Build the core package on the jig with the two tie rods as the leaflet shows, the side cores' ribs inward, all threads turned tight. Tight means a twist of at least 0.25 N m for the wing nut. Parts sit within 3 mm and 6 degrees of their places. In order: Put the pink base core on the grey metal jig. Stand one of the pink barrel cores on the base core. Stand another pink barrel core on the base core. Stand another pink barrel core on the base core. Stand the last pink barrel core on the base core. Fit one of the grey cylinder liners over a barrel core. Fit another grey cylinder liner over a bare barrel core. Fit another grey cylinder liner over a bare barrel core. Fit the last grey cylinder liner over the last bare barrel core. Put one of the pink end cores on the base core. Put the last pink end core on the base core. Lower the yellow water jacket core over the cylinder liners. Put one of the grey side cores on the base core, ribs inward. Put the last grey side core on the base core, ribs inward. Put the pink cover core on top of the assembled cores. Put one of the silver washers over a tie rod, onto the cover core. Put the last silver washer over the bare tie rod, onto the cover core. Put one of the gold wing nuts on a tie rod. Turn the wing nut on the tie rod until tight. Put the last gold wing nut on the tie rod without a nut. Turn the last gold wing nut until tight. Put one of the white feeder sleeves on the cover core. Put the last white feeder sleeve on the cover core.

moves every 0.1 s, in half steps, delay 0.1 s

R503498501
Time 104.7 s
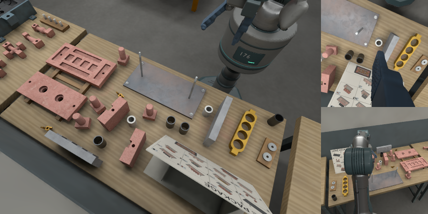C562 R557590363500600500592500461090e617499433

B501497500
B505488500
B510476500
B515464500
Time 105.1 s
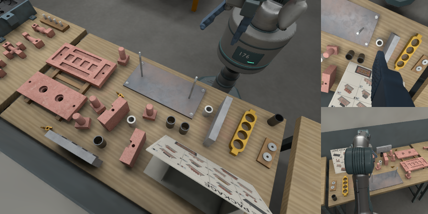C562 R555590363499600500592500461090e615499433

B519454500
B522446500
B525440500
B526436500
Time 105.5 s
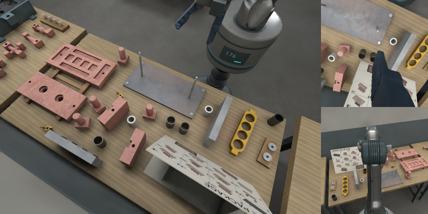C562 R534590363500600500592500461090e596499433

B527435500
B526437500
B524442500
B521449500
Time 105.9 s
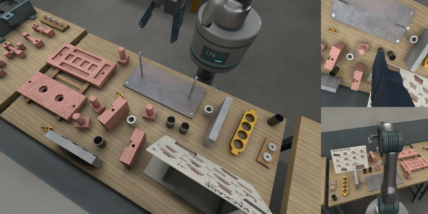C562 R506590364500600500592500461090e569499433

B517458499
B513469499
B507482500
hold
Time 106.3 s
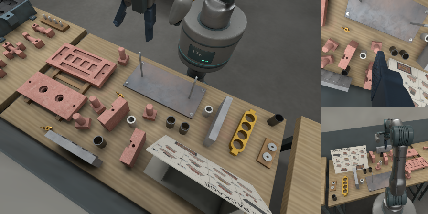C562 R490590364500600500592500461090e550499434

hold
hold
hold
hold
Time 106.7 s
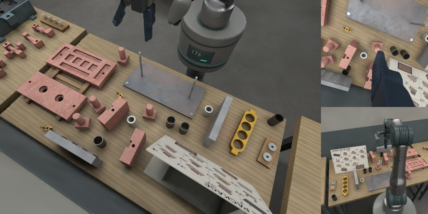C562 R489590364500600500592500461090e548499434

hold
hold
R494496507500500500460
R483496511500500500460
R459510522499500498460
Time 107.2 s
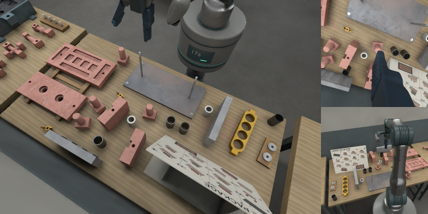C562 R488590364500600500592500461090e548499433

R440528532499502498460
R420548542499502498479
R411560547
R408566549499500498500
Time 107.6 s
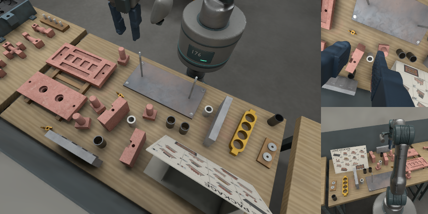C562 R477595370502600499592498460037e542501432

R410568548
R410570548500502500500
R411570546498502501500
R414566543
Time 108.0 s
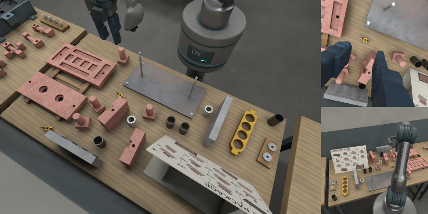C562 R460608378503600499592496460037e528507430

R418564542500500500500
R415570545500502500500
R406578549500502500500
R404580549
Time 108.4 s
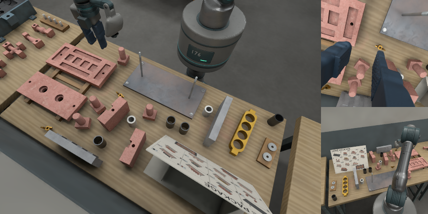C562 R441624388505600498591495459037e513517429

R407578548500500500500
R413578545498502501500
R415578544498502501500
R416580542498502501500
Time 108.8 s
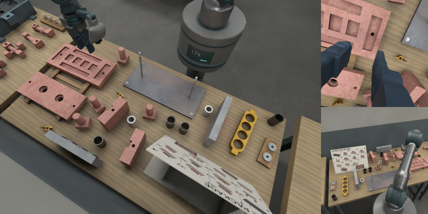C562 R421640398507600498591493458037e496531430

R419580539
R428578535500500500500
R439572530500500500500
R454564525
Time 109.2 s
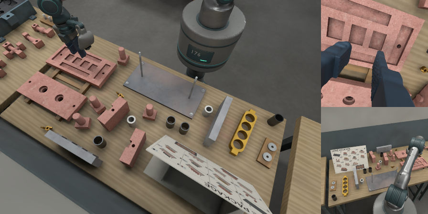C562 R405657406508600497590492458037e483551432

R468554516
R484538508
R494526505
R499512503
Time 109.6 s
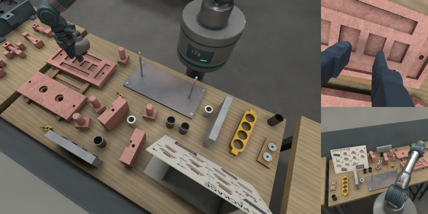C562 R397668409508600497590491458037e476565434

hold
hold
hold
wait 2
R505494502
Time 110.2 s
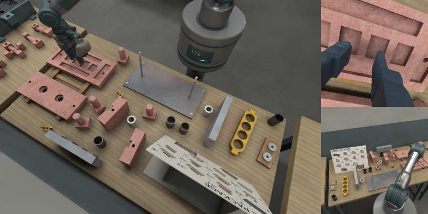C562 R397670410508600497590492458037e476566434

hold
hold
R503496501
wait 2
E506503
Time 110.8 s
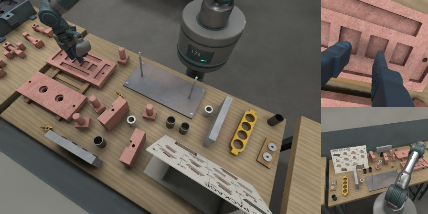C562 R397670410508600497590492458037e476565434

E524513
E545524
E555529
E545523
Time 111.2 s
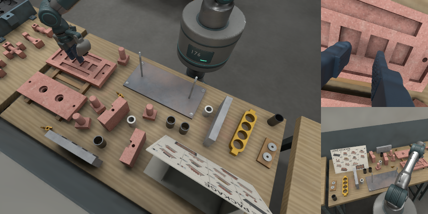C562 R397670410508600497590492458037e476565434

hold
hold
hold
hold
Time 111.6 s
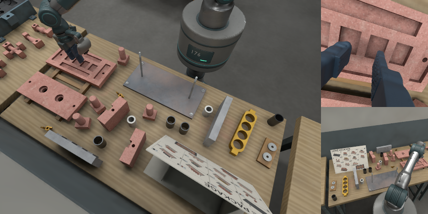C562 R397670410508600497590492458037e476565434

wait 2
R504506505
R506516508
R510530511500502500500
R509536509
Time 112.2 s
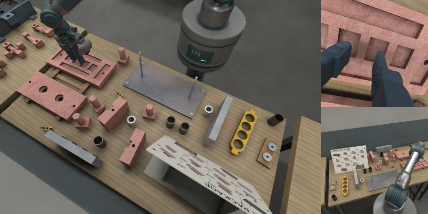C562 R398672411508600497590492458037e476566434

R509530505
R509520500
R510510497
R508508498
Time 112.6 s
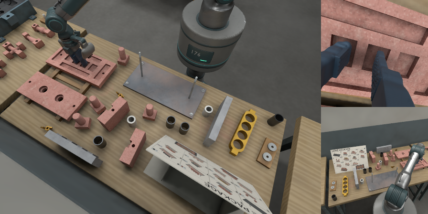C562 R399679411508600497590492457037e475568434

hold
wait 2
R503496501500500500532
hold
hold
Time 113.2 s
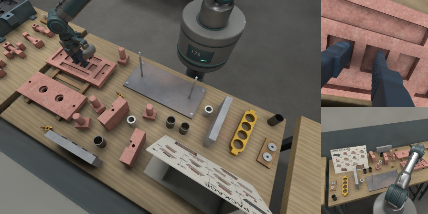C562 R399679411508600497590492457037e475569434

hold
hold
hold
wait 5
R504482503
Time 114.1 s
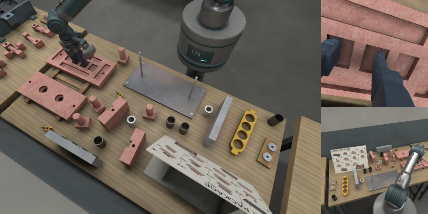C562 R399680411508600497590492457052e475569434

R504468503
R505444502
R504418500
R505398497
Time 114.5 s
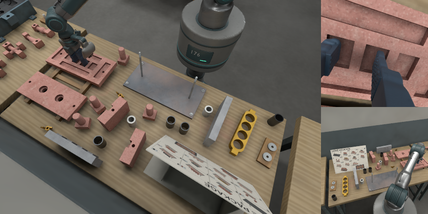C562 R400676411509600497590490457052e476566434

R513394496
R523392493
R534392493
R544394490
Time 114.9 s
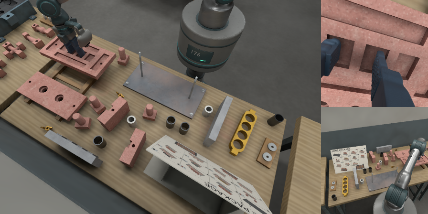C562 R403658410509600497590490457052e480554435

R554400488
R566410484
R574420482
R582430481501502502500
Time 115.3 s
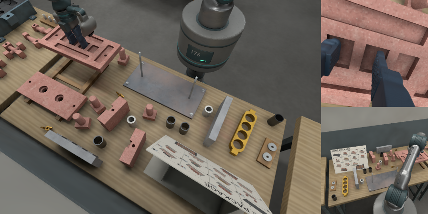C562 R414641407509600497590491457052e490537435

R588438480
R593448477
R596454477
R596462477
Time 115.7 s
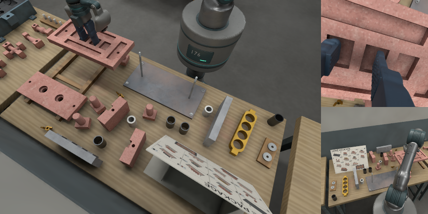C562 R432632402508600496589491456052e503523434

R596468477
R598474476
R599478475501500502500
R600482477
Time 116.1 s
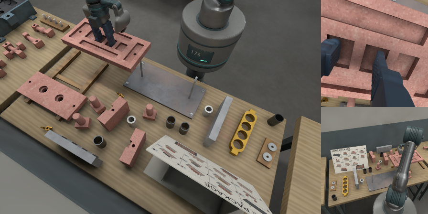C562 R451629397508600496589491456052e516513434

R600484477
R598486477
R597486476
R599488475
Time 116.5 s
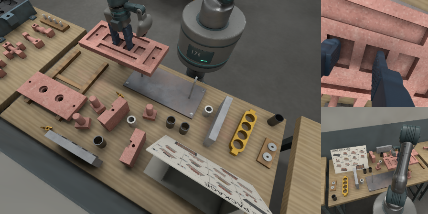C562 R468629393508600496589491455052e528506434

R599488475502502499500
R600490477
R598490477501500502500
R594494478
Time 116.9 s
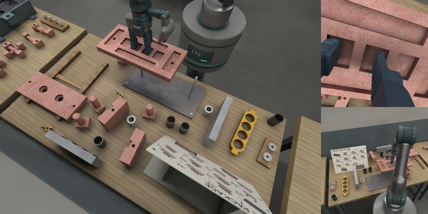C562 R490629387509600496588491454052e538502434

R590494478
R580496481
R568498483
R554500488
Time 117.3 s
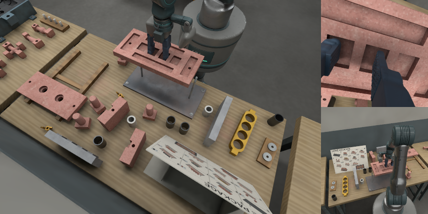C562 R507631382508600496588491454052e547499434

R543500492
R529502494
R517502498501502502500
hold
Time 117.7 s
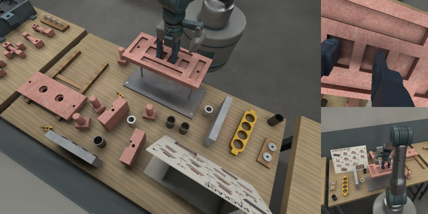C562 R515634380508600496589491454052e550499433

hold
hold
hold
hold
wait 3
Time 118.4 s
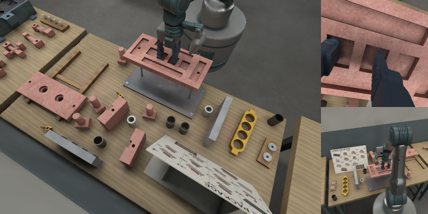C562 R515634380509600496588490454052e549499433

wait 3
R501488502
R500492500504498503500
R500494500505498504500
R500496500
R501496502
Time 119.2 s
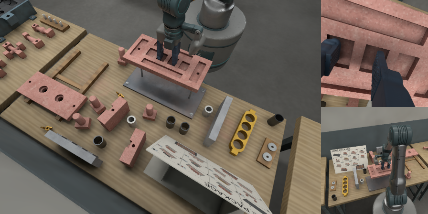C562 R515635380509600497588491454052e549500431

R502498504
R501498502
R501498502
R501496502
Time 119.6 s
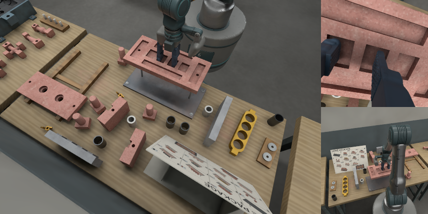C562 R515638380508600497588492454052e548500430

R501498502
R501496502
R501496502
R501494502
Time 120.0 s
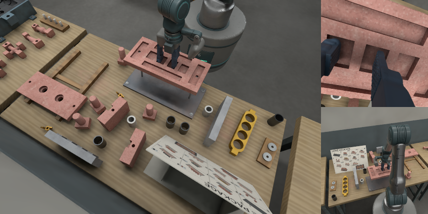C562 R515640380508600497588491454052e546501429

hold
hold
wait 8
R501490502
R501496502
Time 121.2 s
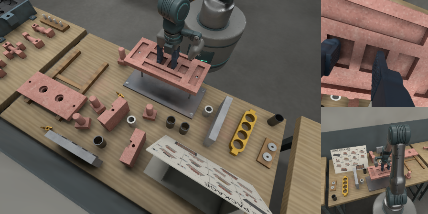C562 R515641380508600497588491454052e546501428

R501498502
R501498502
R501496502
R501498502
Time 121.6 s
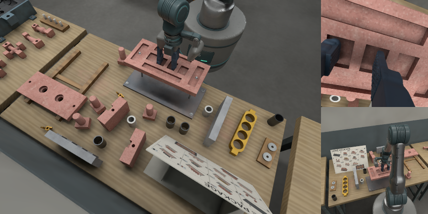C562 R515642380508600497588491454052e545502427

R501498502
R501496502
R501496502
R501494502
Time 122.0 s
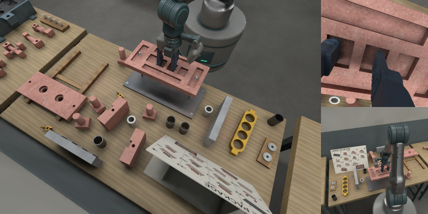C562 R515645380508600497588491454052e544503425

hold
hold
hold
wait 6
R501494502499500503500
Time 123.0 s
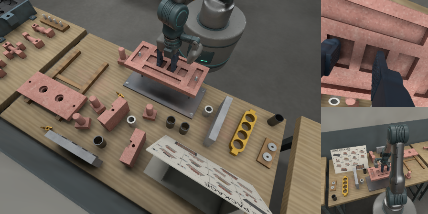C562 R515646380508600497588491454052e543503424

R501504502
R502522504
R502534504
R502544504
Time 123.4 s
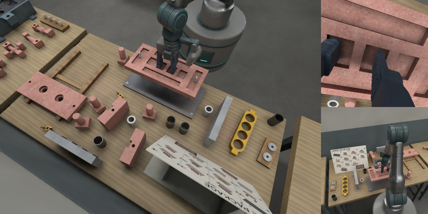C562 R515651380508600496588491454052e541505422

R501546502
R501548502
R501548502
R501548502
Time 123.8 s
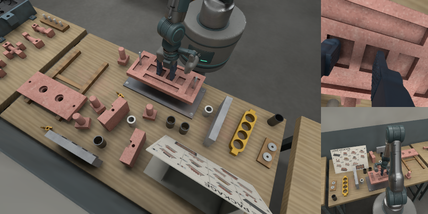C562 R515663380508600496588491454052e535511414

R502546504
R502544504
R502538504
R502526504
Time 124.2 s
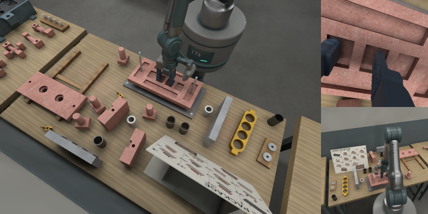C562 R515675380508600496588491454052e528519406

R502512504
R502498504
hold
hold
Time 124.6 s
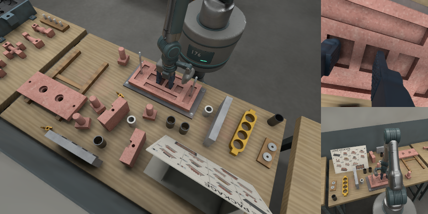C562 R515679380508600496588491454052e526523402

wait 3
R502494504
R503498505
R503502505
R502500504
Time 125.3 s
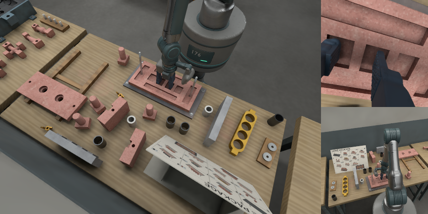C562 R515681380508600496588491454052e525524402

R504500503
R504498503
hold
hold
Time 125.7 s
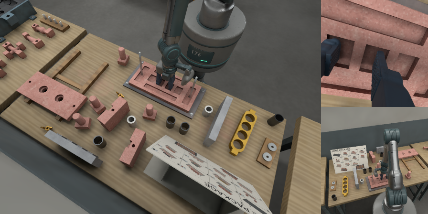C562 R515682380508600496588491454052e524525401

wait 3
R503494505501498502490
R503494505501498502490
R503494505501498502490
hold
R504498503501500502497
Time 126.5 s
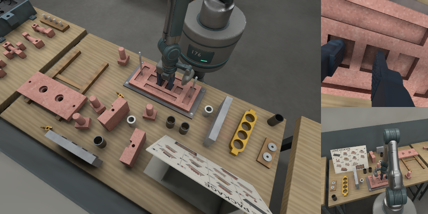C562 R515682380508600497589492454042e525525401

R503500501
hold
hold
hold
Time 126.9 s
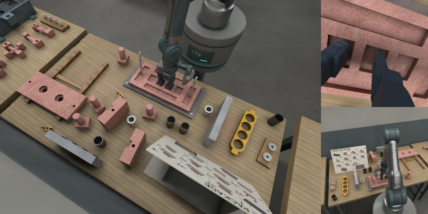C562 R515682380507600497589493454039e525525401

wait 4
R501500502
hold
hold
hold
R497482504500500500508
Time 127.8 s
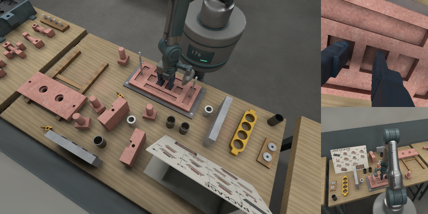C562 R515682380507600497589493454039e525525400

R495464507
R493434508
R495410507
R489388510501504502500
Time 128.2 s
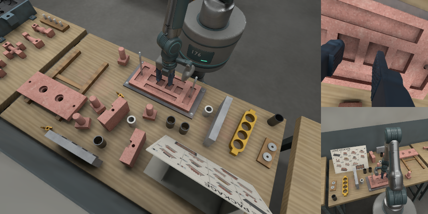C562 R513673381507600497589492454047e527520405

R480378515501508502500
R466374522501514502500
R453380530503518501500
R436394541503524501500
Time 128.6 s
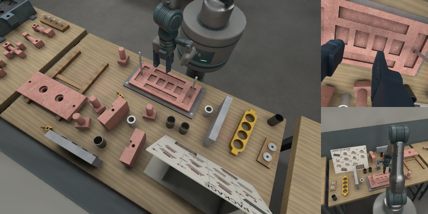C562 R508649384505600496585493448047e538506422

R420412553504530502500
R405434563502536503500
R396456568504540502500
R390478572505544503500
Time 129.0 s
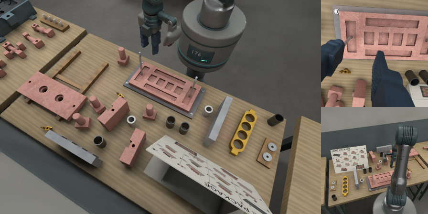C562 R492633395504600496573495431047e542500436

R387494571504544504500
R388510573505544504500
R390524574505542504500
R397546568505540503500
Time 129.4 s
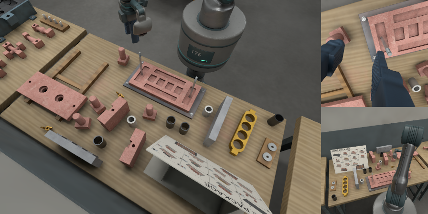C562 R472632407502600498552497415047e533502440

R409562559504536505500
R432574545505526504500
R457576531503518503500
R480564517501510503500
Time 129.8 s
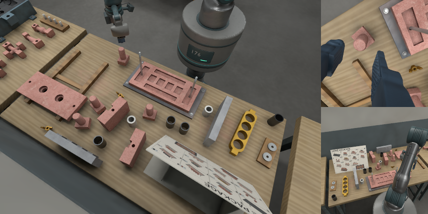C562 R453645420501600500529500404047e517510441

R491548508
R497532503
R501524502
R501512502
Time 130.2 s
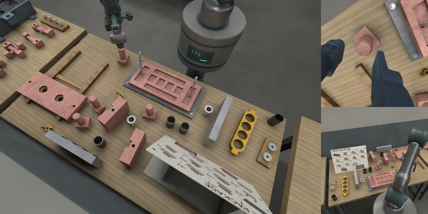C562 R451655421500600501526501403047e509516439

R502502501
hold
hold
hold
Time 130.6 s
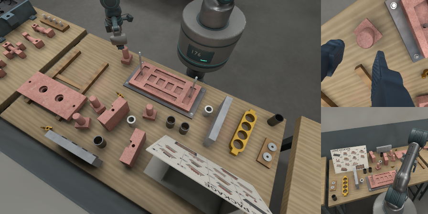C562 R451656421500600501526501403047e508517439

hold
R503486503
R507474504500498500500
R522466510500490500500
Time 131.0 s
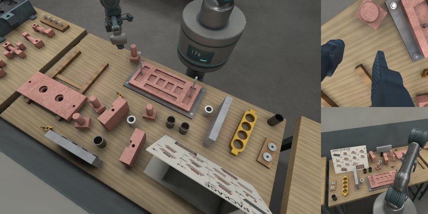C562 R451655421500600501526501404047e508517439

R539470515500482500500
R549492519500478500500
R547514518500478500500
R532528512500486500500
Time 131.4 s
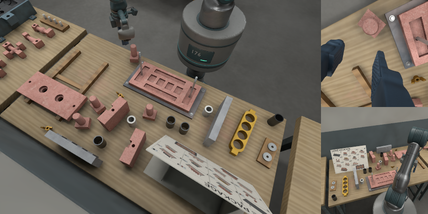C562 R458651424499600501538501407047e514512441

R517526507500492500500
R507516503
hold
hold
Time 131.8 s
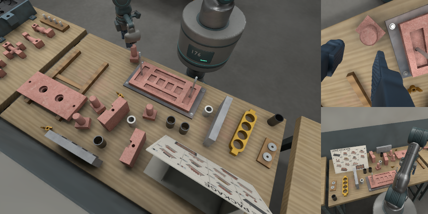C562 R460656425499600501543501410047e513513441

hold
hold
R502486501
R505476503
R514466507500494500500
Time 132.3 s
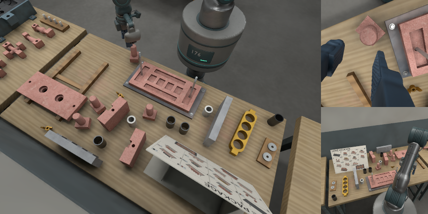C562 R461655425500600501543501410047e513513441

R526470510500490500500
R532490511498488499500
R530516511498488499500
R520528509
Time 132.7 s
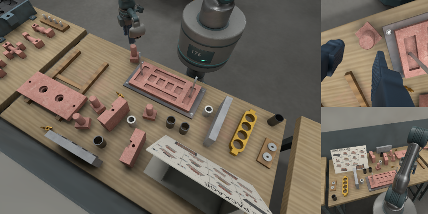C562 R465651427500600500549500413047e518509443

R511526504500496500500
R506514501
hold
hold
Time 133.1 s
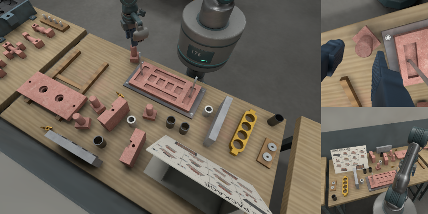C562 R467656428500600500551500414047e516511442

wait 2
R502508501
R502522501
R502540501
R502548501
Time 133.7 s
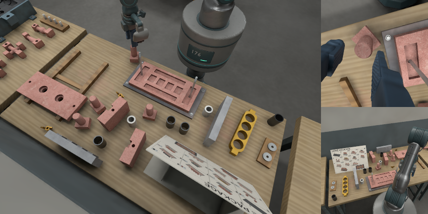C562 R467657428500600500551500414047e514512442

R502552501
R502550501
R501540503
R500528504
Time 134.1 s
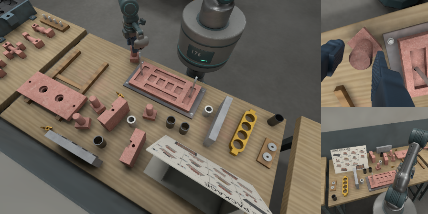C562 R467668428500600500551500414047e506518440

R500512504
hold
hold
hold
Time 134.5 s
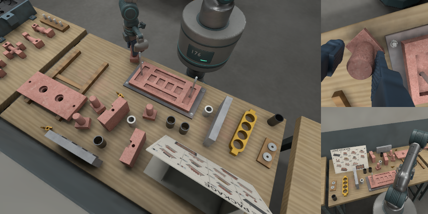C562 R466673428500600500551500414047e503521439

hold
R502498501500500500460
R502498501500500500460
R503498502500500500460
R503498502500500500465
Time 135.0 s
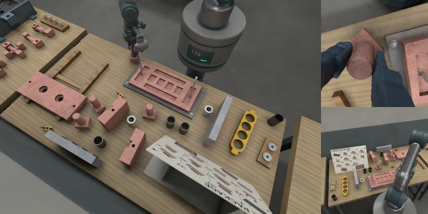C562 R466673428500600500551500414033e503521439

hold
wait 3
R503486499
R504472500
R511452502500502500500
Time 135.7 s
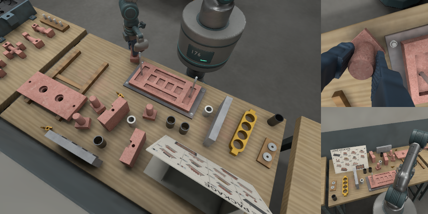C562 R467672428500600500551500414032e504521439

R524440503500504500500
R553438501500508500500
R585448501502512501500
R608460491502516501500
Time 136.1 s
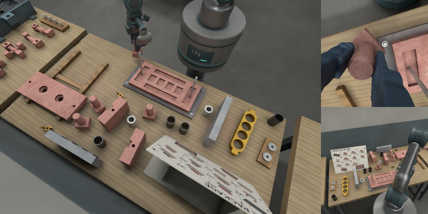C562 R471662428500600500548500412032e513513441

R614468481500520500500
R602478463499522497500
R583486447499524497500
R553494415501528498500
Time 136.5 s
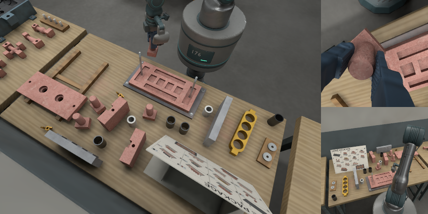C562 R494656423500600500535500406032e528505440

R525498390500530500500
R500502385500526500500
R481504397498520500500
R472506420496516499500
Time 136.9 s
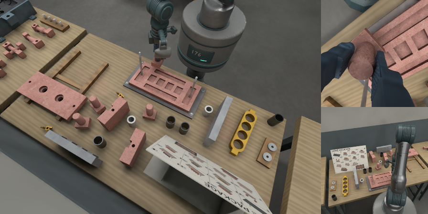C562 R498656403500600502517502401032e532506429

R471508437498512500500
R476510453498508502500
R482512464
R488512477498504502500
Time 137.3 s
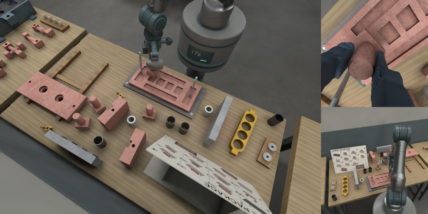C562 R493659391500600501509501400032e528510422

R493510487500502500500
R499506494
hold
hold
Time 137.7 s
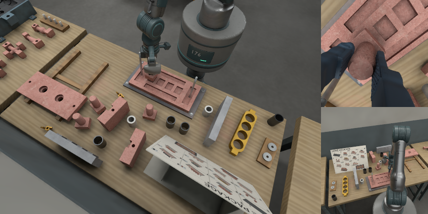C562 R491661388500600500508500400032e526513419

R502496502
hold
R502498502
R504502502
R504506500
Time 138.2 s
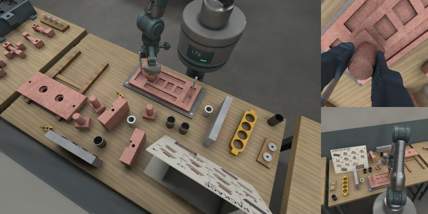C562 R491661388500600500508500400032e526513418

R504506500
R502506500
R502506502
R502508502
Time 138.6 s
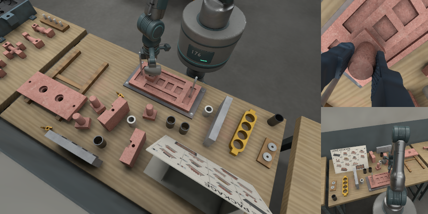C562 R491663388500600500508500400032e525514417

R502508502
R504506500
R504504500
R504502500
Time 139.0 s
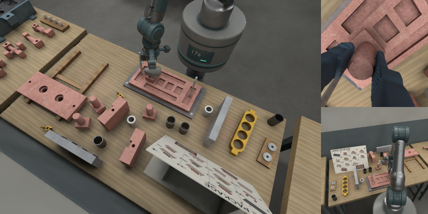C562 R491665388500600500508500400032e523516416

R502500502
R502496502
hold
hold
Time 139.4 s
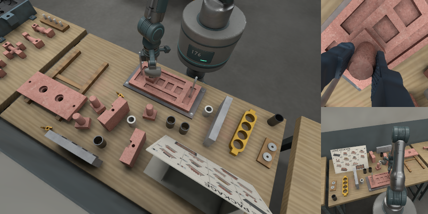C562 R491666388500600500508500400032e523516416

hold
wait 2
R502498500500500500513
hold
hold
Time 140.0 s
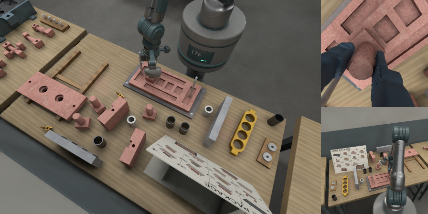C562 R491666388500600500508500400032e523516416

hold
hold
hold
R502486498
R502474494
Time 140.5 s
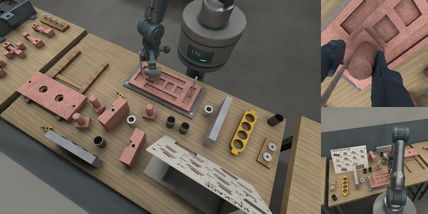C562 R491666388500600500508500400045e523516416

R503448490500496500500
R503428484500488500500
R505416466498474500500
R507420444500458500500
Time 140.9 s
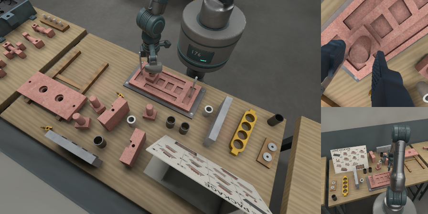C562 R491657386500600500512500401045e528511420

R508442418500438500500
R508468397500424500500
R510496386500414500500
R510512384498412499500
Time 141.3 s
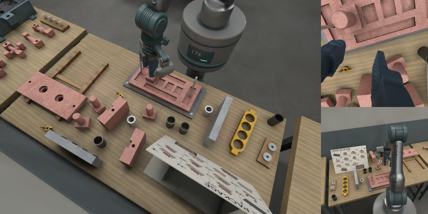C562 R493645368499600500555500416045e534509418

R512522390498416499500
R510528400499424499500
R509530418499438498500
R507532440497454499500
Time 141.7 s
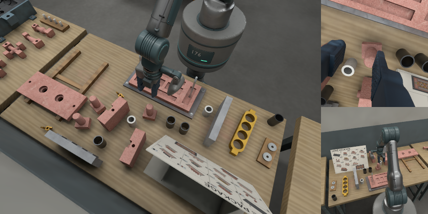C562 R494650346500600501591500459045e533518404

R504528466497472499500
R503524484498486501500
R500512494
hold
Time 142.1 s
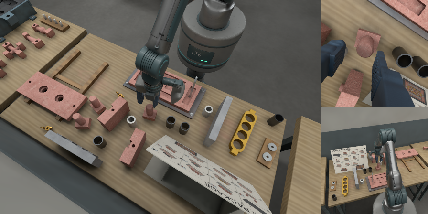C562 R495656339500600500597500476045e531524397

R500498502
hold
hold
R502508501
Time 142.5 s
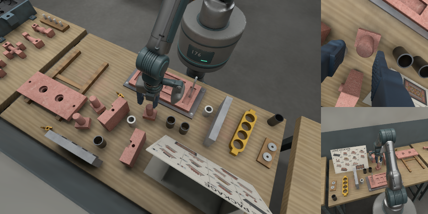C562 R495656339500600500597500476045e531525397

R504522501
R504540501
R504548501
R502554501
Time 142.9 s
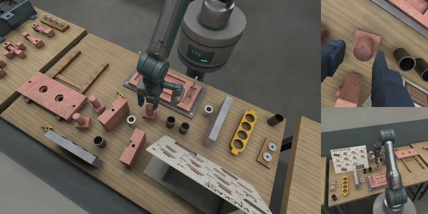C562 R495662339500600500597500476045e530527395

R500550502
R499540502
R497528503
hold
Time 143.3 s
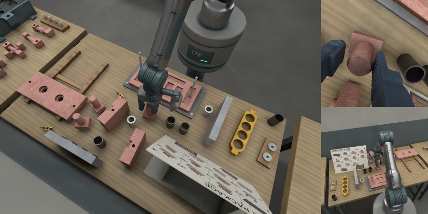C562 R495672339500600500597500476045e528533391

R500504502
hold
R500498502
hold
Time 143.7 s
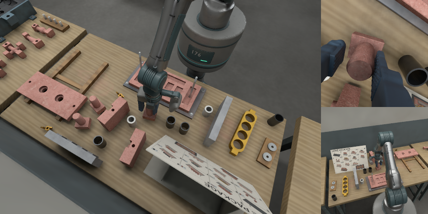C562 R495673339500600500597500476045e527534390

hold
R502498501500500500460
R502498501500500500460
R502498501500500500460
R502496501498500500464
hold
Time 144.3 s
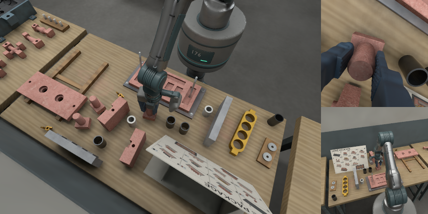C562 R494673339500600500597500476033e527534390

hold
hold
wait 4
R500496500
hold
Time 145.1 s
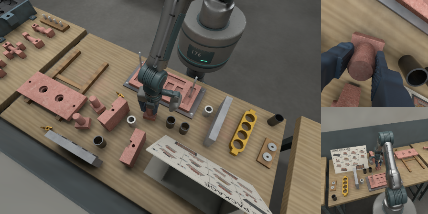C562 R495673339500600499597500476033e527534390

hold
R502496501
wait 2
R502484501
R502470501
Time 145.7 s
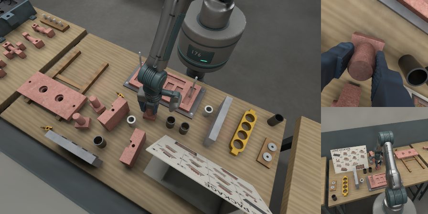C562 R495673339500600499597500476033e527534390

R505448505500496500500
R512432514500486500500
R529428534500466500500
R548434555500448500500
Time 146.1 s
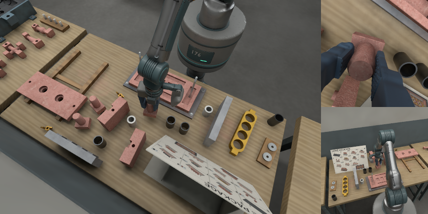C562 R496663341500600499598500482033e529528394

R565448576502430500500
R573460586502418500500
R578474592502410500500
R580482592502410500500
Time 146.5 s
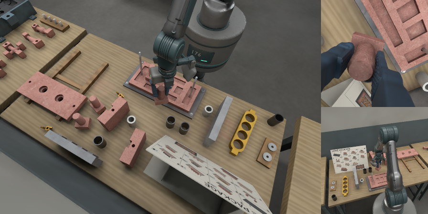C562 R509654356500600499595500532033e538515405

R576494587502416501500
R568504579503424499500
R553514564501438498500
R540522547501454499500
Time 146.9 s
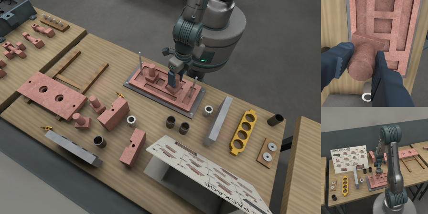C562 R523654372500600500562500578033e546507414

R524528530502472499500
R515528517500484500500
R507520508
R503512505
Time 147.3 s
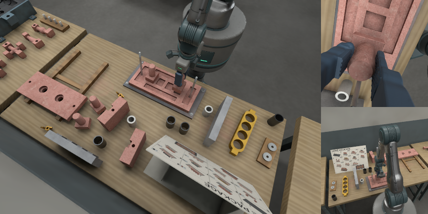C562 R527659377500600500547500588033e546508412

R502504504500500500500
hold
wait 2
R500498500
R500502500500498500500
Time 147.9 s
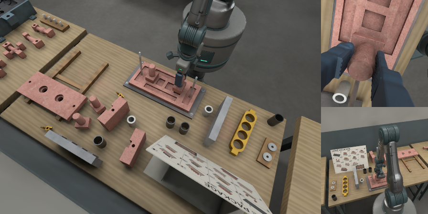C562 R528661378500600500546500589033e545509411

R500506500
R501506502
R501508502
R502508504
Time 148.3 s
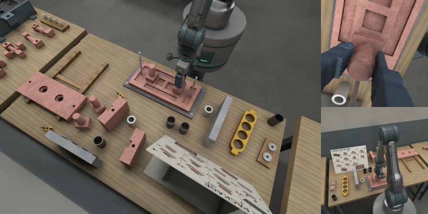C562 R528662377500600500546500589033e545510410

R503508501
R503506501
R501506502
R501506502
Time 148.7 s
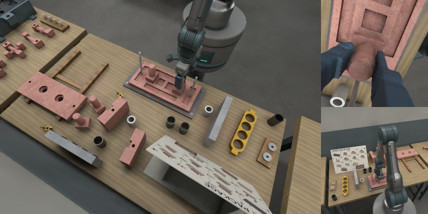C562 R528665377500600500546500589033e544511408

R501504502
hold
R501496502
hold
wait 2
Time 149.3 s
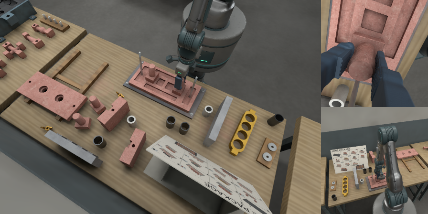C562 R528666377500600500546500589033e543512407

hold
hold
R501498502500500500513
hold
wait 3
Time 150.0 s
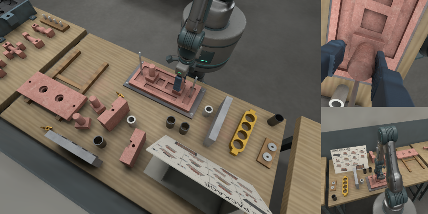C562 R528666377500600500546500589046e543512407

hold
hold
hold
R501500502
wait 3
R502484504
R501466506
R501436506
R497412504500502500500
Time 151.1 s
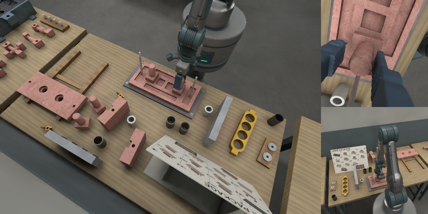C562 R528662378500600500546500589046e544510409

R493400499500504500500
R485408497500508500500
R473438492500514500500
R457470487500520500500
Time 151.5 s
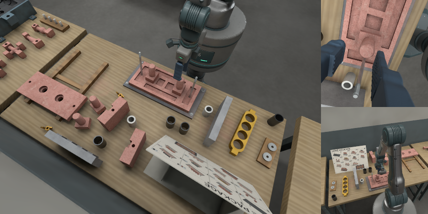C562 R526646378500600500548500588046e551502424

R432494479502532499500
R408504471500542500500
R388508465501552502500
R378510462501556502500
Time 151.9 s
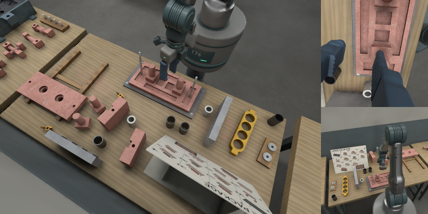C562 R514643374500600500565500576046e546503423

R374510461500560503500
R373510460499560502500
R374508460498560503500
R373508459498560504500
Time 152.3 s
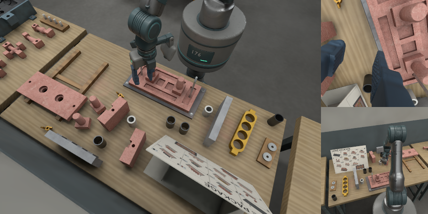C562 R489645366501600500590499544046e532512415

R372508459500560504500
R372510459499558502500
R373510457500558502500
R376510460500558502500
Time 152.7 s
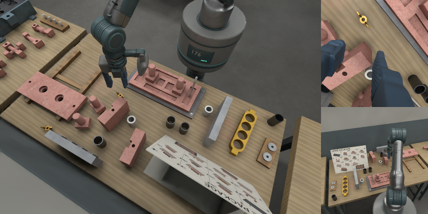C562 R460647357501600500600499500046e518524409

R382508460500556504500
R393508464499552504500
R416516472499540504500
R443526482499528503500
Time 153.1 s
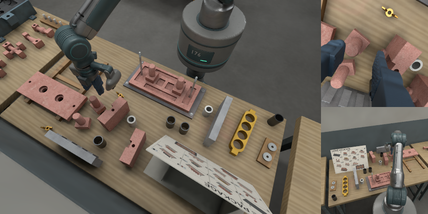C562 R436650349501600501593500463046e504541404

R471530489499516503500
R488528494
R499516498
R503506501
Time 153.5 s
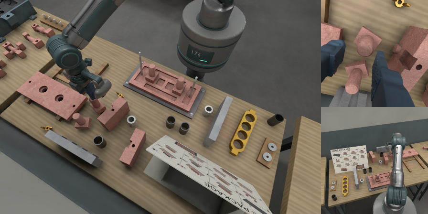C562 R430656347500600501589500454046e499552401

hold
hold
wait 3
R504494500
hold
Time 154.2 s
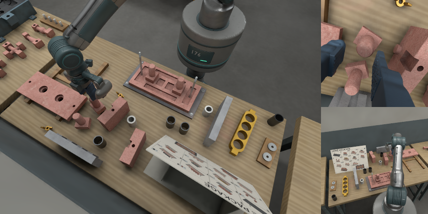C562 R430656347500600500589501454046e499552401

hold
R504498503
hold
hold
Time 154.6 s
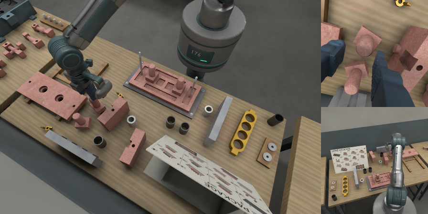C562 R430656347500600500589501454046e499552401

R503508501
R504522503500502500500
R504540503
R504548503
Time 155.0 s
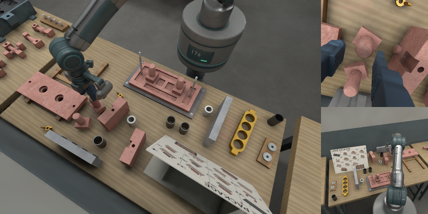C562 R430658347500600500589501454046e498553401

R503552501
R503548501
R501540502
R497528504
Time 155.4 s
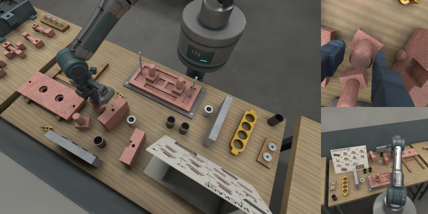C562 R431669347500600501588500453046e496559399

hold
R501502502
hold
hold
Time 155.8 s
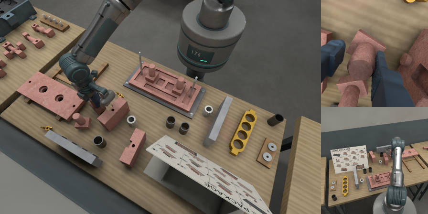C562 R430673347500600501588500453046e495561399

hold
R502496504498500501460
R504496503498500501460
R503496501500500500460
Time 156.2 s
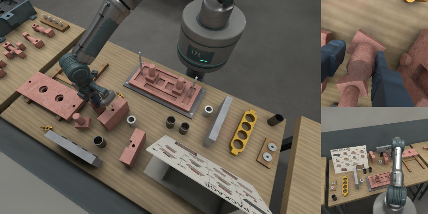C562 R430673347499600500588500453038e496561399

R503496501500500500467
hold
hold
hold
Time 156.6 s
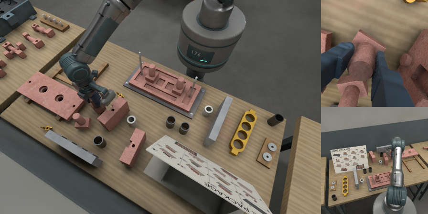C562 R430673348500600500588500453033e495561399

hold
R503484501
R503468501
R503438501
R506412503500502500500
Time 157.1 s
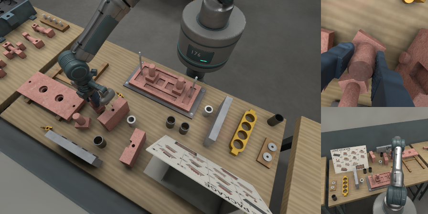C562 R430670347500600500588500453033e496559399

R514388506500506500500
R525378509500510500500
R544382514500518500500
R563400521502526499500
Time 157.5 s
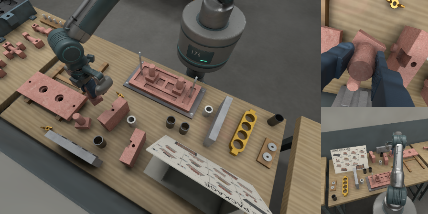C562 R432652348499600499586500450033e501547403

R587434530502538499500
R606466536502546499500
R620496540500550500500
R621512542500550500500
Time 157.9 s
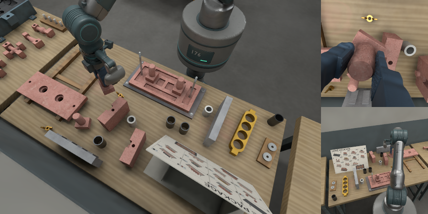C562 R450638354499600500569500427033e512528409

R624520544501552498500
R622520544501552498500
R622520542501552498500
R622520542501552498500
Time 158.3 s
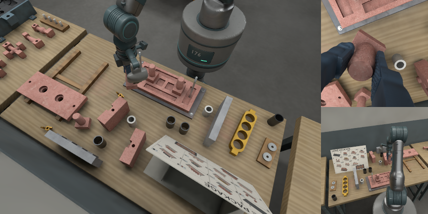C562 R474642362499600500539500408033e525516414

R621520542500552500500
R619522542500552500500
R611528539500548498500
R598536534500542498500
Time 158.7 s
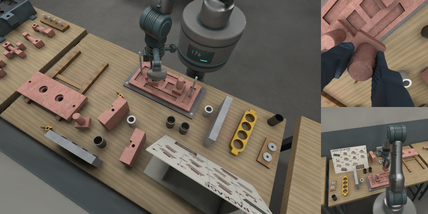C562 R498647371499600499503499400033e536509417

R576540528502532498500
R556542520502524500500
R534538512500514500500
R520534509500508500500
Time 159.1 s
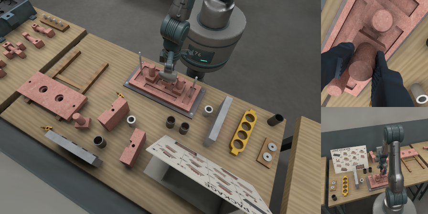C562 R512656375499600500482500402033e540509415

R509522504
R503514504
hold
hold
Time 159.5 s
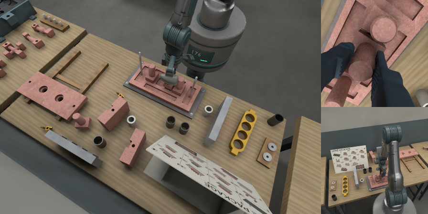C562 R514661376499600500480500402033e538511411

R502496502
hold
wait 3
R500498502
hold
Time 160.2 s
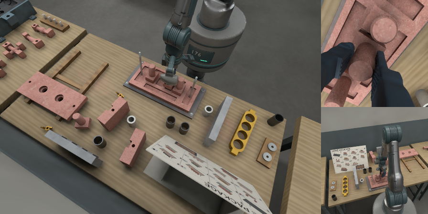C562 R514661376499600500480500402033e538511411

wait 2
R500498502
R500502502
R500504502
R502506502
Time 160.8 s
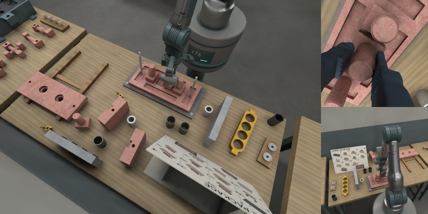C562 R513662376499600500480500402033e538512410

R502506502
R502508502
R502508500
R502506500
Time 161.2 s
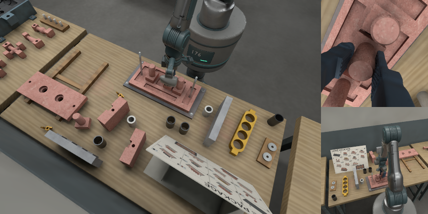C562 R514664376499600500480500402033e537513409

R502506502
R501504504
R501504504
hold
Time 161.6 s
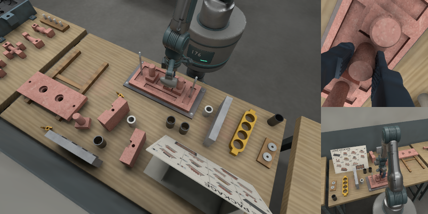C562 R514666376499600500480500402033e536514408

R502496502
hold
hold
hold
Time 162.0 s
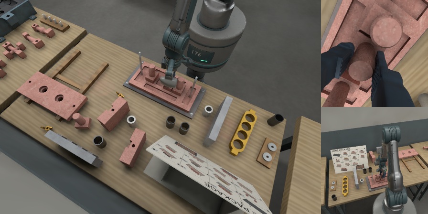C562 R514666376499600500480500402033e536514408

hold
hold
R500498500500500500513
hold
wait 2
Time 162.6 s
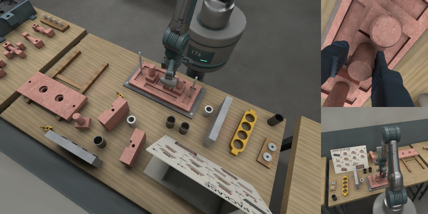C562 R514666376499600500480500402046e536514407

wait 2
R500484500
R499468496
R493442493500496500500
R484426493500490500500
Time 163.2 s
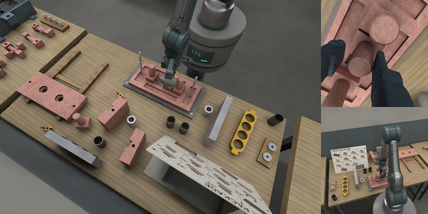C562 R513663375499600500480500402046e537513409

R466426490500480500500
R447442485500468500500
R422468474500454498500
R401488465500442498500
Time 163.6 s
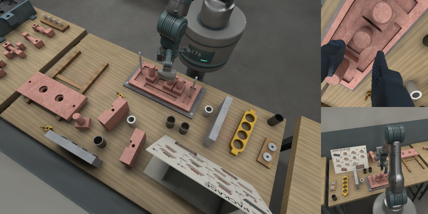C562 R507650373499600500493500400046e540508417

R387500462500434500500
R380500463500430502500
R380498462500428502500
R380498460500428500500
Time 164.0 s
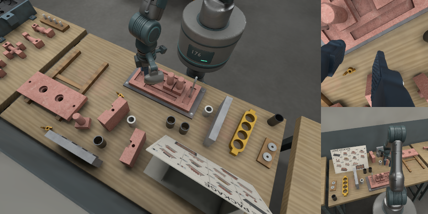C562 R485649366500600500536500407046e529514413

R380500461499428502500
R379500460499428502500
R380500459499428501500
R382500459498430501500
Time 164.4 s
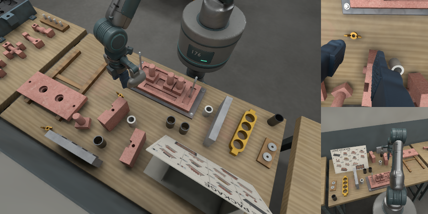C562 R461649358501600500576499436046e516526408

R381500460499430503500
R386500462499432503500
R402510468499440503500
R425524475498454502500
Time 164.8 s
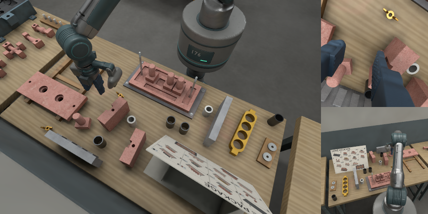C562 R436650350501600500598499479046e503543404

R456530485500472502500
R482526493500488502500
R498514498
hold
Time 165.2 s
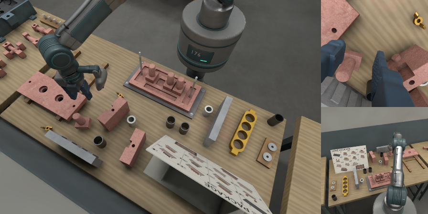C562 R425655346501600501600499502046e496558401

R504498500
hold
hold
hold
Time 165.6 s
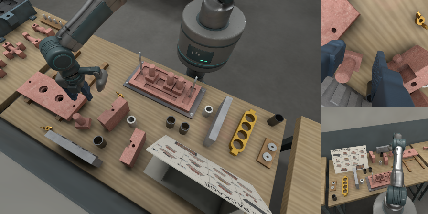C562 R425656346500600501600500502046e496558400

hold
R504496502
hold
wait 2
B504500500
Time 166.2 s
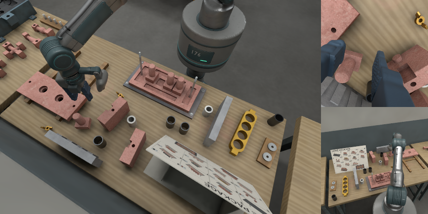C562 R425656346500600501600500502046e496558401

B516501500
B531501500
B541502500
B543502500
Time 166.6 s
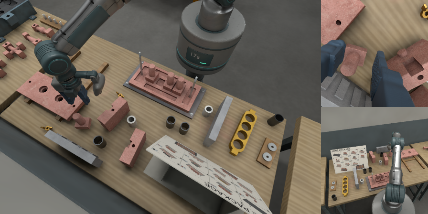C562 R423656341500600500600500502046e494558395

R504494504 B536501500
B521500500
hold
hold
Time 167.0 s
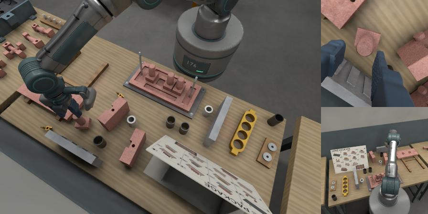C562 R418656327500600501600500502046e489557382

hold
hold
hold
hold
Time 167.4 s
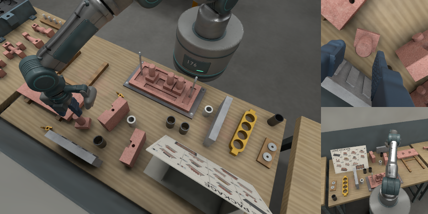C562 R418656327500600501600500502046e489558382

hold
R504488502
R502484502
R502484502
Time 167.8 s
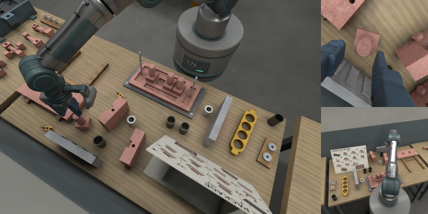C562 R418655327500600501600500502046e489557382

hold
R502504502498500502500
R502510500
R502508502
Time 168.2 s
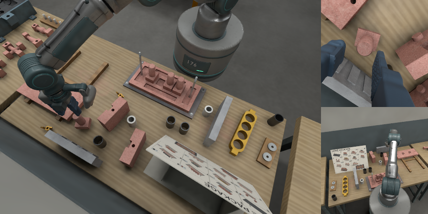C562 R418655328499600500600501502046e489556382

hold
R504498502
hold
hold
R504508502
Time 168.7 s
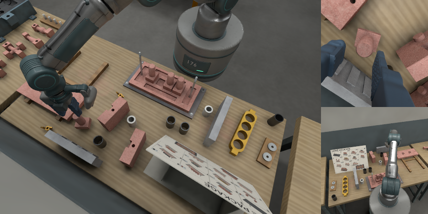C562 R418656327499600500600501502046e489557382

R504522502
R504540502500498500500
R502548500500498500500
R504552500
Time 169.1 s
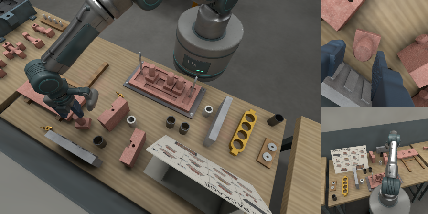C562 R418662328499600500600501502046e488559382

R504550500
R500540502
R498528502
R498512502
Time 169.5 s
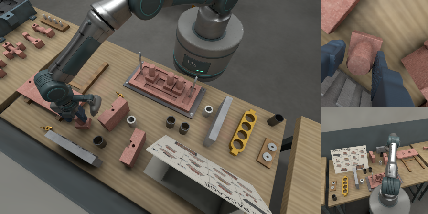C562 R418671327500600500600500502046e487565380

hold
hold
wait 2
R502498502500500500460
R502498502500500500460
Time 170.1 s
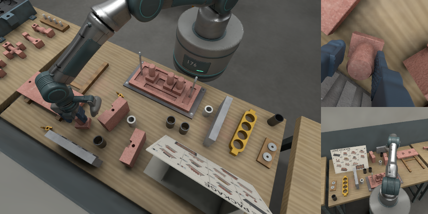C562 R418673327500600500600500502046e486567380

R502498502500500500460
R504496500500500500460
hold
hold
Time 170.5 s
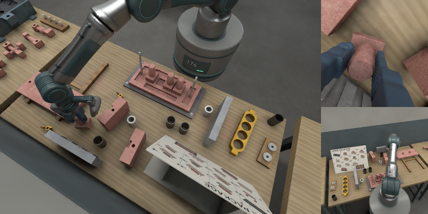C562 R417673327500600500600500502033e486567380

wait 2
R502482502
R502466502
R504432504500502500500
R510406506500506500500
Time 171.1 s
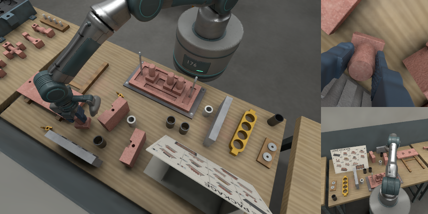C562 R417671327500600500600500502033e486566381

R522384512500514502500
R538380524500524500500
R559388539500538500500
R578404551500552500500
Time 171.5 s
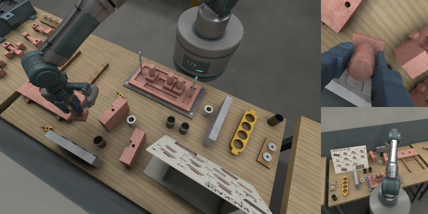C562 R421651330499600500600501493033e492550384

R595428561502564500500
R605444567502572500500
R607456571501576497500
R608458572499576498500
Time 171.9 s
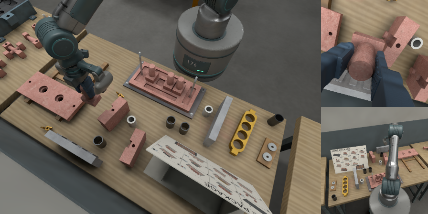C562 R438636341499600500589501454033e505526394

R610460572502576499500
R610458572501576499500
R610458571501576498500
R611460572501576498500
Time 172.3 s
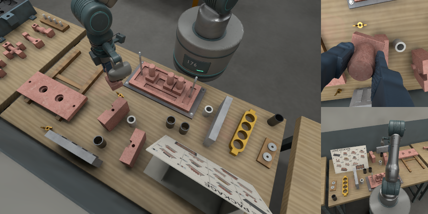C562 R457629353499600500559500419033e521510405

R610460572501576498500
R608464571501576498500
R602478568502572498500
R594502563502566498500
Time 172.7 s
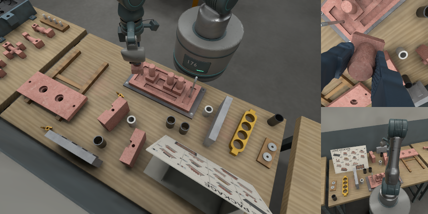C562 R481621369499600499503499400033e539499419

R579544551502554500500
R564580542502544500500
R544606529502530499500
R529610519499520498500
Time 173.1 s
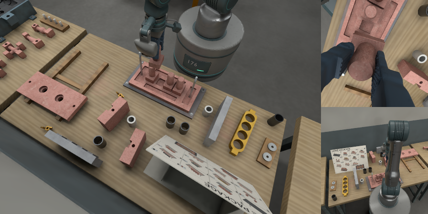C562 R497628379499600500465500406033e546496424

R518598512499512498500
R511578510
R508558507501502502500
R506542504
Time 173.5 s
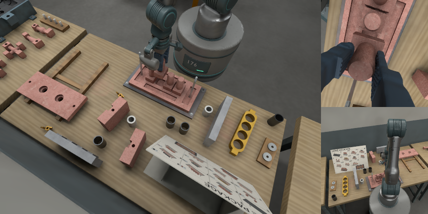C562 R501647382500600500455500411033e534501414

R505528502500502500500
R503516501
R501512502
R501510502
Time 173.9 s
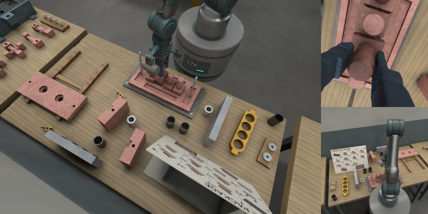C562 R501656382500600500454500411033e529505408

R503510501
R503510501
R503510501
R504510503
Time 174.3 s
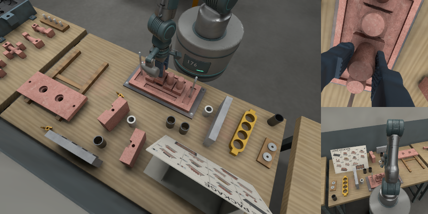C562 R501659382500600500454500411033e527506406

R504506503
hold
hold
hold
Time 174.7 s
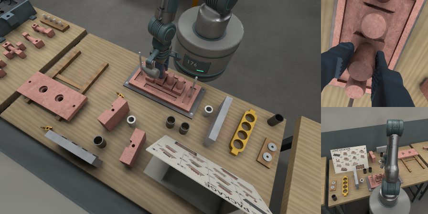C562 R501661382500600500454500411033e526507405

R500498500
R500500500
R500504500
R501506502
R501508502
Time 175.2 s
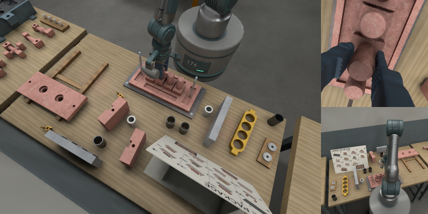C562 R501662382500600500454500411033e525508404

R503508501
R503508501
R504508503
R504506503
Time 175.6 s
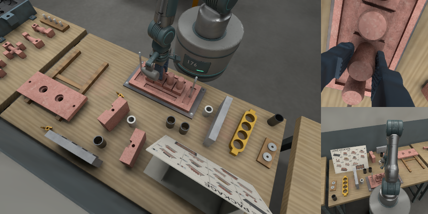C562 R501665382500600500454500411033e523510403

R503506501
hold
R501500502
R503496501
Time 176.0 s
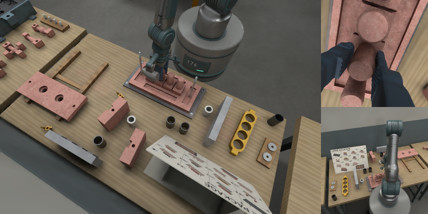C562 R501666382500600500454500411033e522511402

R503496501
hold
hold
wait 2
R501498502500500500513
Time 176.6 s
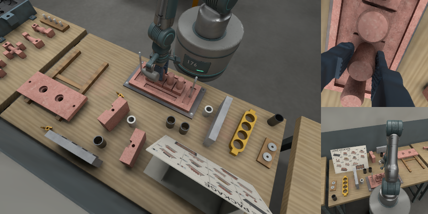C562 R501666382500600500454500411033e522511402

hold
hold
hold
hold
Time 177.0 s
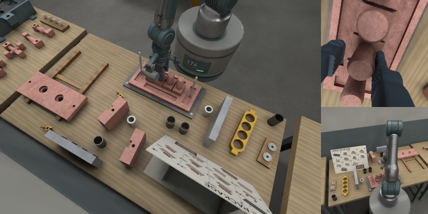C562 R501666382500600500454500411046e522511402

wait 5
R502494499500500500509
R500482496
R505444493
R515408490
R533386481499498503500
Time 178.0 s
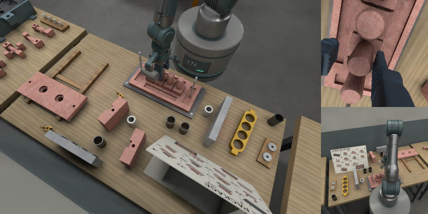C562 R501664381500600500454500411055e525508404

R552390469
R573406454500496500500
R588428444501494497500
R601452439501494497500
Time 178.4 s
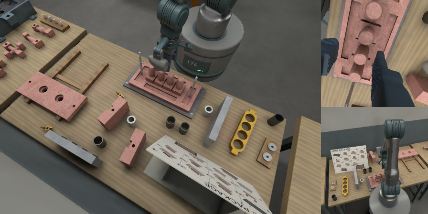C562 R510641375499600499455499410055e545498417

R609470437499494498500
R616486437499494498500
R619498439499492498500
R619510443
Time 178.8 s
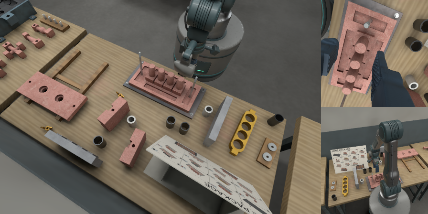C562 R531634363498600500459499409055e555496419

R621516446498494496500
R620522450498494496500
R620528451498492496500
R614530456499494496500
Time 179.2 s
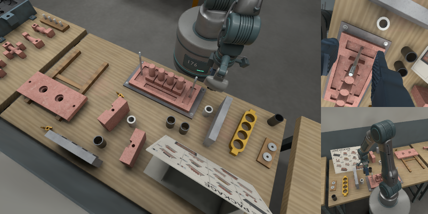C562 R554637352498600500463500407055e561498410

R611532460499494496500
R619534463499494496500
R630538460499494498500
R633540463499494498500
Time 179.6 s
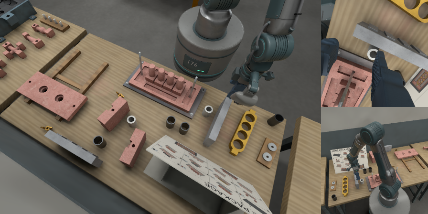C562 R577643343499600500468500405055e570502399

R628540466499494496500
R623540471499492496500
R622540475
R623542479499494498500
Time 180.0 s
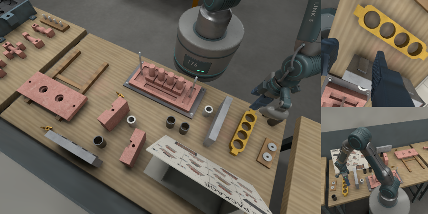C562 R603651335499600500472500404055e584510388

R621542481497494497500
R612540484497494497500
R600538489499494496500
R581536492500496498500
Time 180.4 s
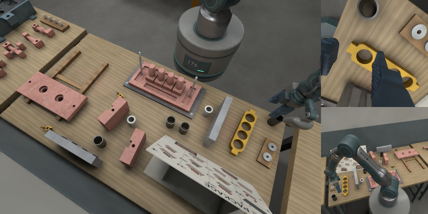C562 R626660331499600500476499403055e598519382

R563532495500498498500
R543528498500498498500
R527522500
R512514499
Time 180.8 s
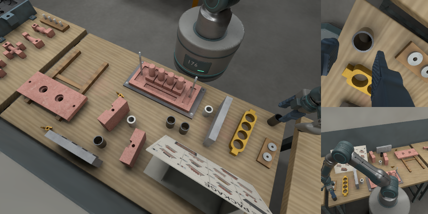C562 R640666330499600500478500402055e607527379

hold
R500498502
hold
hold
hold
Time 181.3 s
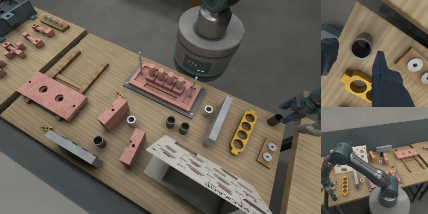C562 R642668329500600500478500402055e608529378

hold
R495496503
hold
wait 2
R500508502
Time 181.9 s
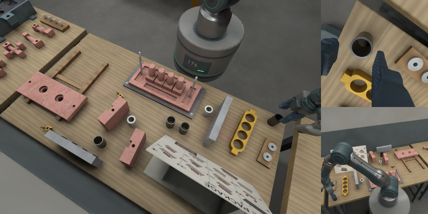C562 R641668329500600500478500402055e608528378

R500522502
R502538502
R502546502
R501550504
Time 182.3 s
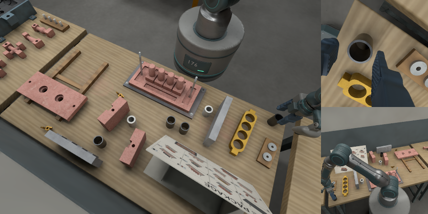C562 R642674329500600500478500402055e609531376

R499548504
R499540506
R501526506
R501512506
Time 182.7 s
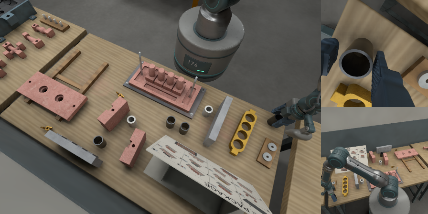C562 R642683330499600500478500402055e612538372

R499502504
hold
hold
hold
R500496502500500498460
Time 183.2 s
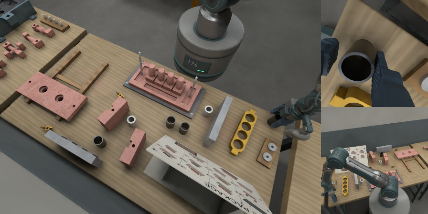C562 R642685330500600500478500402055e613539372

R500496502500500498460
R498498502500500500460
R498498502498500500460
R498498502500500500490
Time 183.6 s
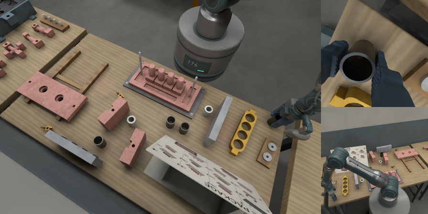C562 R642684330500600500478500402041e613539372

R498498502500500500490
R498498502500500500490
hold
hold
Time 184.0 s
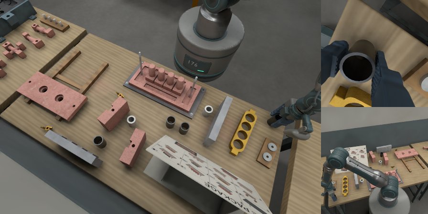C562 R642684330500600499478500402041e613539372

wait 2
R498484502
R497466503
R483438506
R462418514
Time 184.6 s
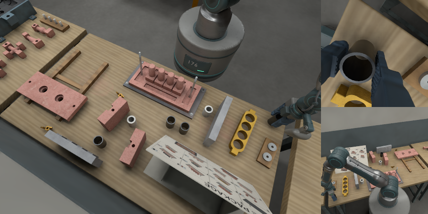C562 R642683330500600500478500402041e612537373

R432410525
R409414534
R396422539
R391428542502502502500
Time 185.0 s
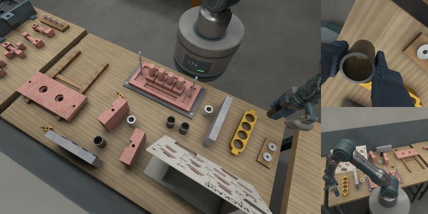C562 R633668333501600499478499402041e601522380

R389436543
R385440544
R383444543500502502500
R381446546
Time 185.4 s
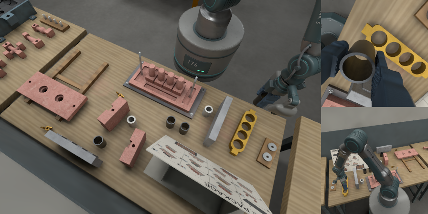C562 R608653342501600499478500403041e586509391

R381448544
R383450544
R390454541
R394458540501502504500
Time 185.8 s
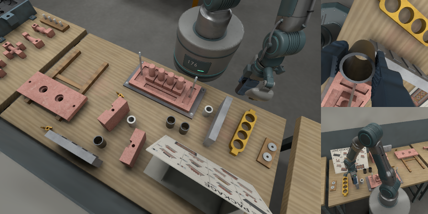C562 R587644350501600499477499403041e572500404

R383456544
R366454549500502502500
R362456551
R368462549
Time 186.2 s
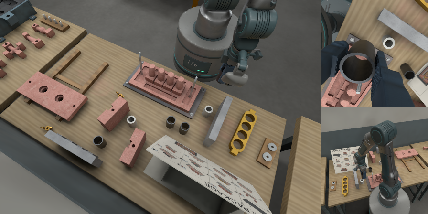C562 R561635359501600499476499403041e563496419

R375468546
R375474546503502503500
R373482544
R371494545
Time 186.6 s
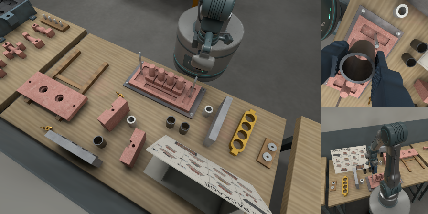C562 R539629368501600498475499403041e559494429

R377512544501502504500
R387530542
R410548534
R434556524
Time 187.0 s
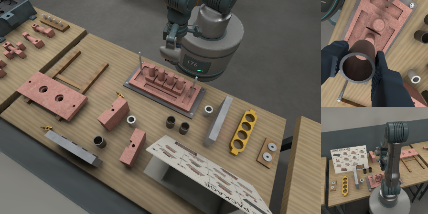C562 R512631377501600499474499404041e551495427

R462554514
R479546508
R493532504
R497520503
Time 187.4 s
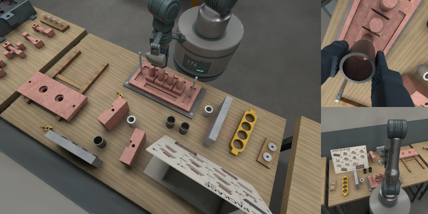C562 R502642381500600499474499404041e540498418

R501512502
R501512502
R501512502
R501512502
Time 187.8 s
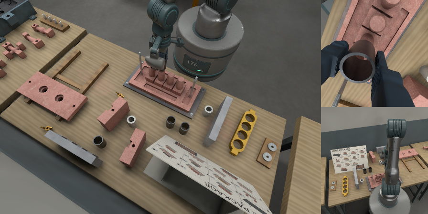C562 R501646381500600499474499403041e537500416

hold
hold
hold
hold
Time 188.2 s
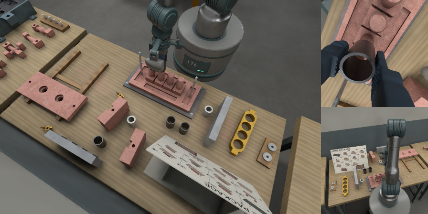C562 R501648381500600499474499404041e536501414

hold
R504498499
hold
hold
hold
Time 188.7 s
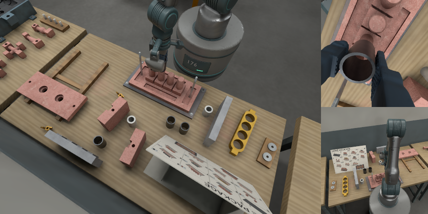C562 R501648381500600499474499403041e536501414

R502504501
R502516501
R502534501
R502548501
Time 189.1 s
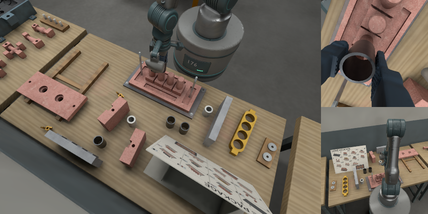C562 R502650381500600499474499404041e535501413

R502558501
R503560503
R503550503
R503536503
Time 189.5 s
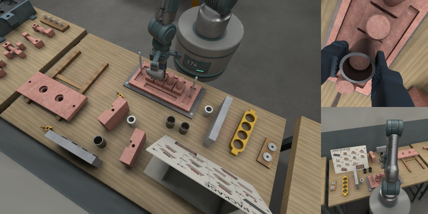C562 R502662381500600500474500403041e526507405

R502524501501500502500
R502516501
hold
hold
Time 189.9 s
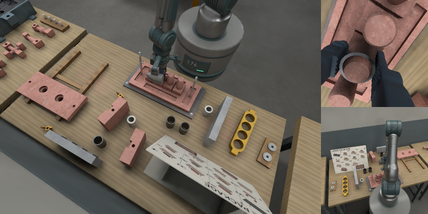C562 R502668381499600500474500404041e522512400

hold
R502498501500500500511
hold
hold
hold
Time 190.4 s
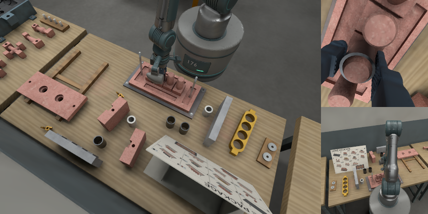C562 R502668381499600500474500404043e521512400

hold
hold
R501488498
R501472496
R498444494500498500503
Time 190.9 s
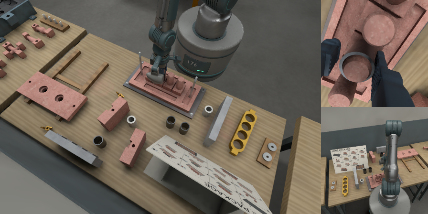C562 R502666381499600500474500404052e522511400

R496420493500496500500
R490406484500492500500
R481408474500486500500
R469434458500480500500
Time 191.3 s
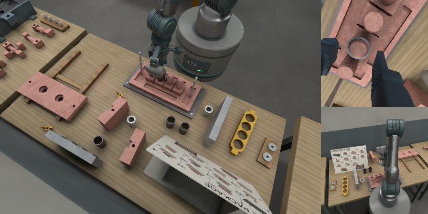C562 R500651378499600500478500403055e531504409

R459466443500472500500
R447496426500464500500
R435510413500458500500
R429516406500454500500
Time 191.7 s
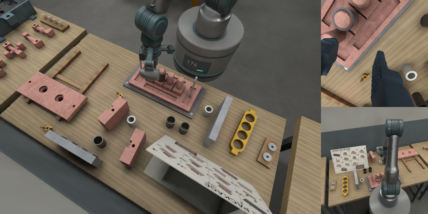C562 R492645368499600500495500400055e532504409

R428516404498452500500
R428516404498450500500
R429516403498450500500
R429516401498450501500
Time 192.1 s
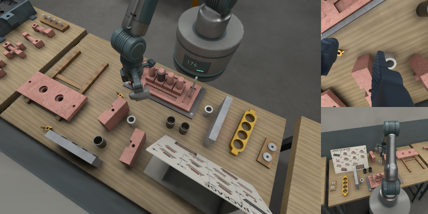C562 R476649347500600500532500405055e522513396

R428514402497452501500
R428514402499452502500
R428516403499452502500
R428516402497450500500
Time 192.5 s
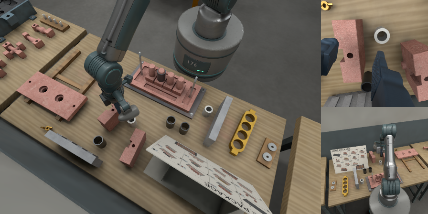C562 R463652329500600500558500419055e513527384

R427518404497452500500
R434524410499456501500
R445534424498462501500
R462546446497474502500
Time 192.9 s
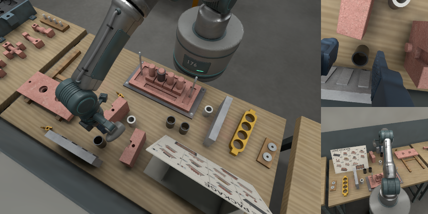C562 R448656310501600501582500442055e504547373

R478552469497484502500
R492544486
R498530496
R501516502
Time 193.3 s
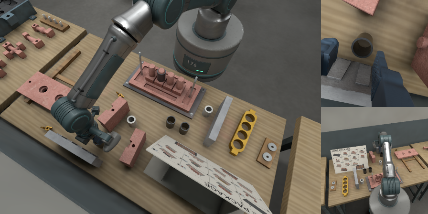C562 R442667302501600500589500454055e500563368

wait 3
R503496501
hold
hold
R503494501
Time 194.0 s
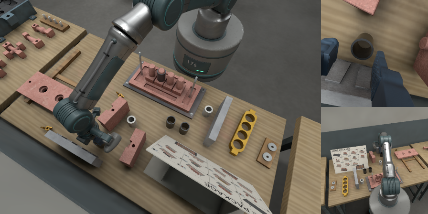C562 R442668302500600500589500454055e500564368

hold
hold
hold
R505508502
R505522502500498500500
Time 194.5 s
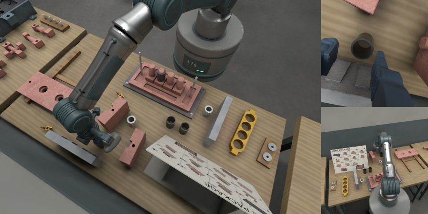C562 R442668302500600500589500454055e500564368

R505538502
R503546501
R504552503501500502500
R501550502
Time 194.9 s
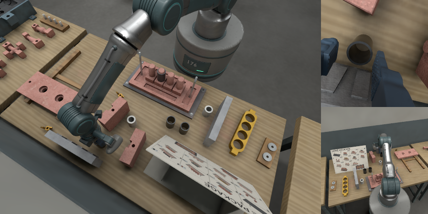C562 R442675302500600500589500454055e499568367

R499540503
R497526504
R498510505
R502502504
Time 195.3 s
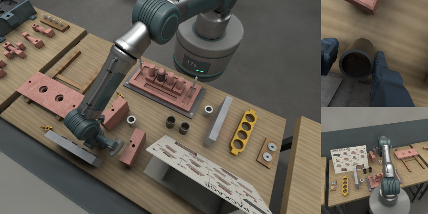C562 R442684302500600500589500454055e498574365

hold
hold
R503498501500500500460
R503498501500500500460
R504496503500500500460
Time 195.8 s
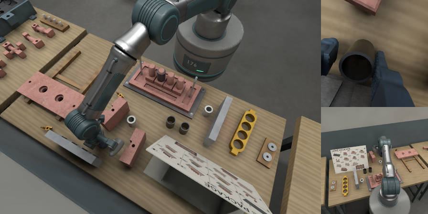C562 R441684302500600500589500454055e498575365

R504496503500500500460
R504496503500500500490
R503496501498500501490
R503496501498500501490
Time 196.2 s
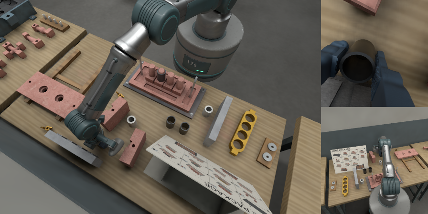C562 R442685302500600500589500454041e498575366

hold
hold
hold
hold
R503484501
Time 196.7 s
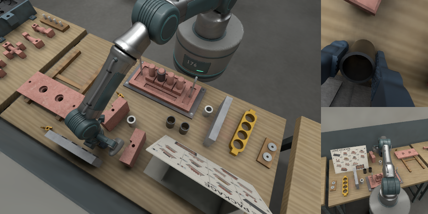C562 R442685302500600500589500454041e498574366

R503468501
R504438503
R505412506500502500500
R510390515500506500500
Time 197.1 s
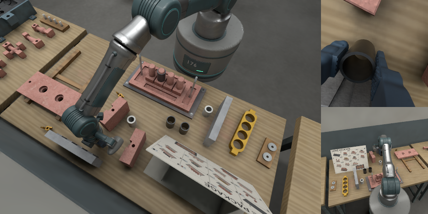C562 R442677302500600499589500454041e498570366

R516380526502508499500
R524382541502514499500
R535392559502522499500
R546416579502532499500
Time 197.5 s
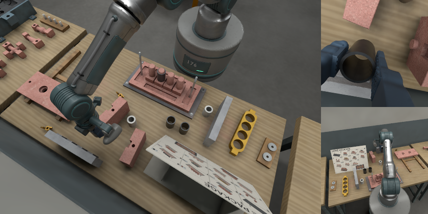C562 R445655308500600499585500448041e502552372

R557442596502538499500
R564468607502540499500
R566482612502542499500
R568488613503544500500
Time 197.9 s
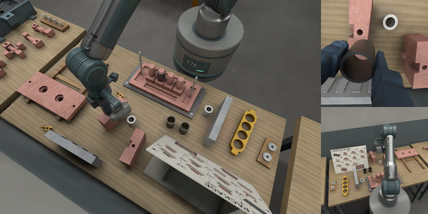C562 R456645327500600499569499428041e510529384

R566490612503544500500
R567490613503544500500
R567490614501544498500
R567490611501544498500
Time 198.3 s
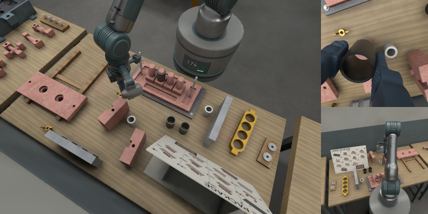C562 R467644346500600499547500412041e518515396

R567490611503544499500
R566492608503542499500
R561496604502540501500
R552500590502534500500
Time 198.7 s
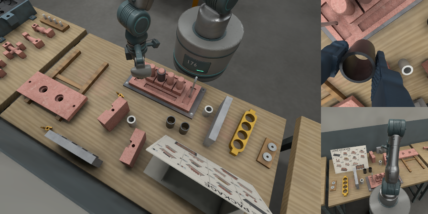C562 R482642371500600499515499401041e527505409

R543506574502528498500
R533510554502520498500
R525516540502514500500
R516518526502510500500
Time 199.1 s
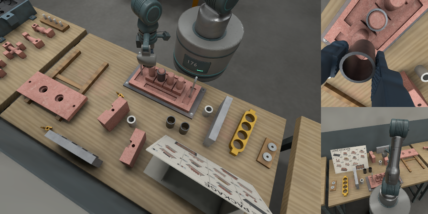C562 R489644384500600499497499400041e532501417

R511516516
R504508506500502500500
hold
hold
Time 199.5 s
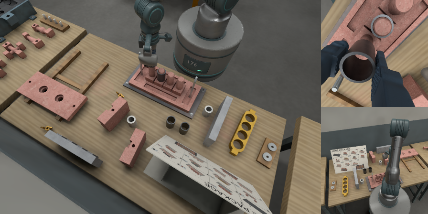C562 R491648387500600500494500400041e531502417

hold
R502504502
R502516502
R502534502
R502548502
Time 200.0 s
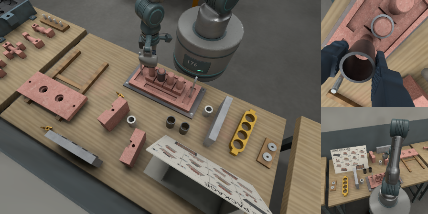C562 R491649387500600500494500400041e529502416

R502558502
R502560502
R502552502
R502538502
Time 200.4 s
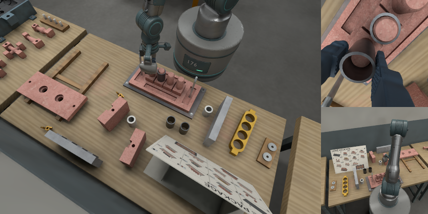C562 R491661387501600500494500400041e520508409

R502524500
R504514500
R504506500
hold
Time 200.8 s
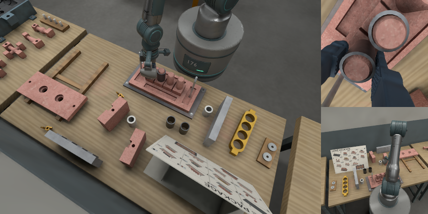C562 R491667387500600500494500400041e515513405

hold
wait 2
R500498502
hold
hold
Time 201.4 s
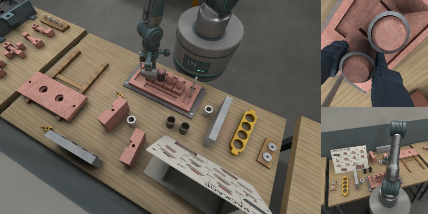C562 R491668387500600500494500400041e515513405

hold
R502500502500500500511
hold
hold
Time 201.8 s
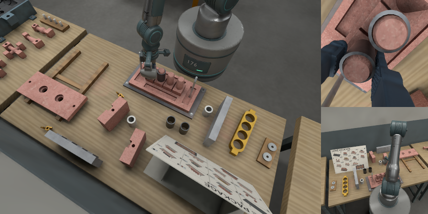C562 R491668387500600500494500400051e515513405

hold
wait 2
R502484498
R502466494500502500503
R497436488500506502500
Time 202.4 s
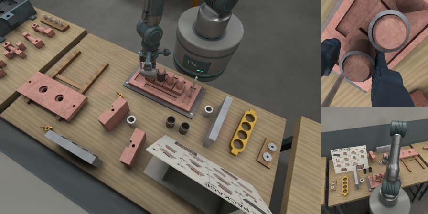C562 R491667387501600500494500400052e515513405

R491414483500512502500
R477404466500526500500
R462410444500542500500
R445438417500560500500
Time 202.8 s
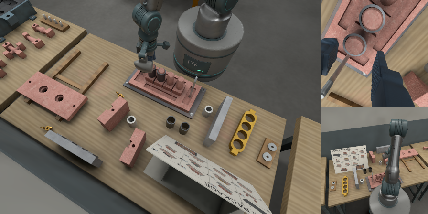C562 R488650382500600500481500402055e526505412

R435466398500574500500
R429498391500580500500
R429516395500578500500
R442536413498566501500
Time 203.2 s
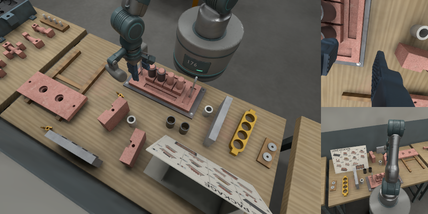C562 R476644365500600500441500419055e524508406

R458548435499550501500
R477548465497528503500
R491538486498512503500
R499520497
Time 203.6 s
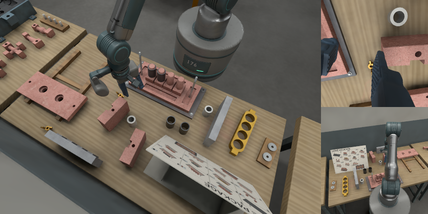C562 R466654350500600501416500446055e514519395

hold
hold
hold
B500503500
B501513500
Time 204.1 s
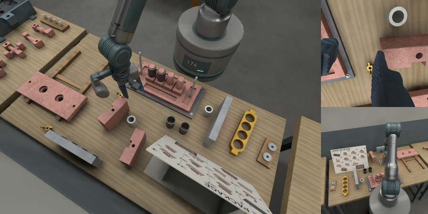C562 R466656350499600500416499446055e513520394

B503528500
B504543500
B505554499
B505561499
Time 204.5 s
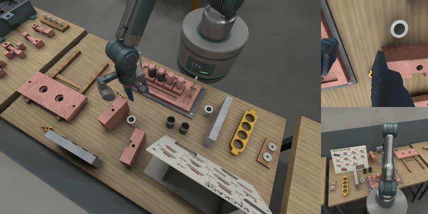C562 R474656346500600500416500446055e522520389

B505564499
B505564500
B505559500
B504549500
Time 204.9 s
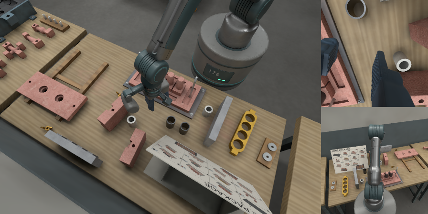C562 R496656334499600500416499446055e544520378

B503536500
B502522500
hold
hold
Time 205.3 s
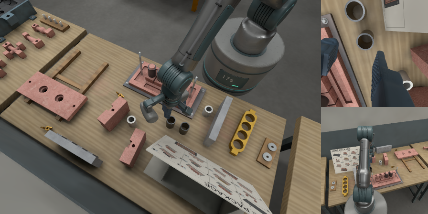C562 R511655327499600500416499446055e558520370

hold
R502494501 B500500500
R502494501
R499508502
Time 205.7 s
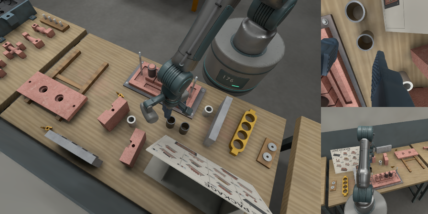C562 R510656327499600500416499446055e558520370

R498530503
R498550503
R497554501498500499500
R501544503
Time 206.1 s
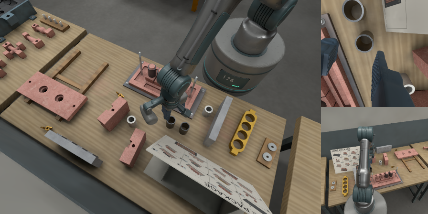C562 R510659327499600500416500446055e555523368

R502528501
R503512502
hold
hold
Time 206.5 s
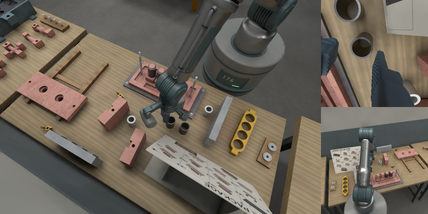C562 R509668327500600499416500446055e552527366

hold
R502508501
R504522500
R504538500
R503546499
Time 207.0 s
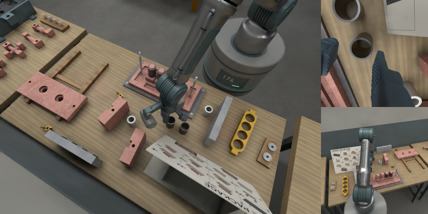C562 R509670327500600499416500446055e551528365

R503552499
R504550500
R505538503
R507526504
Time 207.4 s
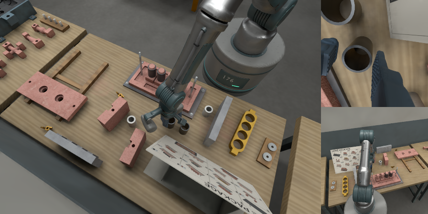C562 R510679327500600500416500446055e548535361

R505512503
hold
hold
hold
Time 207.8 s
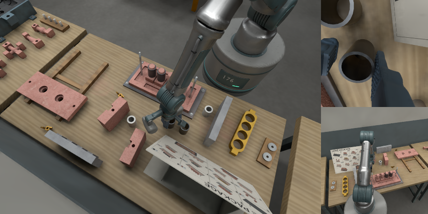C562 R510685327500600499416500446055e546538360

hold
R502496501502500501460
R502496501502500501460
R503498499500500500460
R502498501500500500460
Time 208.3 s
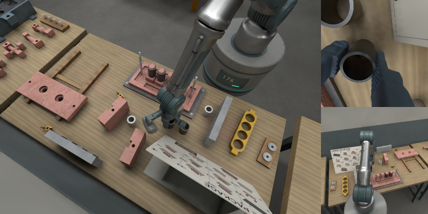C562 R510684327500600500416500446041e546538360

hold
hold
R502484501
R503468502
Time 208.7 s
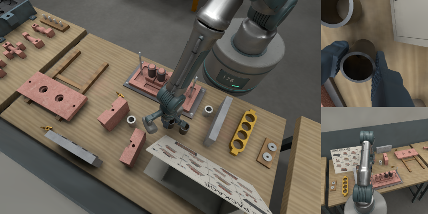C562 R510684327500600500416500446041e546538360

R502438508
R503414521500498500500
R501396543500496500500
R503394566500496500500
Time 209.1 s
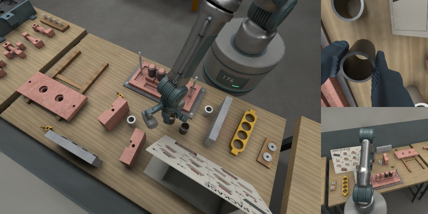C562 R510674329499600500416499446041e550530364

R502402588500496500500
R501414599501496498500
R502424608503494499500
R501434610503494499500
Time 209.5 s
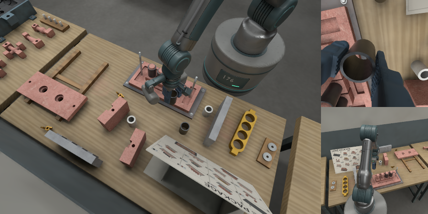C562 R510653347499600499418499443041e558515380

R504444606502494501500
R504458597501494498500
R502474584
R501490571503496500500
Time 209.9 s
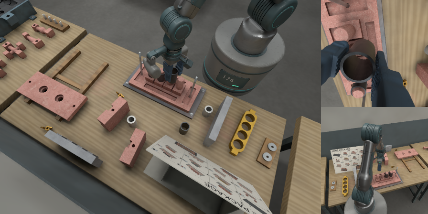C562 R510644365499600499420498440041e565506394

R501508551
R501520534
R504522518
R503516510
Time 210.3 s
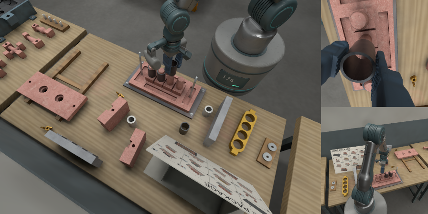C562 R510645376499600500421499438041e564505399

hold
hold
hold
hold
R502506501
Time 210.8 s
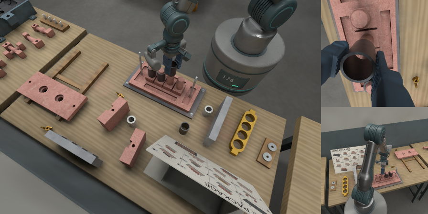C562 R510648377499600500421499438041e563506398

R502516501
R503534500
R504548501
R504558501
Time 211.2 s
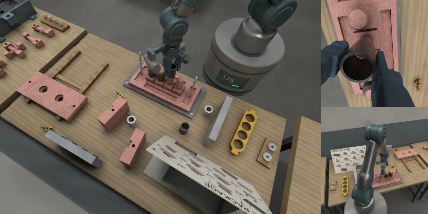C562 R510653377499600500421499438041e560508397

R503558502
R502550501
R502538501
R502524501
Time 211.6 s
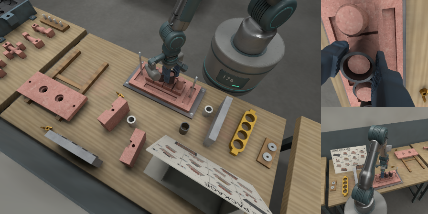C562 R510664377499600500421500438041e551514394

R504514501
hold
hold
hold
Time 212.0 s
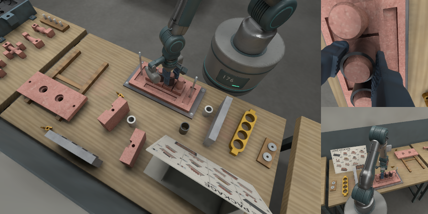C562 R510667377499600500421500438041e548516392

hold
R502498501500500500512
hold
hold
hold
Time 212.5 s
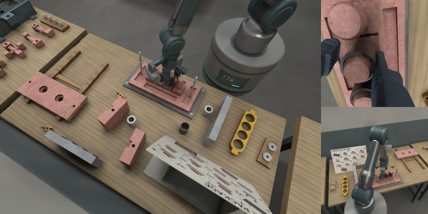C562 R510667377499600500421500438053e548517392

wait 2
R500488500
R498476496500500500503
R499444492500502500503
R504416488500504500500
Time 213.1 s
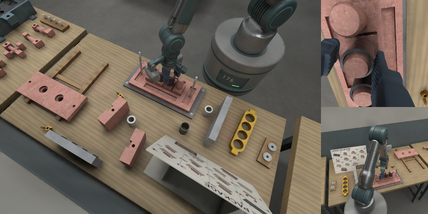C562 R510665377499600500421500438056e549515393

R510398475499512502500
R517404458500522500500
R523430430500534500500
R527464412501542498500
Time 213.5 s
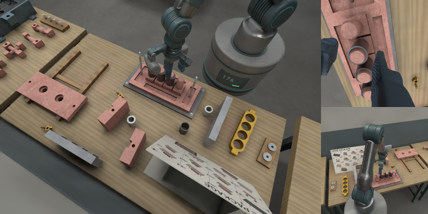C562 R512646370499600500415499447056e563506396

R529500401499546497500
R532528400498548499500
R534548393498552499500
R538562388498554499500
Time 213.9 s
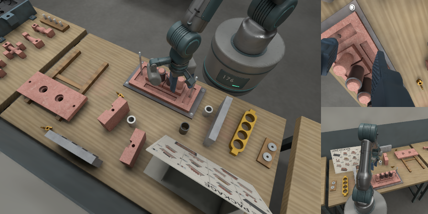C562 R517647351499600500403499477056e566507387

R534566392498552500500
R530564406498546500500
R524556428498536500500
R518550448498526500500
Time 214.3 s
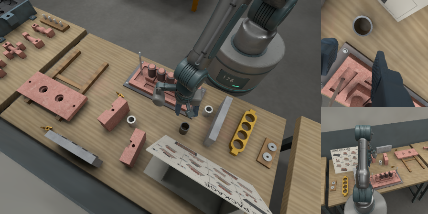C562 R523660330500600501401500511056e562517371

R512540470498516500500
R507530484498508500500
R505516495
hold
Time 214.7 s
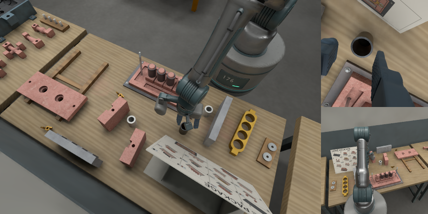C562 R525668324500600500402500521056e560523363

R502498500
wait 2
R502508502
R502522502
R502538500
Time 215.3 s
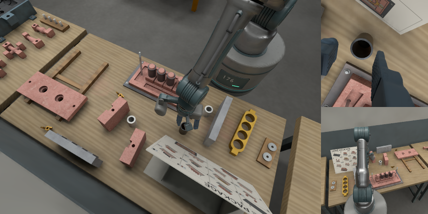C562 R525669324500600500402500521056e560524363

R502548500
R502550500
R502548502
R504538501
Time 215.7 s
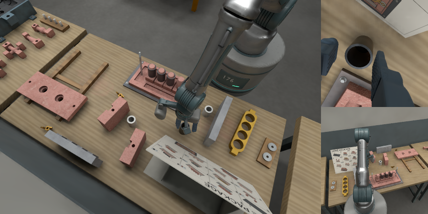C562 R525678324500600500402500521056e556530359

R508528500
R508512500
hold
R502498502
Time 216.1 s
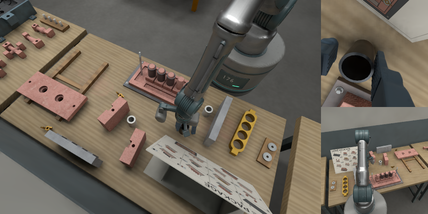C562 R525684324500600500402500521056e554534356

hold
hold
R502496500498500500460
R502496502498500500460
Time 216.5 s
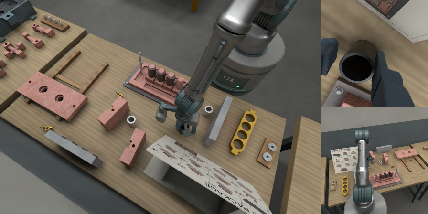C562 R526684324500600500402500521056e554534356

R502498502500500500460
hold
R500498500500500500460
hold
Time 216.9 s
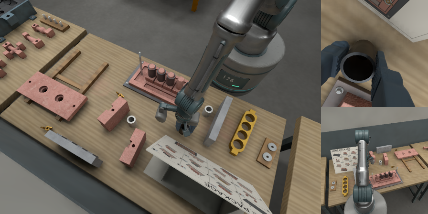C562 R526684324500600500402500521040e554534356

hold
R502498502
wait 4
R502486502
R500470502
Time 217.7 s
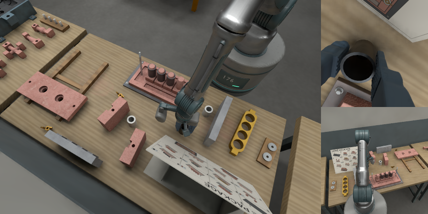C562 R525684324500600499402500521040e554534356

R500440510500494500500
R499416523500488500500
R499398545500476500500
R499394563500468500500
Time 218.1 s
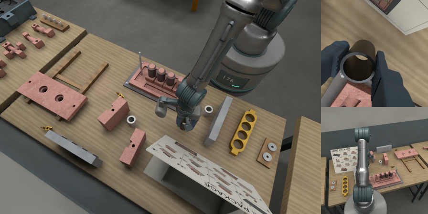C562 R525675326500600499402500517040e557527361

R498396575500460500500
R495400582502456500500
R495402588502452500500
R496406590502450500500
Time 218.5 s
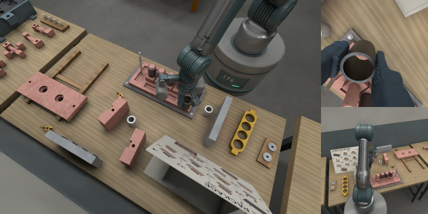C562 R524652342499600499401499487040e565512377

R496412593502450500500
R496424594502450501500
R494452587503452499500
R495484577503458499500
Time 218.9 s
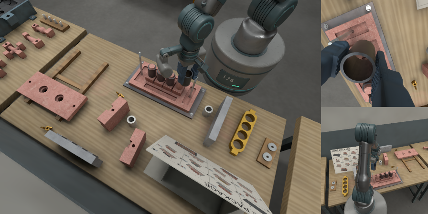C562 R523637358499600498409499458040e575501395

R496520555503470499500
R500540536500482500500
R501546518500490500500
R503536510
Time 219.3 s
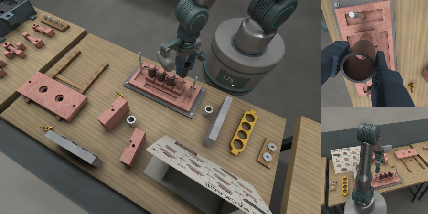C562 R522641370500600499421499438040e575501399

R503524505502498501500
R503514503
R502512501
R502510501
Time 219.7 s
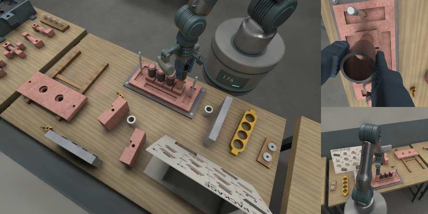C562 R522646371500600499422499437040e570503397

hold
hold
hold
hold
R503506503
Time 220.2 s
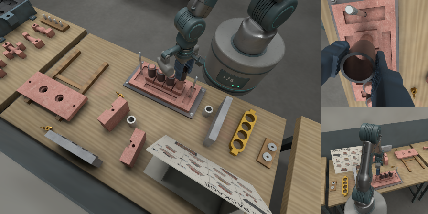C562 R522647371500600499422499437040e569503396

R503516503
R503534503
R502548501
R502558501
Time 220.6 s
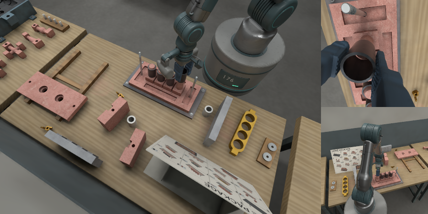C562 R522651371500600499422499437040e566505395

R502560501
R504550501
R504538501
R503522500
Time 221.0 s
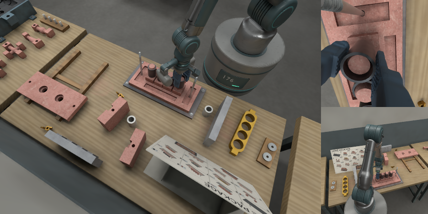C562 R522664371500600499422499437040e557512389

R502514501
R502506501
hold
hold
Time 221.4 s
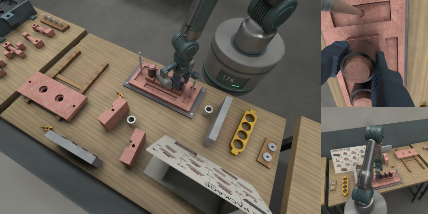C562 R522667371500600499422499437040e553514388

R502498501500500500513
hold
hold
hold
hold
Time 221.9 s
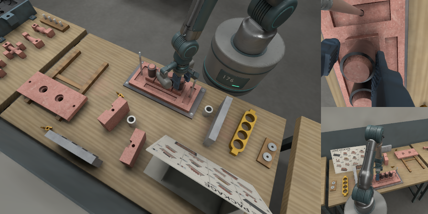C562 R522667371500600500422500437053e553514388

hold
R500484500500500500504
R497468497
R489440494500504500500
R482422491500510500500
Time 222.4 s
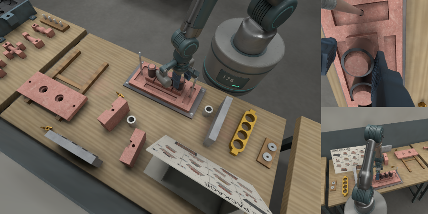C562 R521664371500600500422500437057e555513389

R464424484500520500500
R444442478500530500500
R417468466500542500500
R395486456500550500500
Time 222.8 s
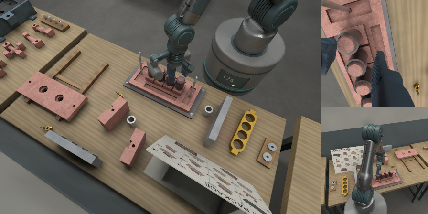C562 R512650367500600499413500450057e562508393

R383498451500556500500
R382498450499560502500
R382496449499560502500
R381496450500560502500
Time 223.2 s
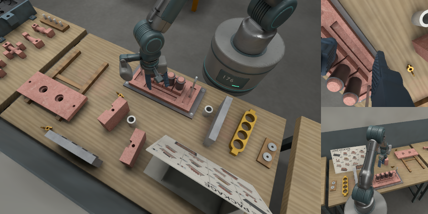C562 R489650357500600500401500488057e551516388

R379498449500560502500
R380498450500560504500
R384496452501558504500
R392498455500554502500
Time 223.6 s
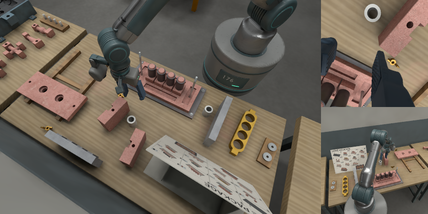C562 R464650347500600500404500529057e538530382

R407510461499546503500
R428522470499536503500
R460528482499522503500
R483526492499510503500
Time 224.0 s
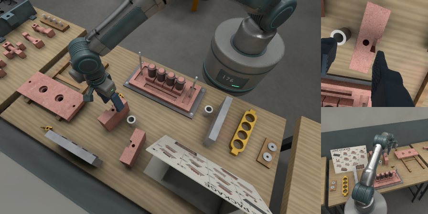C562 R448652340501600500416500555057e527548378

R497516500
hold
hold
hold
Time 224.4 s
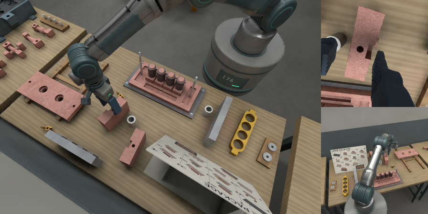C562 R445656339500600500419500558057e525553377

hold
hold
R504496499
hold
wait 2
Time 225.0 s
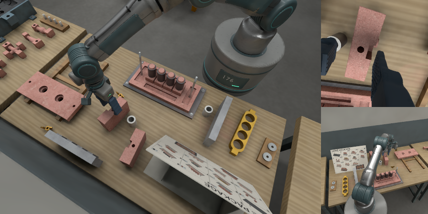C562 R446656339499600500419500558057e525552377

R502504503
R502514503
R502528503
R504538502
R504542502
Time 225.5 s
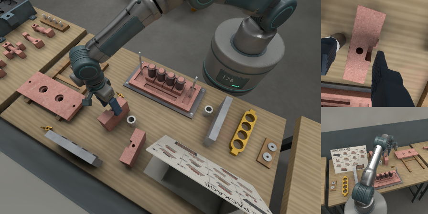C562 R445659339499600500419500558057e524554377

R503542500
R503540500
R504540502
R504530499
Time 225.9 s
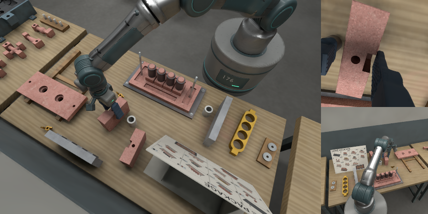C562 R446668339500600500419500558057e522559376

R506520498
R506506498
hold
hold
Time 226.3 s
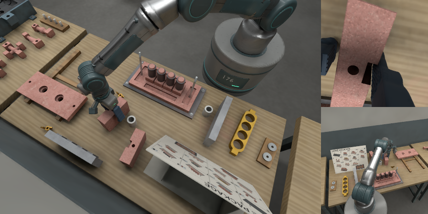C562 R446673339500600500419500558057e522561375

hold
R503498500500500500460
R503498500500500500460
R503496500500500500460
R503496500500500500460
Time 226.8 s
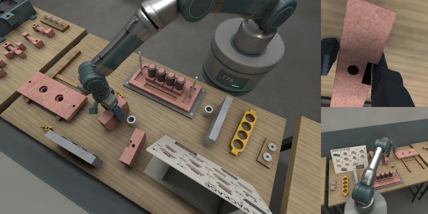C562 R446673339500600500419500558048e522562375

R503496500500500500490
R503496500500500500490
R503496500500500500490
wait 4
R503484500
R504468502500498500500
R506440508500490500500
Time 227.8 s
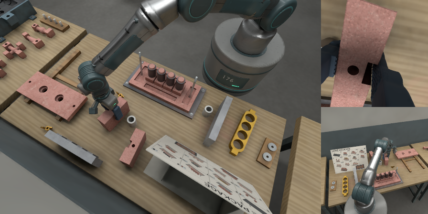C562 R446673339500600500419500558043e522561375

R512416516498476501500
R520404533497454499500
R528408542499436498500
R530420548499428498500
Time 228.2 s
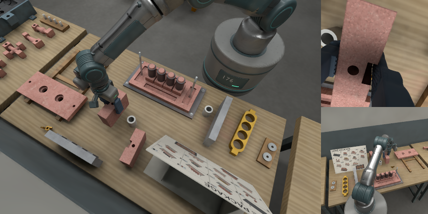C562 R448661342499600500410499544043e525550378

R533430548499424498500
R535438550500424498500
R533438548500424498500
R533442549500424498500
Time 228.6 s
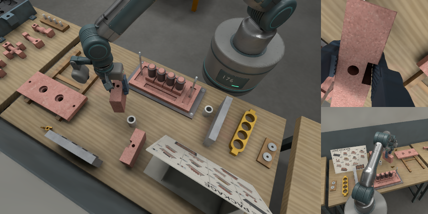C562 R454648351499600500400499493043e532536384

R532442550500422498500
R533446550501422498500
R534448547501424498500
R530452544501432498500
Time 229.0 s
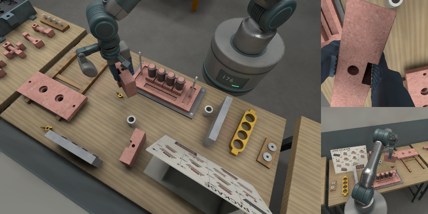C562 R460638361499600499419499442043e539526391

R528456540501438499500
R530452545502428499500
R537448555502414499500
R538446557502412499500
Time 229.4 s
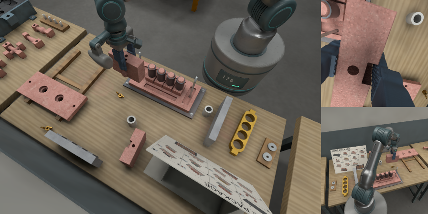C562 R465630369499600499455499411043e545518396

R536450554502418499500
R532456550502422500500
R532460548502422498500
R534464549502424498500
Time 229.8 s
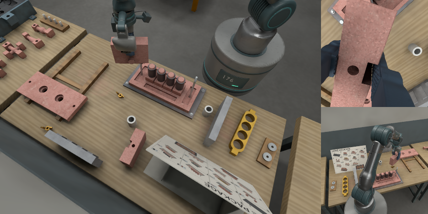C562 R471622379499600499506499400043e553510402

R534468549502424501500
R533474551502424501500
R532482549502424501500
R528498542503432500500
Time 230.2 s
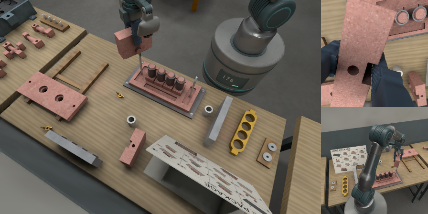C562 R477617388499600498556499417043e560506407

R525514534503444500500
R517520522503466500500
R509516514501484502500
R505510504501494502500
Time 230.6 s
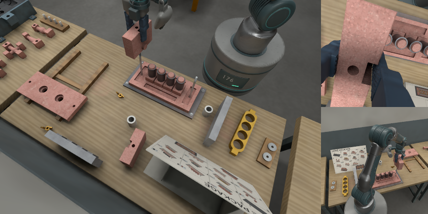C562 R482620397500600499587499451043e562504410

R504506503
R503500501
hold
R503492501
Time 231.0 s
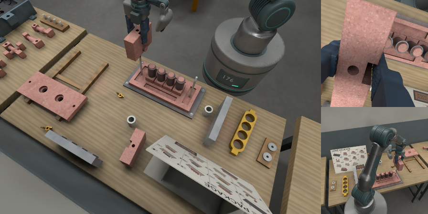C562 R483623397500600499589500454043e561505410

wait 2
R504494503
R504496503502498504500
R502500504
R501502502
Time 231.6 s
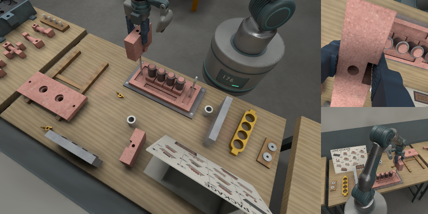C562 R483624397499600500589501454043e561505410

R503504501
R503502501
R503502501
R503502501
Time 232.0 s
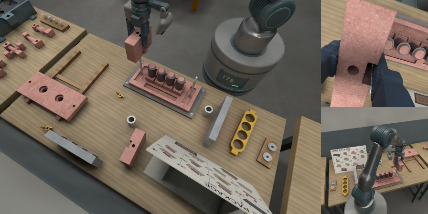C562 R483626397499600500589501454043e560506409

R503502501
R503500501
R503498501
hold
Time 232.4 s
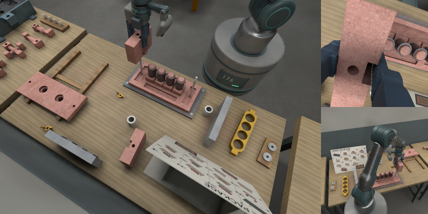C562 R483628397499600500589501454043e559506409

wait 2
R504494503
R502498504
R501502502
R503502501
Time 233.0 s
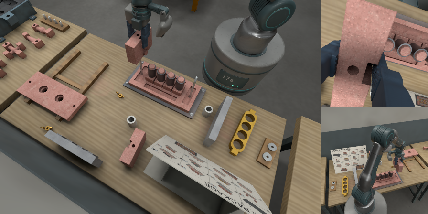C562 R483629397499600500589501454043e558507409

R503502501
R503502501
R503502501
R503502501
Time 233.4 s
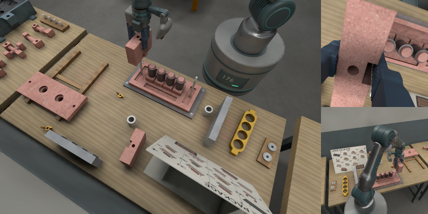C562 R483631397499600500589501454043e557507409

R503500501
R503500501
R503498501
hold
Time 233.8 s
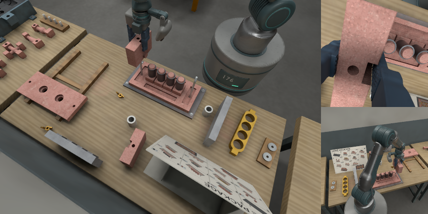C562 R483633397499600500589501454043e556508409

hold
hold
R503500501498502501500
R501510502
R501526502
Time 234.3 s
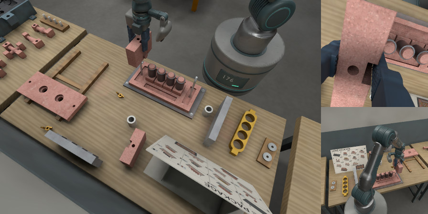C562 R483634397499600500589501454043e555508409

R501538502
R504550500
R504556500
R503556501
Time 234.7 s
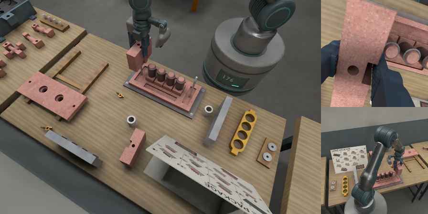C562 R482643397500600499589500454043e550512408

R501554502
R504552503
R504546503
R503532501
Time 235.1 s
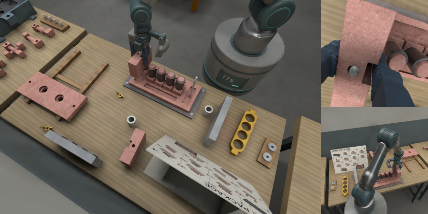C562 R482655397500600499589500454043e543518407

R503518501
R503504501
hold
hold
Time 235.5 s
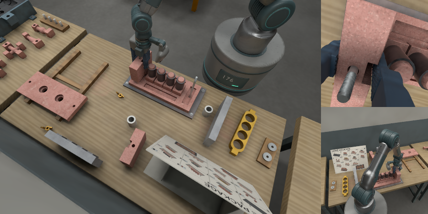C562 R482662397500600499589500453043e539521406

hold
R501494502
R501498502502500504500
R501502502
R503502501
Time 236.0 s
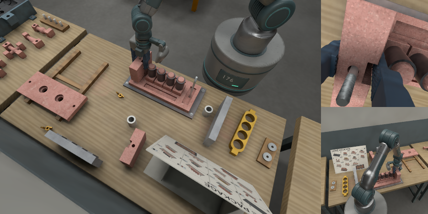C562 R482663397499600500588501453043e539521406

R503502501
R503502501
R503502501
R502500499
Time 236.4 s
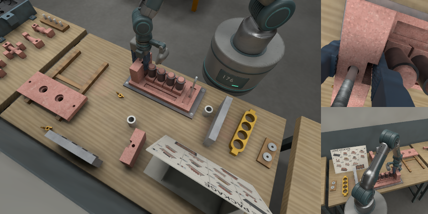C562 R482665397499600500589501453043e538522406

hold
hold
hold
R503492501
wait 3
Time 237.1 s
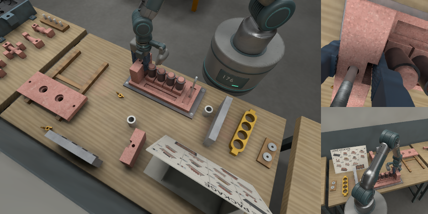C562 R482666397499600500589501454043e537523406

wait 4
R503496501500500500510
hold
hold
hold
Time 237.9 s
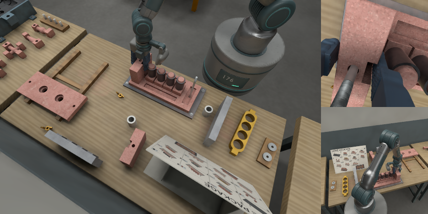C562 R482666397499600500589501454053e537523406

hold
hold
R503496501500500500503
R504484500
R504468500
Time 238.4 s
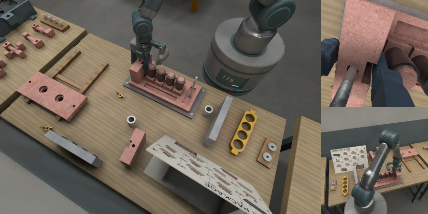C562 R482666397499600500589501454056e537523406

R504436500
R504410498500502500500
R501384488500512500500
R499378473500524500500
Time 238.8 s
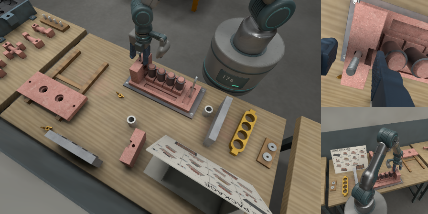C562 R483652397499600500588501453056e544517406

R493390447499548498500
R492412423499570498500
R489442403499588498500
R489468393500596500500
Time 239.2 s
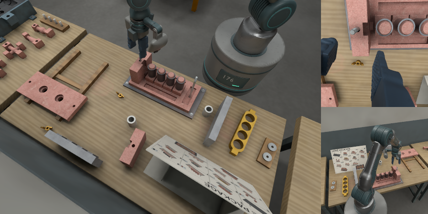C562 R482634387499600500570501429056e554509404

R488490390500600500500
R487504389498600499500
R488514390498600499500
R489522390498600500500
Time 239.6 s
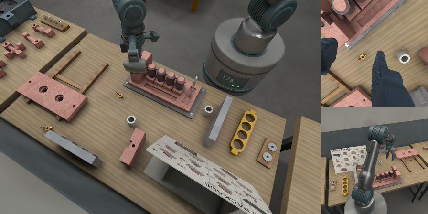C562 R478631363500600501502501400056e553513394

R488528391498600502500
R489530389499600502500
R488532389498600501500
R488534390498600501500
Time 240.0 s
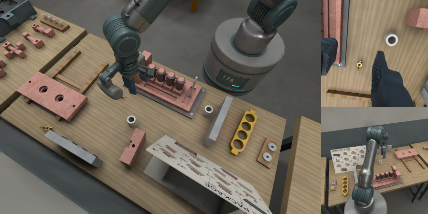C562 R475637340500600501437501422056e547521382

R486538391499600501500
R487540392498600503500
R488542394498598504500
R490540399499592502500
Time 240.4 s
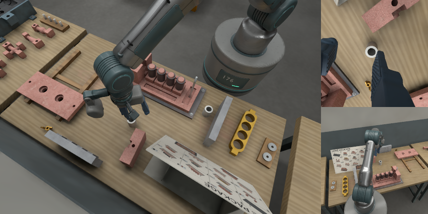C562 R473644321500600501404501472056e542535369

R492540413498578502500
R493538432498562502500
R497532458498542502500
R499524475498524501500
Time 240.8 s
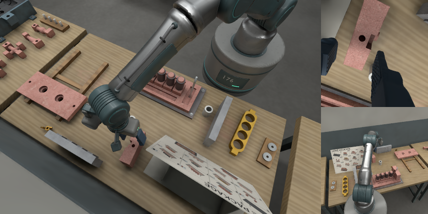C562 R470653302500600501405500531056e538550359

R501512491498510501500
hold
hold
hold
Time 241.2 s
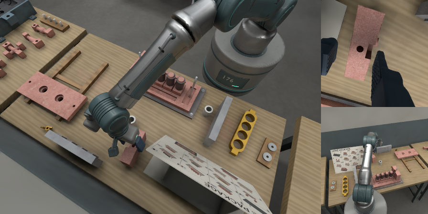C562 R470656299500600500408500538056e537554356

hold
hold
R501498502
hold
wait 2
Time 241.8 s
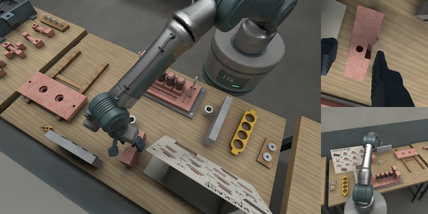C562 R470656300500600500407500538056e537554356

R503504501
R503514501
R503528501
R504536500
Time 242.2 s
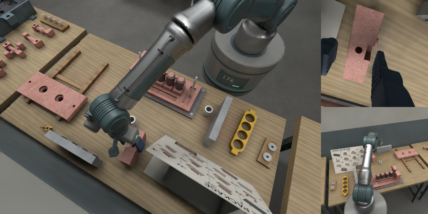C562 R470658299500600500407500538056e537555356

R505542502
R505542502
R503540501499500503500
R503538501
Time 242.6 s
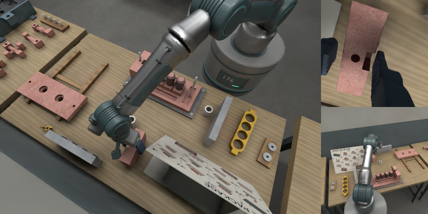C562 R470667300500600500407500538056e536559355

R504530500
R506520500
hold
hold
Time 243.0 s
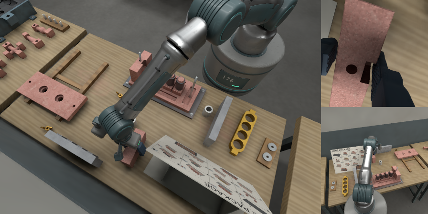C562 R470673299499600500407499538056e535563354

hold
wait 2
R503498501500500500460
R503498503500500500460
R503496503500500500460
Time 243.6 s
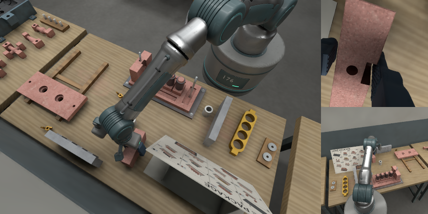C562 R470673299499600500407499538055e535563354

R503496501500500500460
R503496501500500500490
R503496501500500500490
R503496501500500500490
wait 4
R503484501
R503468501
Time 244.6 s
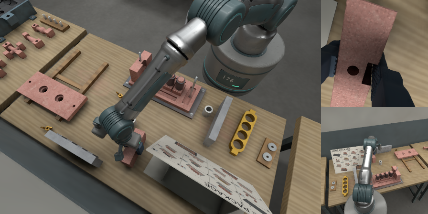C562 R470673299500600500407500538043e535563354

R503434503
R507404508
R515376516
R527370528
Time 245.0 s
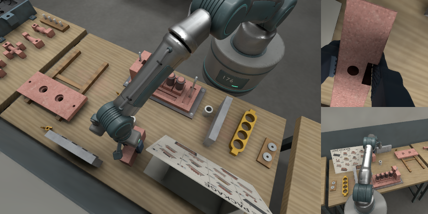C562 R471664300499600500407499538043e537556356

R538372541
R550384553499502498500
R561396564499504498500
R568408571
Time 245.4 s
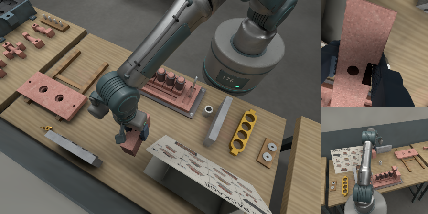C562 R477641307499600499408499538043e545536363

R575420579501504497500
R579430584
R582438589501504497500
R585446589
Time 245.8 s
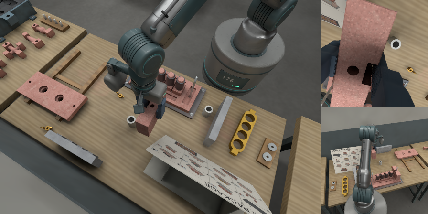C562 R491626322499600499409499540043e558517376

R587452593501504497500
R588458592501504497500
R587462594
R588466593501504497500
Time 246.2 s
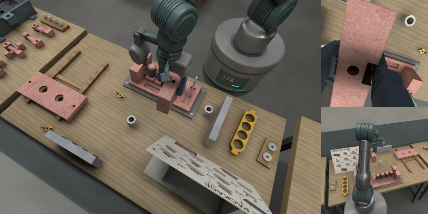C562 R508618340499600499410499543043e573503390

R587476594
R583484589501504497500
R574498579
R561508566499504498500
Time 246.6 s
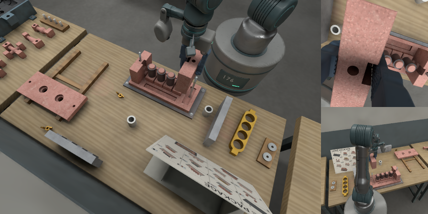C562 R524614358499600500410499544043e589496404

R547522548
R531526531
R518524518
R510518511
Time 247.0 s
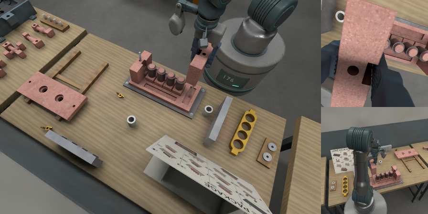C562 R534619368499600499411499546043e596494409

R507512505
R506506504
R503500501500500500500
hold
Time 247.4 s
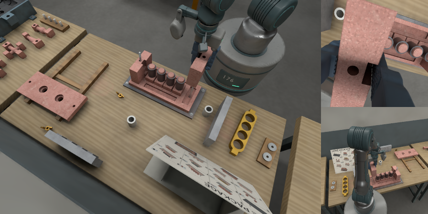C562 R535623370499600500411499546043e595494408

R503492501
R503490501499500498500
hold
hold
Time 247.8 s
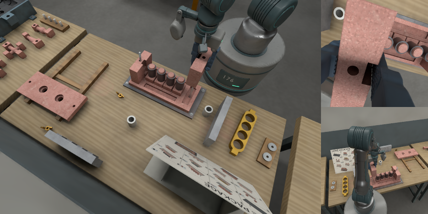C562 R535624370499600500411499546043e594495408

R503494501499500498500
R504498503
R504502503
R505504502
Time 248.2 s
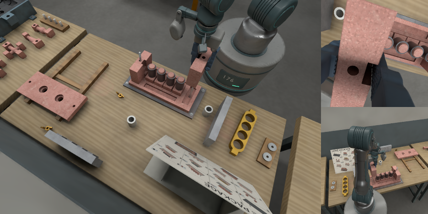C562 R535624370500600500411500546043e594495408

R504504500
R503504501
R503502501
R503502501
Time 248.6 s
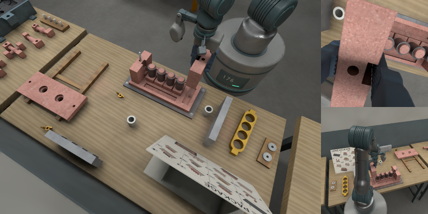C562 R535626370500600500411500546043e592495407

R503502501
R503502501
R503498501
hold
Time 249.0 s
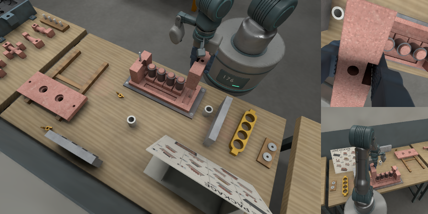C562 R535628370500600500411500546043e591495406

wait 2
R503496501
R503500501
R504504500
R503504501
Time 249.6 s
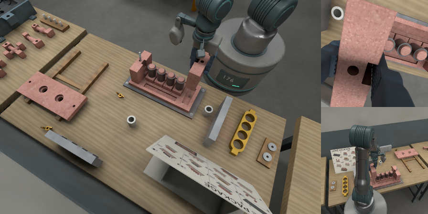C562 R535629370500600500411500546043e590496405

R503504501
R504502503
R505502502
R503502501
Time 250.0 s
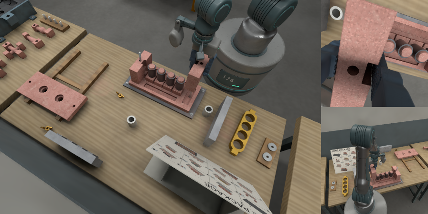C562 R535632370500600500411500546043e588496404

R503504501
R503502501
hold
hold
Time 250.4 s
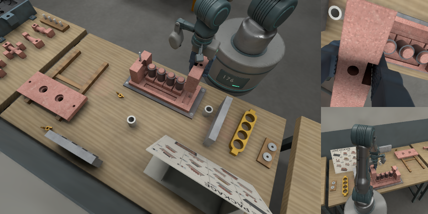C562 R535634370500600500411500546043e587496403

hold
R503500501499502498500
R502510499
R502528499
R503540501
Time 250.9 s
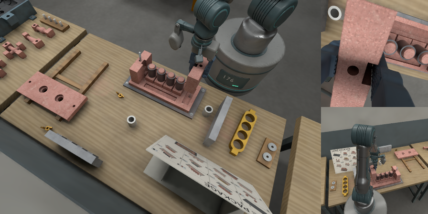C562 R535636370500600500412500547043e585497402

R504550503
R503554501
R503556501
R504556500
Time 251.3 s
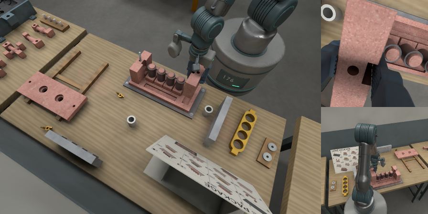C562 R535647370500600500412500547043e576501396

R505552502
R504546503
R504532503
R503518501
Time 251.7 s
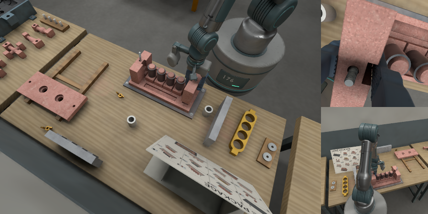C562 R535658369500600500412500547043e566507389

hold
hold
hold
R503492501
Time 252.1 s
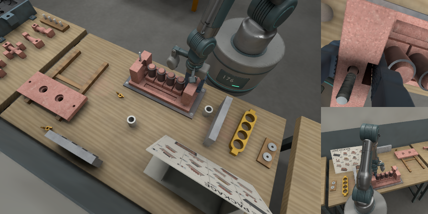C562 R535663369500600500412500547043e563509388

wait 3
R503496501
R501500502
R501502502
R503502501
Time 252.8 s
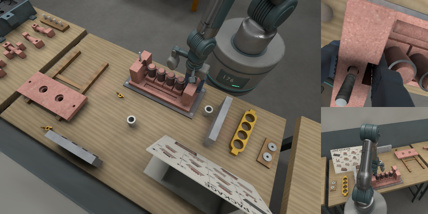C562 R535663370500600500412500547043e562509387

R503502501
R503504501
R503502501
R503500501
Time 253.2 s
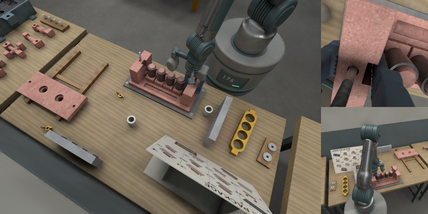C562 R535666370500600500412500547043e560511386

R503496501
hold
hold
R503492501
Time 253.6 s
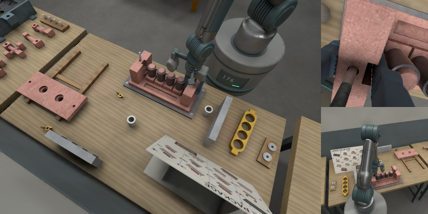C562 R535666370500600500412500547043e560511386

hold
hold
hold
R503498501500500500510
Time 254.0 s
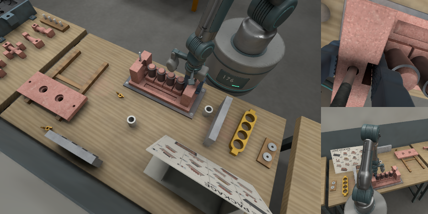C562 R535666370500600500412500547043e560511386

hold
hold
hold
hold
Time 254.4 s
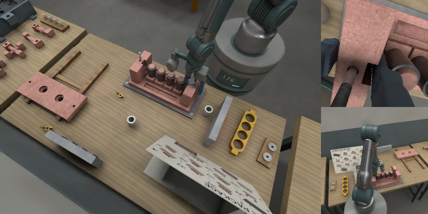C562 R535666369500600500412500547053e560511385

hold
R501486502500500500519
R501468502
R501436502
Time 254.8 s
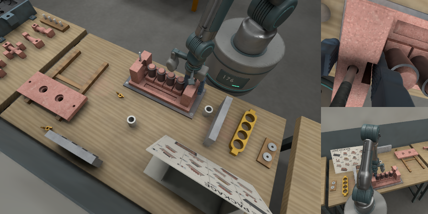C562 R534665369500600500412500547055e560511386

R504410500500498500500
R512388496500488500500
R523382488500476500500
R542394473500452500500
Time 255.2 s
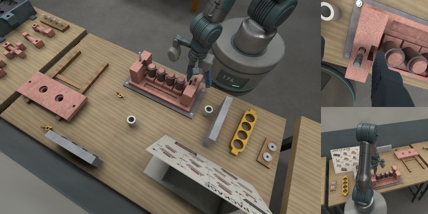C562 R536647369500600500409500542072e574502395

R561416459500432500500
R577450447500414500500
R585476443500404498500
R588500443500400498500
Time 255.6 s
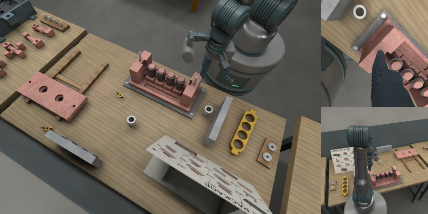C562 R548632360499600500400499495072e592495403

R586512443500400498500
R590524442501400498500
R588532442499398497500
R589540442498398496500
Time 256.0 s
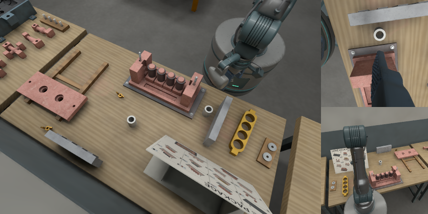C562 R565635349499600501426499433072e596496399

R589544443497400497500
R588546441498400497500
R589550443499400498500
R587554443500400498500
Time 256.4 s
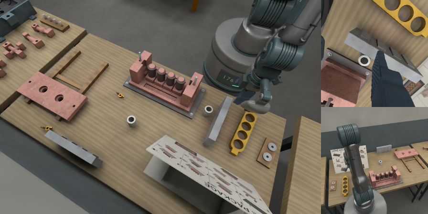C562 R582644337499600500486500401072e597498387

R587560443498400496500
R585566444498400496500
R583574445499404498500
R572576453499418497500
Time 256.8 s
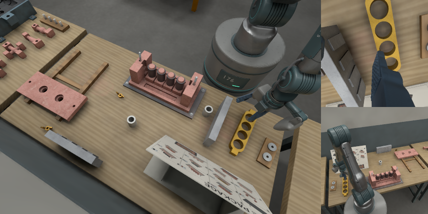C562 R598657325499600500552501414072e602505369

R560576462500434497500
R540568475499454499500
R525558486499470498500
R512542496499486498500
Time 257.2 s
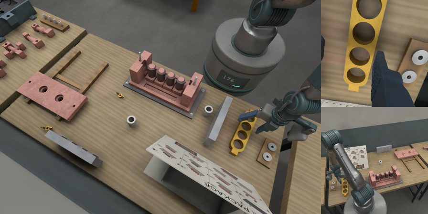C562 R609671318499600501582501443072e609516352

R504526499
R501512502
hold
hold
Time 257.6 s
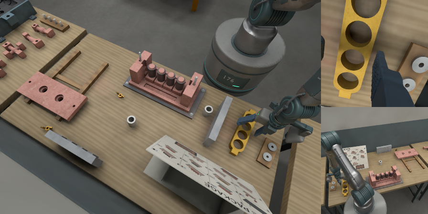C562 R610676317500600500584500446072e610521347

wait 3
R497498502
R495498503
hold
hold
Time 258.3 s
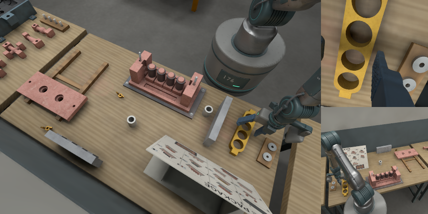C562 R610676317500600500584500446072e610521347

hold
R499506503
R499514503499498498500
R498528501
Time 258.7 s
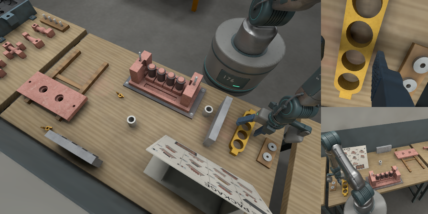C562 R610677317500600500584500446072e610522347

R498536501
R498540504
R498538504498500501500
R496528505
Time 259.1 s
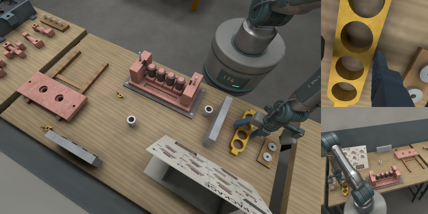C562 R610684317501600500584500446072e609527341

R497518502
R497506502
hold
hold
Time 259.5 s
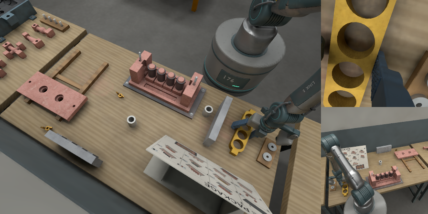C562 R609689317500600500584500446072e609531338

R499498503500500500478
hold
hold
hold
hold
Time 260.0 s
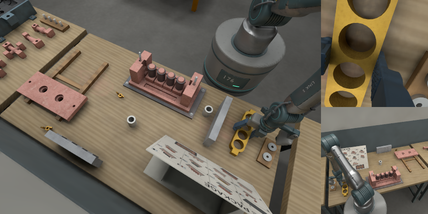C562 R609689318500600500584500446061e609531338

hold
R499484503
R499466503
R498434504
R494404506500502500500
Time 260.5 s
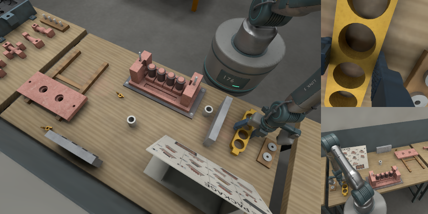C562 R609687318500600500584500446061e609529340

R485380510500506500500
R475372513500510500500
R460374524500516500500
R445384533501522502500
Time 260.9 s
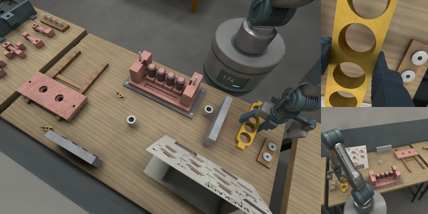C562 R607668319500600499583499444061e607513357

R423404547501530502500
R404426553501538502500
R392446562501544501500
R386456565501546501500
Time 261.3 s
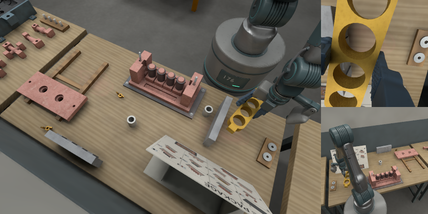C562 R593646327501600499570499428061e601501379

R384462567502546501500
R385460566503546502500
R387460566503546502500
R386460564503548504500
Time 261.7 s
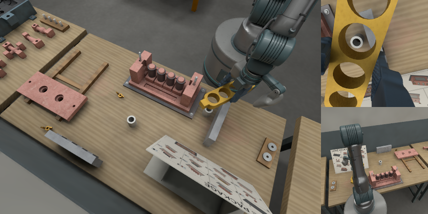C562 R573639338502600498547498412061e595497392

R386462567503548503500
R384460566503546503500
R386460566502546502500
R385460563502546502500
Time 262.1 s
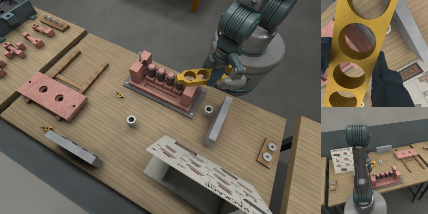C562 R550631351501600499517499401061e592496400

R387462564502548502500
R386466565504546502500
R392482562502544504500
R403506556503540504500
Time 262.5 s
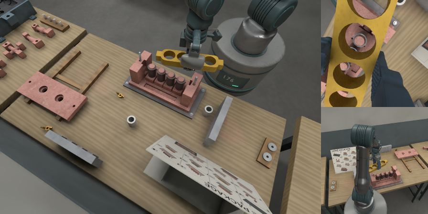C562 R525623365501600498481499402061e586497404

R421548546502534501500
R440580536503524501500
R462592524503516501500
R482584513
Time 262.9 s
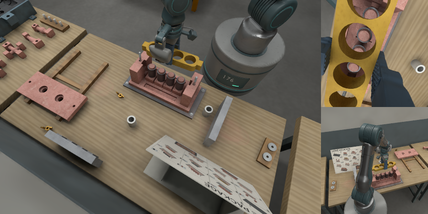C562 R508631375501600499458499409061e572501402

R494566505501504502500
R499550503
R499532503
R501520502
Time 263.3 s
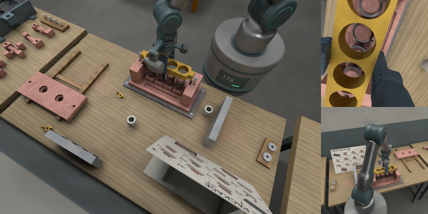C562 R505646376500600499455499411061e561507399

R501512502
R503510501
R503510501
R503510501
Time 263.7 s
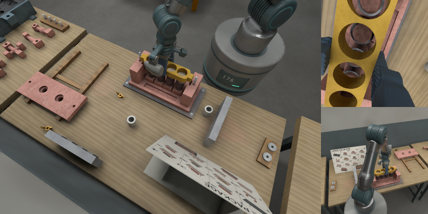C562 R505650377500600499455499411061e558509398

hold
hold
hold
hold
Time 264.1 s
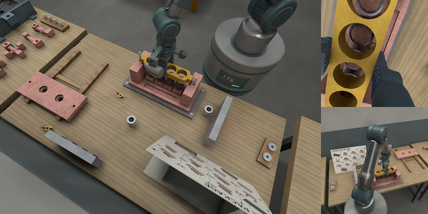C562 R505652377500600499455499411061e557510397

hold
R504496500
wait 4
R505500502
R505504502503502501500
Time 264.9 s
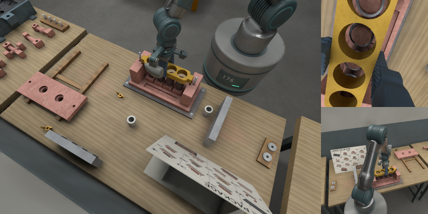C562 R505652377500600499455499411061e557509397

R505506502
R503506501
R503508501
R503508501
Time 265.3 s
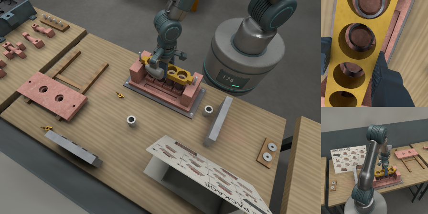C562 R505654377499600500454500411061e556510396

R503506501
R503506501
R503508501
R503494501500500500500
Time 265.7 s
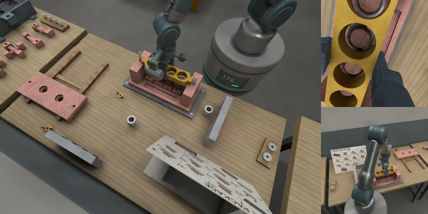C562 R505656377500600500454500411061e554511396

hold
R503490501500500500500
R503496501
hold
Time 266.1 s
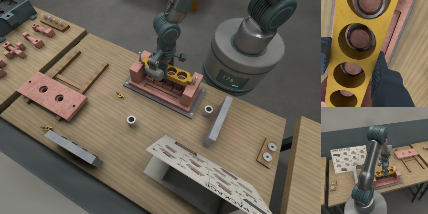C562 R505655377500600500454500411061e554511396

hold
hold
R503494501501500502500
R503490501502500504500
R501488502
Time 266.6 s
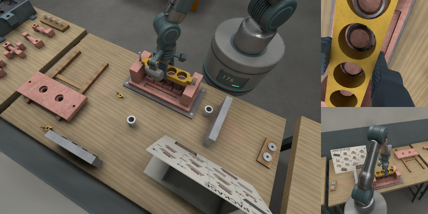C562 R505655377500600500454500411061e554511396

R502488504502500504500
R502494504
R503500501501500502500
R503506501
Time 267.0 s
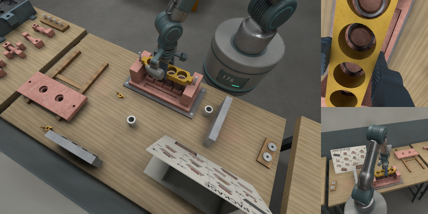C562 R505654377497600501454500411061e556510396

R503508501
R504506503
R503504501
R503502501
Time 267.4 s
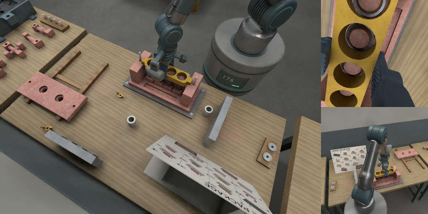C562 R505656377497600501454500411061e554511395

hold
hold
hold
R504502503
R502508504
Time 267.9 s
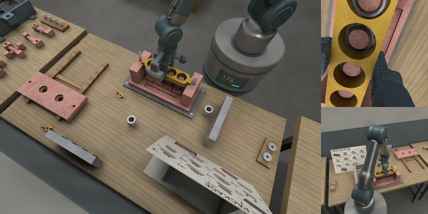C562 R505657377497600501454500411061e554512395

R501520502
R501526502
R503524501
R503516501
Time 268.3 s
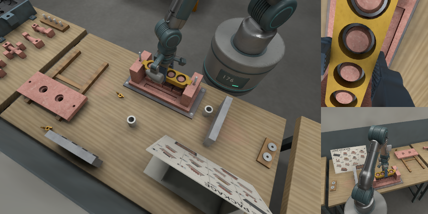C562 R505661377497600501454500411061e551514394

R503510501
R504508500
hold
hold
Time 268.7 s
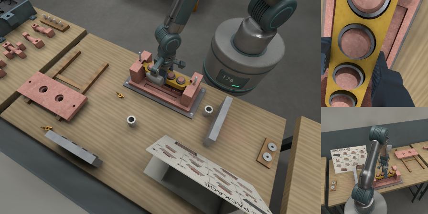C562 R505665377497600501454500411061e548516393

hold
R501498502500498500510
R501498502500498500509
hold
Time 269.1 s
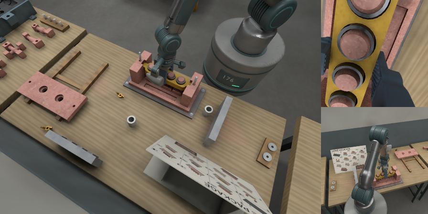C562 R505665377497600501454500411061e548516393

hold
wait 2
R502490499
R501480497
R501460497
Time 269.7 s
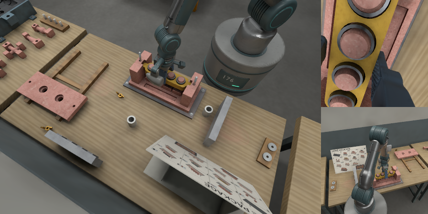C562 R505665377497600501455500411070e548516393

R502446499
R502438499
R503440501
R503454501
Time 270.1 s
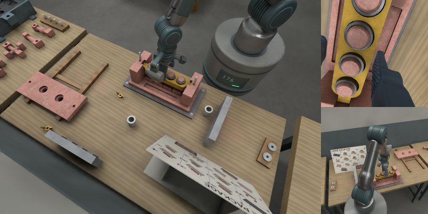C562 R505656376497600501455500411070e555511395

R501468502
R501484502
hold
R503498501
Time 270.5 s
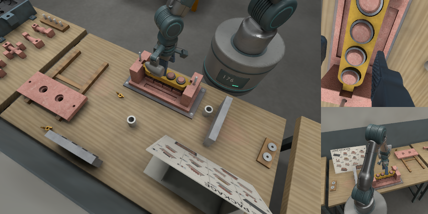C562 R505649376497600501455500411070e559508397

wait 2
R503494501
R503484501e499486498
R503468501e499470498
R503452501e500456500
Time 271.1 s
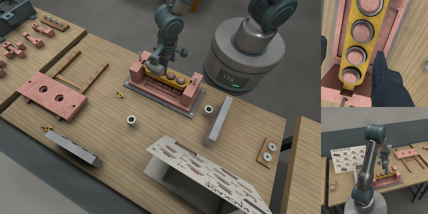C562 R505648376497600501455500411070e559507397

R503442501e505450502
R503442501e505450502
R503448501e502454499
R503456501e496458497
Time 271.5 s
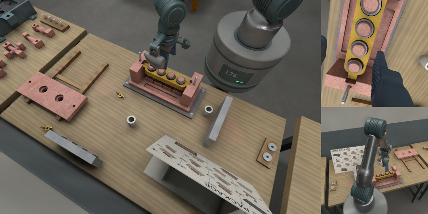C562 R505637376497600501455500411070e560498397

R501454502e497458499
R501454502e499458498
R503456501e499458498
R503456501e497458499
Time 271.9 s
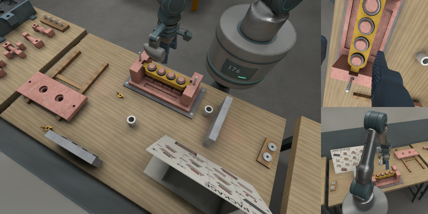C562 R505628376497600501455500411070e560489398

R503462501e494460496
R503474501e488468495
hold
R503496501
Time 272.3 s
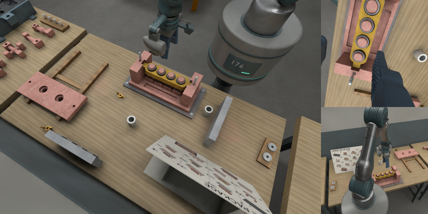C562 R505622376497600501455500411070e559481397

hold
hold
hold
hold
B500497500
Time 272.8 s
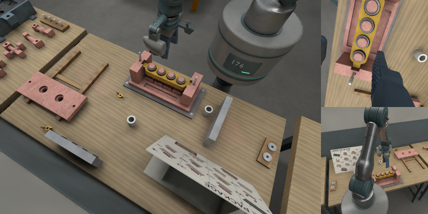C562 R505622376497600501455500411070e559481397

B500491500
B500482500
B501474500
B501467500
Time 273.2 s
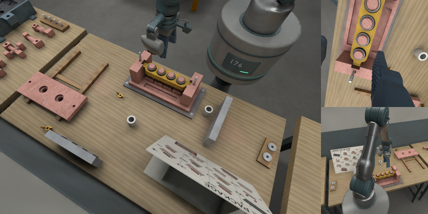C562 R502622377497600501455500411070e556481398

B501460500
B500453500
B501447500
B501441500
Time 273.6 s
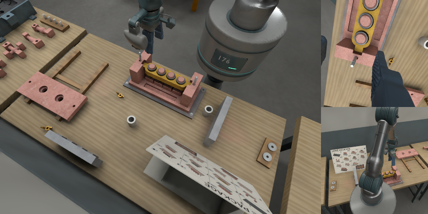C562 R488622383497600501455500411070e542481404

B501436500
B501432500
B502428500
B502425501
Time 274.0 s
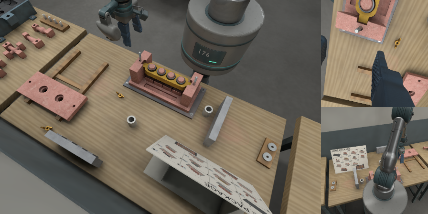C562 R468622391497600501455500411070e519481413

B501423501
B501422500
B501421500
B502421500
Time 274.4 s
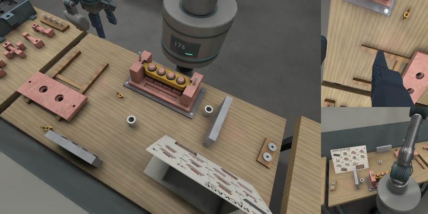C562 R440622402497600501455500411070e491481424

B502423500
B501425500
B501428500
B501431500
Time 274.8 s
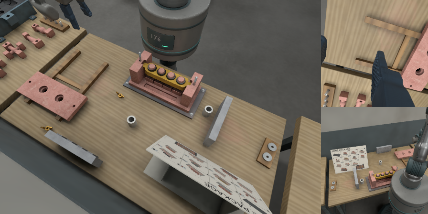C562 R407622415498600501455500411070e462481436

B501435500
B501440500
B501446500
B501452500
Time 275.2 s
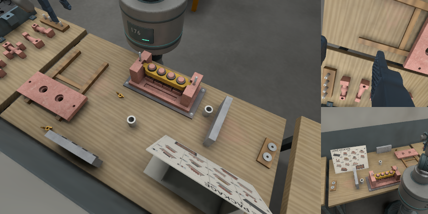C562 R386622424497600501455500411070e438481446

B501459501
B501466500
B501474500
B500482500
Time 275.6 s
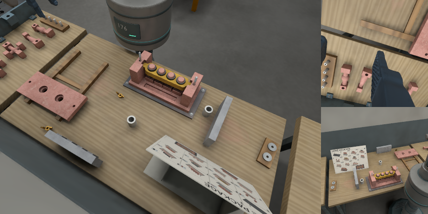C562 R367622431498600501455500411070e422481452

B500490500
hold
hold
hold
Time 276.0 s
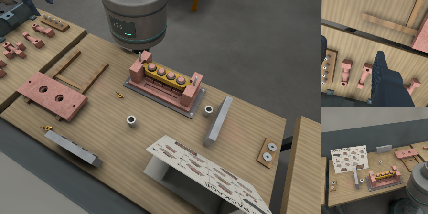C562 R362622433497600501455500411070e417481454

hold
hold
hold
hold
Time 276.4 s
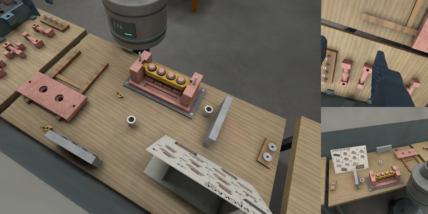C562 R362622433497600501455500411070e417481454

R512492496500498500473
R526486489500496500500
R551486477500490500500
R576490465500484500500
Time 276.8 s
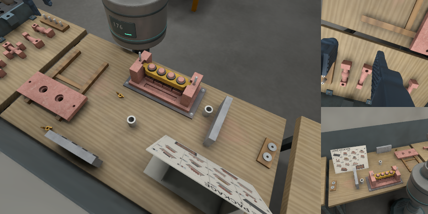C562 R365620432497600501457500410045e419480454

R598498455500480500500
R611502449500478500500
R618506444499476498500
R619508445499476498500
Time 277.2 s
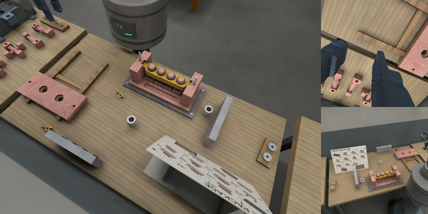C562 R384621422497600501470500405043e428476450

R619512444498476499500
R618514444498476499500
R619514443497474496500
R618512442499474496500
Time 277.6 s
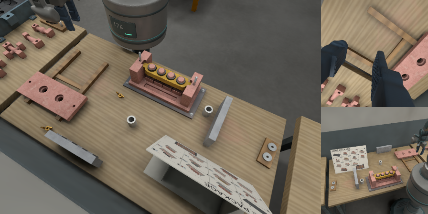C562 R408623410497600501486500401043e438475444

R618514444500476498500
R618516444498476498500
R618516443498476496500
R619516444498476496500
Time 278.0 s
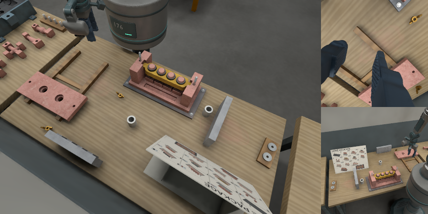C562 R431627399497600500503500400043e448475436

R619516443498476496500
R618518443498476496500
R617518444499476496500
R616518444498476498500
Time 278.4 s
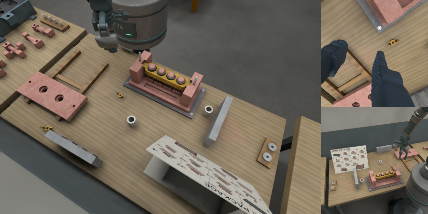C562 R454630387498600500520500402043e459478427

R617516444498476498500
R617516442499476498500
R617516442499476496500
R616518444499476496500
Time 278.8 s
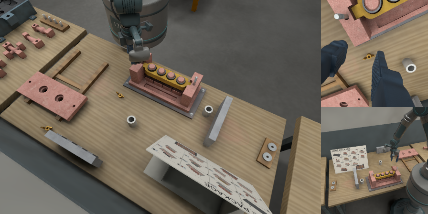C562 R477634375497600499536500407043e472483418

R616518444500474496500
R616516443499474497500
R617516443499476497500
R615516444499476497500
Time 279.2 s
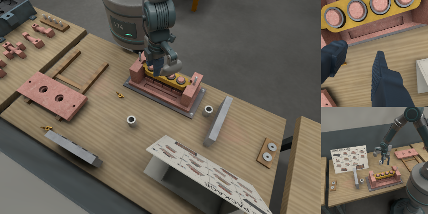C562 R501638364498600499551500414043e485490411

R616518443499476497500
R615518443499476497500
R615520444500476497500
R614520443500476497500
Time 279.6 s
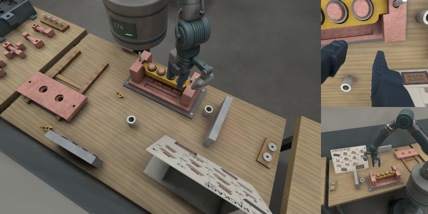C562 R524642352499600500565501424043e498500406

R616520442500476497500
R614520443497476497500
R613522445497476497500
R610522447499476498500
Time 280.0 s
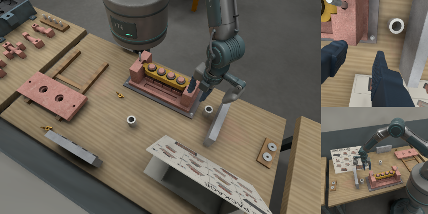C562 R547646341499600500577500436043e510513401

R601524450500478497500
R590524456498480497500
R572522463498484497500
R558520473499488498500
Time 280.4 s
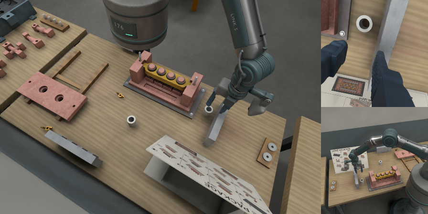C562 R566651331500600500585500448043e520531397

R537518480499492498500
R524518489
R510508497
R503502501
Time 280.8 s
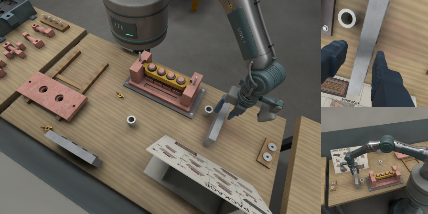C562 R574656327500600500588500452043e525543395

hold
hold
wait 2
R496496505
hold
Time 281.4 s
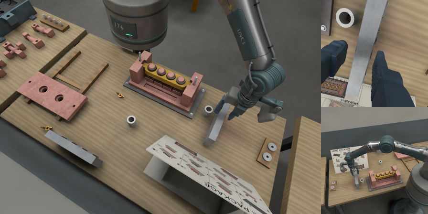C562 R574656327500600500588500452043e525544395

hold
hold
R498506501500498500500
R498520501
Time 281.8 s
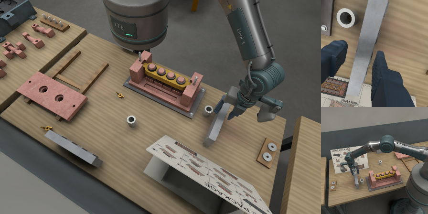C562 R574656327500600500588500452043e525543395

R496536502
R497542504
R496536505
R494524506
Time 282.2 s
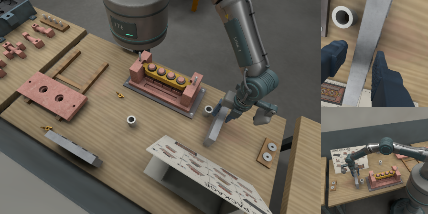C562 R573664327500600500588500453043e525549394

R496510505
hold
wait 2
R497496504500500500460
R497496504500500500460
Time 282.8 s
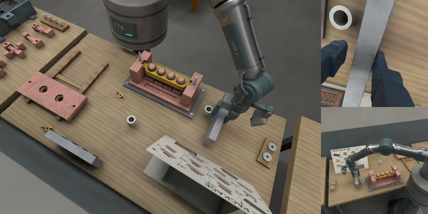C562 R573666327500600500588500453043e525551393

R497496504499500498460
R499496503499500498461
hold
hold
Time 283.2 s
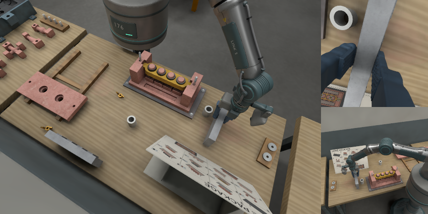C562 R573666327501600500588499453029e525550393

hold
hold
R499486503
R499472503
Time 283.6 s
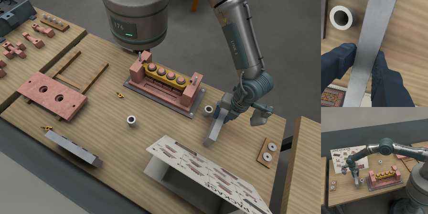C562 R573666327500600500588499453029e525550393

R497442504
R496408502
R493376504498498501500
R490370507501494502500
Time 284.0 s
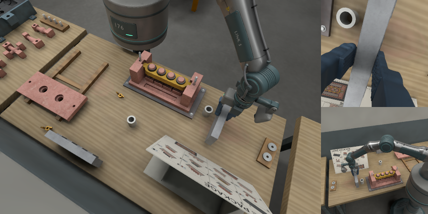C562 R572656327501600499588499453029e524543394

R488368511501492502500
R480374515501488502500
R472376520500482500500
R462378527500476500500
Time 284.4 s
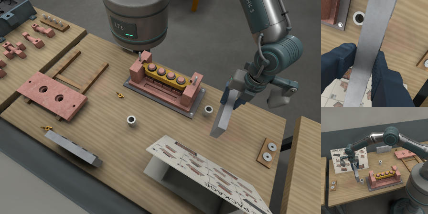C562 R570632329501600499591499459029e520526399

R448390537500468500500
R435402543501460502500
R421426555501452502500
R413448560500444502500
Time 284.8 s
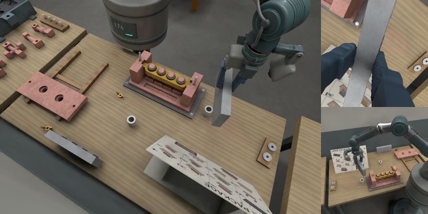C562 R559613336501600499598499482029e512507407

R404476567500440502500
R401494568502438504500
R402512567502438504500
R405520566502440502500
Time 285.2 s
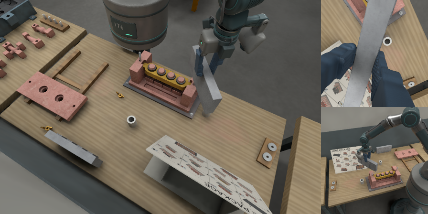C562 R540611349502600499597499525029e501492416

R405526566501440503500
R405528565501440503500
R407530564502442504500
R414530563502446504500
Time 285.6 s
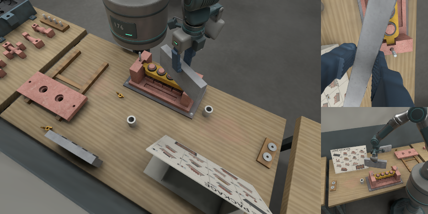C562 R524617360502600499580499559029e493485421

R426528554502452504500
R438524545500460503500
R454522532500472503500
R464520526499480503500
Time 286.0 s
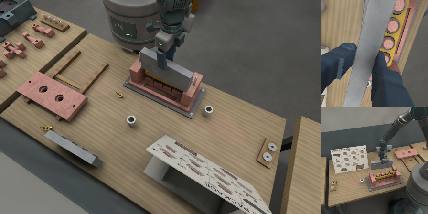C562 R509625370501600500555500583029e488483422

R479516515500488500500
R488510511500492500500
R496502505
hold
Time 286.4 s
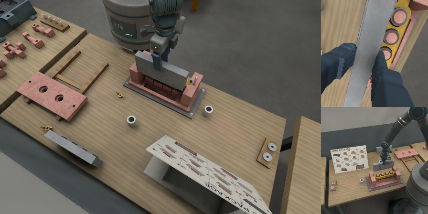C562 R504631374501600500546499589029e486484420

R499490503
hold
hold
R498492501
R500496500
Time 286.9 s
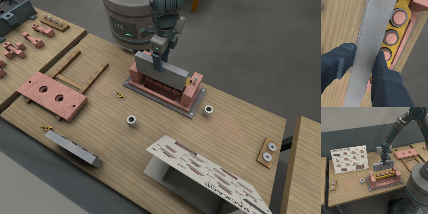C562 R504631374501600500546499589029e487484420

R501498502496500500500
R499500503
R499500503
R499500503
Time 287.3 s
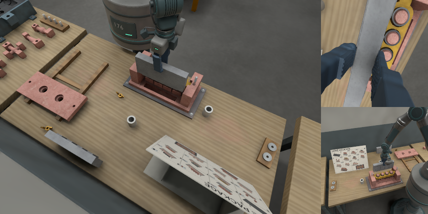C562 R504633374501600499546501589029e487485419

R498500501
R499500503
R497500504
R499498503
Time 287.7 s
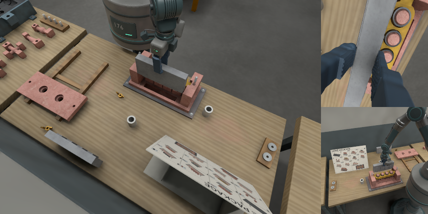C562 R504635374501600499546501589029e488486417

R499496503
hold
hold
hold
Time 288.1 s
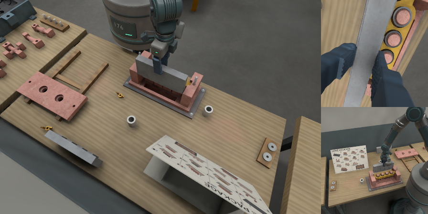C562 R504636374501600499546501589029e488487416

R497496504
R499506503500502500500
R499520503
R498532501
R497542504
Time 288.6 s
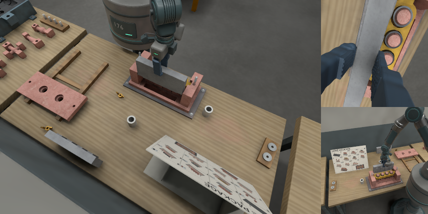C562 R504639374501600499547500588029e489489414

R497546504
R499544503
R499538503
R499524503
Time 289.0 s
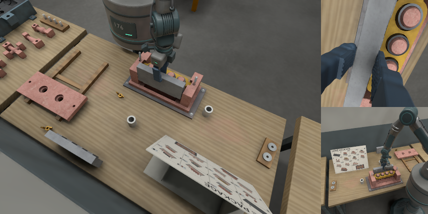C562 R504650374501600500546500589029e492497406

R499512503
hold
hold
hold
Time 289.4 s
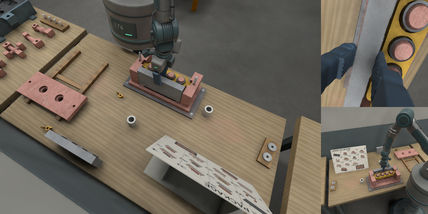C562 R504656374501600500546500589029e493501403

hold
hold
R499492503
R499496503
R499500503
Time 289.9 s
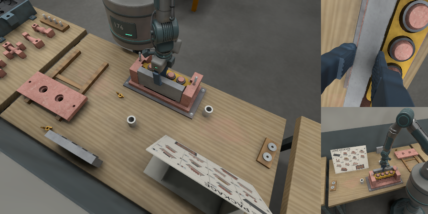C562 R504656374501600500547500589029e493501403

R499500503
R499500503
R499502503
R497502504
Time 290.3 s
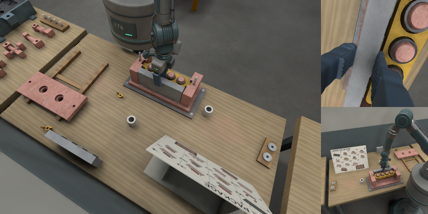C562 R504658374501600499546500589029e494502402

R497500504
R499496503
hold
hold
R499490503
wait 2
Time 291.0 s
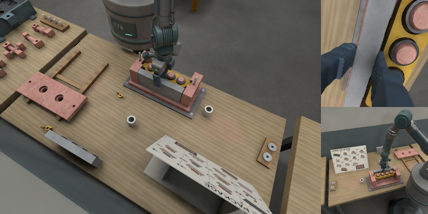C562 R504659374501600500546500589029e494503401

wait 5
R499498503500500500512
hold
hold
hold
hold
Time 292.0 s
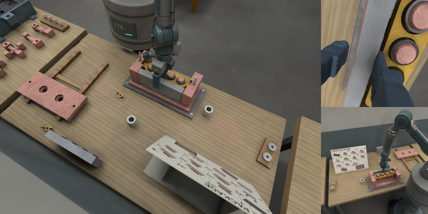C562 R504659374501600500546500589041e494503401

hold
R497486504
R497470504
R492448497
R480436488
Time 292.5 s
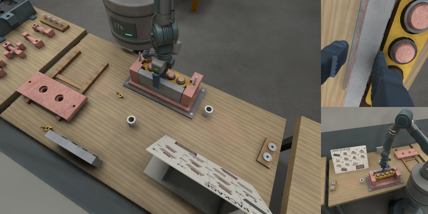C562 R504657374501600500546500589041e494502402

R453438461
R427456439
R407478422500498500500
R401494418
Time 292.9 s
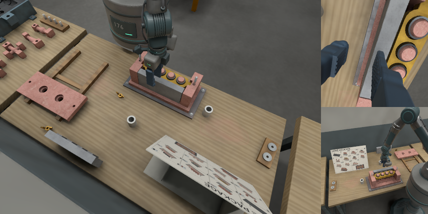C562 R496646367501600499546500589041e485495406

R399504417
R399506417
R399510417
R400510414
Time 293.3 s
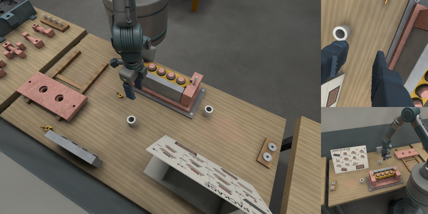C562 R476646350502600500545499589041e472499399

R400510414
R400510414
R398510415
R398510415
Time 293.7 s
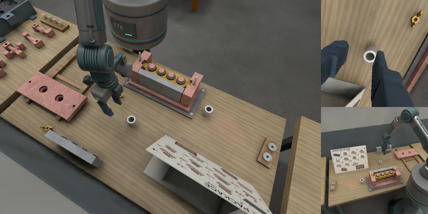C562 R458648335501600500545499589041e460509392

R398510415497498504500
R401510416
R405510418
R411512424
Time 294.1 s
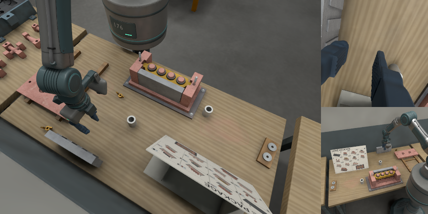C562 R436651315501600500545500589041e449522385

R424514437
R440514452
R461514466
R476514479
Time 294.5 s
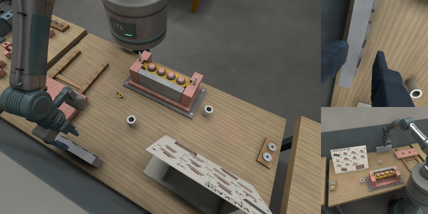C562 R420654302500600500545500589041e441538380

R488510490
hold
hold
hold
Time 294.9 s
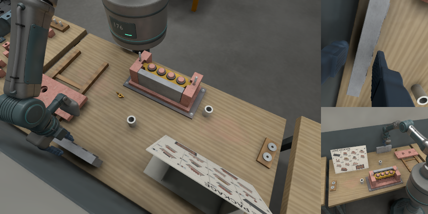C562 R416656299500600500545500589041e439543379

hold
hold
R503496501
hold
hold
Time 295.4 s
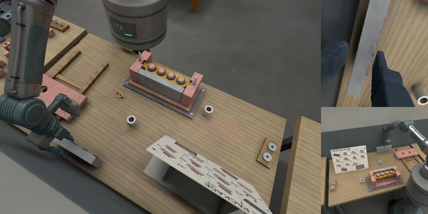C562 R417656298500600499545501589041e440543379

R500498504
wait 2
R501508502
R501520502
R502536504
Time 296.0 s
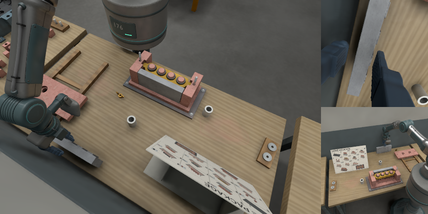C562 R417656299500600499545501589041e440544379

R502542504
R500538500
R497526499
R497510499
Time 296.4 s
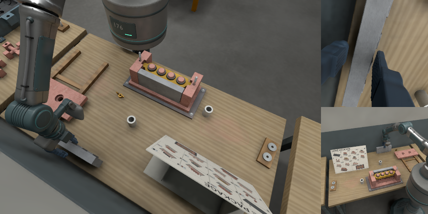C562 R417665298500600499545501589041e439550378

hold
hold
R501498502500500500460
R501498502500500500460
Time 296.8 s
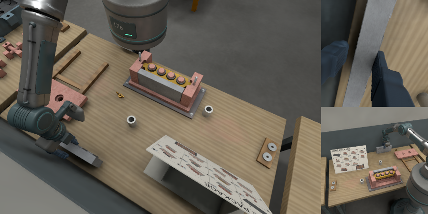C562 R417666298500600499545501589041e439552377

R501498502500500500460
hold
hold
hold
R499498503500500500461
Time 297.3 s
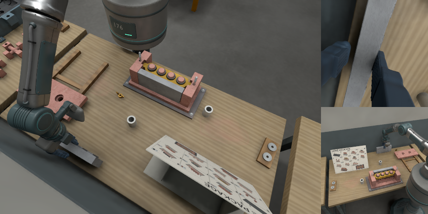C562 R417666298500600499545501589038e439552377

hold
hold
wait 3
R500486504
R502472504
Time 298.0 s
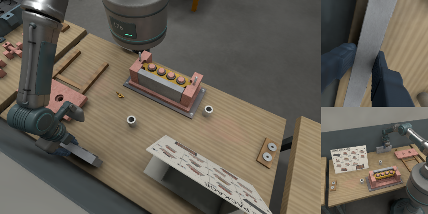C562 R417666298500600500545500589029e439552377

R505444506500504500500
R512414510498512501500
R529390530496528502500
R545392548498542501500
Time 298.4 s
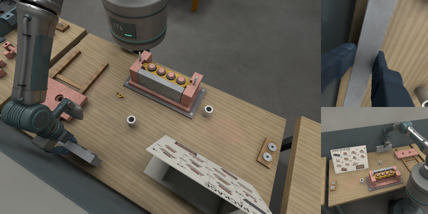C562 R418659299500600500548500588029e440545378

R559402560499554498500
R568420567500560500500
R572430570500566500500
R573434571500566500500
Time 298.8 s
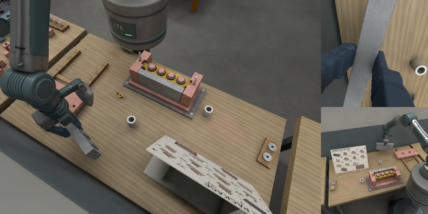C562 R427643308500600499572500570029e446521386

R572440573501566498500
R571444572500566500500
R571448574500566500500
R573448573500566500500
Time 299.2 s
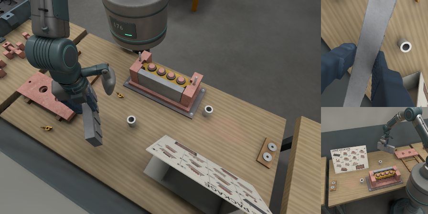C562 R441633322500600499596500529029e454504396

R572450573502566500500
R572452572502566500500
R573454572500566500500
R573456573500566500500
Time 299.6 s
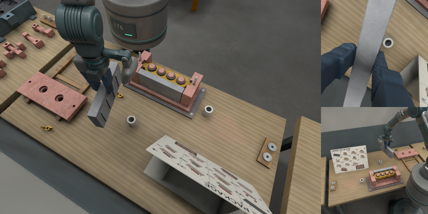C562 R458623337500600499597500476029e462492407

R572456574500566500500
R571456573502566499500
R571456573502566499500
R571458573503566500500
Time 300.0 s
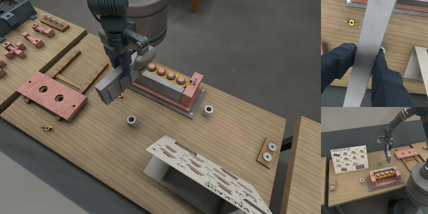C562 R472616352500600499576499435029e469483419

R571462573503566500500
R572466571500566500500
R572472572500566500500
R572478572502566501500
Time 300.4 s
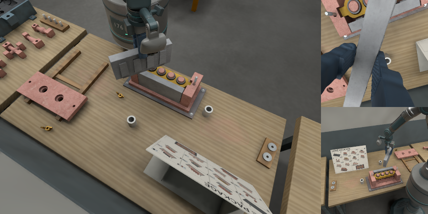C562 R487610366500600499537499407029e475476431

R571490573502566499500
R571500571502566498500
R568520572502564498500
R564536566502558500500
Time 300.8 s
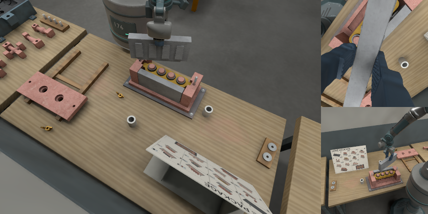C562 R501610380500600499490499400029e479473439

R550552553502546500500
R534556535504530499500
R519550520504518498500
R509540514
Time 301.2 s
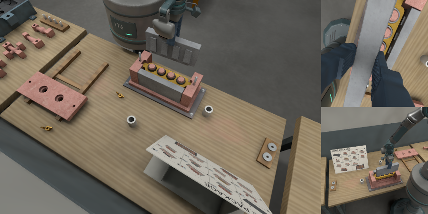C562 R512620390500600499458499409029e487476436

R504528507501504502500
R501520506
R501514502
R500510504
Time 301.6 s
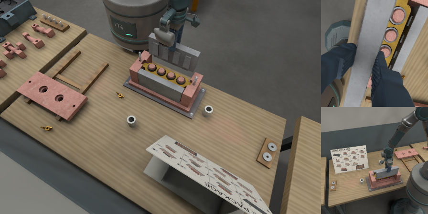C562 R514628391499600499454499411029e492480430

R499502503501500497500
hold
hold
hold
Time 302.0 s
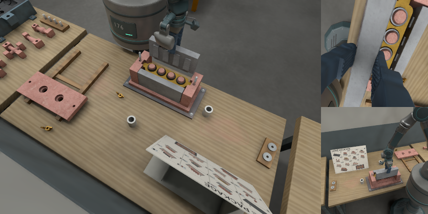C562 R514631391500600499454500411029e493481428

hold
R499492503
R499496503
R497500504
R497500504503500501500
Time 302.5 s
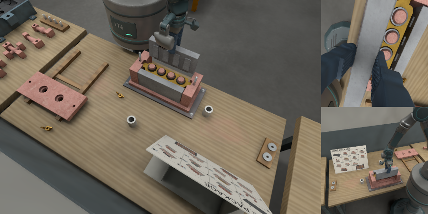C562 R514632391500600499454500411029e493481428

R499500503
R500500500
R499502503
R497500504
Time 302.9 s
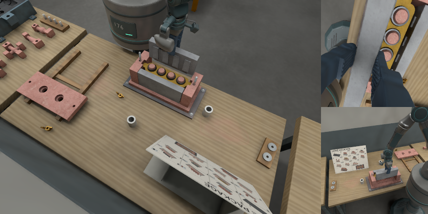C562 R514634391500600500454500411029e494483426

R498500505
R499498503
R499496503
hold
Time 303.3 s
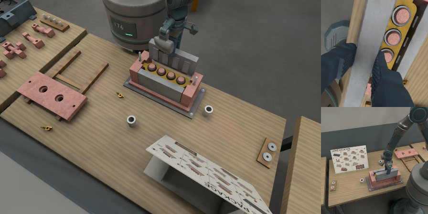C562 R514636391500600500454500411029e495484424

hold
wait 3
R498492505
hold
hold
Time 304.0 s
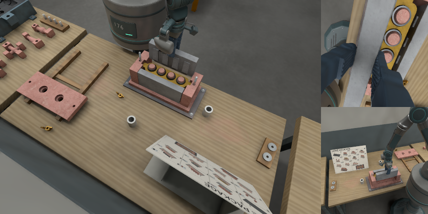C562 R514636391500600500454500411029e495484424

hold
R498496501499500498500
R498506501
R497520504
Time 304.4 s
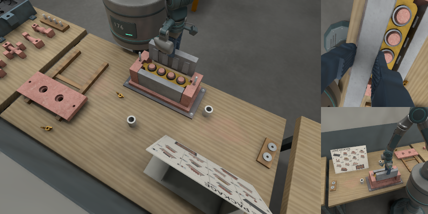C562 R514637391500600499454500411029e495484424

R499532503
R499542503
R499546503
R498544505
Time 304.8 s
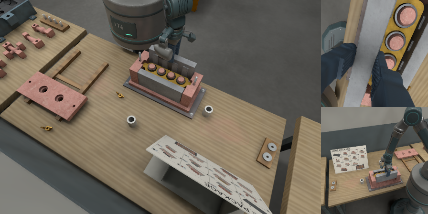C562 R514645391500600499454500411029e499490418

R497538504
R498524505
R499512503
hold
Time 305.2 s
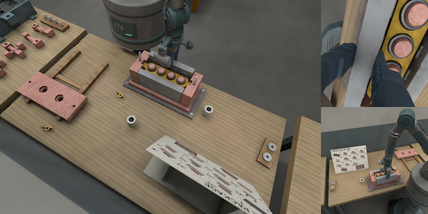C562 R513655391500600500454500411029e503497411

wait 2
R499490503
hold
R499492503
R499496503
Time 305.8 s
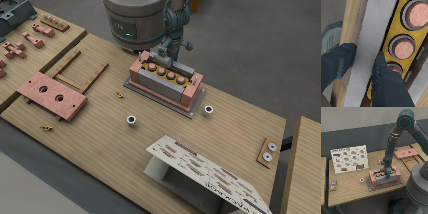C562 R513656391500600500454500411029e503498410

R499498503
R499500503
R499500503
R499502503
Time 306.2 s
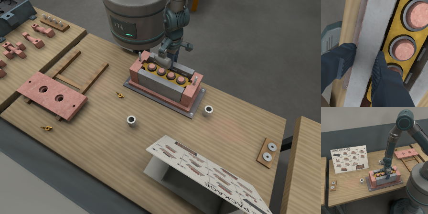C562 R514657391500600500454500411029e504499409

R499502503
R499500503
hold
R499490503
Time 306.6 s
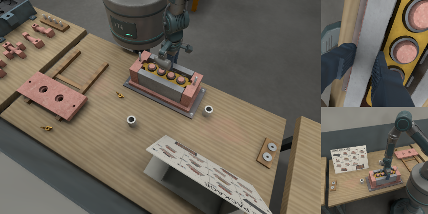C562 R514659391500600500454500411029e505501408

hold
hold
hold
hold
hold
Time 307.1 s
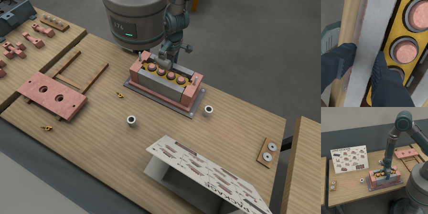C562 R514659391500600500454500411029e505501408

R499498503498500501512
hold
hold
hold
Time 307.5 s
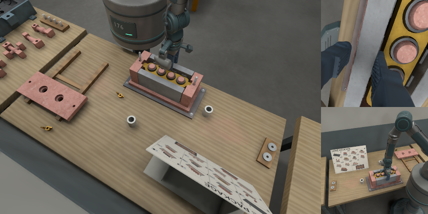C562 R514659391500600499454499411041e505501408

hold
hold
R497484504500500500540
R496468502500500500540
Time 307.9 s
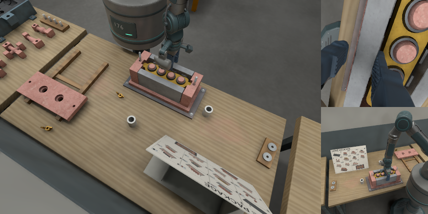C562 R514659391500600499454499411041e505501408

R493438499500498500528
R486416498500496500500
R462402492498488501500
R434406489498478501500
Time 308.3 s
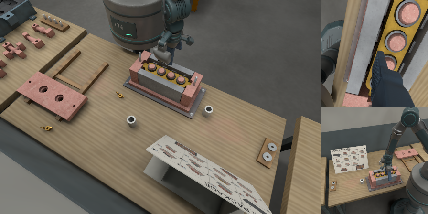C562 R512646391500600499456499410083e500492415

R406426478498468501500
R387452474498462501500
R375480470499460503500
R371496469499458502500
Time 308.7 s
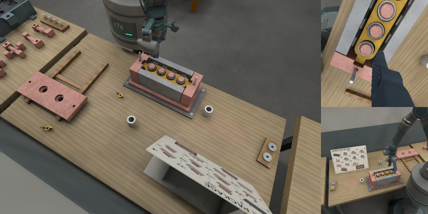C562 R493633386501600497477497403083e484481423

R370510471498458502500
R371518472496458502500
R372526473496458502500
R375530471496458502500
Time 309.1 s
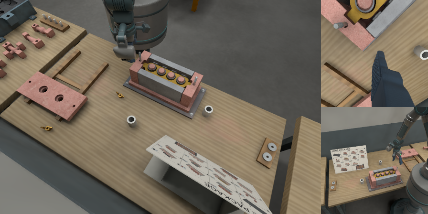C562 R468636380501600496506496400083e469482419

R386532475496464502500
R394532478498466502500
R383538475498462501500
R363546468496454501500
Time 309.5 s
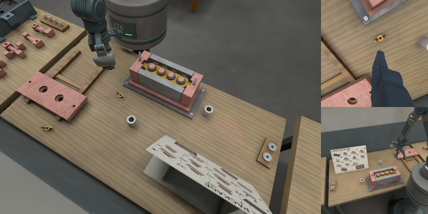C562 R445642374503600495531494405083e453488412

R359550467496454500500
R366546470497458501500
R377544473497460501500
R381544473497460501500
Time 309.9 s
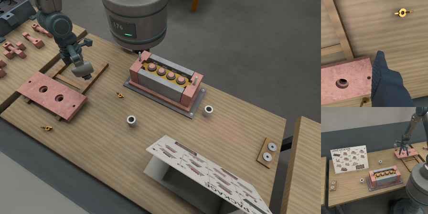C562 R418651368505600494558492419083e434499407

R381546474497460500500
R382548472497462500500
R391546474497464500500
R404544477498468501500
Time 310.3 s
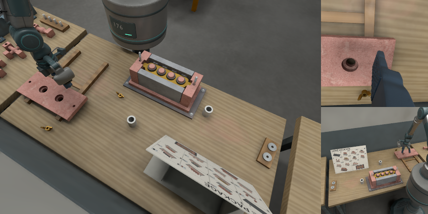C562 R397660363508600494576490435083e418512404

R422538483498474501500
R442534488498480501500
R463528492498486501500
R478524494499492503500
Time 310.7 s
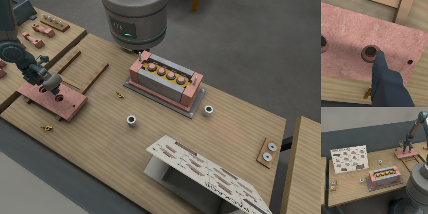C562 R379669359510599495587489453083e408524403

R492512497
hold
R501498502498500501500
hold
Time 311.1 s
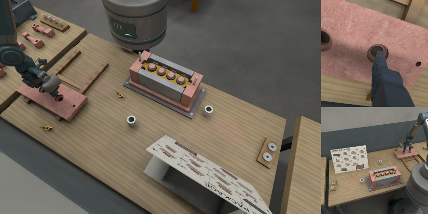C562 R377672358509599495589490455083e406528402

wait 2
R503496501
hold
R506494499
hold
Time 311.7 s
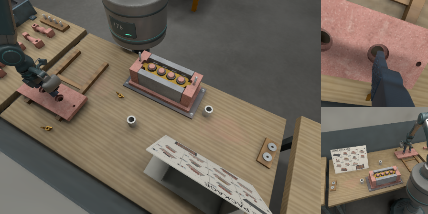C562 R377672358509599495589490455083e406528402

hold
hold
R503506501
R502518499
R502532499
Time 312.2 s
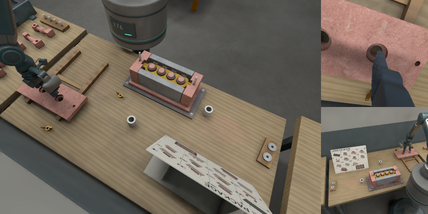C562 R378672358509599495589490455083e406528402

R501538502
R497532504
R496520504
R496508504
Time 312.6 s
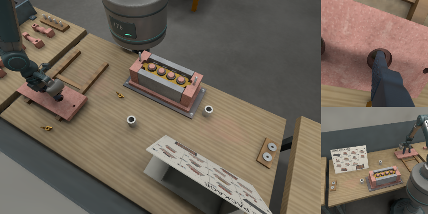C562 R377679358509599495589490455083e405534400

hold
hold
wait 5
R501498502500500500460
R501498502500500500460
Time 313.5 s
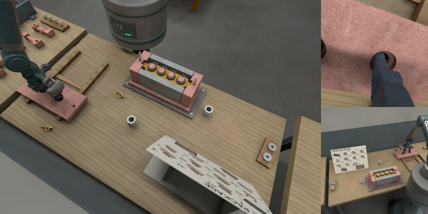C562 R376680358509599495589490455083e404535400

R503498501500500500460
hold
R503498501500500500490
R503498501500500500490
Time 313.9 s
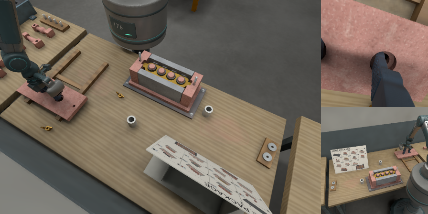C562 R376680358509599495588490454073e404535400

R503498501500500500490
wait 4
R503488501
R505474502
R517452502
R532430506
R559420510
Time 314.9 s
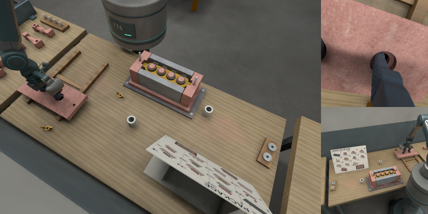C562 R378678359511599494588488454073e404533401

R586412514
R602418514
R605426515
R609440518
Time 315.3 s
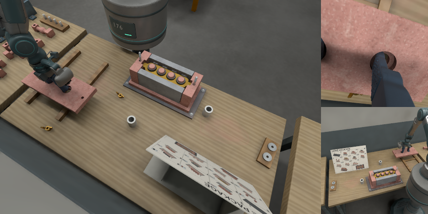C562 R395662361510599494588489454073e415516403

R610442517
R611442518
R613444518
R613446517
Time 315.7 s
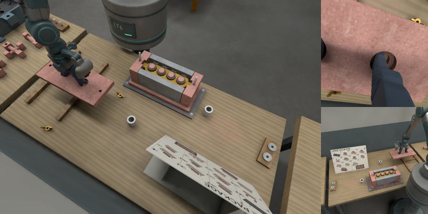C562 R417653364510599494588489454073e428504405

R613448517
R611450518
R611450518
R614452519
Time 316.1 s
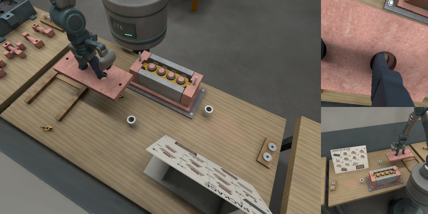C562 R440644367510599494588489454073e444494408

R613452517
R614454519
R613454517
R612456520
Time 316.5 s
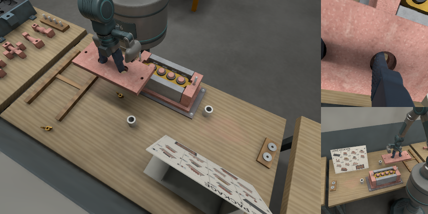C562 R463637370510599494588489454073e459487413

R613458517
R614460519
R616462518
R614468519
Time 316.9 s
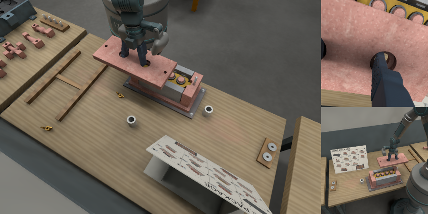C562 R486631373510599494588489454073e472482420

R611474518
R601484515
R587492515
R567504512
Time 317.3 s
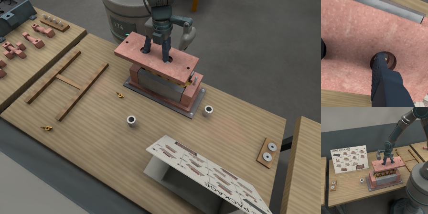C562 R508628377510599494588488454073e484481424

R550510510
R531514507
R515514503
R505510502
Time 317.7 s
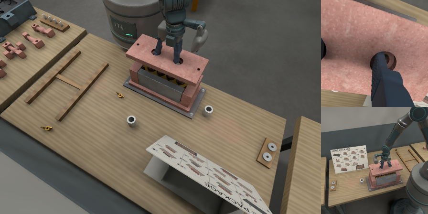C562 R517632378511599494588488454073e491483423

R501504502
hold
hold
R497490504503500505500
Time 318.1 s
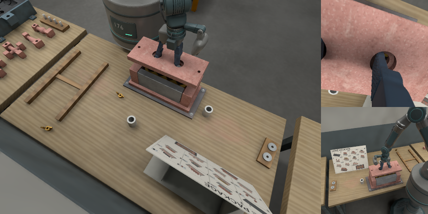C562 R518635378511599494588488454073e493486420

hold
hold
hold
hold
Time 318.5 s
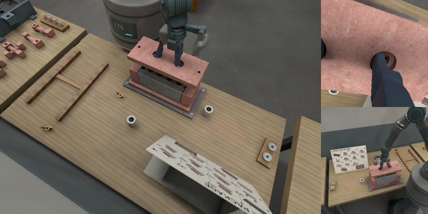C562 R518635378510599495588489454073e493486420

hold
R497488506
R495488507502500504500
hold
hold
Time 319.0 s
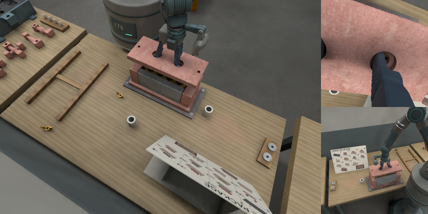C562 R518635378510599495588489454073e493486420

hold
R497490504
R497494504
R497496504
R497498504
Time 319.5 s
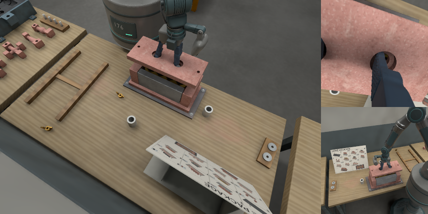C562 R518636378509599495588489454073e493486420

R497500504
R497500504
R497500504
R497498504
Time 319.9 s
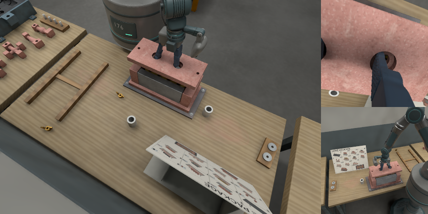C562 R518638378509599495588489454073e494487418

R497500504
R497500504
R497500504
R498498505
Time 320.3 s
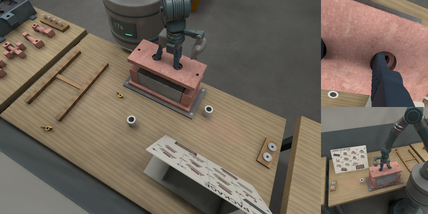C562 R517640378509599495588489454073e494489417

R498496505502500504500
hold
hold
hold
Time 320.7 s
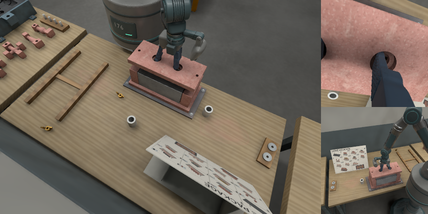C562 R518641378509599495588490454073e495490416

R496490505
R497494504
R497498504
R498502505
R497502506
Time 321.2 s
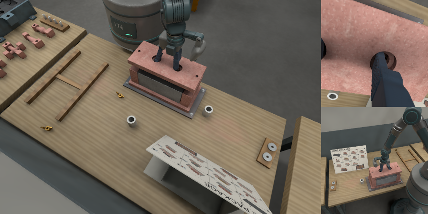C562 R518642378509599495588489454073e495490415

R497502506504500503500
R497500504
R497502504
R497502504501500502500
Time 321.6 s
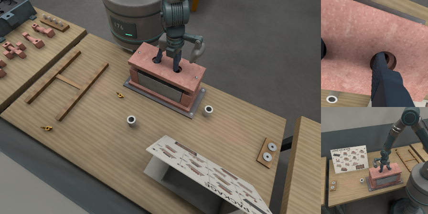C562 R518645378509599495588490454073e496492413

R498502505
R497500506
R497502506
R496502505
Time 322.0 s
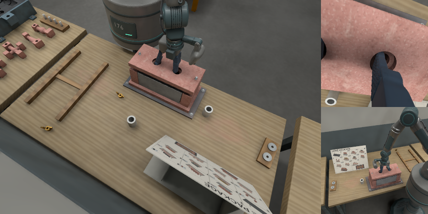C562 R518647378509599495588489454073e497494412

R497502504
R497502504
R497502506
R497502506
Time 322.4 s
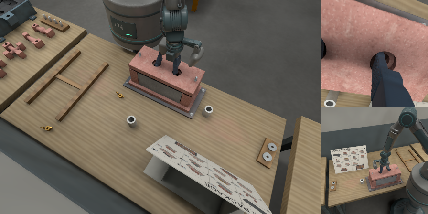C562 R518650378509599495588490454073e498495410

R497500506
R497498506
hold
hold
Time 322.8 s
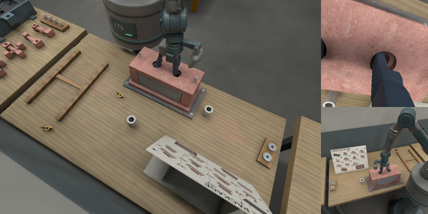C562 R518651378509599495588489454073e498497409

hold
hold
R497494506
R496496509
hold
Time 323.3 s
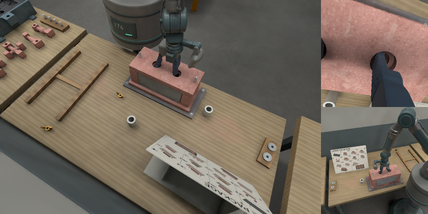C562 R518651378509599495588489454073e498497409

R499488503502500504500
hold
hold
hold
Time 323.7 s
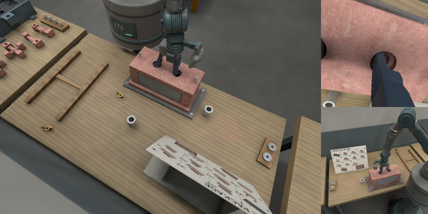C562 R518651378509600495588490454073e499497409

hold
hold
R497500504499500498510
hold
hold
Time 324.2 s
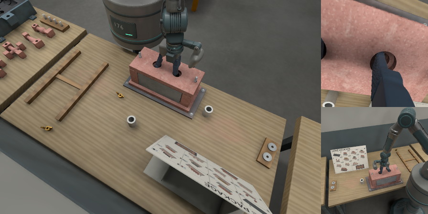C562 R518651378510599495588489454075e499497409

hold
hold
hold
R503486501
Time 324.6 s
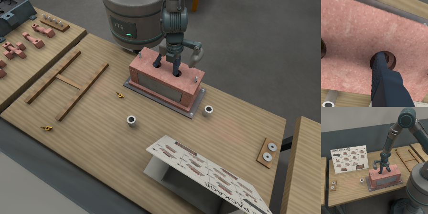C562 R518651378509599495588489454083e498497409

R505470497
R505442497
R503426501
R499432503
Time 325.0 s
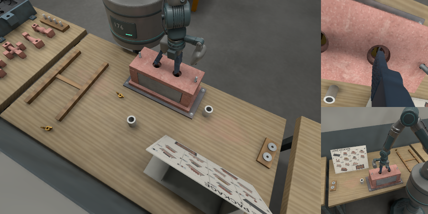C562 R519644377509599495588489454083e497493412

R499452503
R499476503
hold
hold
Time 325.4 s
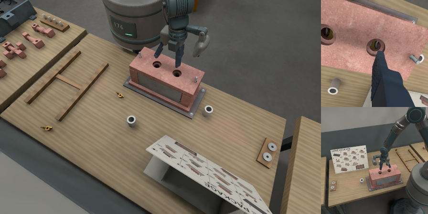C562 R519636377510599495588489454083e494487419

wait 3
R500494500
R502494499
hold
hold
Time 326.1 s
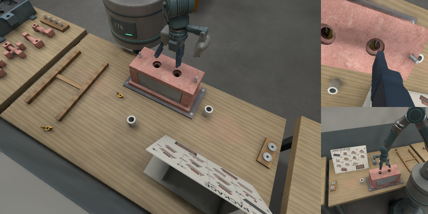C562 R519635377509599495588489454083e494487419

hold
B500501500
B499506500
B499516500
B498527500
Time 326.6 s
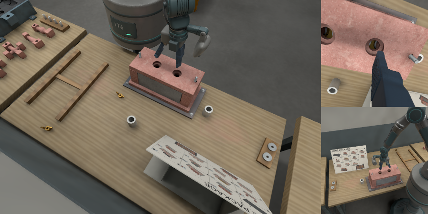C562 R520635376510599495588489454083e494487419

B497538500
R503498501 B495548501
B494557501
B494563501
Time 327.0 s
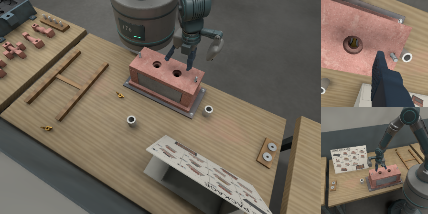C562 R533635372510599495588489454083e508487415

B494568500
B494572501
B493574501
B493573501
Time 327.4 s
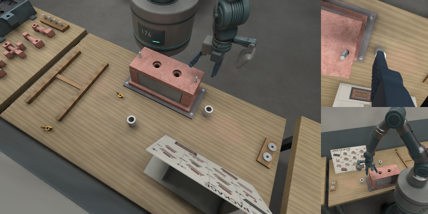C562 R559635364510599495588489454083e533487407

B494570500
B495565500
B495559501
B495552501
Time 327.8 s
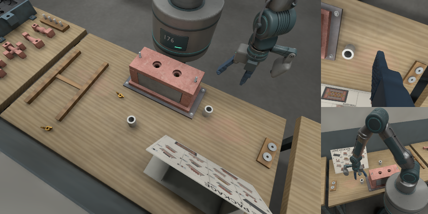C562 R583635357509599495588489454083e560487398

B496543501
B497533500
B498522500
R496496502499500498500
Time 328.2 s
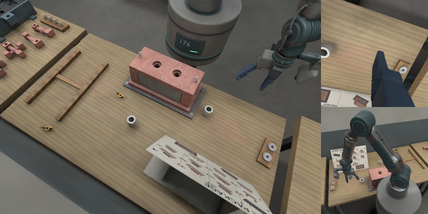C562 R602635351509599495588489454083e577486393

hold
R497498504
hold
hold
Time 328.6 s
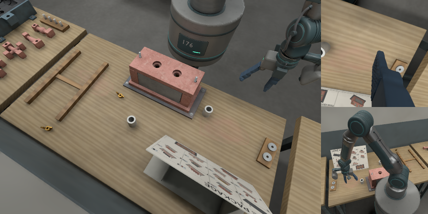C562 R605635350510599495588489454083e579486393

hold
hold
hold
R503492496500498500464
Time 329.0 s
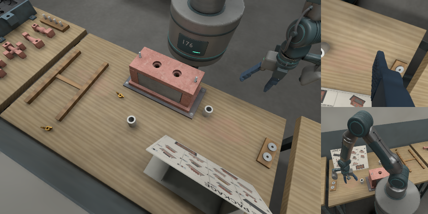C562 R606635350510599495588489454083e580487392

R511490486
R524504463500494500500
R537526445500492500500
R550548424500488500500
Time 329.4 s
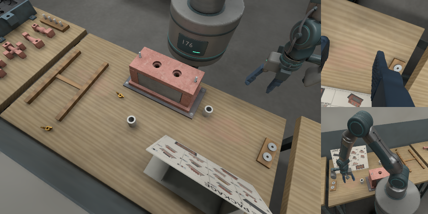C562 R608635346510599495589489456054e581488391

R557562415500486500500
R559572412497486499500
R558574415497486499500
R558576416497486499500
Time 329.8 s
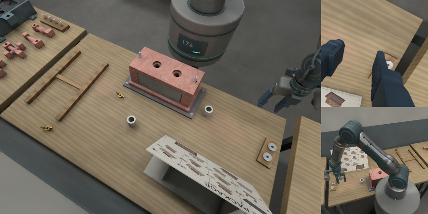C562 R619647329510599497593490464047e589503378

R555576417497486499500
R552578420497488499500
R547574427498488499500
R538566444498490499500
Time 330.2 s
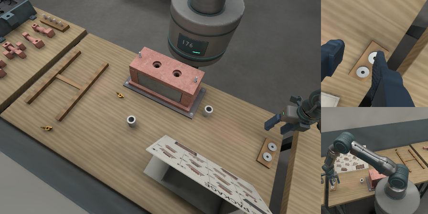C562 R630663312510600498596490473047e596524367

R528556458
R517542475498496499500
R509530488
R503514495
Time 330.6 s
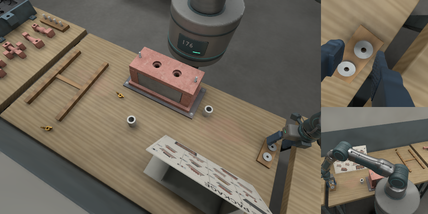C562 R636676303510600498597490478047e599540361

R500504500
hold
hold
hold
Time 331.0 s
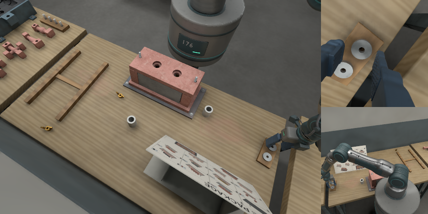C562 R637678302510599497597490479047e600543361

hold
R500496502
hold
hold
R498496502
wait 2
R498508502
R498520502
R497532503
R497534503500500498500
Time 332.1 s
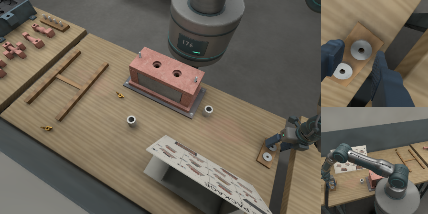C562 R637679302510599497597490479047e600545360

R497526503
R497514503
hold
R498500502
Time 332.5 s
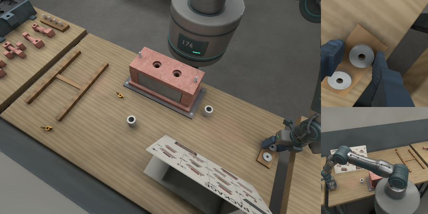C562 R636685302511599497597489479047e600549359

hold
hold
R498500502500500500460
R498498502500500498460
R498500502500500498460
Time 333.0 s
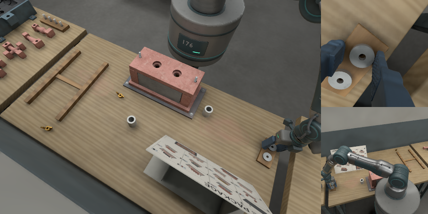C562 R636685302510599497597489479046e600549359

R498500502500500498490
R498500502500500500490
R498500502500500500490
hold
hold
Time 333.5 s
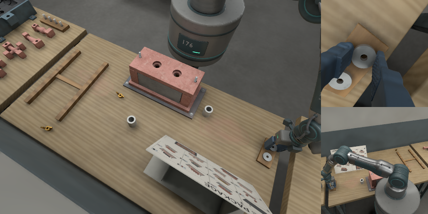C562 R636685302511599498597489478034e600549359

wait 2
R498486502
R495472503
R482454512500494500500
R465446528500486500500
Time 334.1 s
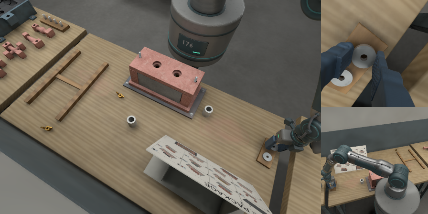C562 R636683302511599497597489479034e599547359

R444438544500478500500
R425438558502470500500
R414438564502466500500
R409440567502464500500
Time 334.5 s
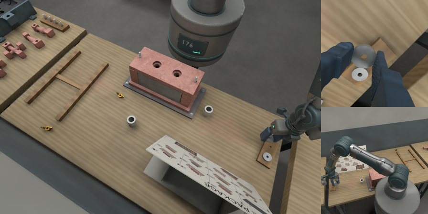C562 R624671311512599499599488495034e594532362

R407442571502462502500
R405444572502462502500
R405446572502462502500
R406448570502462500500
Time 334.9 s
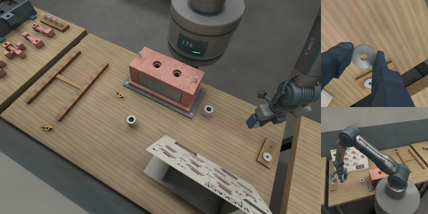C562 R608662322512599501598488518034e583515366

R418454564502466500500
R425458558504470501500
R410452566503464503500
R390444580501456503500
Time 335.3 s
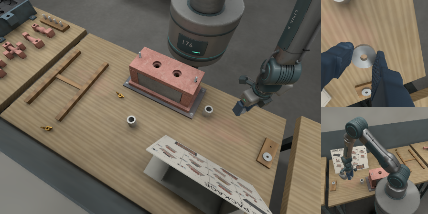C562 R589652336511599505590488542034e573502372

R383442585500454500500
R392450581502458501500
R402458574503462502500
R407462570503462503500
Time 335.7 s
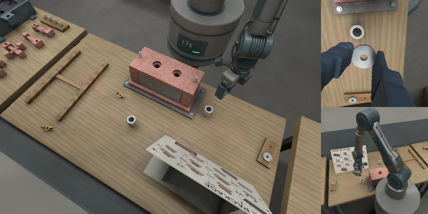C562 R567641352509599507573488567034e560490382

R413468566501464501500
R420476558501468501500
R434486549502474503500
R446496538502480503500
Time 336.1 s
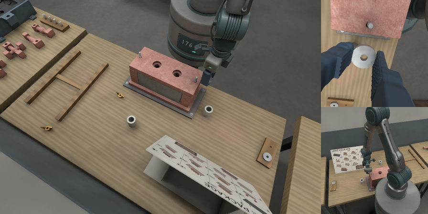C562 R551636364507599510555488583034e550483391

R459506529501484502500
R471512522501488502500
R483514514
R493512508
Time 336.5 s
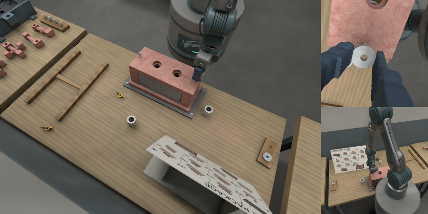C562 R543637370505599511547488588034e545482392

R497508504498498501500
hold
hold
hold
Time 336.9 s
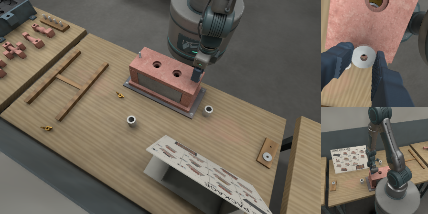C562 R543639370504599511546489588034e544484390

hold
hold
hold
R501498502
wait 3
R501500502
R501504502
R501508502499500498500
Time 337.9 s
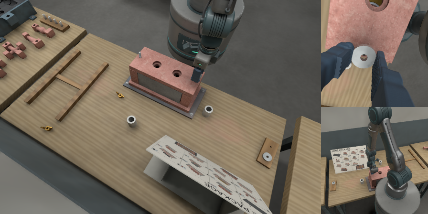C562 R543639370504599511546489588034e544484390

R501510502
R499510503
R499510503
R499510503
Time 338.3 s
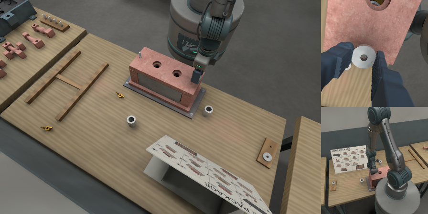C562 R543642370505599510546488588034e543485388

R501510502
R501510502
R499508503
R499508503
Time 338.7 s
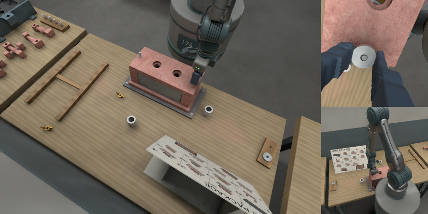C562 R543644370505599510546488588034e543487385

R499510503
R501510502
R501510502
R501508502
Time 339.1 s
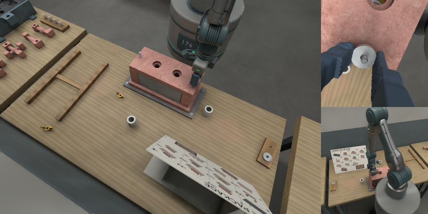C562 R543647370505599510546488588034e543489383

R499508503
R499506503500500500500
hold
hold
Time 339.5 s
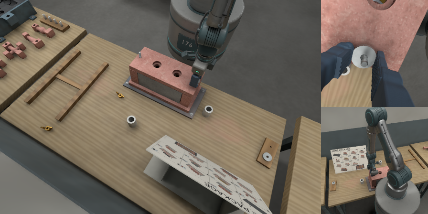C562 R543648370505599511546488588034e543491381

hold
R499498503500500500512
hold
hold
R499500498
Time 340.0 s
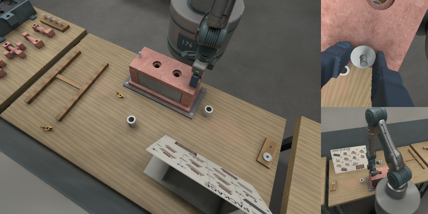C562 R543648370505599511546488588044e543491381

hold
hold
hold
R502486504
R505470504
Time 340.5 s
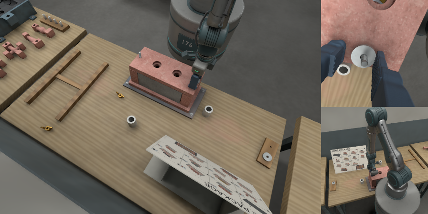C562 R543648370505599510546489588045e543491381

R517452494500502500500
R535448475500504500500
R561462448500506500500
R582486429500506500500
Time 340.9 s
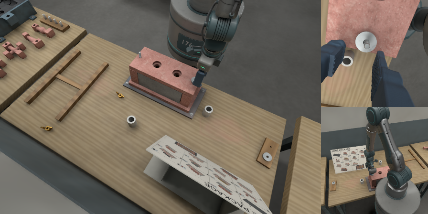C562 R546641368505599510547489588046e546485388

R595508416500508500500
R599522415499508498500
R597532416499510498500
R595538417499510498500
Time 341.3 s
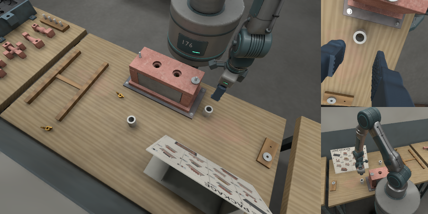C562 R566642350505599510552489585046e558489383

R591540420498508497500
R590540422498508497500
R591544420498508497500
R597550415497510499500
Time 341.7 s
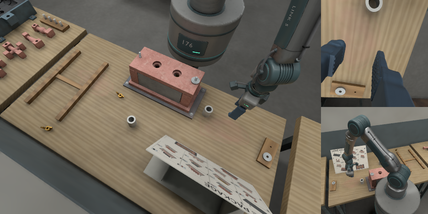C562 R585650334506599510557489581046e569500373

R597552415497510500500
R595552416496508498500
R591552418498508497500
R590554420498508497500
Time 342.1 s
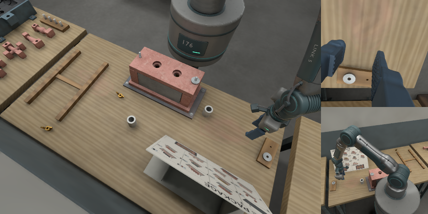C562 R604660316506599509562489578046e581516364

R584552425499508498500
R575550433496508498500
R561546446496506498500
R547542459496504498500
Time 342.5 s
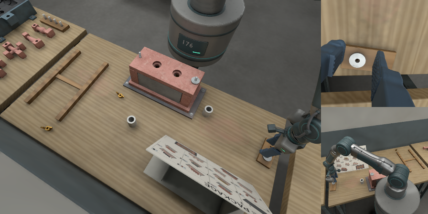C562 R620671302507599509566489574046e589536358

R530534474499504499500
R516526485
R507514493
hold
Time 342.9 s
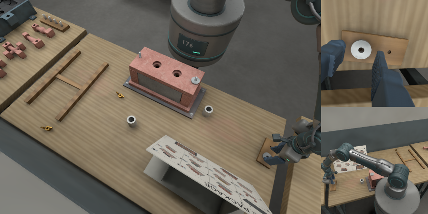C562 R626677296507599509567489573046e593548356

hold
hold
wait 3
R497496503
hold
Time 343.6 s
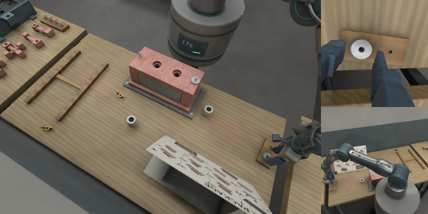C562 R626678296507599508567489573046e593549356

hold
hold
R498508504
R498520504
R498532504
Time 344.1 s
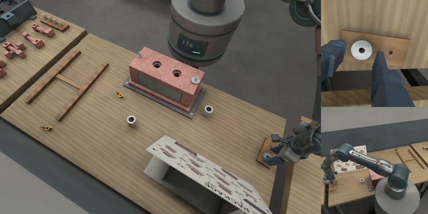C562 R626679296507599508567489573046e593549356

R499534501497500500500
R499526501
R499514501
hold
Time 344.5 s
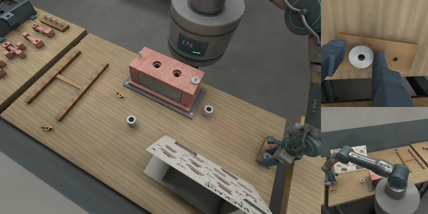C562 R626685296507599507567490573046e593555355

hold
R500500503500500500460
R500500503500500500460
R498500504500500500460
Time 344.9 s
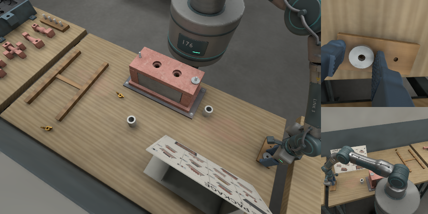C562 R626686296507600507567491573045e594555355

R498500504501500499461
hold
hold
hold
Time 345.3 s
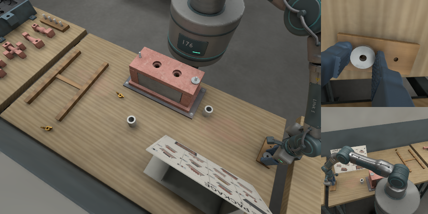C562 R626686296507599507567490573036e593555355

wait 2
R498486504
R497470506
R484442512
R466424525
R443416541
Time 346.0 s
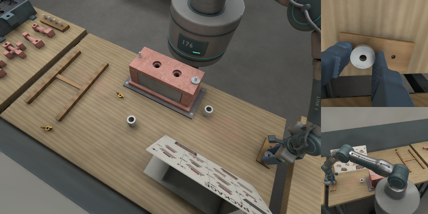C562 R625681297507599507567490573036e593550356

R425420558
R412430567
R408436571
R404442572
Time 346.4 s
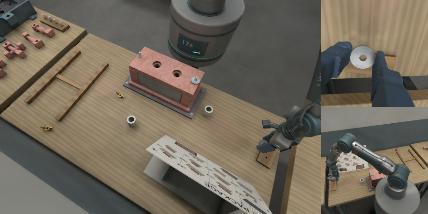C562 R612666306508600506567490573036e585528360

R402446574
R401450575
R401452575
R399454574
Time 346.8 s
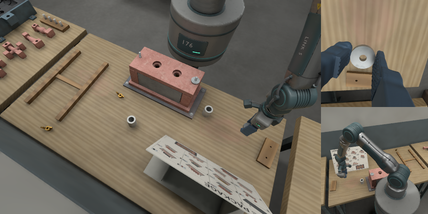C562 R593655321508599506567490573036e574510366

R398456575
R399458576
R399458576
R399460576
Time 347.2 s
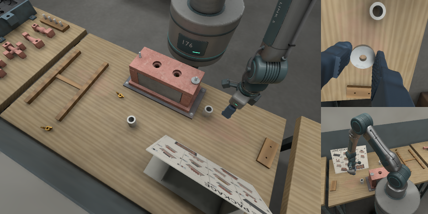C562 R575648333508599506567490573036e562498374

R398462575
R406466570
R411468566
R402466574
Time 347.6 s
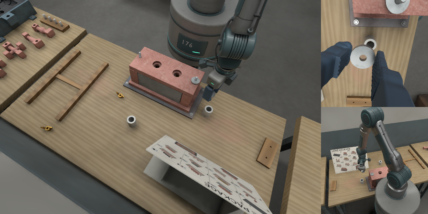C562 R553640350508599506567490573036e550488384

R387464584
R384464587
R390468582
R395472578
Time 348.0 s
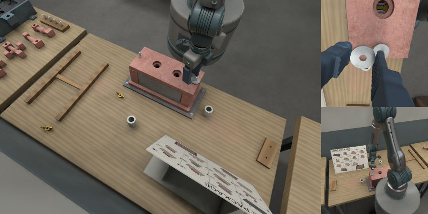C562 R533633365508599506567490573036e538481396

R396476576
R395478578
R395482578
R395488578
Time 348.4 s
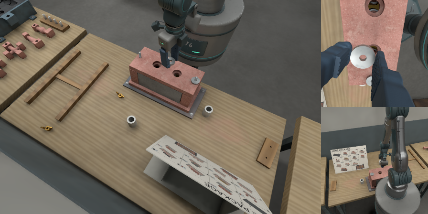C562 R515629378508599506567490573036e527477408

R398496575
R404506570
R415516562
R434526550
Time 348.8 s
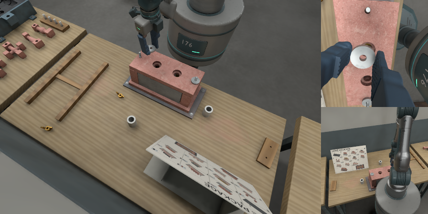C562 R494627393508599506567490573036e517477417

R452532536
R472534523
R484532512
R493524507
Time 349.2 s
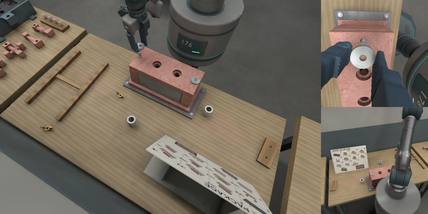C562 R481634403507599507567490573036e507481418

R497516503
R500510503500500500500
R500510503
hold
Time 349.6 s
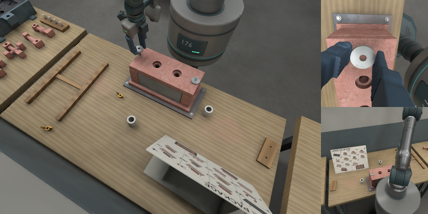C562 R480638403507599507567490573036e503484416

hold
hold
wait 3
R506498500
hold
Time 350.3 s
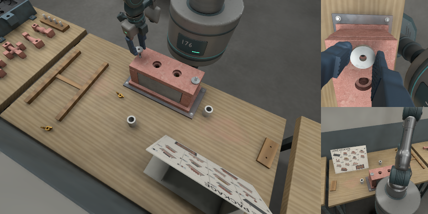C562 R480639404507599507567490573036e502485415

R506498500
hold
hold
R503500500
R503504500
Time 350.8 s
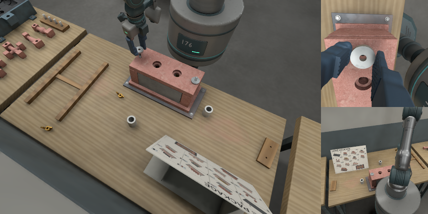C562 R480639404507599507567490573036e502485415

R503508500
R503508500
R503508500
R503510500
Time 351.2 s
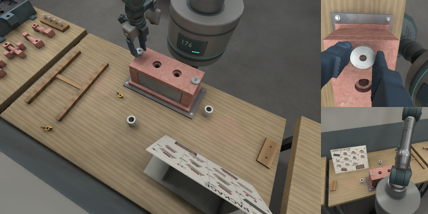C562 R480641403507599507567490573036e500486414

R501510501
R501510501
R501508501
R504510502
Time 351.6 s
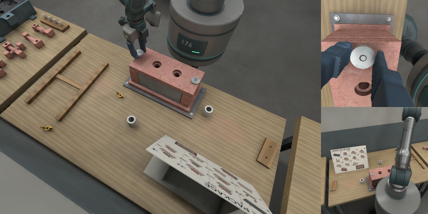C562 R480644403507599507567490573036e499488413

R504510502
R504510502
R501508501
R501508501
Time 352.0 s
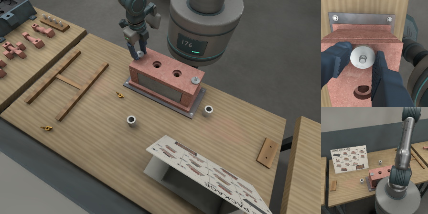C562 R480646403507599508567490573036e497490412

R503508500
R503508500
R503504500
hold
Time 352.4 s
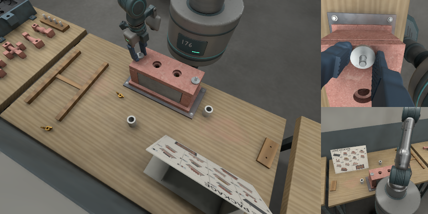C562 R480648403507599508567489573036e495492411

hold
R501498501500500500510
hold
hold
hold
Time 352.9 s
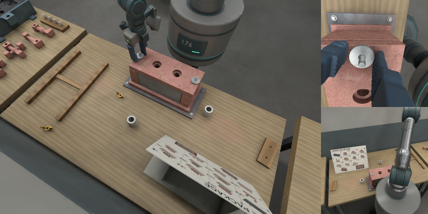C562 R480648404508599508567489573042e495492410

hold
hold
R506486503500500500519
R504468502500504500500
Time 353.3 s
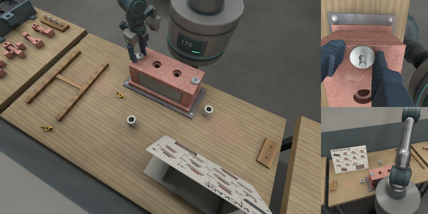C562 R480648403507599507567490573050e495492410

R499446490499514501500
R490434474499530501500
R472442446497554503500
R457464425496576504500
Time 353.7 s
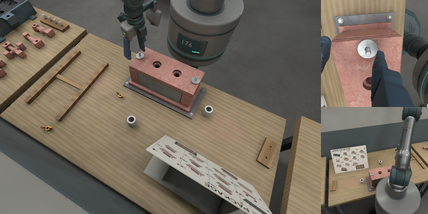C562 R479638400507600506577491563065e501485414

R448490411496588505500
R447512407499592506500
R447536407499596508500
R448558407499596508500
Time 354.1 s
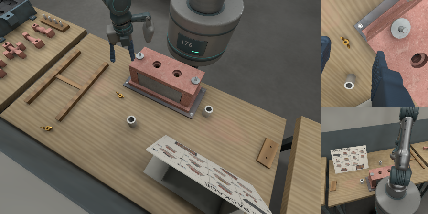C562 R468637382505600501600495507065e501487410

R453584421498584508500
R462602436499566506500
R476610460500546506500
R486604474500530504500
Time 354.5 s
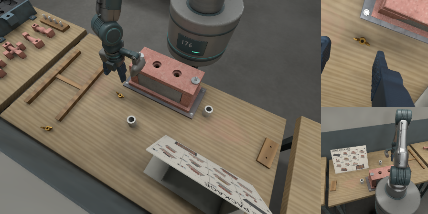C562 R459655367501600500589499455065e492502396

R495588487497516504500
R499570494
R500546500498502501500
R500530500
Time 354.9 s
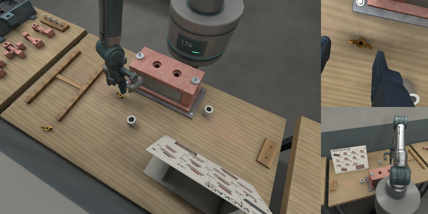C562 R457672364500600500584500445065e485518388

R501520502
R503518501
R503510501
hold
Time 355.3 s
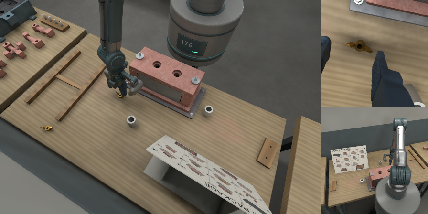C562 R457676364500600500584500445065e483523387

hold
hold
R501498502
R501502502
R501508502
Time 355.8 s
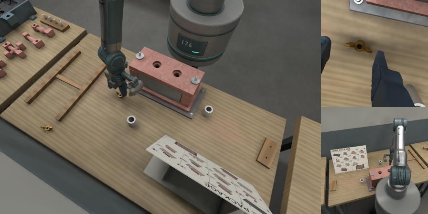C562 R457677364500600500584500445065e483523387

R503518501
R503530501
R501538502
R501540502
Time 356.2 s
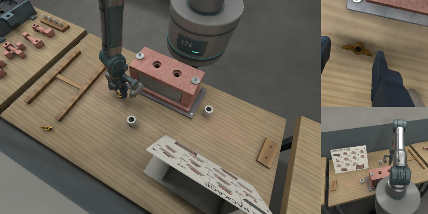C562 R457681364500600500584500445065e482526386

R498532501499502503500
R499522503
R498510504
R499504503
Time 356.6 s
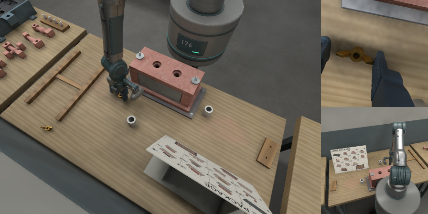C562 R457688364499600500583500444065e480533384

hold
hold
hold
R503496501500498500485
hold
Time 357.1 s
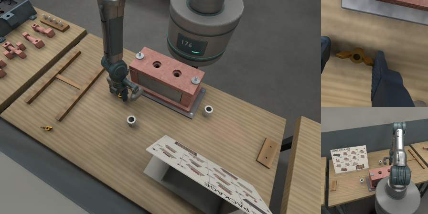C562 R456689364499600500583501444065e480534384

R501496502500500500500
hold
R501498502500500500495
hold
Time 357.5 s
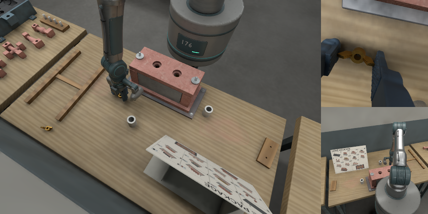C562 R456689364499600500583500445053e480533384

hold
R503486501
R503472501
R504448502
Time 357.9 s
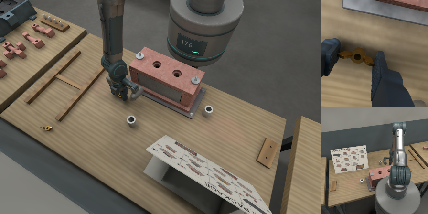C562 R456687364499600500584500445052e480533384

R505428504
R508402509
R512386514
R520378523500498500500
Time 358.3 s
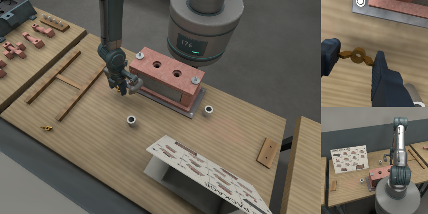C562 R457672365499600499584501445052e483521388

R528380532502496499500
R539386546502494499500
R547396555502494499500
R558410570502494499500
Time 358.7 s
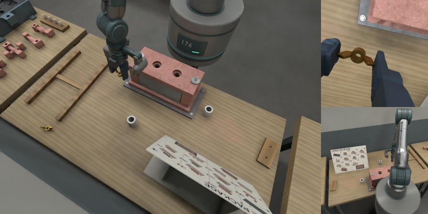C562 R463649372499600499585501447052e494501397

R565426575502494499500
R564444576502492499500
R559460570501492497500
R553478562501494497500
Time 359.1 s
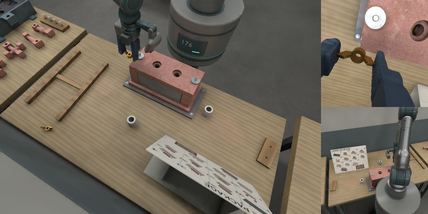C562 R473636385499600499587501451052e505485410

R545494553502496499500
R531512538
R521524523502498499500
R512524510
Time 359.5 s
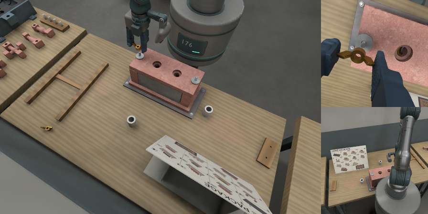C562 R482635396499600500589500454052e509481415

R505516504
R504506503
hold
hold
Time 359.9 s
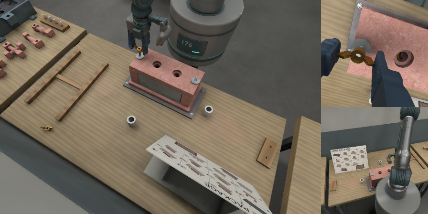C562 R483639397500600500589500454052e506483413

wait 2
R503500501499500503500
R503504501
R503508501500500504500
R500508500
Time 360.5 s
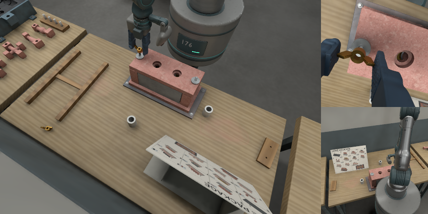C562 R483639397499600500589501454052e506484413

R501508502
R503508501
R503508501
R503508501
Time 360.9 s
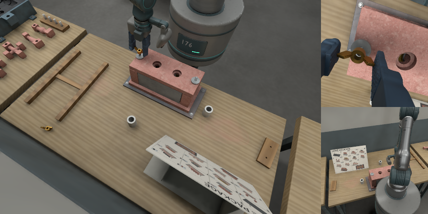C562 R483642397498600500589502454052e504485411

R501508502
R503508501
R503506501
R503504501
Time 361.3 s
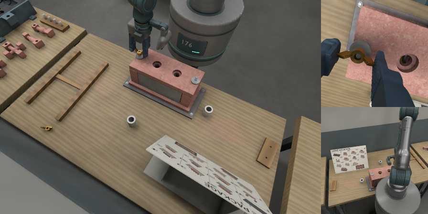C562 R483644397498600500589502454052e502487410

hold
hold
hold
hold
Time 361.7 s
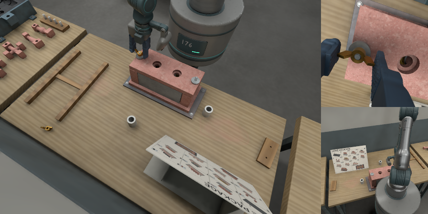C562 R483645397498600500589502454052e502487409

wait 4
R503498501500500500510
R503498501500500500508
hold
hold
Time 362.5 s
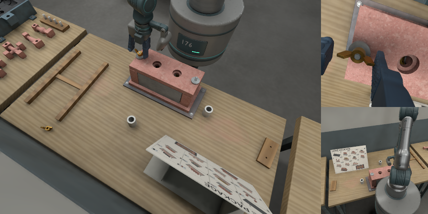C562 R483645397498600500589502454062e502488409

hold
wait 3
R505494497499500498500
R507490492
R501488484499500498500
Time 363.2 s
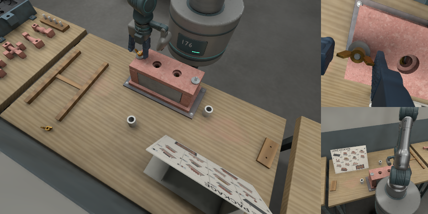C562 R483645397498600500589502454060e502487409

R493488479
R484488474
R476488476
R470490486
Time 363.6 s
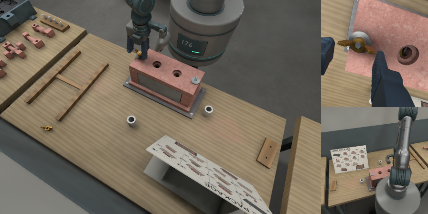C562 R482643392499600500589501454060e503487409

R466492500
R464494514
R465496525
R470498533
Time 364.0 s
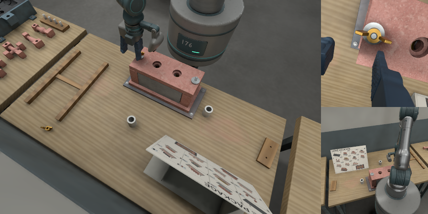C562 R475641391500600500589500454060e501487410

R477498543
R497498555
R516496562
R536498558
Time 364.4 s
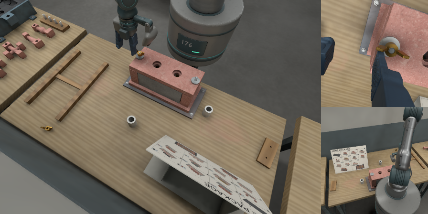C562 R470641399500600499589500454060e498487416

R550498544
R554498517
R546498490
R530498462
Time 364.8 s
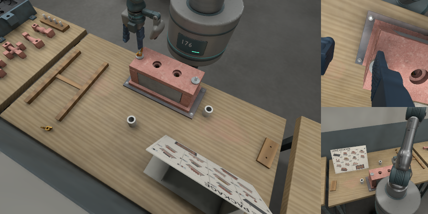C562 R476641408499600499589501454060e500485419

R511500447
R489500440
R471498443
R456498458
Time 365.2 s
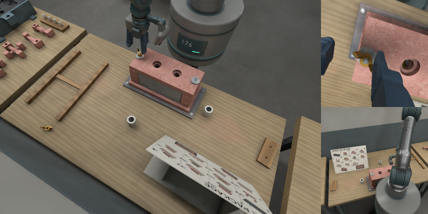C562 R480642399499600501589501454060e502485413

R451498483
R460498514
R471496535
R493498556
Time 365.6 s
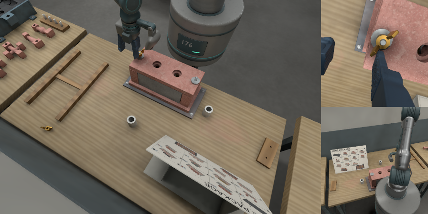C562 R472642394500600500589500454060e499488412

R514498562
R536498558
R550498544
R554498517
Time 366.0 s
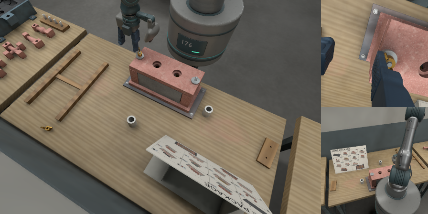C562 R472642405499600499589500454060e498486419

R547498491
R530498462
R513500446
R488498438
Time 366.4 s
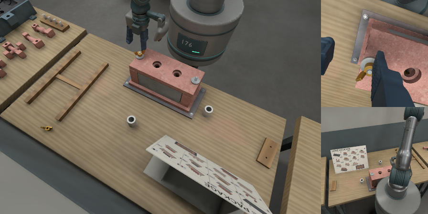C562 R481642405499600500589501454060e501485416

R471498443
R455498460
R452498486
R458498515
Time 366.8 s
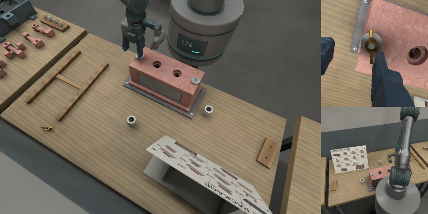C562 R476642394499600500589501454060e501487411

R472496537
R494498555
R515498564
R537498558
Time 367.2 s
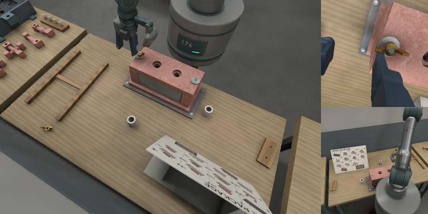C562 R470642399500600499589500454060e498487415

R550498544
R554498517
R547498491
R531498464
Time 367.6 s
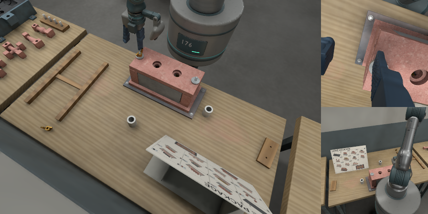C562 R478642408499600499589501454060e499485419

R514500448
R489500440
R468498442
R455498460
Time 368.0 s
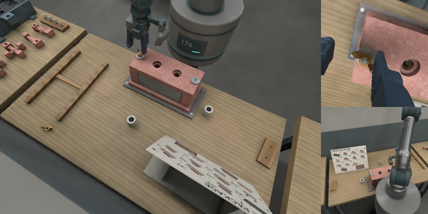C562 R480642399499600500589501454060e502486413

R452498484
R460498514
R471496535
R494498555
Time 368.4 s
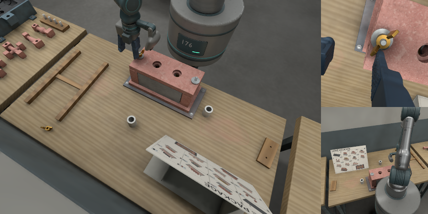C562 R472642394500600500589500454060e499488412

R515498564
R537498559
R550498544
R554498517
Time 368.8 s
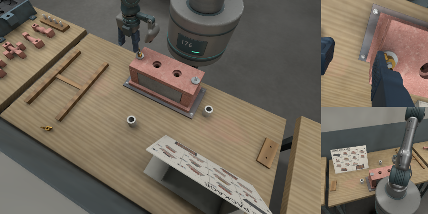C562 R472642405499600499589500454060e497487418

R549498490
R530498462
R511498447
R487498439
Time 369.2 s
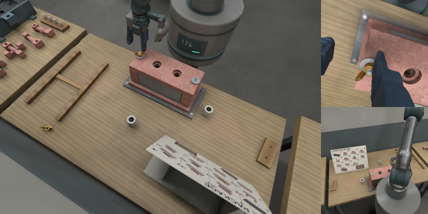C562 R481642406499600500589501454060e501485416

R471498443
R456500458
R452500482
R456498511
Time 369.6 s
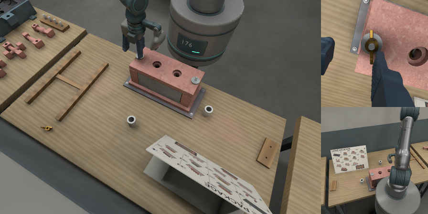C562 R476643394500600501589501454060e501488411

R469496532
R486496543
R504498543
R514498536
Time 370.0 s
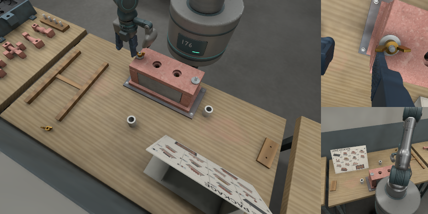C562 R469643398500600500589500454060e497488414

R517498532
R516498527
hold
R515498519503498496500
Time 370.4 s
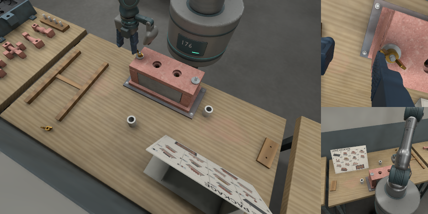C562 R470643401498600498589501454060e497487417

hold
hold
hold
R508498503
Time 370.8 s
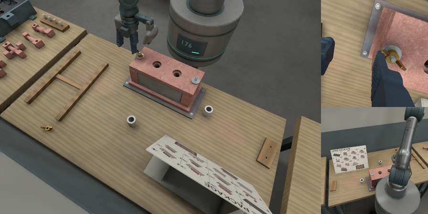C562 R470643402498600498589501454060e497487418

R500496491
R499494489
R502490490
hold
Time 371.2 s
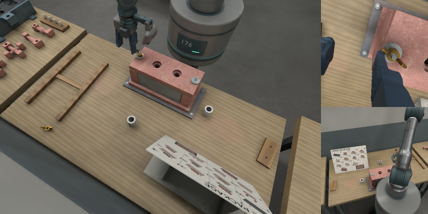C562 R469642401499600499589500454060e497488416

hold
R501498502
hold
hold
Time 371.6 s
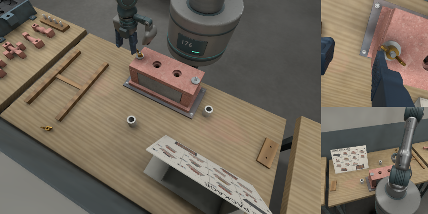C562 R469642400500600500589500454060e498487416

R503484501500500500504
R502472495
R499466476500496500500
R496472448500492500500
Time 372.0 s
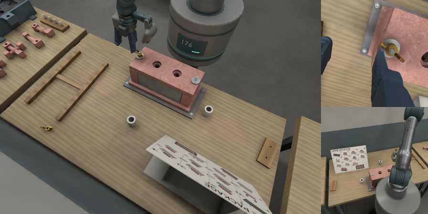C562 R469638399500600500589500454064e499486417

R491490415500488500500
R487510391500486500500
R485528379500484500500
R485534378498484501500
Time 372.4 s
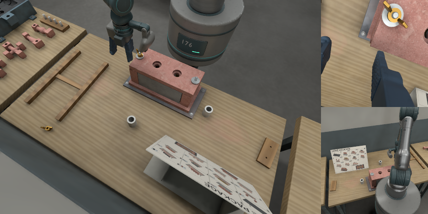C562 R467638381500600500593500462064e502487410

R485540379498482501500
R485542382498482501500
R488542390498484501500
R487540398498486501500
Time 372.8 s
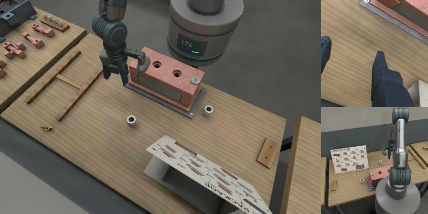C562 R463646357500600501596500474064e499499394

R485546386498484501500
R484554370498482500500
R485558366498482500500
R485556375496484501500
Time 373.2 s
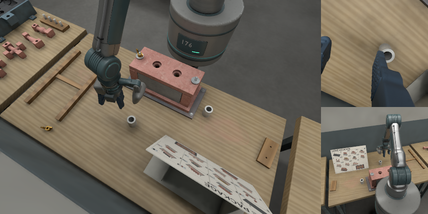C562 R460656333500600501599500485064e497514380

R484554383496484503500
R486556389496484502500
R488556399498486502500
R489554416498488500500
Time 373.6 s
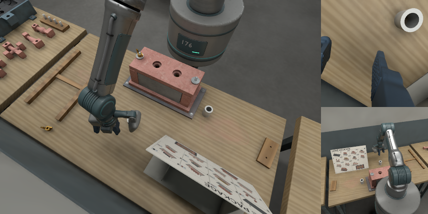C562 R456668310500600501600500496064e497535368

R492542444
R496530470496496500500
R498514490
hold
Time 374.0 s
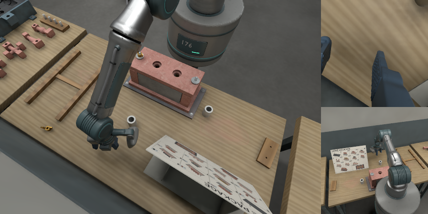C562 R455676299500600500600500500064e497552363

hold
hold
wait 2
B500497500
B501489500
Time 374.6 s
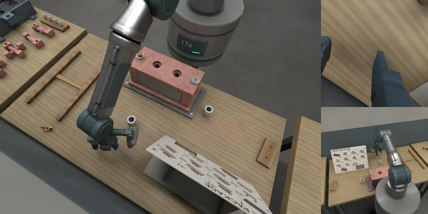C562 R455676299500600499600500500064e497553363

B502478500
B504465500
R496498504500500500500 B505454501
B505445501
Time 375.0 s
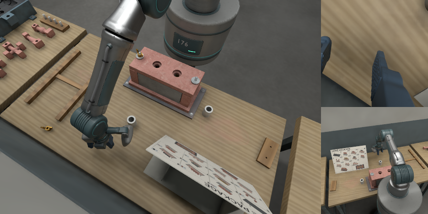C562 R448676301500600499600500500064e489553365

R500498502 B505438501
B506432500
B507428500
B507428500
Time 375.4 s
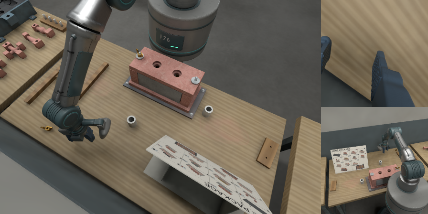C562 R425676308499600499600501501064e467553372

B507430501
B506435501
B506441501
B505450500
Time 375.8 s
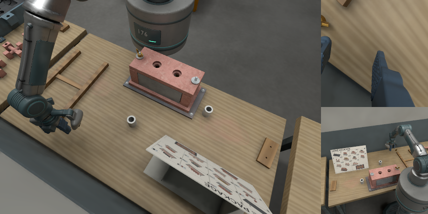C562 R398677316500600499600500501064e440553380

B504460500
B502471500
B501484500
hold
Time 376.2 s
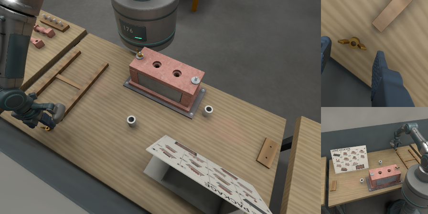C562 R382677321500600499600500501064e424553385

hold
hold
hold
hold
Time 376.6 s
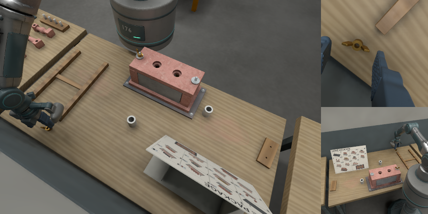C562 R381676321500600500600500501064e423553385

hold
hold
R502488502
R500482502
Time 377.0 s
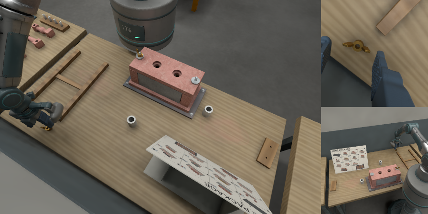C562 R381676321500600499600500501064e423553385

R498482500
R496492500
R496506498
R498514500
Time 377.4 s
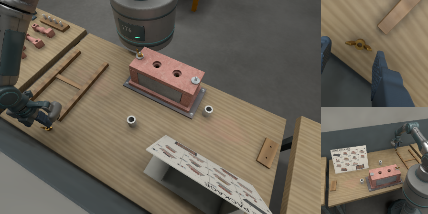C562 R380674321500600499600500501064e422552386

hold
hold
hold
hold
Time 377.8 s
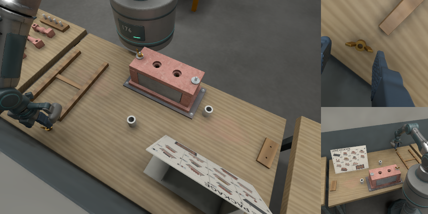C562 R379676321500600499600500501064e422554385

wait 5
R502504504
R502512504
R502526502
R502534500
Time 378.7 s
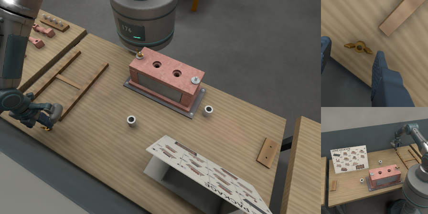C562 R379678321500600500600500501064e422555385

R502540502
R500538502
R498528502
R498518502
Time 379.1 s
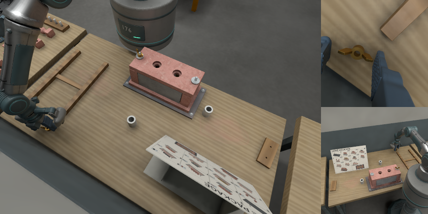C562 R379687321500600500600500501064e422563385

hold
hold
hold
hold
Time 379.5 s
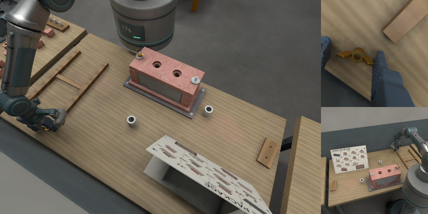C562 R379688321500600500600500501064e421565385

R502498502500500500485
hold
hold
R502496502
hold
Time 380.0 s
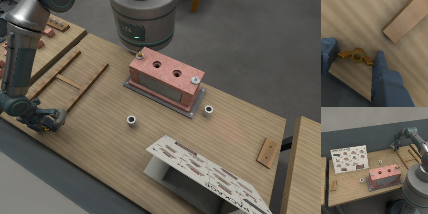C562 R379688321500600500600500501053e421566385

hold
R502496502500500500495
hold
hold
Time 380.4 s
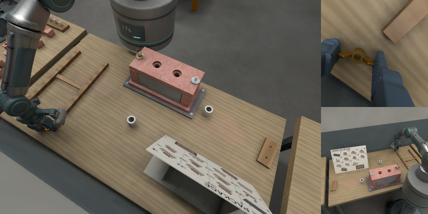C562 R379688321500600500600500501052e421566385

R502486502
R506472502
R520454506500502500500
R540444512500504500500
R570436518500506500500
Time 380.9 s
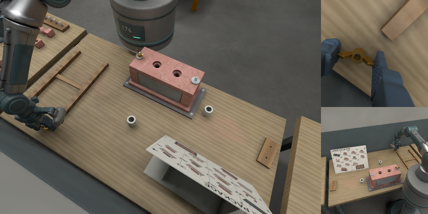C562 R379685321500600499600500501052e422560385

R594436524502508500500
R612440528502510500500
R619446531502510500500
R622450532502510498500
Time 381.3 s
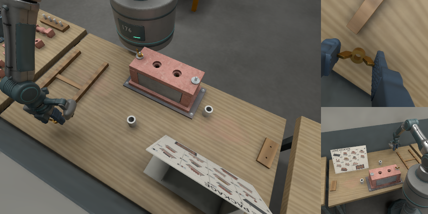C562 R396672326499600499600501495052e430539384

R622454532502510498500
R623456532500510498500
R624458534500510498500
R623458534502510498500
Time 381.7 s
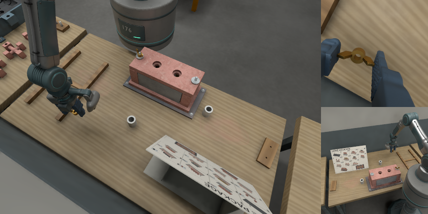C562 R420664331499600499599501488052e443522385

R622460534502510498500
R622460532502510500500
R621462532500510500500
R607468528500508498500
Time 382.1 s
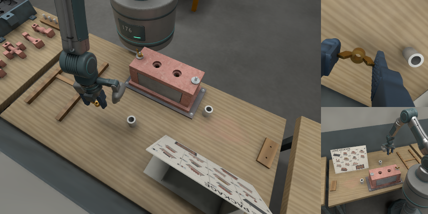C562 R445656338499600499598500481052e458510388

R598472527502508498500
R613466530502510498500
R640458535500512500500
R646458538500512500500
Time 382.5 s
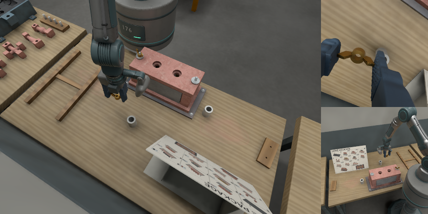C562 R463651342500600500597500476052e471503392

R635462536501510498500
R623468533501510498500
R622468532501510497500
R624470533501510497500
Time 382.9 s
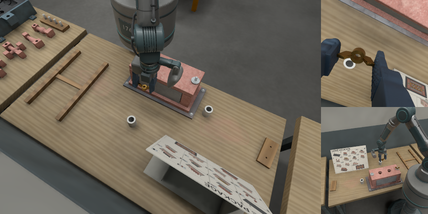C562 R492643349499600500595501468052e488496399

R625470533499510498500
R622474532499510498500
R619476532499510498500
R606484529501508497500
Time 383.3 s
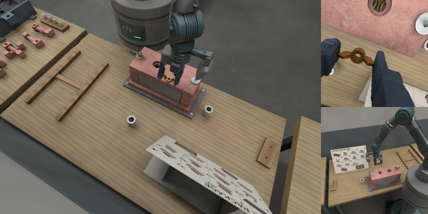C562 R519637356499600499592500461052e502493406

R593490526501508497500
R576496520501506497500
R561500517501504497500
R546506513500504500500
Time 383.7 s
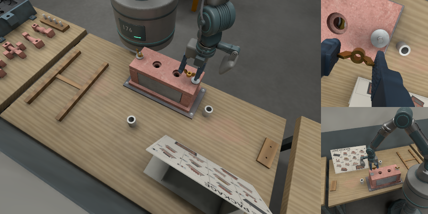C562 R537635361500600500590500456052e512493410

R536510509500504500500
R522514507
R510512506
R502506504
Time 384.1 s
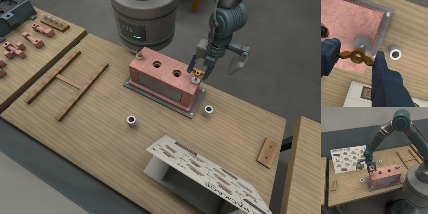C562 R546637363500600500589500453052e517496410

hold
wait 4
R497496504
hold
hold
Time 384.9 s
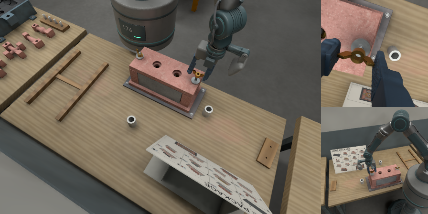C562 R547639363500600500589500454052e517496410

hold
R498500501
R496502502
R496506502498500501500
R499506503
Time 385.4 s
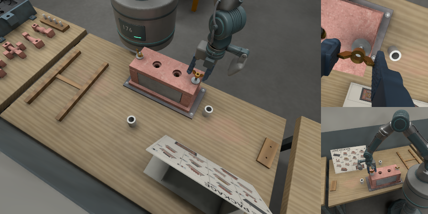C562 R547639363500600500589500454052e517496409

R500508504
R499508503
R497508504
R498508501
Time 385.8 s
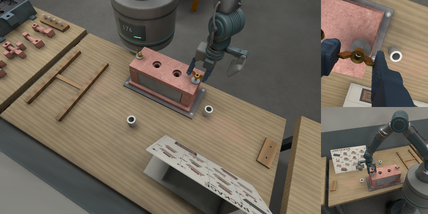C562 R547641363500600499589500453052e518498409

R499506503
R499506503
R499506503
R499506503
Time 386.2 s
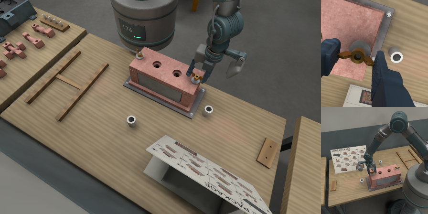C562 R547643363500600499589500453052e518499408

R499504503
hold
hold
hold
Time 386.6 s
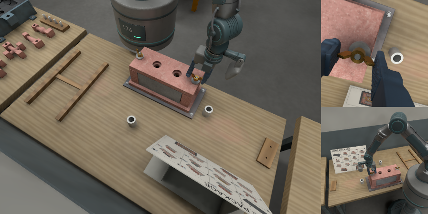C562 R547644363500600499589500453052e519500407

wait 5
R497496504500500500510
R497496504500500500508
hold
R497498504
hold
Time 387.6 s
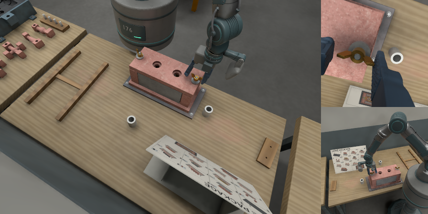C562 R547644363500600499589500453060e519500407

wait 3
R499494498
R501492493
R496488484499500498500
R489488479
R481486476
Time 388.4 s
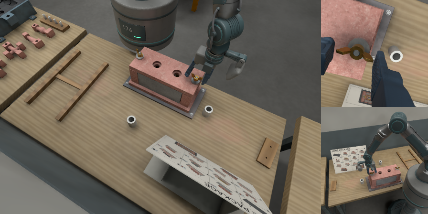C562 R547644362500600500589500453060e518500407

R475488477
R467490488
R462492502
R461492516
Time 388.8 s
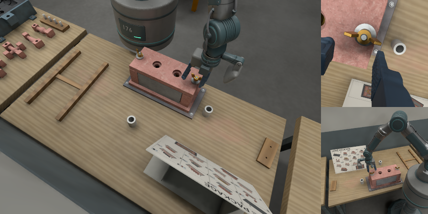C562 R543642357501600499589499454060e515499405

R462494527
R467496536
R474498545
R493498556
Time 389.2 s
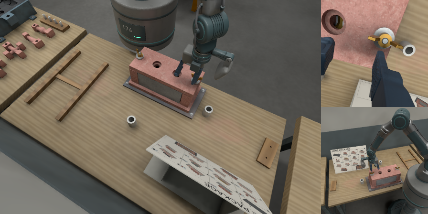C562 R535641360501600499589499454060e511496406

R513498563
R533498559
R546498544
R548498518
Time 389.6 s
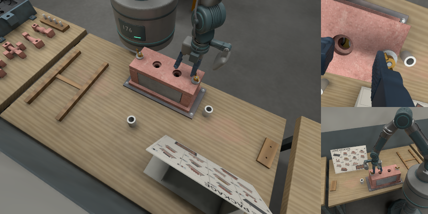C562 R536641371500600499588499453060e513493411

R543498491
R526498464
R507498449
R485498440
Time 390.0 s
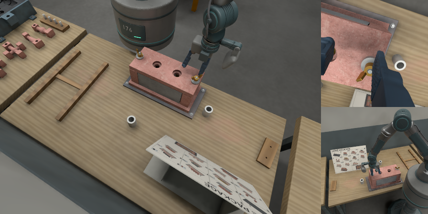C562 R545641371500600499588500453060e517495412

R466498443
R452498460
R450498486
R457496518
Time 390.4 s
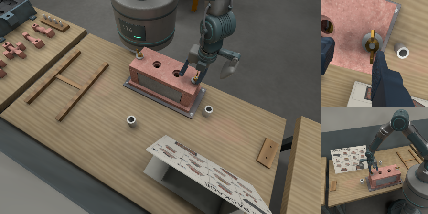C562 R539641360500600499589499454060e513497406

R469496541
R490498559
R512498566
R532498560
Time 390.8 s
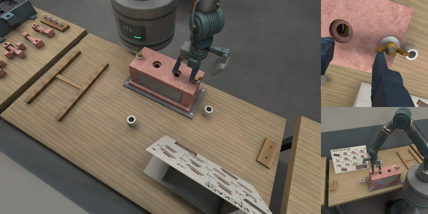C562 R534641365501600499588499453060e511494408

R546498544
R548500518
R543498491
R526498464
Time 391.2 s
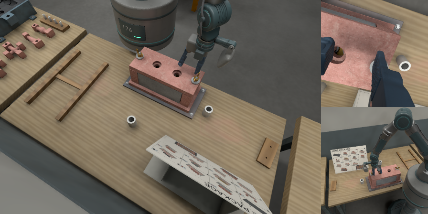C562 R541642374500600499588499453060e516493412

R507498449
R485498440
R466496443
R452498460
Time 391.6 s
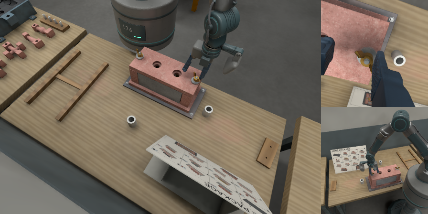C562 R544642365500600500589500454060e517497409

R448498487
R457498518
R471496540
R491496557
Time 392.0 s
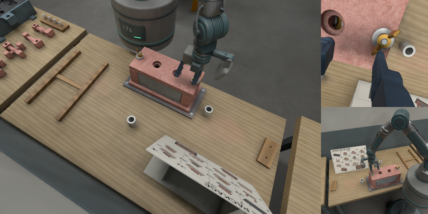C562 R535642360501600499589499453060e511496406

R511498564
R532498560
R546498544
R548498518
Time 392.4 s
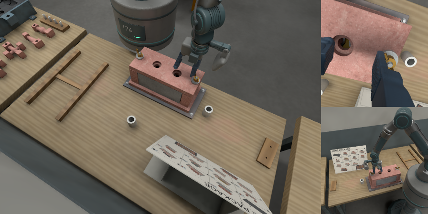C562 R535642370500600499588499453060e513493411

R543498491
R527498465
R509498448
R484498440
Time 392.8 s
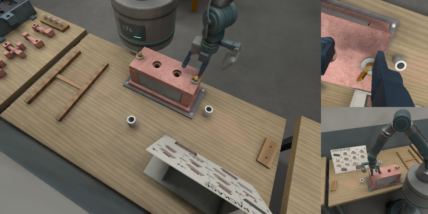C562 R544642372500600499588500453060e518495411

R467498441
R452498460
R448498487
R457496518
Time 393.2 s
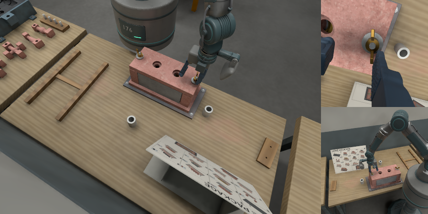C562 R539642360500600500589499454060e514498406

R469496541
R490496559501500502500
R512498566
R532500560
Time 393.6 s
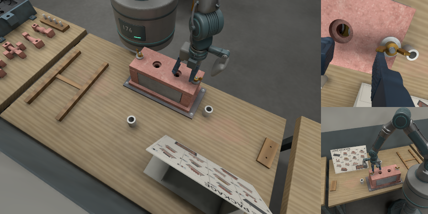C562 R533642365501600499588499453060e511494408

R546498544
R548498518
R543498491
R526498464
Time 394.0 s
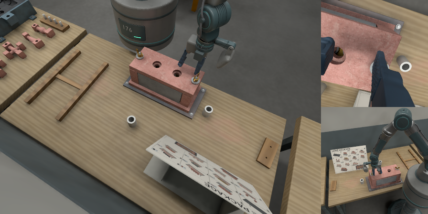C562 R541642374500600499588500453060e516494412

R508498446
R484498440
R468498443
R453498462
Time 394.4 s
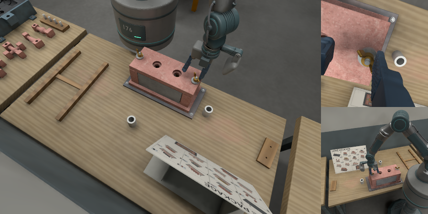C562 R544642367500600500588501453060e517497408

R449496484
R455496513
R465498532
R483498545
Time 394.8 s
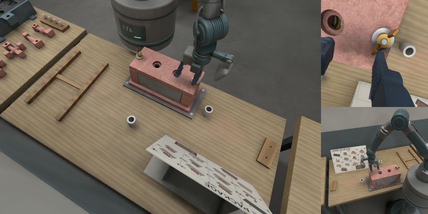C562 R536642360501600500588500453060e511497405

R499496546
R510496540
R511498533
R508498528
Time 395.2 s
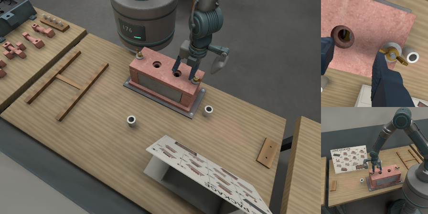C562 R533642366501600499588499453060e511494409

hold
hold
R497498506
R491496491
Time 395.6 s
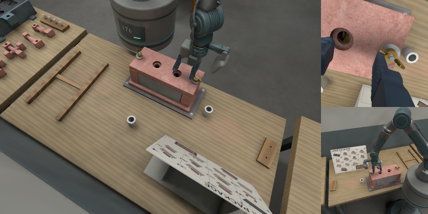C562 R534642367500600498588499453060e512494410

R492492489
R495490491
hold
R497496499
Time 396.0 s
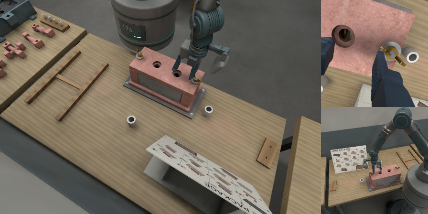C562 R533641366500600499588500453060e511494408

hold
hold
hold
R498486501500500500492
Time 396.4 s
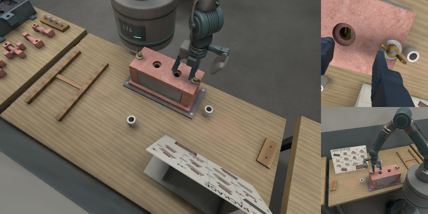C562 R533641365500600500588500453060e510494408

R495476498
R475474486500502500500
R451486471500506500500
R425504452500510500500
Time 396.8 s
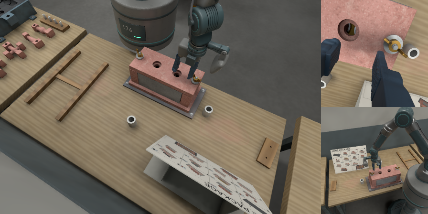C562 R530638364500600500588500453052e508492409

R409520438500512500500
R399530433500512500500
R396536432498512501500
R396540433498514501500
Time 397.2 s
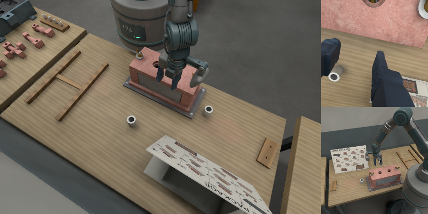C562 R514641353501600500584500447052e499496401

R397542434498514501500
R397546433498512501500
R400552435498512501500
R408556439498512501500
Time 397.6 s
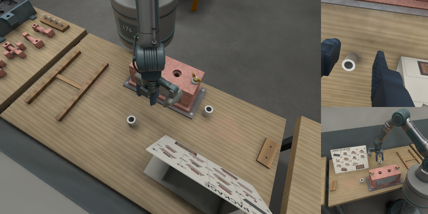C562 R491652337501600501579500438052e487505390

R419558447497510502500
R438556460497508503500
R457552474
R474542486
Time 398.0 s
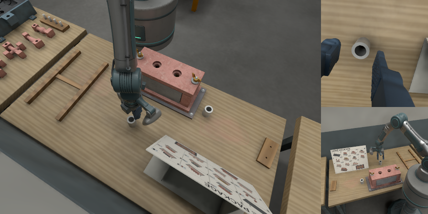C562 R476663327501600500574500433052e478518381

R486532494
R496516498497502500500
hold
hold
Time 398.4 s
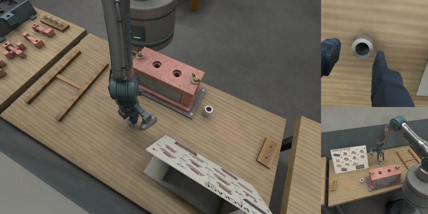C562 R474669325500600500574499432052e475525378

hold
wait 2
R500506503
R500518503
R500534503
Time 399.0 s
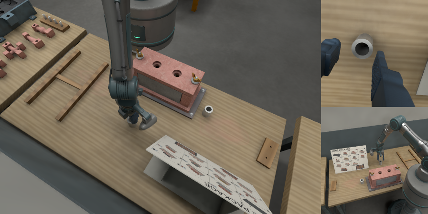C562 R474669325500600499574499432052e475525378

R500542503
R498546504
R498544504
R496534504
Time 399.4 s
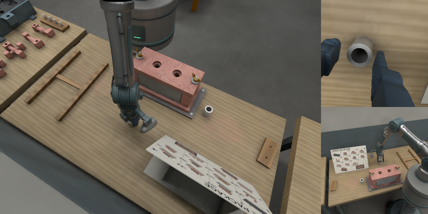C562 R474678326500600499574499432052e475531375

R494522505
R496508504
hold
R500498503
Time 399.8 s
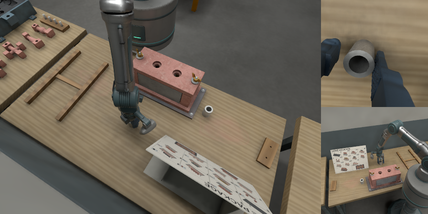C562 R473684326500600499574499432052e475536373

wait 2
R499496501500500500460
R499496501500500500460
R499498501500500500460
R500498503500500500460
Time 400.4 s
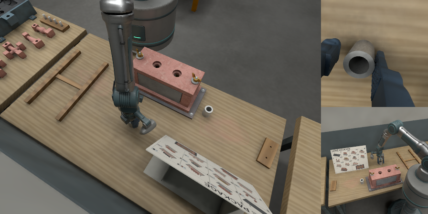C562 R473684326500600499574499432051e475536373

R500498503500500500463
hold
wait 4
R500484503
R500466503
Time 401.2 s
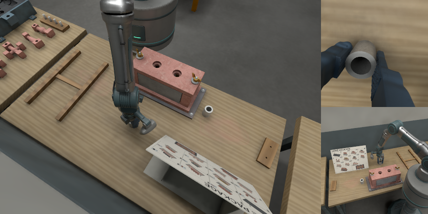C562 R473684326500600500574500432036e475536373

R501436507
R504412516
R513392532
R520386549
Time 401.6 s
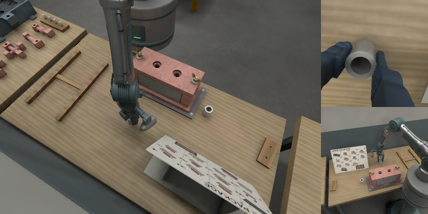C562 R474673327500600499574499432036e475526377

R530390568
R536400581
R541412592
R544422601
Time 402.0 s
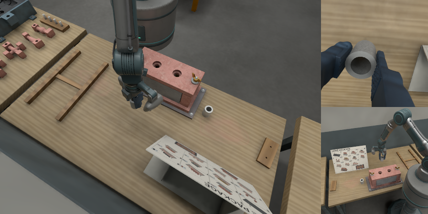C562 R478654337500600498574499432036e479505389

R546432607
R549438610
R550448611
R548458611
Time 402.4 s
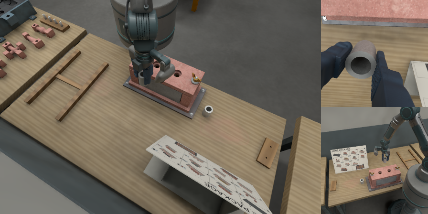C562 R489638359500600498574499432036e484489405

R544476604
R539494589
R530516568
R519530548
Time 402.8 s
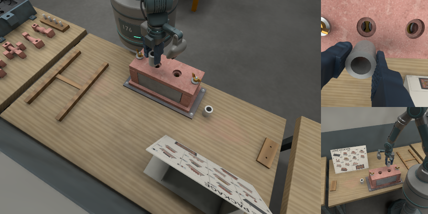C562 R497632377500600499574499432036e490481418

R509534527
R504526513
R501518507
R500514506
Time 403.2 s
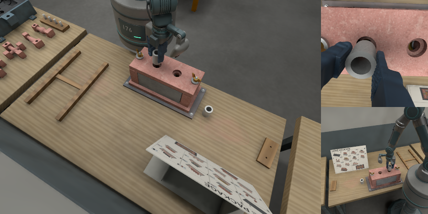C562 R501639385500600500574500432036e493484414

hold
hold
hold
hold
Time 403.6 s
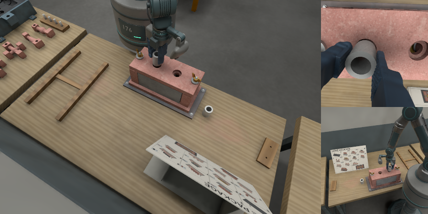C562 R501641385500600500574499432036e494485413

hold
R499502501
R499506501
R500510503
R500510503
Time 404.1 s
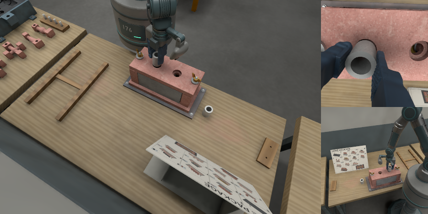C562 R501642385500600500574500432036e494486412

R500510503
R499508501
R500508503
R500508503
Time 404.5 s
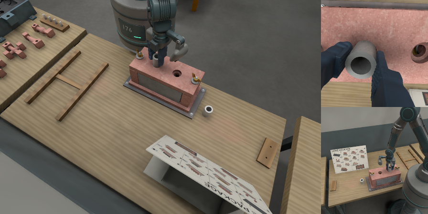C562 R501644385500600500574500432036e495488410

R500508503
R499506501
hold
R497500503
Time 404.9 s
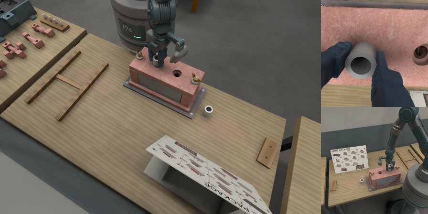C562 R501646385500600500574500432036e495489408

hold
hold
R500498503
hold
hold
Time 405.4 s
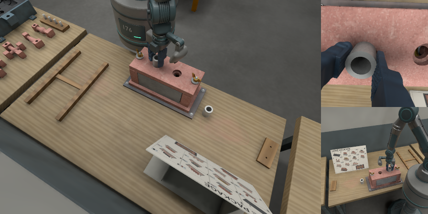C562 R501646385500600499574499432036e495489408

hold
hold
hold
R500498503500500500515
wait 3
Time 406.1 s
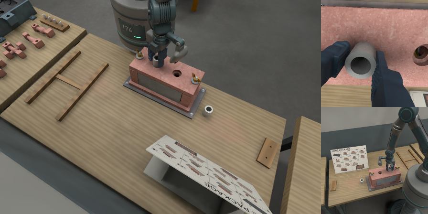C562 R501646385500600500574500432047e495489408

hold
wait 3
R501484499500500500503
R507468496500500500503
R515440489500504500503
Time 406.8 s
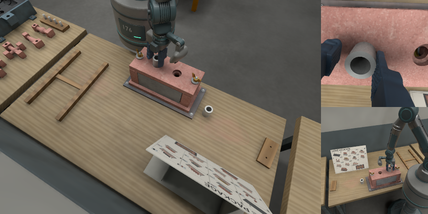C562 R501646385500600500574500432051e495489408

R523420484500512500500
R544410468500524500500
R566416453500534500500
R585436435500544500500
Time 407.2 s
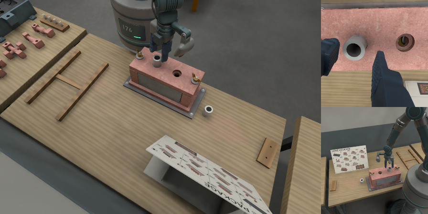C562 R506632381500600500568500427054e494481420

R596456426500548500500
R593476428500548500500
R590488431499546497500
R598506426499552497500
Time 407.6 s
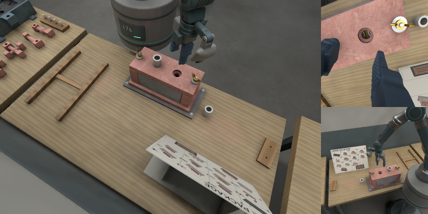C562 R524622367499600500542500409054e500482420

R609522419499556497500
R606544421498554499500
R592564431498548500500
R572586446498538498500
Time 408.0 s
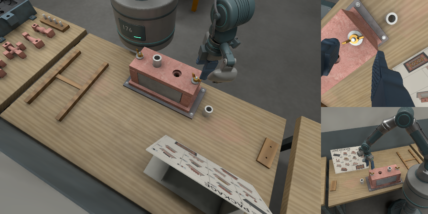C562 R542625353500600500511500401054e512494410

R555602457498530498500
R540612469498520498500
R528612480498514498500
R516598489498508498500
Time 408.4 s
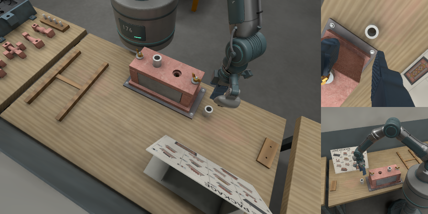C562 R556643342499600501485501401054e523512398

R507578497498506498500
R502554500
R498538502
R500526500
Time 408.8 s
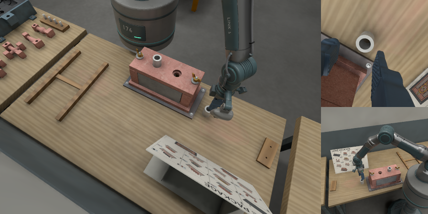C562 R560662340500600501479501402054e527525392

R498522500498500498500
R500520502
R498518502
hold
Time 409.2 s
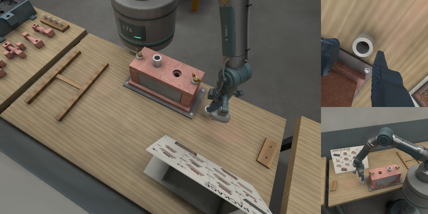C562 R560668339500600500479500402054e528529391

R498502502
hold
hold
R498506502
R498518502
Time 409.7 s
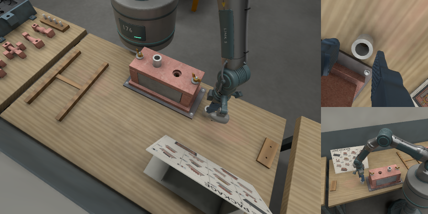C562 R560669339500600499479500402054e528530390

R498532502
R498540502
R498546502
R499544504
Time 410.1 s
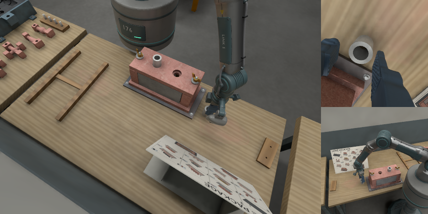C562 R560676339500600500479500402054e529535389

R499534506
R502522508
R501508506
hold
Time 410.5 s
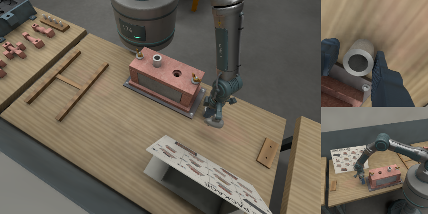C562 R560683340500600500479500402054e530541387

hold
R498496502500500500460
R498498502500500500460
R498498502500500500460
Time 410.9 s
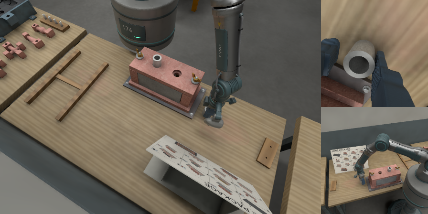C562 R560684340500600500479500402052e530541387

R498498502500500500460
R498496502500500500490
R500496502500500500490
R500496502500500500490
hold
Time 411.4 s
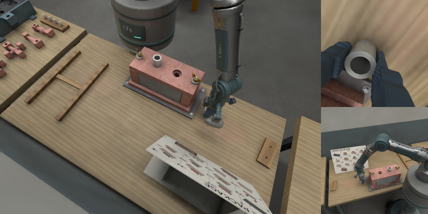C562 R560684340500600500479500402037e530541387

hold
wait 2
R498486502
R498470502
R498442502
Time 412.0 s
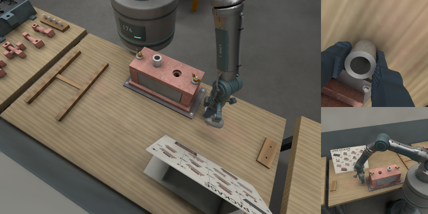C562 R560683340500600500479500402037e530541388

R497418505
R495394505
R493382508
R491374508
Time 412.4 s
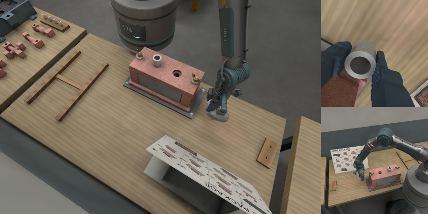C562 R560666340501600499479499402037e528529391

R486374513
R477376517
R471380525
R458388534
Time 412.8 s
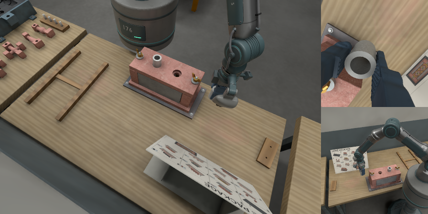C562 R557642343501600499479499402037e522510399

R444400545
R428430556
R416464567
R407500573
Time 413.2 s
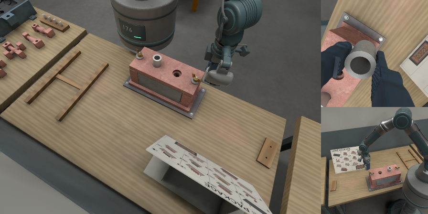C562 R547625350501600499479499402037e513494410

R408520575
R415534569
R427540561500502500500
R442542545
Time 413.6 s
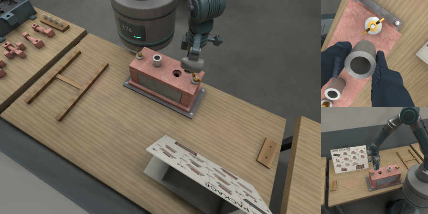C562 R530628364501600499479500402037e505486415

R458540534
R474536522
R487532515
R494522508
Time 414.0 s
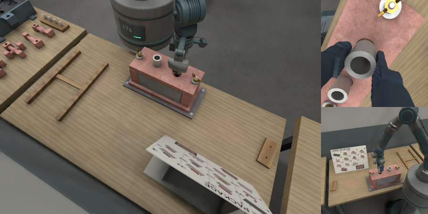C562 R520638371501600499478500402037e503488412

R497514505
R497506503
hold
hold
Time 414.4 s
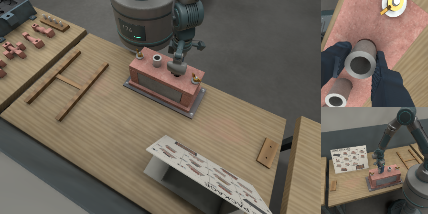C562 R520641372501600499478500402037e504490410

hold
R500498502
R500502502
R498508502
R498510502
R498510502
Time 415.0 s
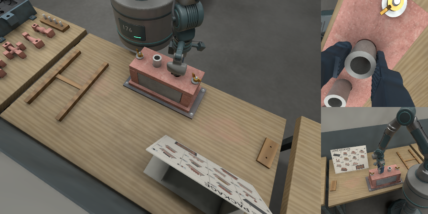C562 R520642372501600499478500402037e504491409

R498508502
R498508502
R498510502
R498510502
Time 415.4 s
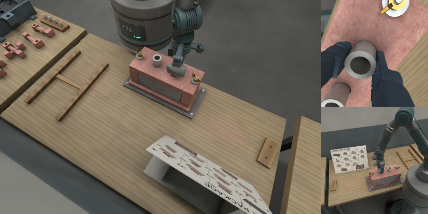C562 R520644372501600500478500402037e505492407

R498508502
R500504502
hold
hold
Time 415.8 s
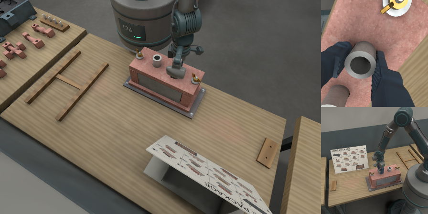C562 R520646372501600500478500402037e505494406

hold
R499498504500500500514
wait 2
R498498502
hold
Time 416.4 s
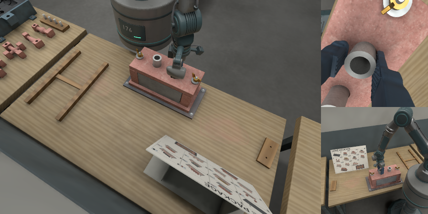C562 R520646372501600500478500402050e505494406

hold
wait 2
R498488500
R498478498
R497458497
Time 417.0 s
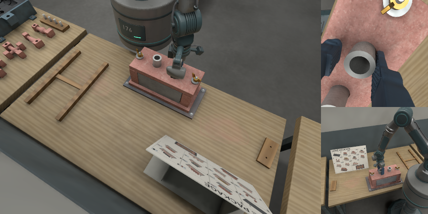C562 R520646372501600500478500402051e505494406

R498440498
R498420500
R499410504
R499414504
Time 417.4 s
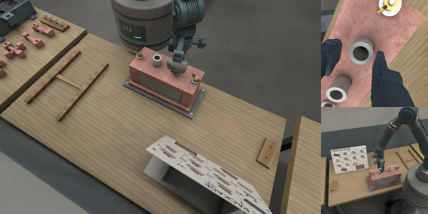C562 R520635371501600499478500402051e502487413

R498426502
R500448500
R500466500
hold
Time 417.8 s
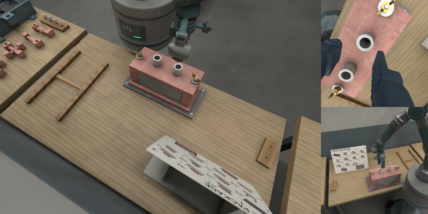C562 R519621371501600499478500402051e497479424

hold
R499498504
hold
hold
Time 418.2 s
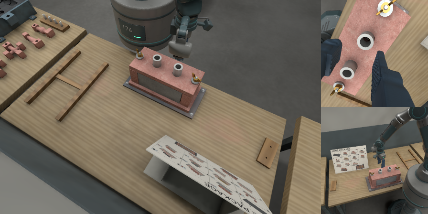C562 R520619371501600500478500402051e497479425

hold
hold
hold
hold
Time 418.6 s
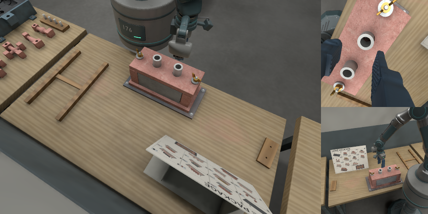C562 R520619371501600500478500402051e497479425

hold
hold
hold
hold
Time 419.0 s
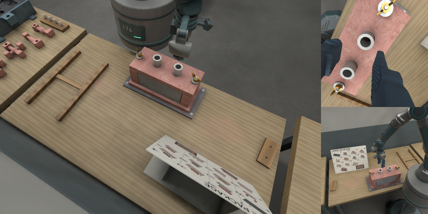C562 R520619371501600500478500402051e497479425

done
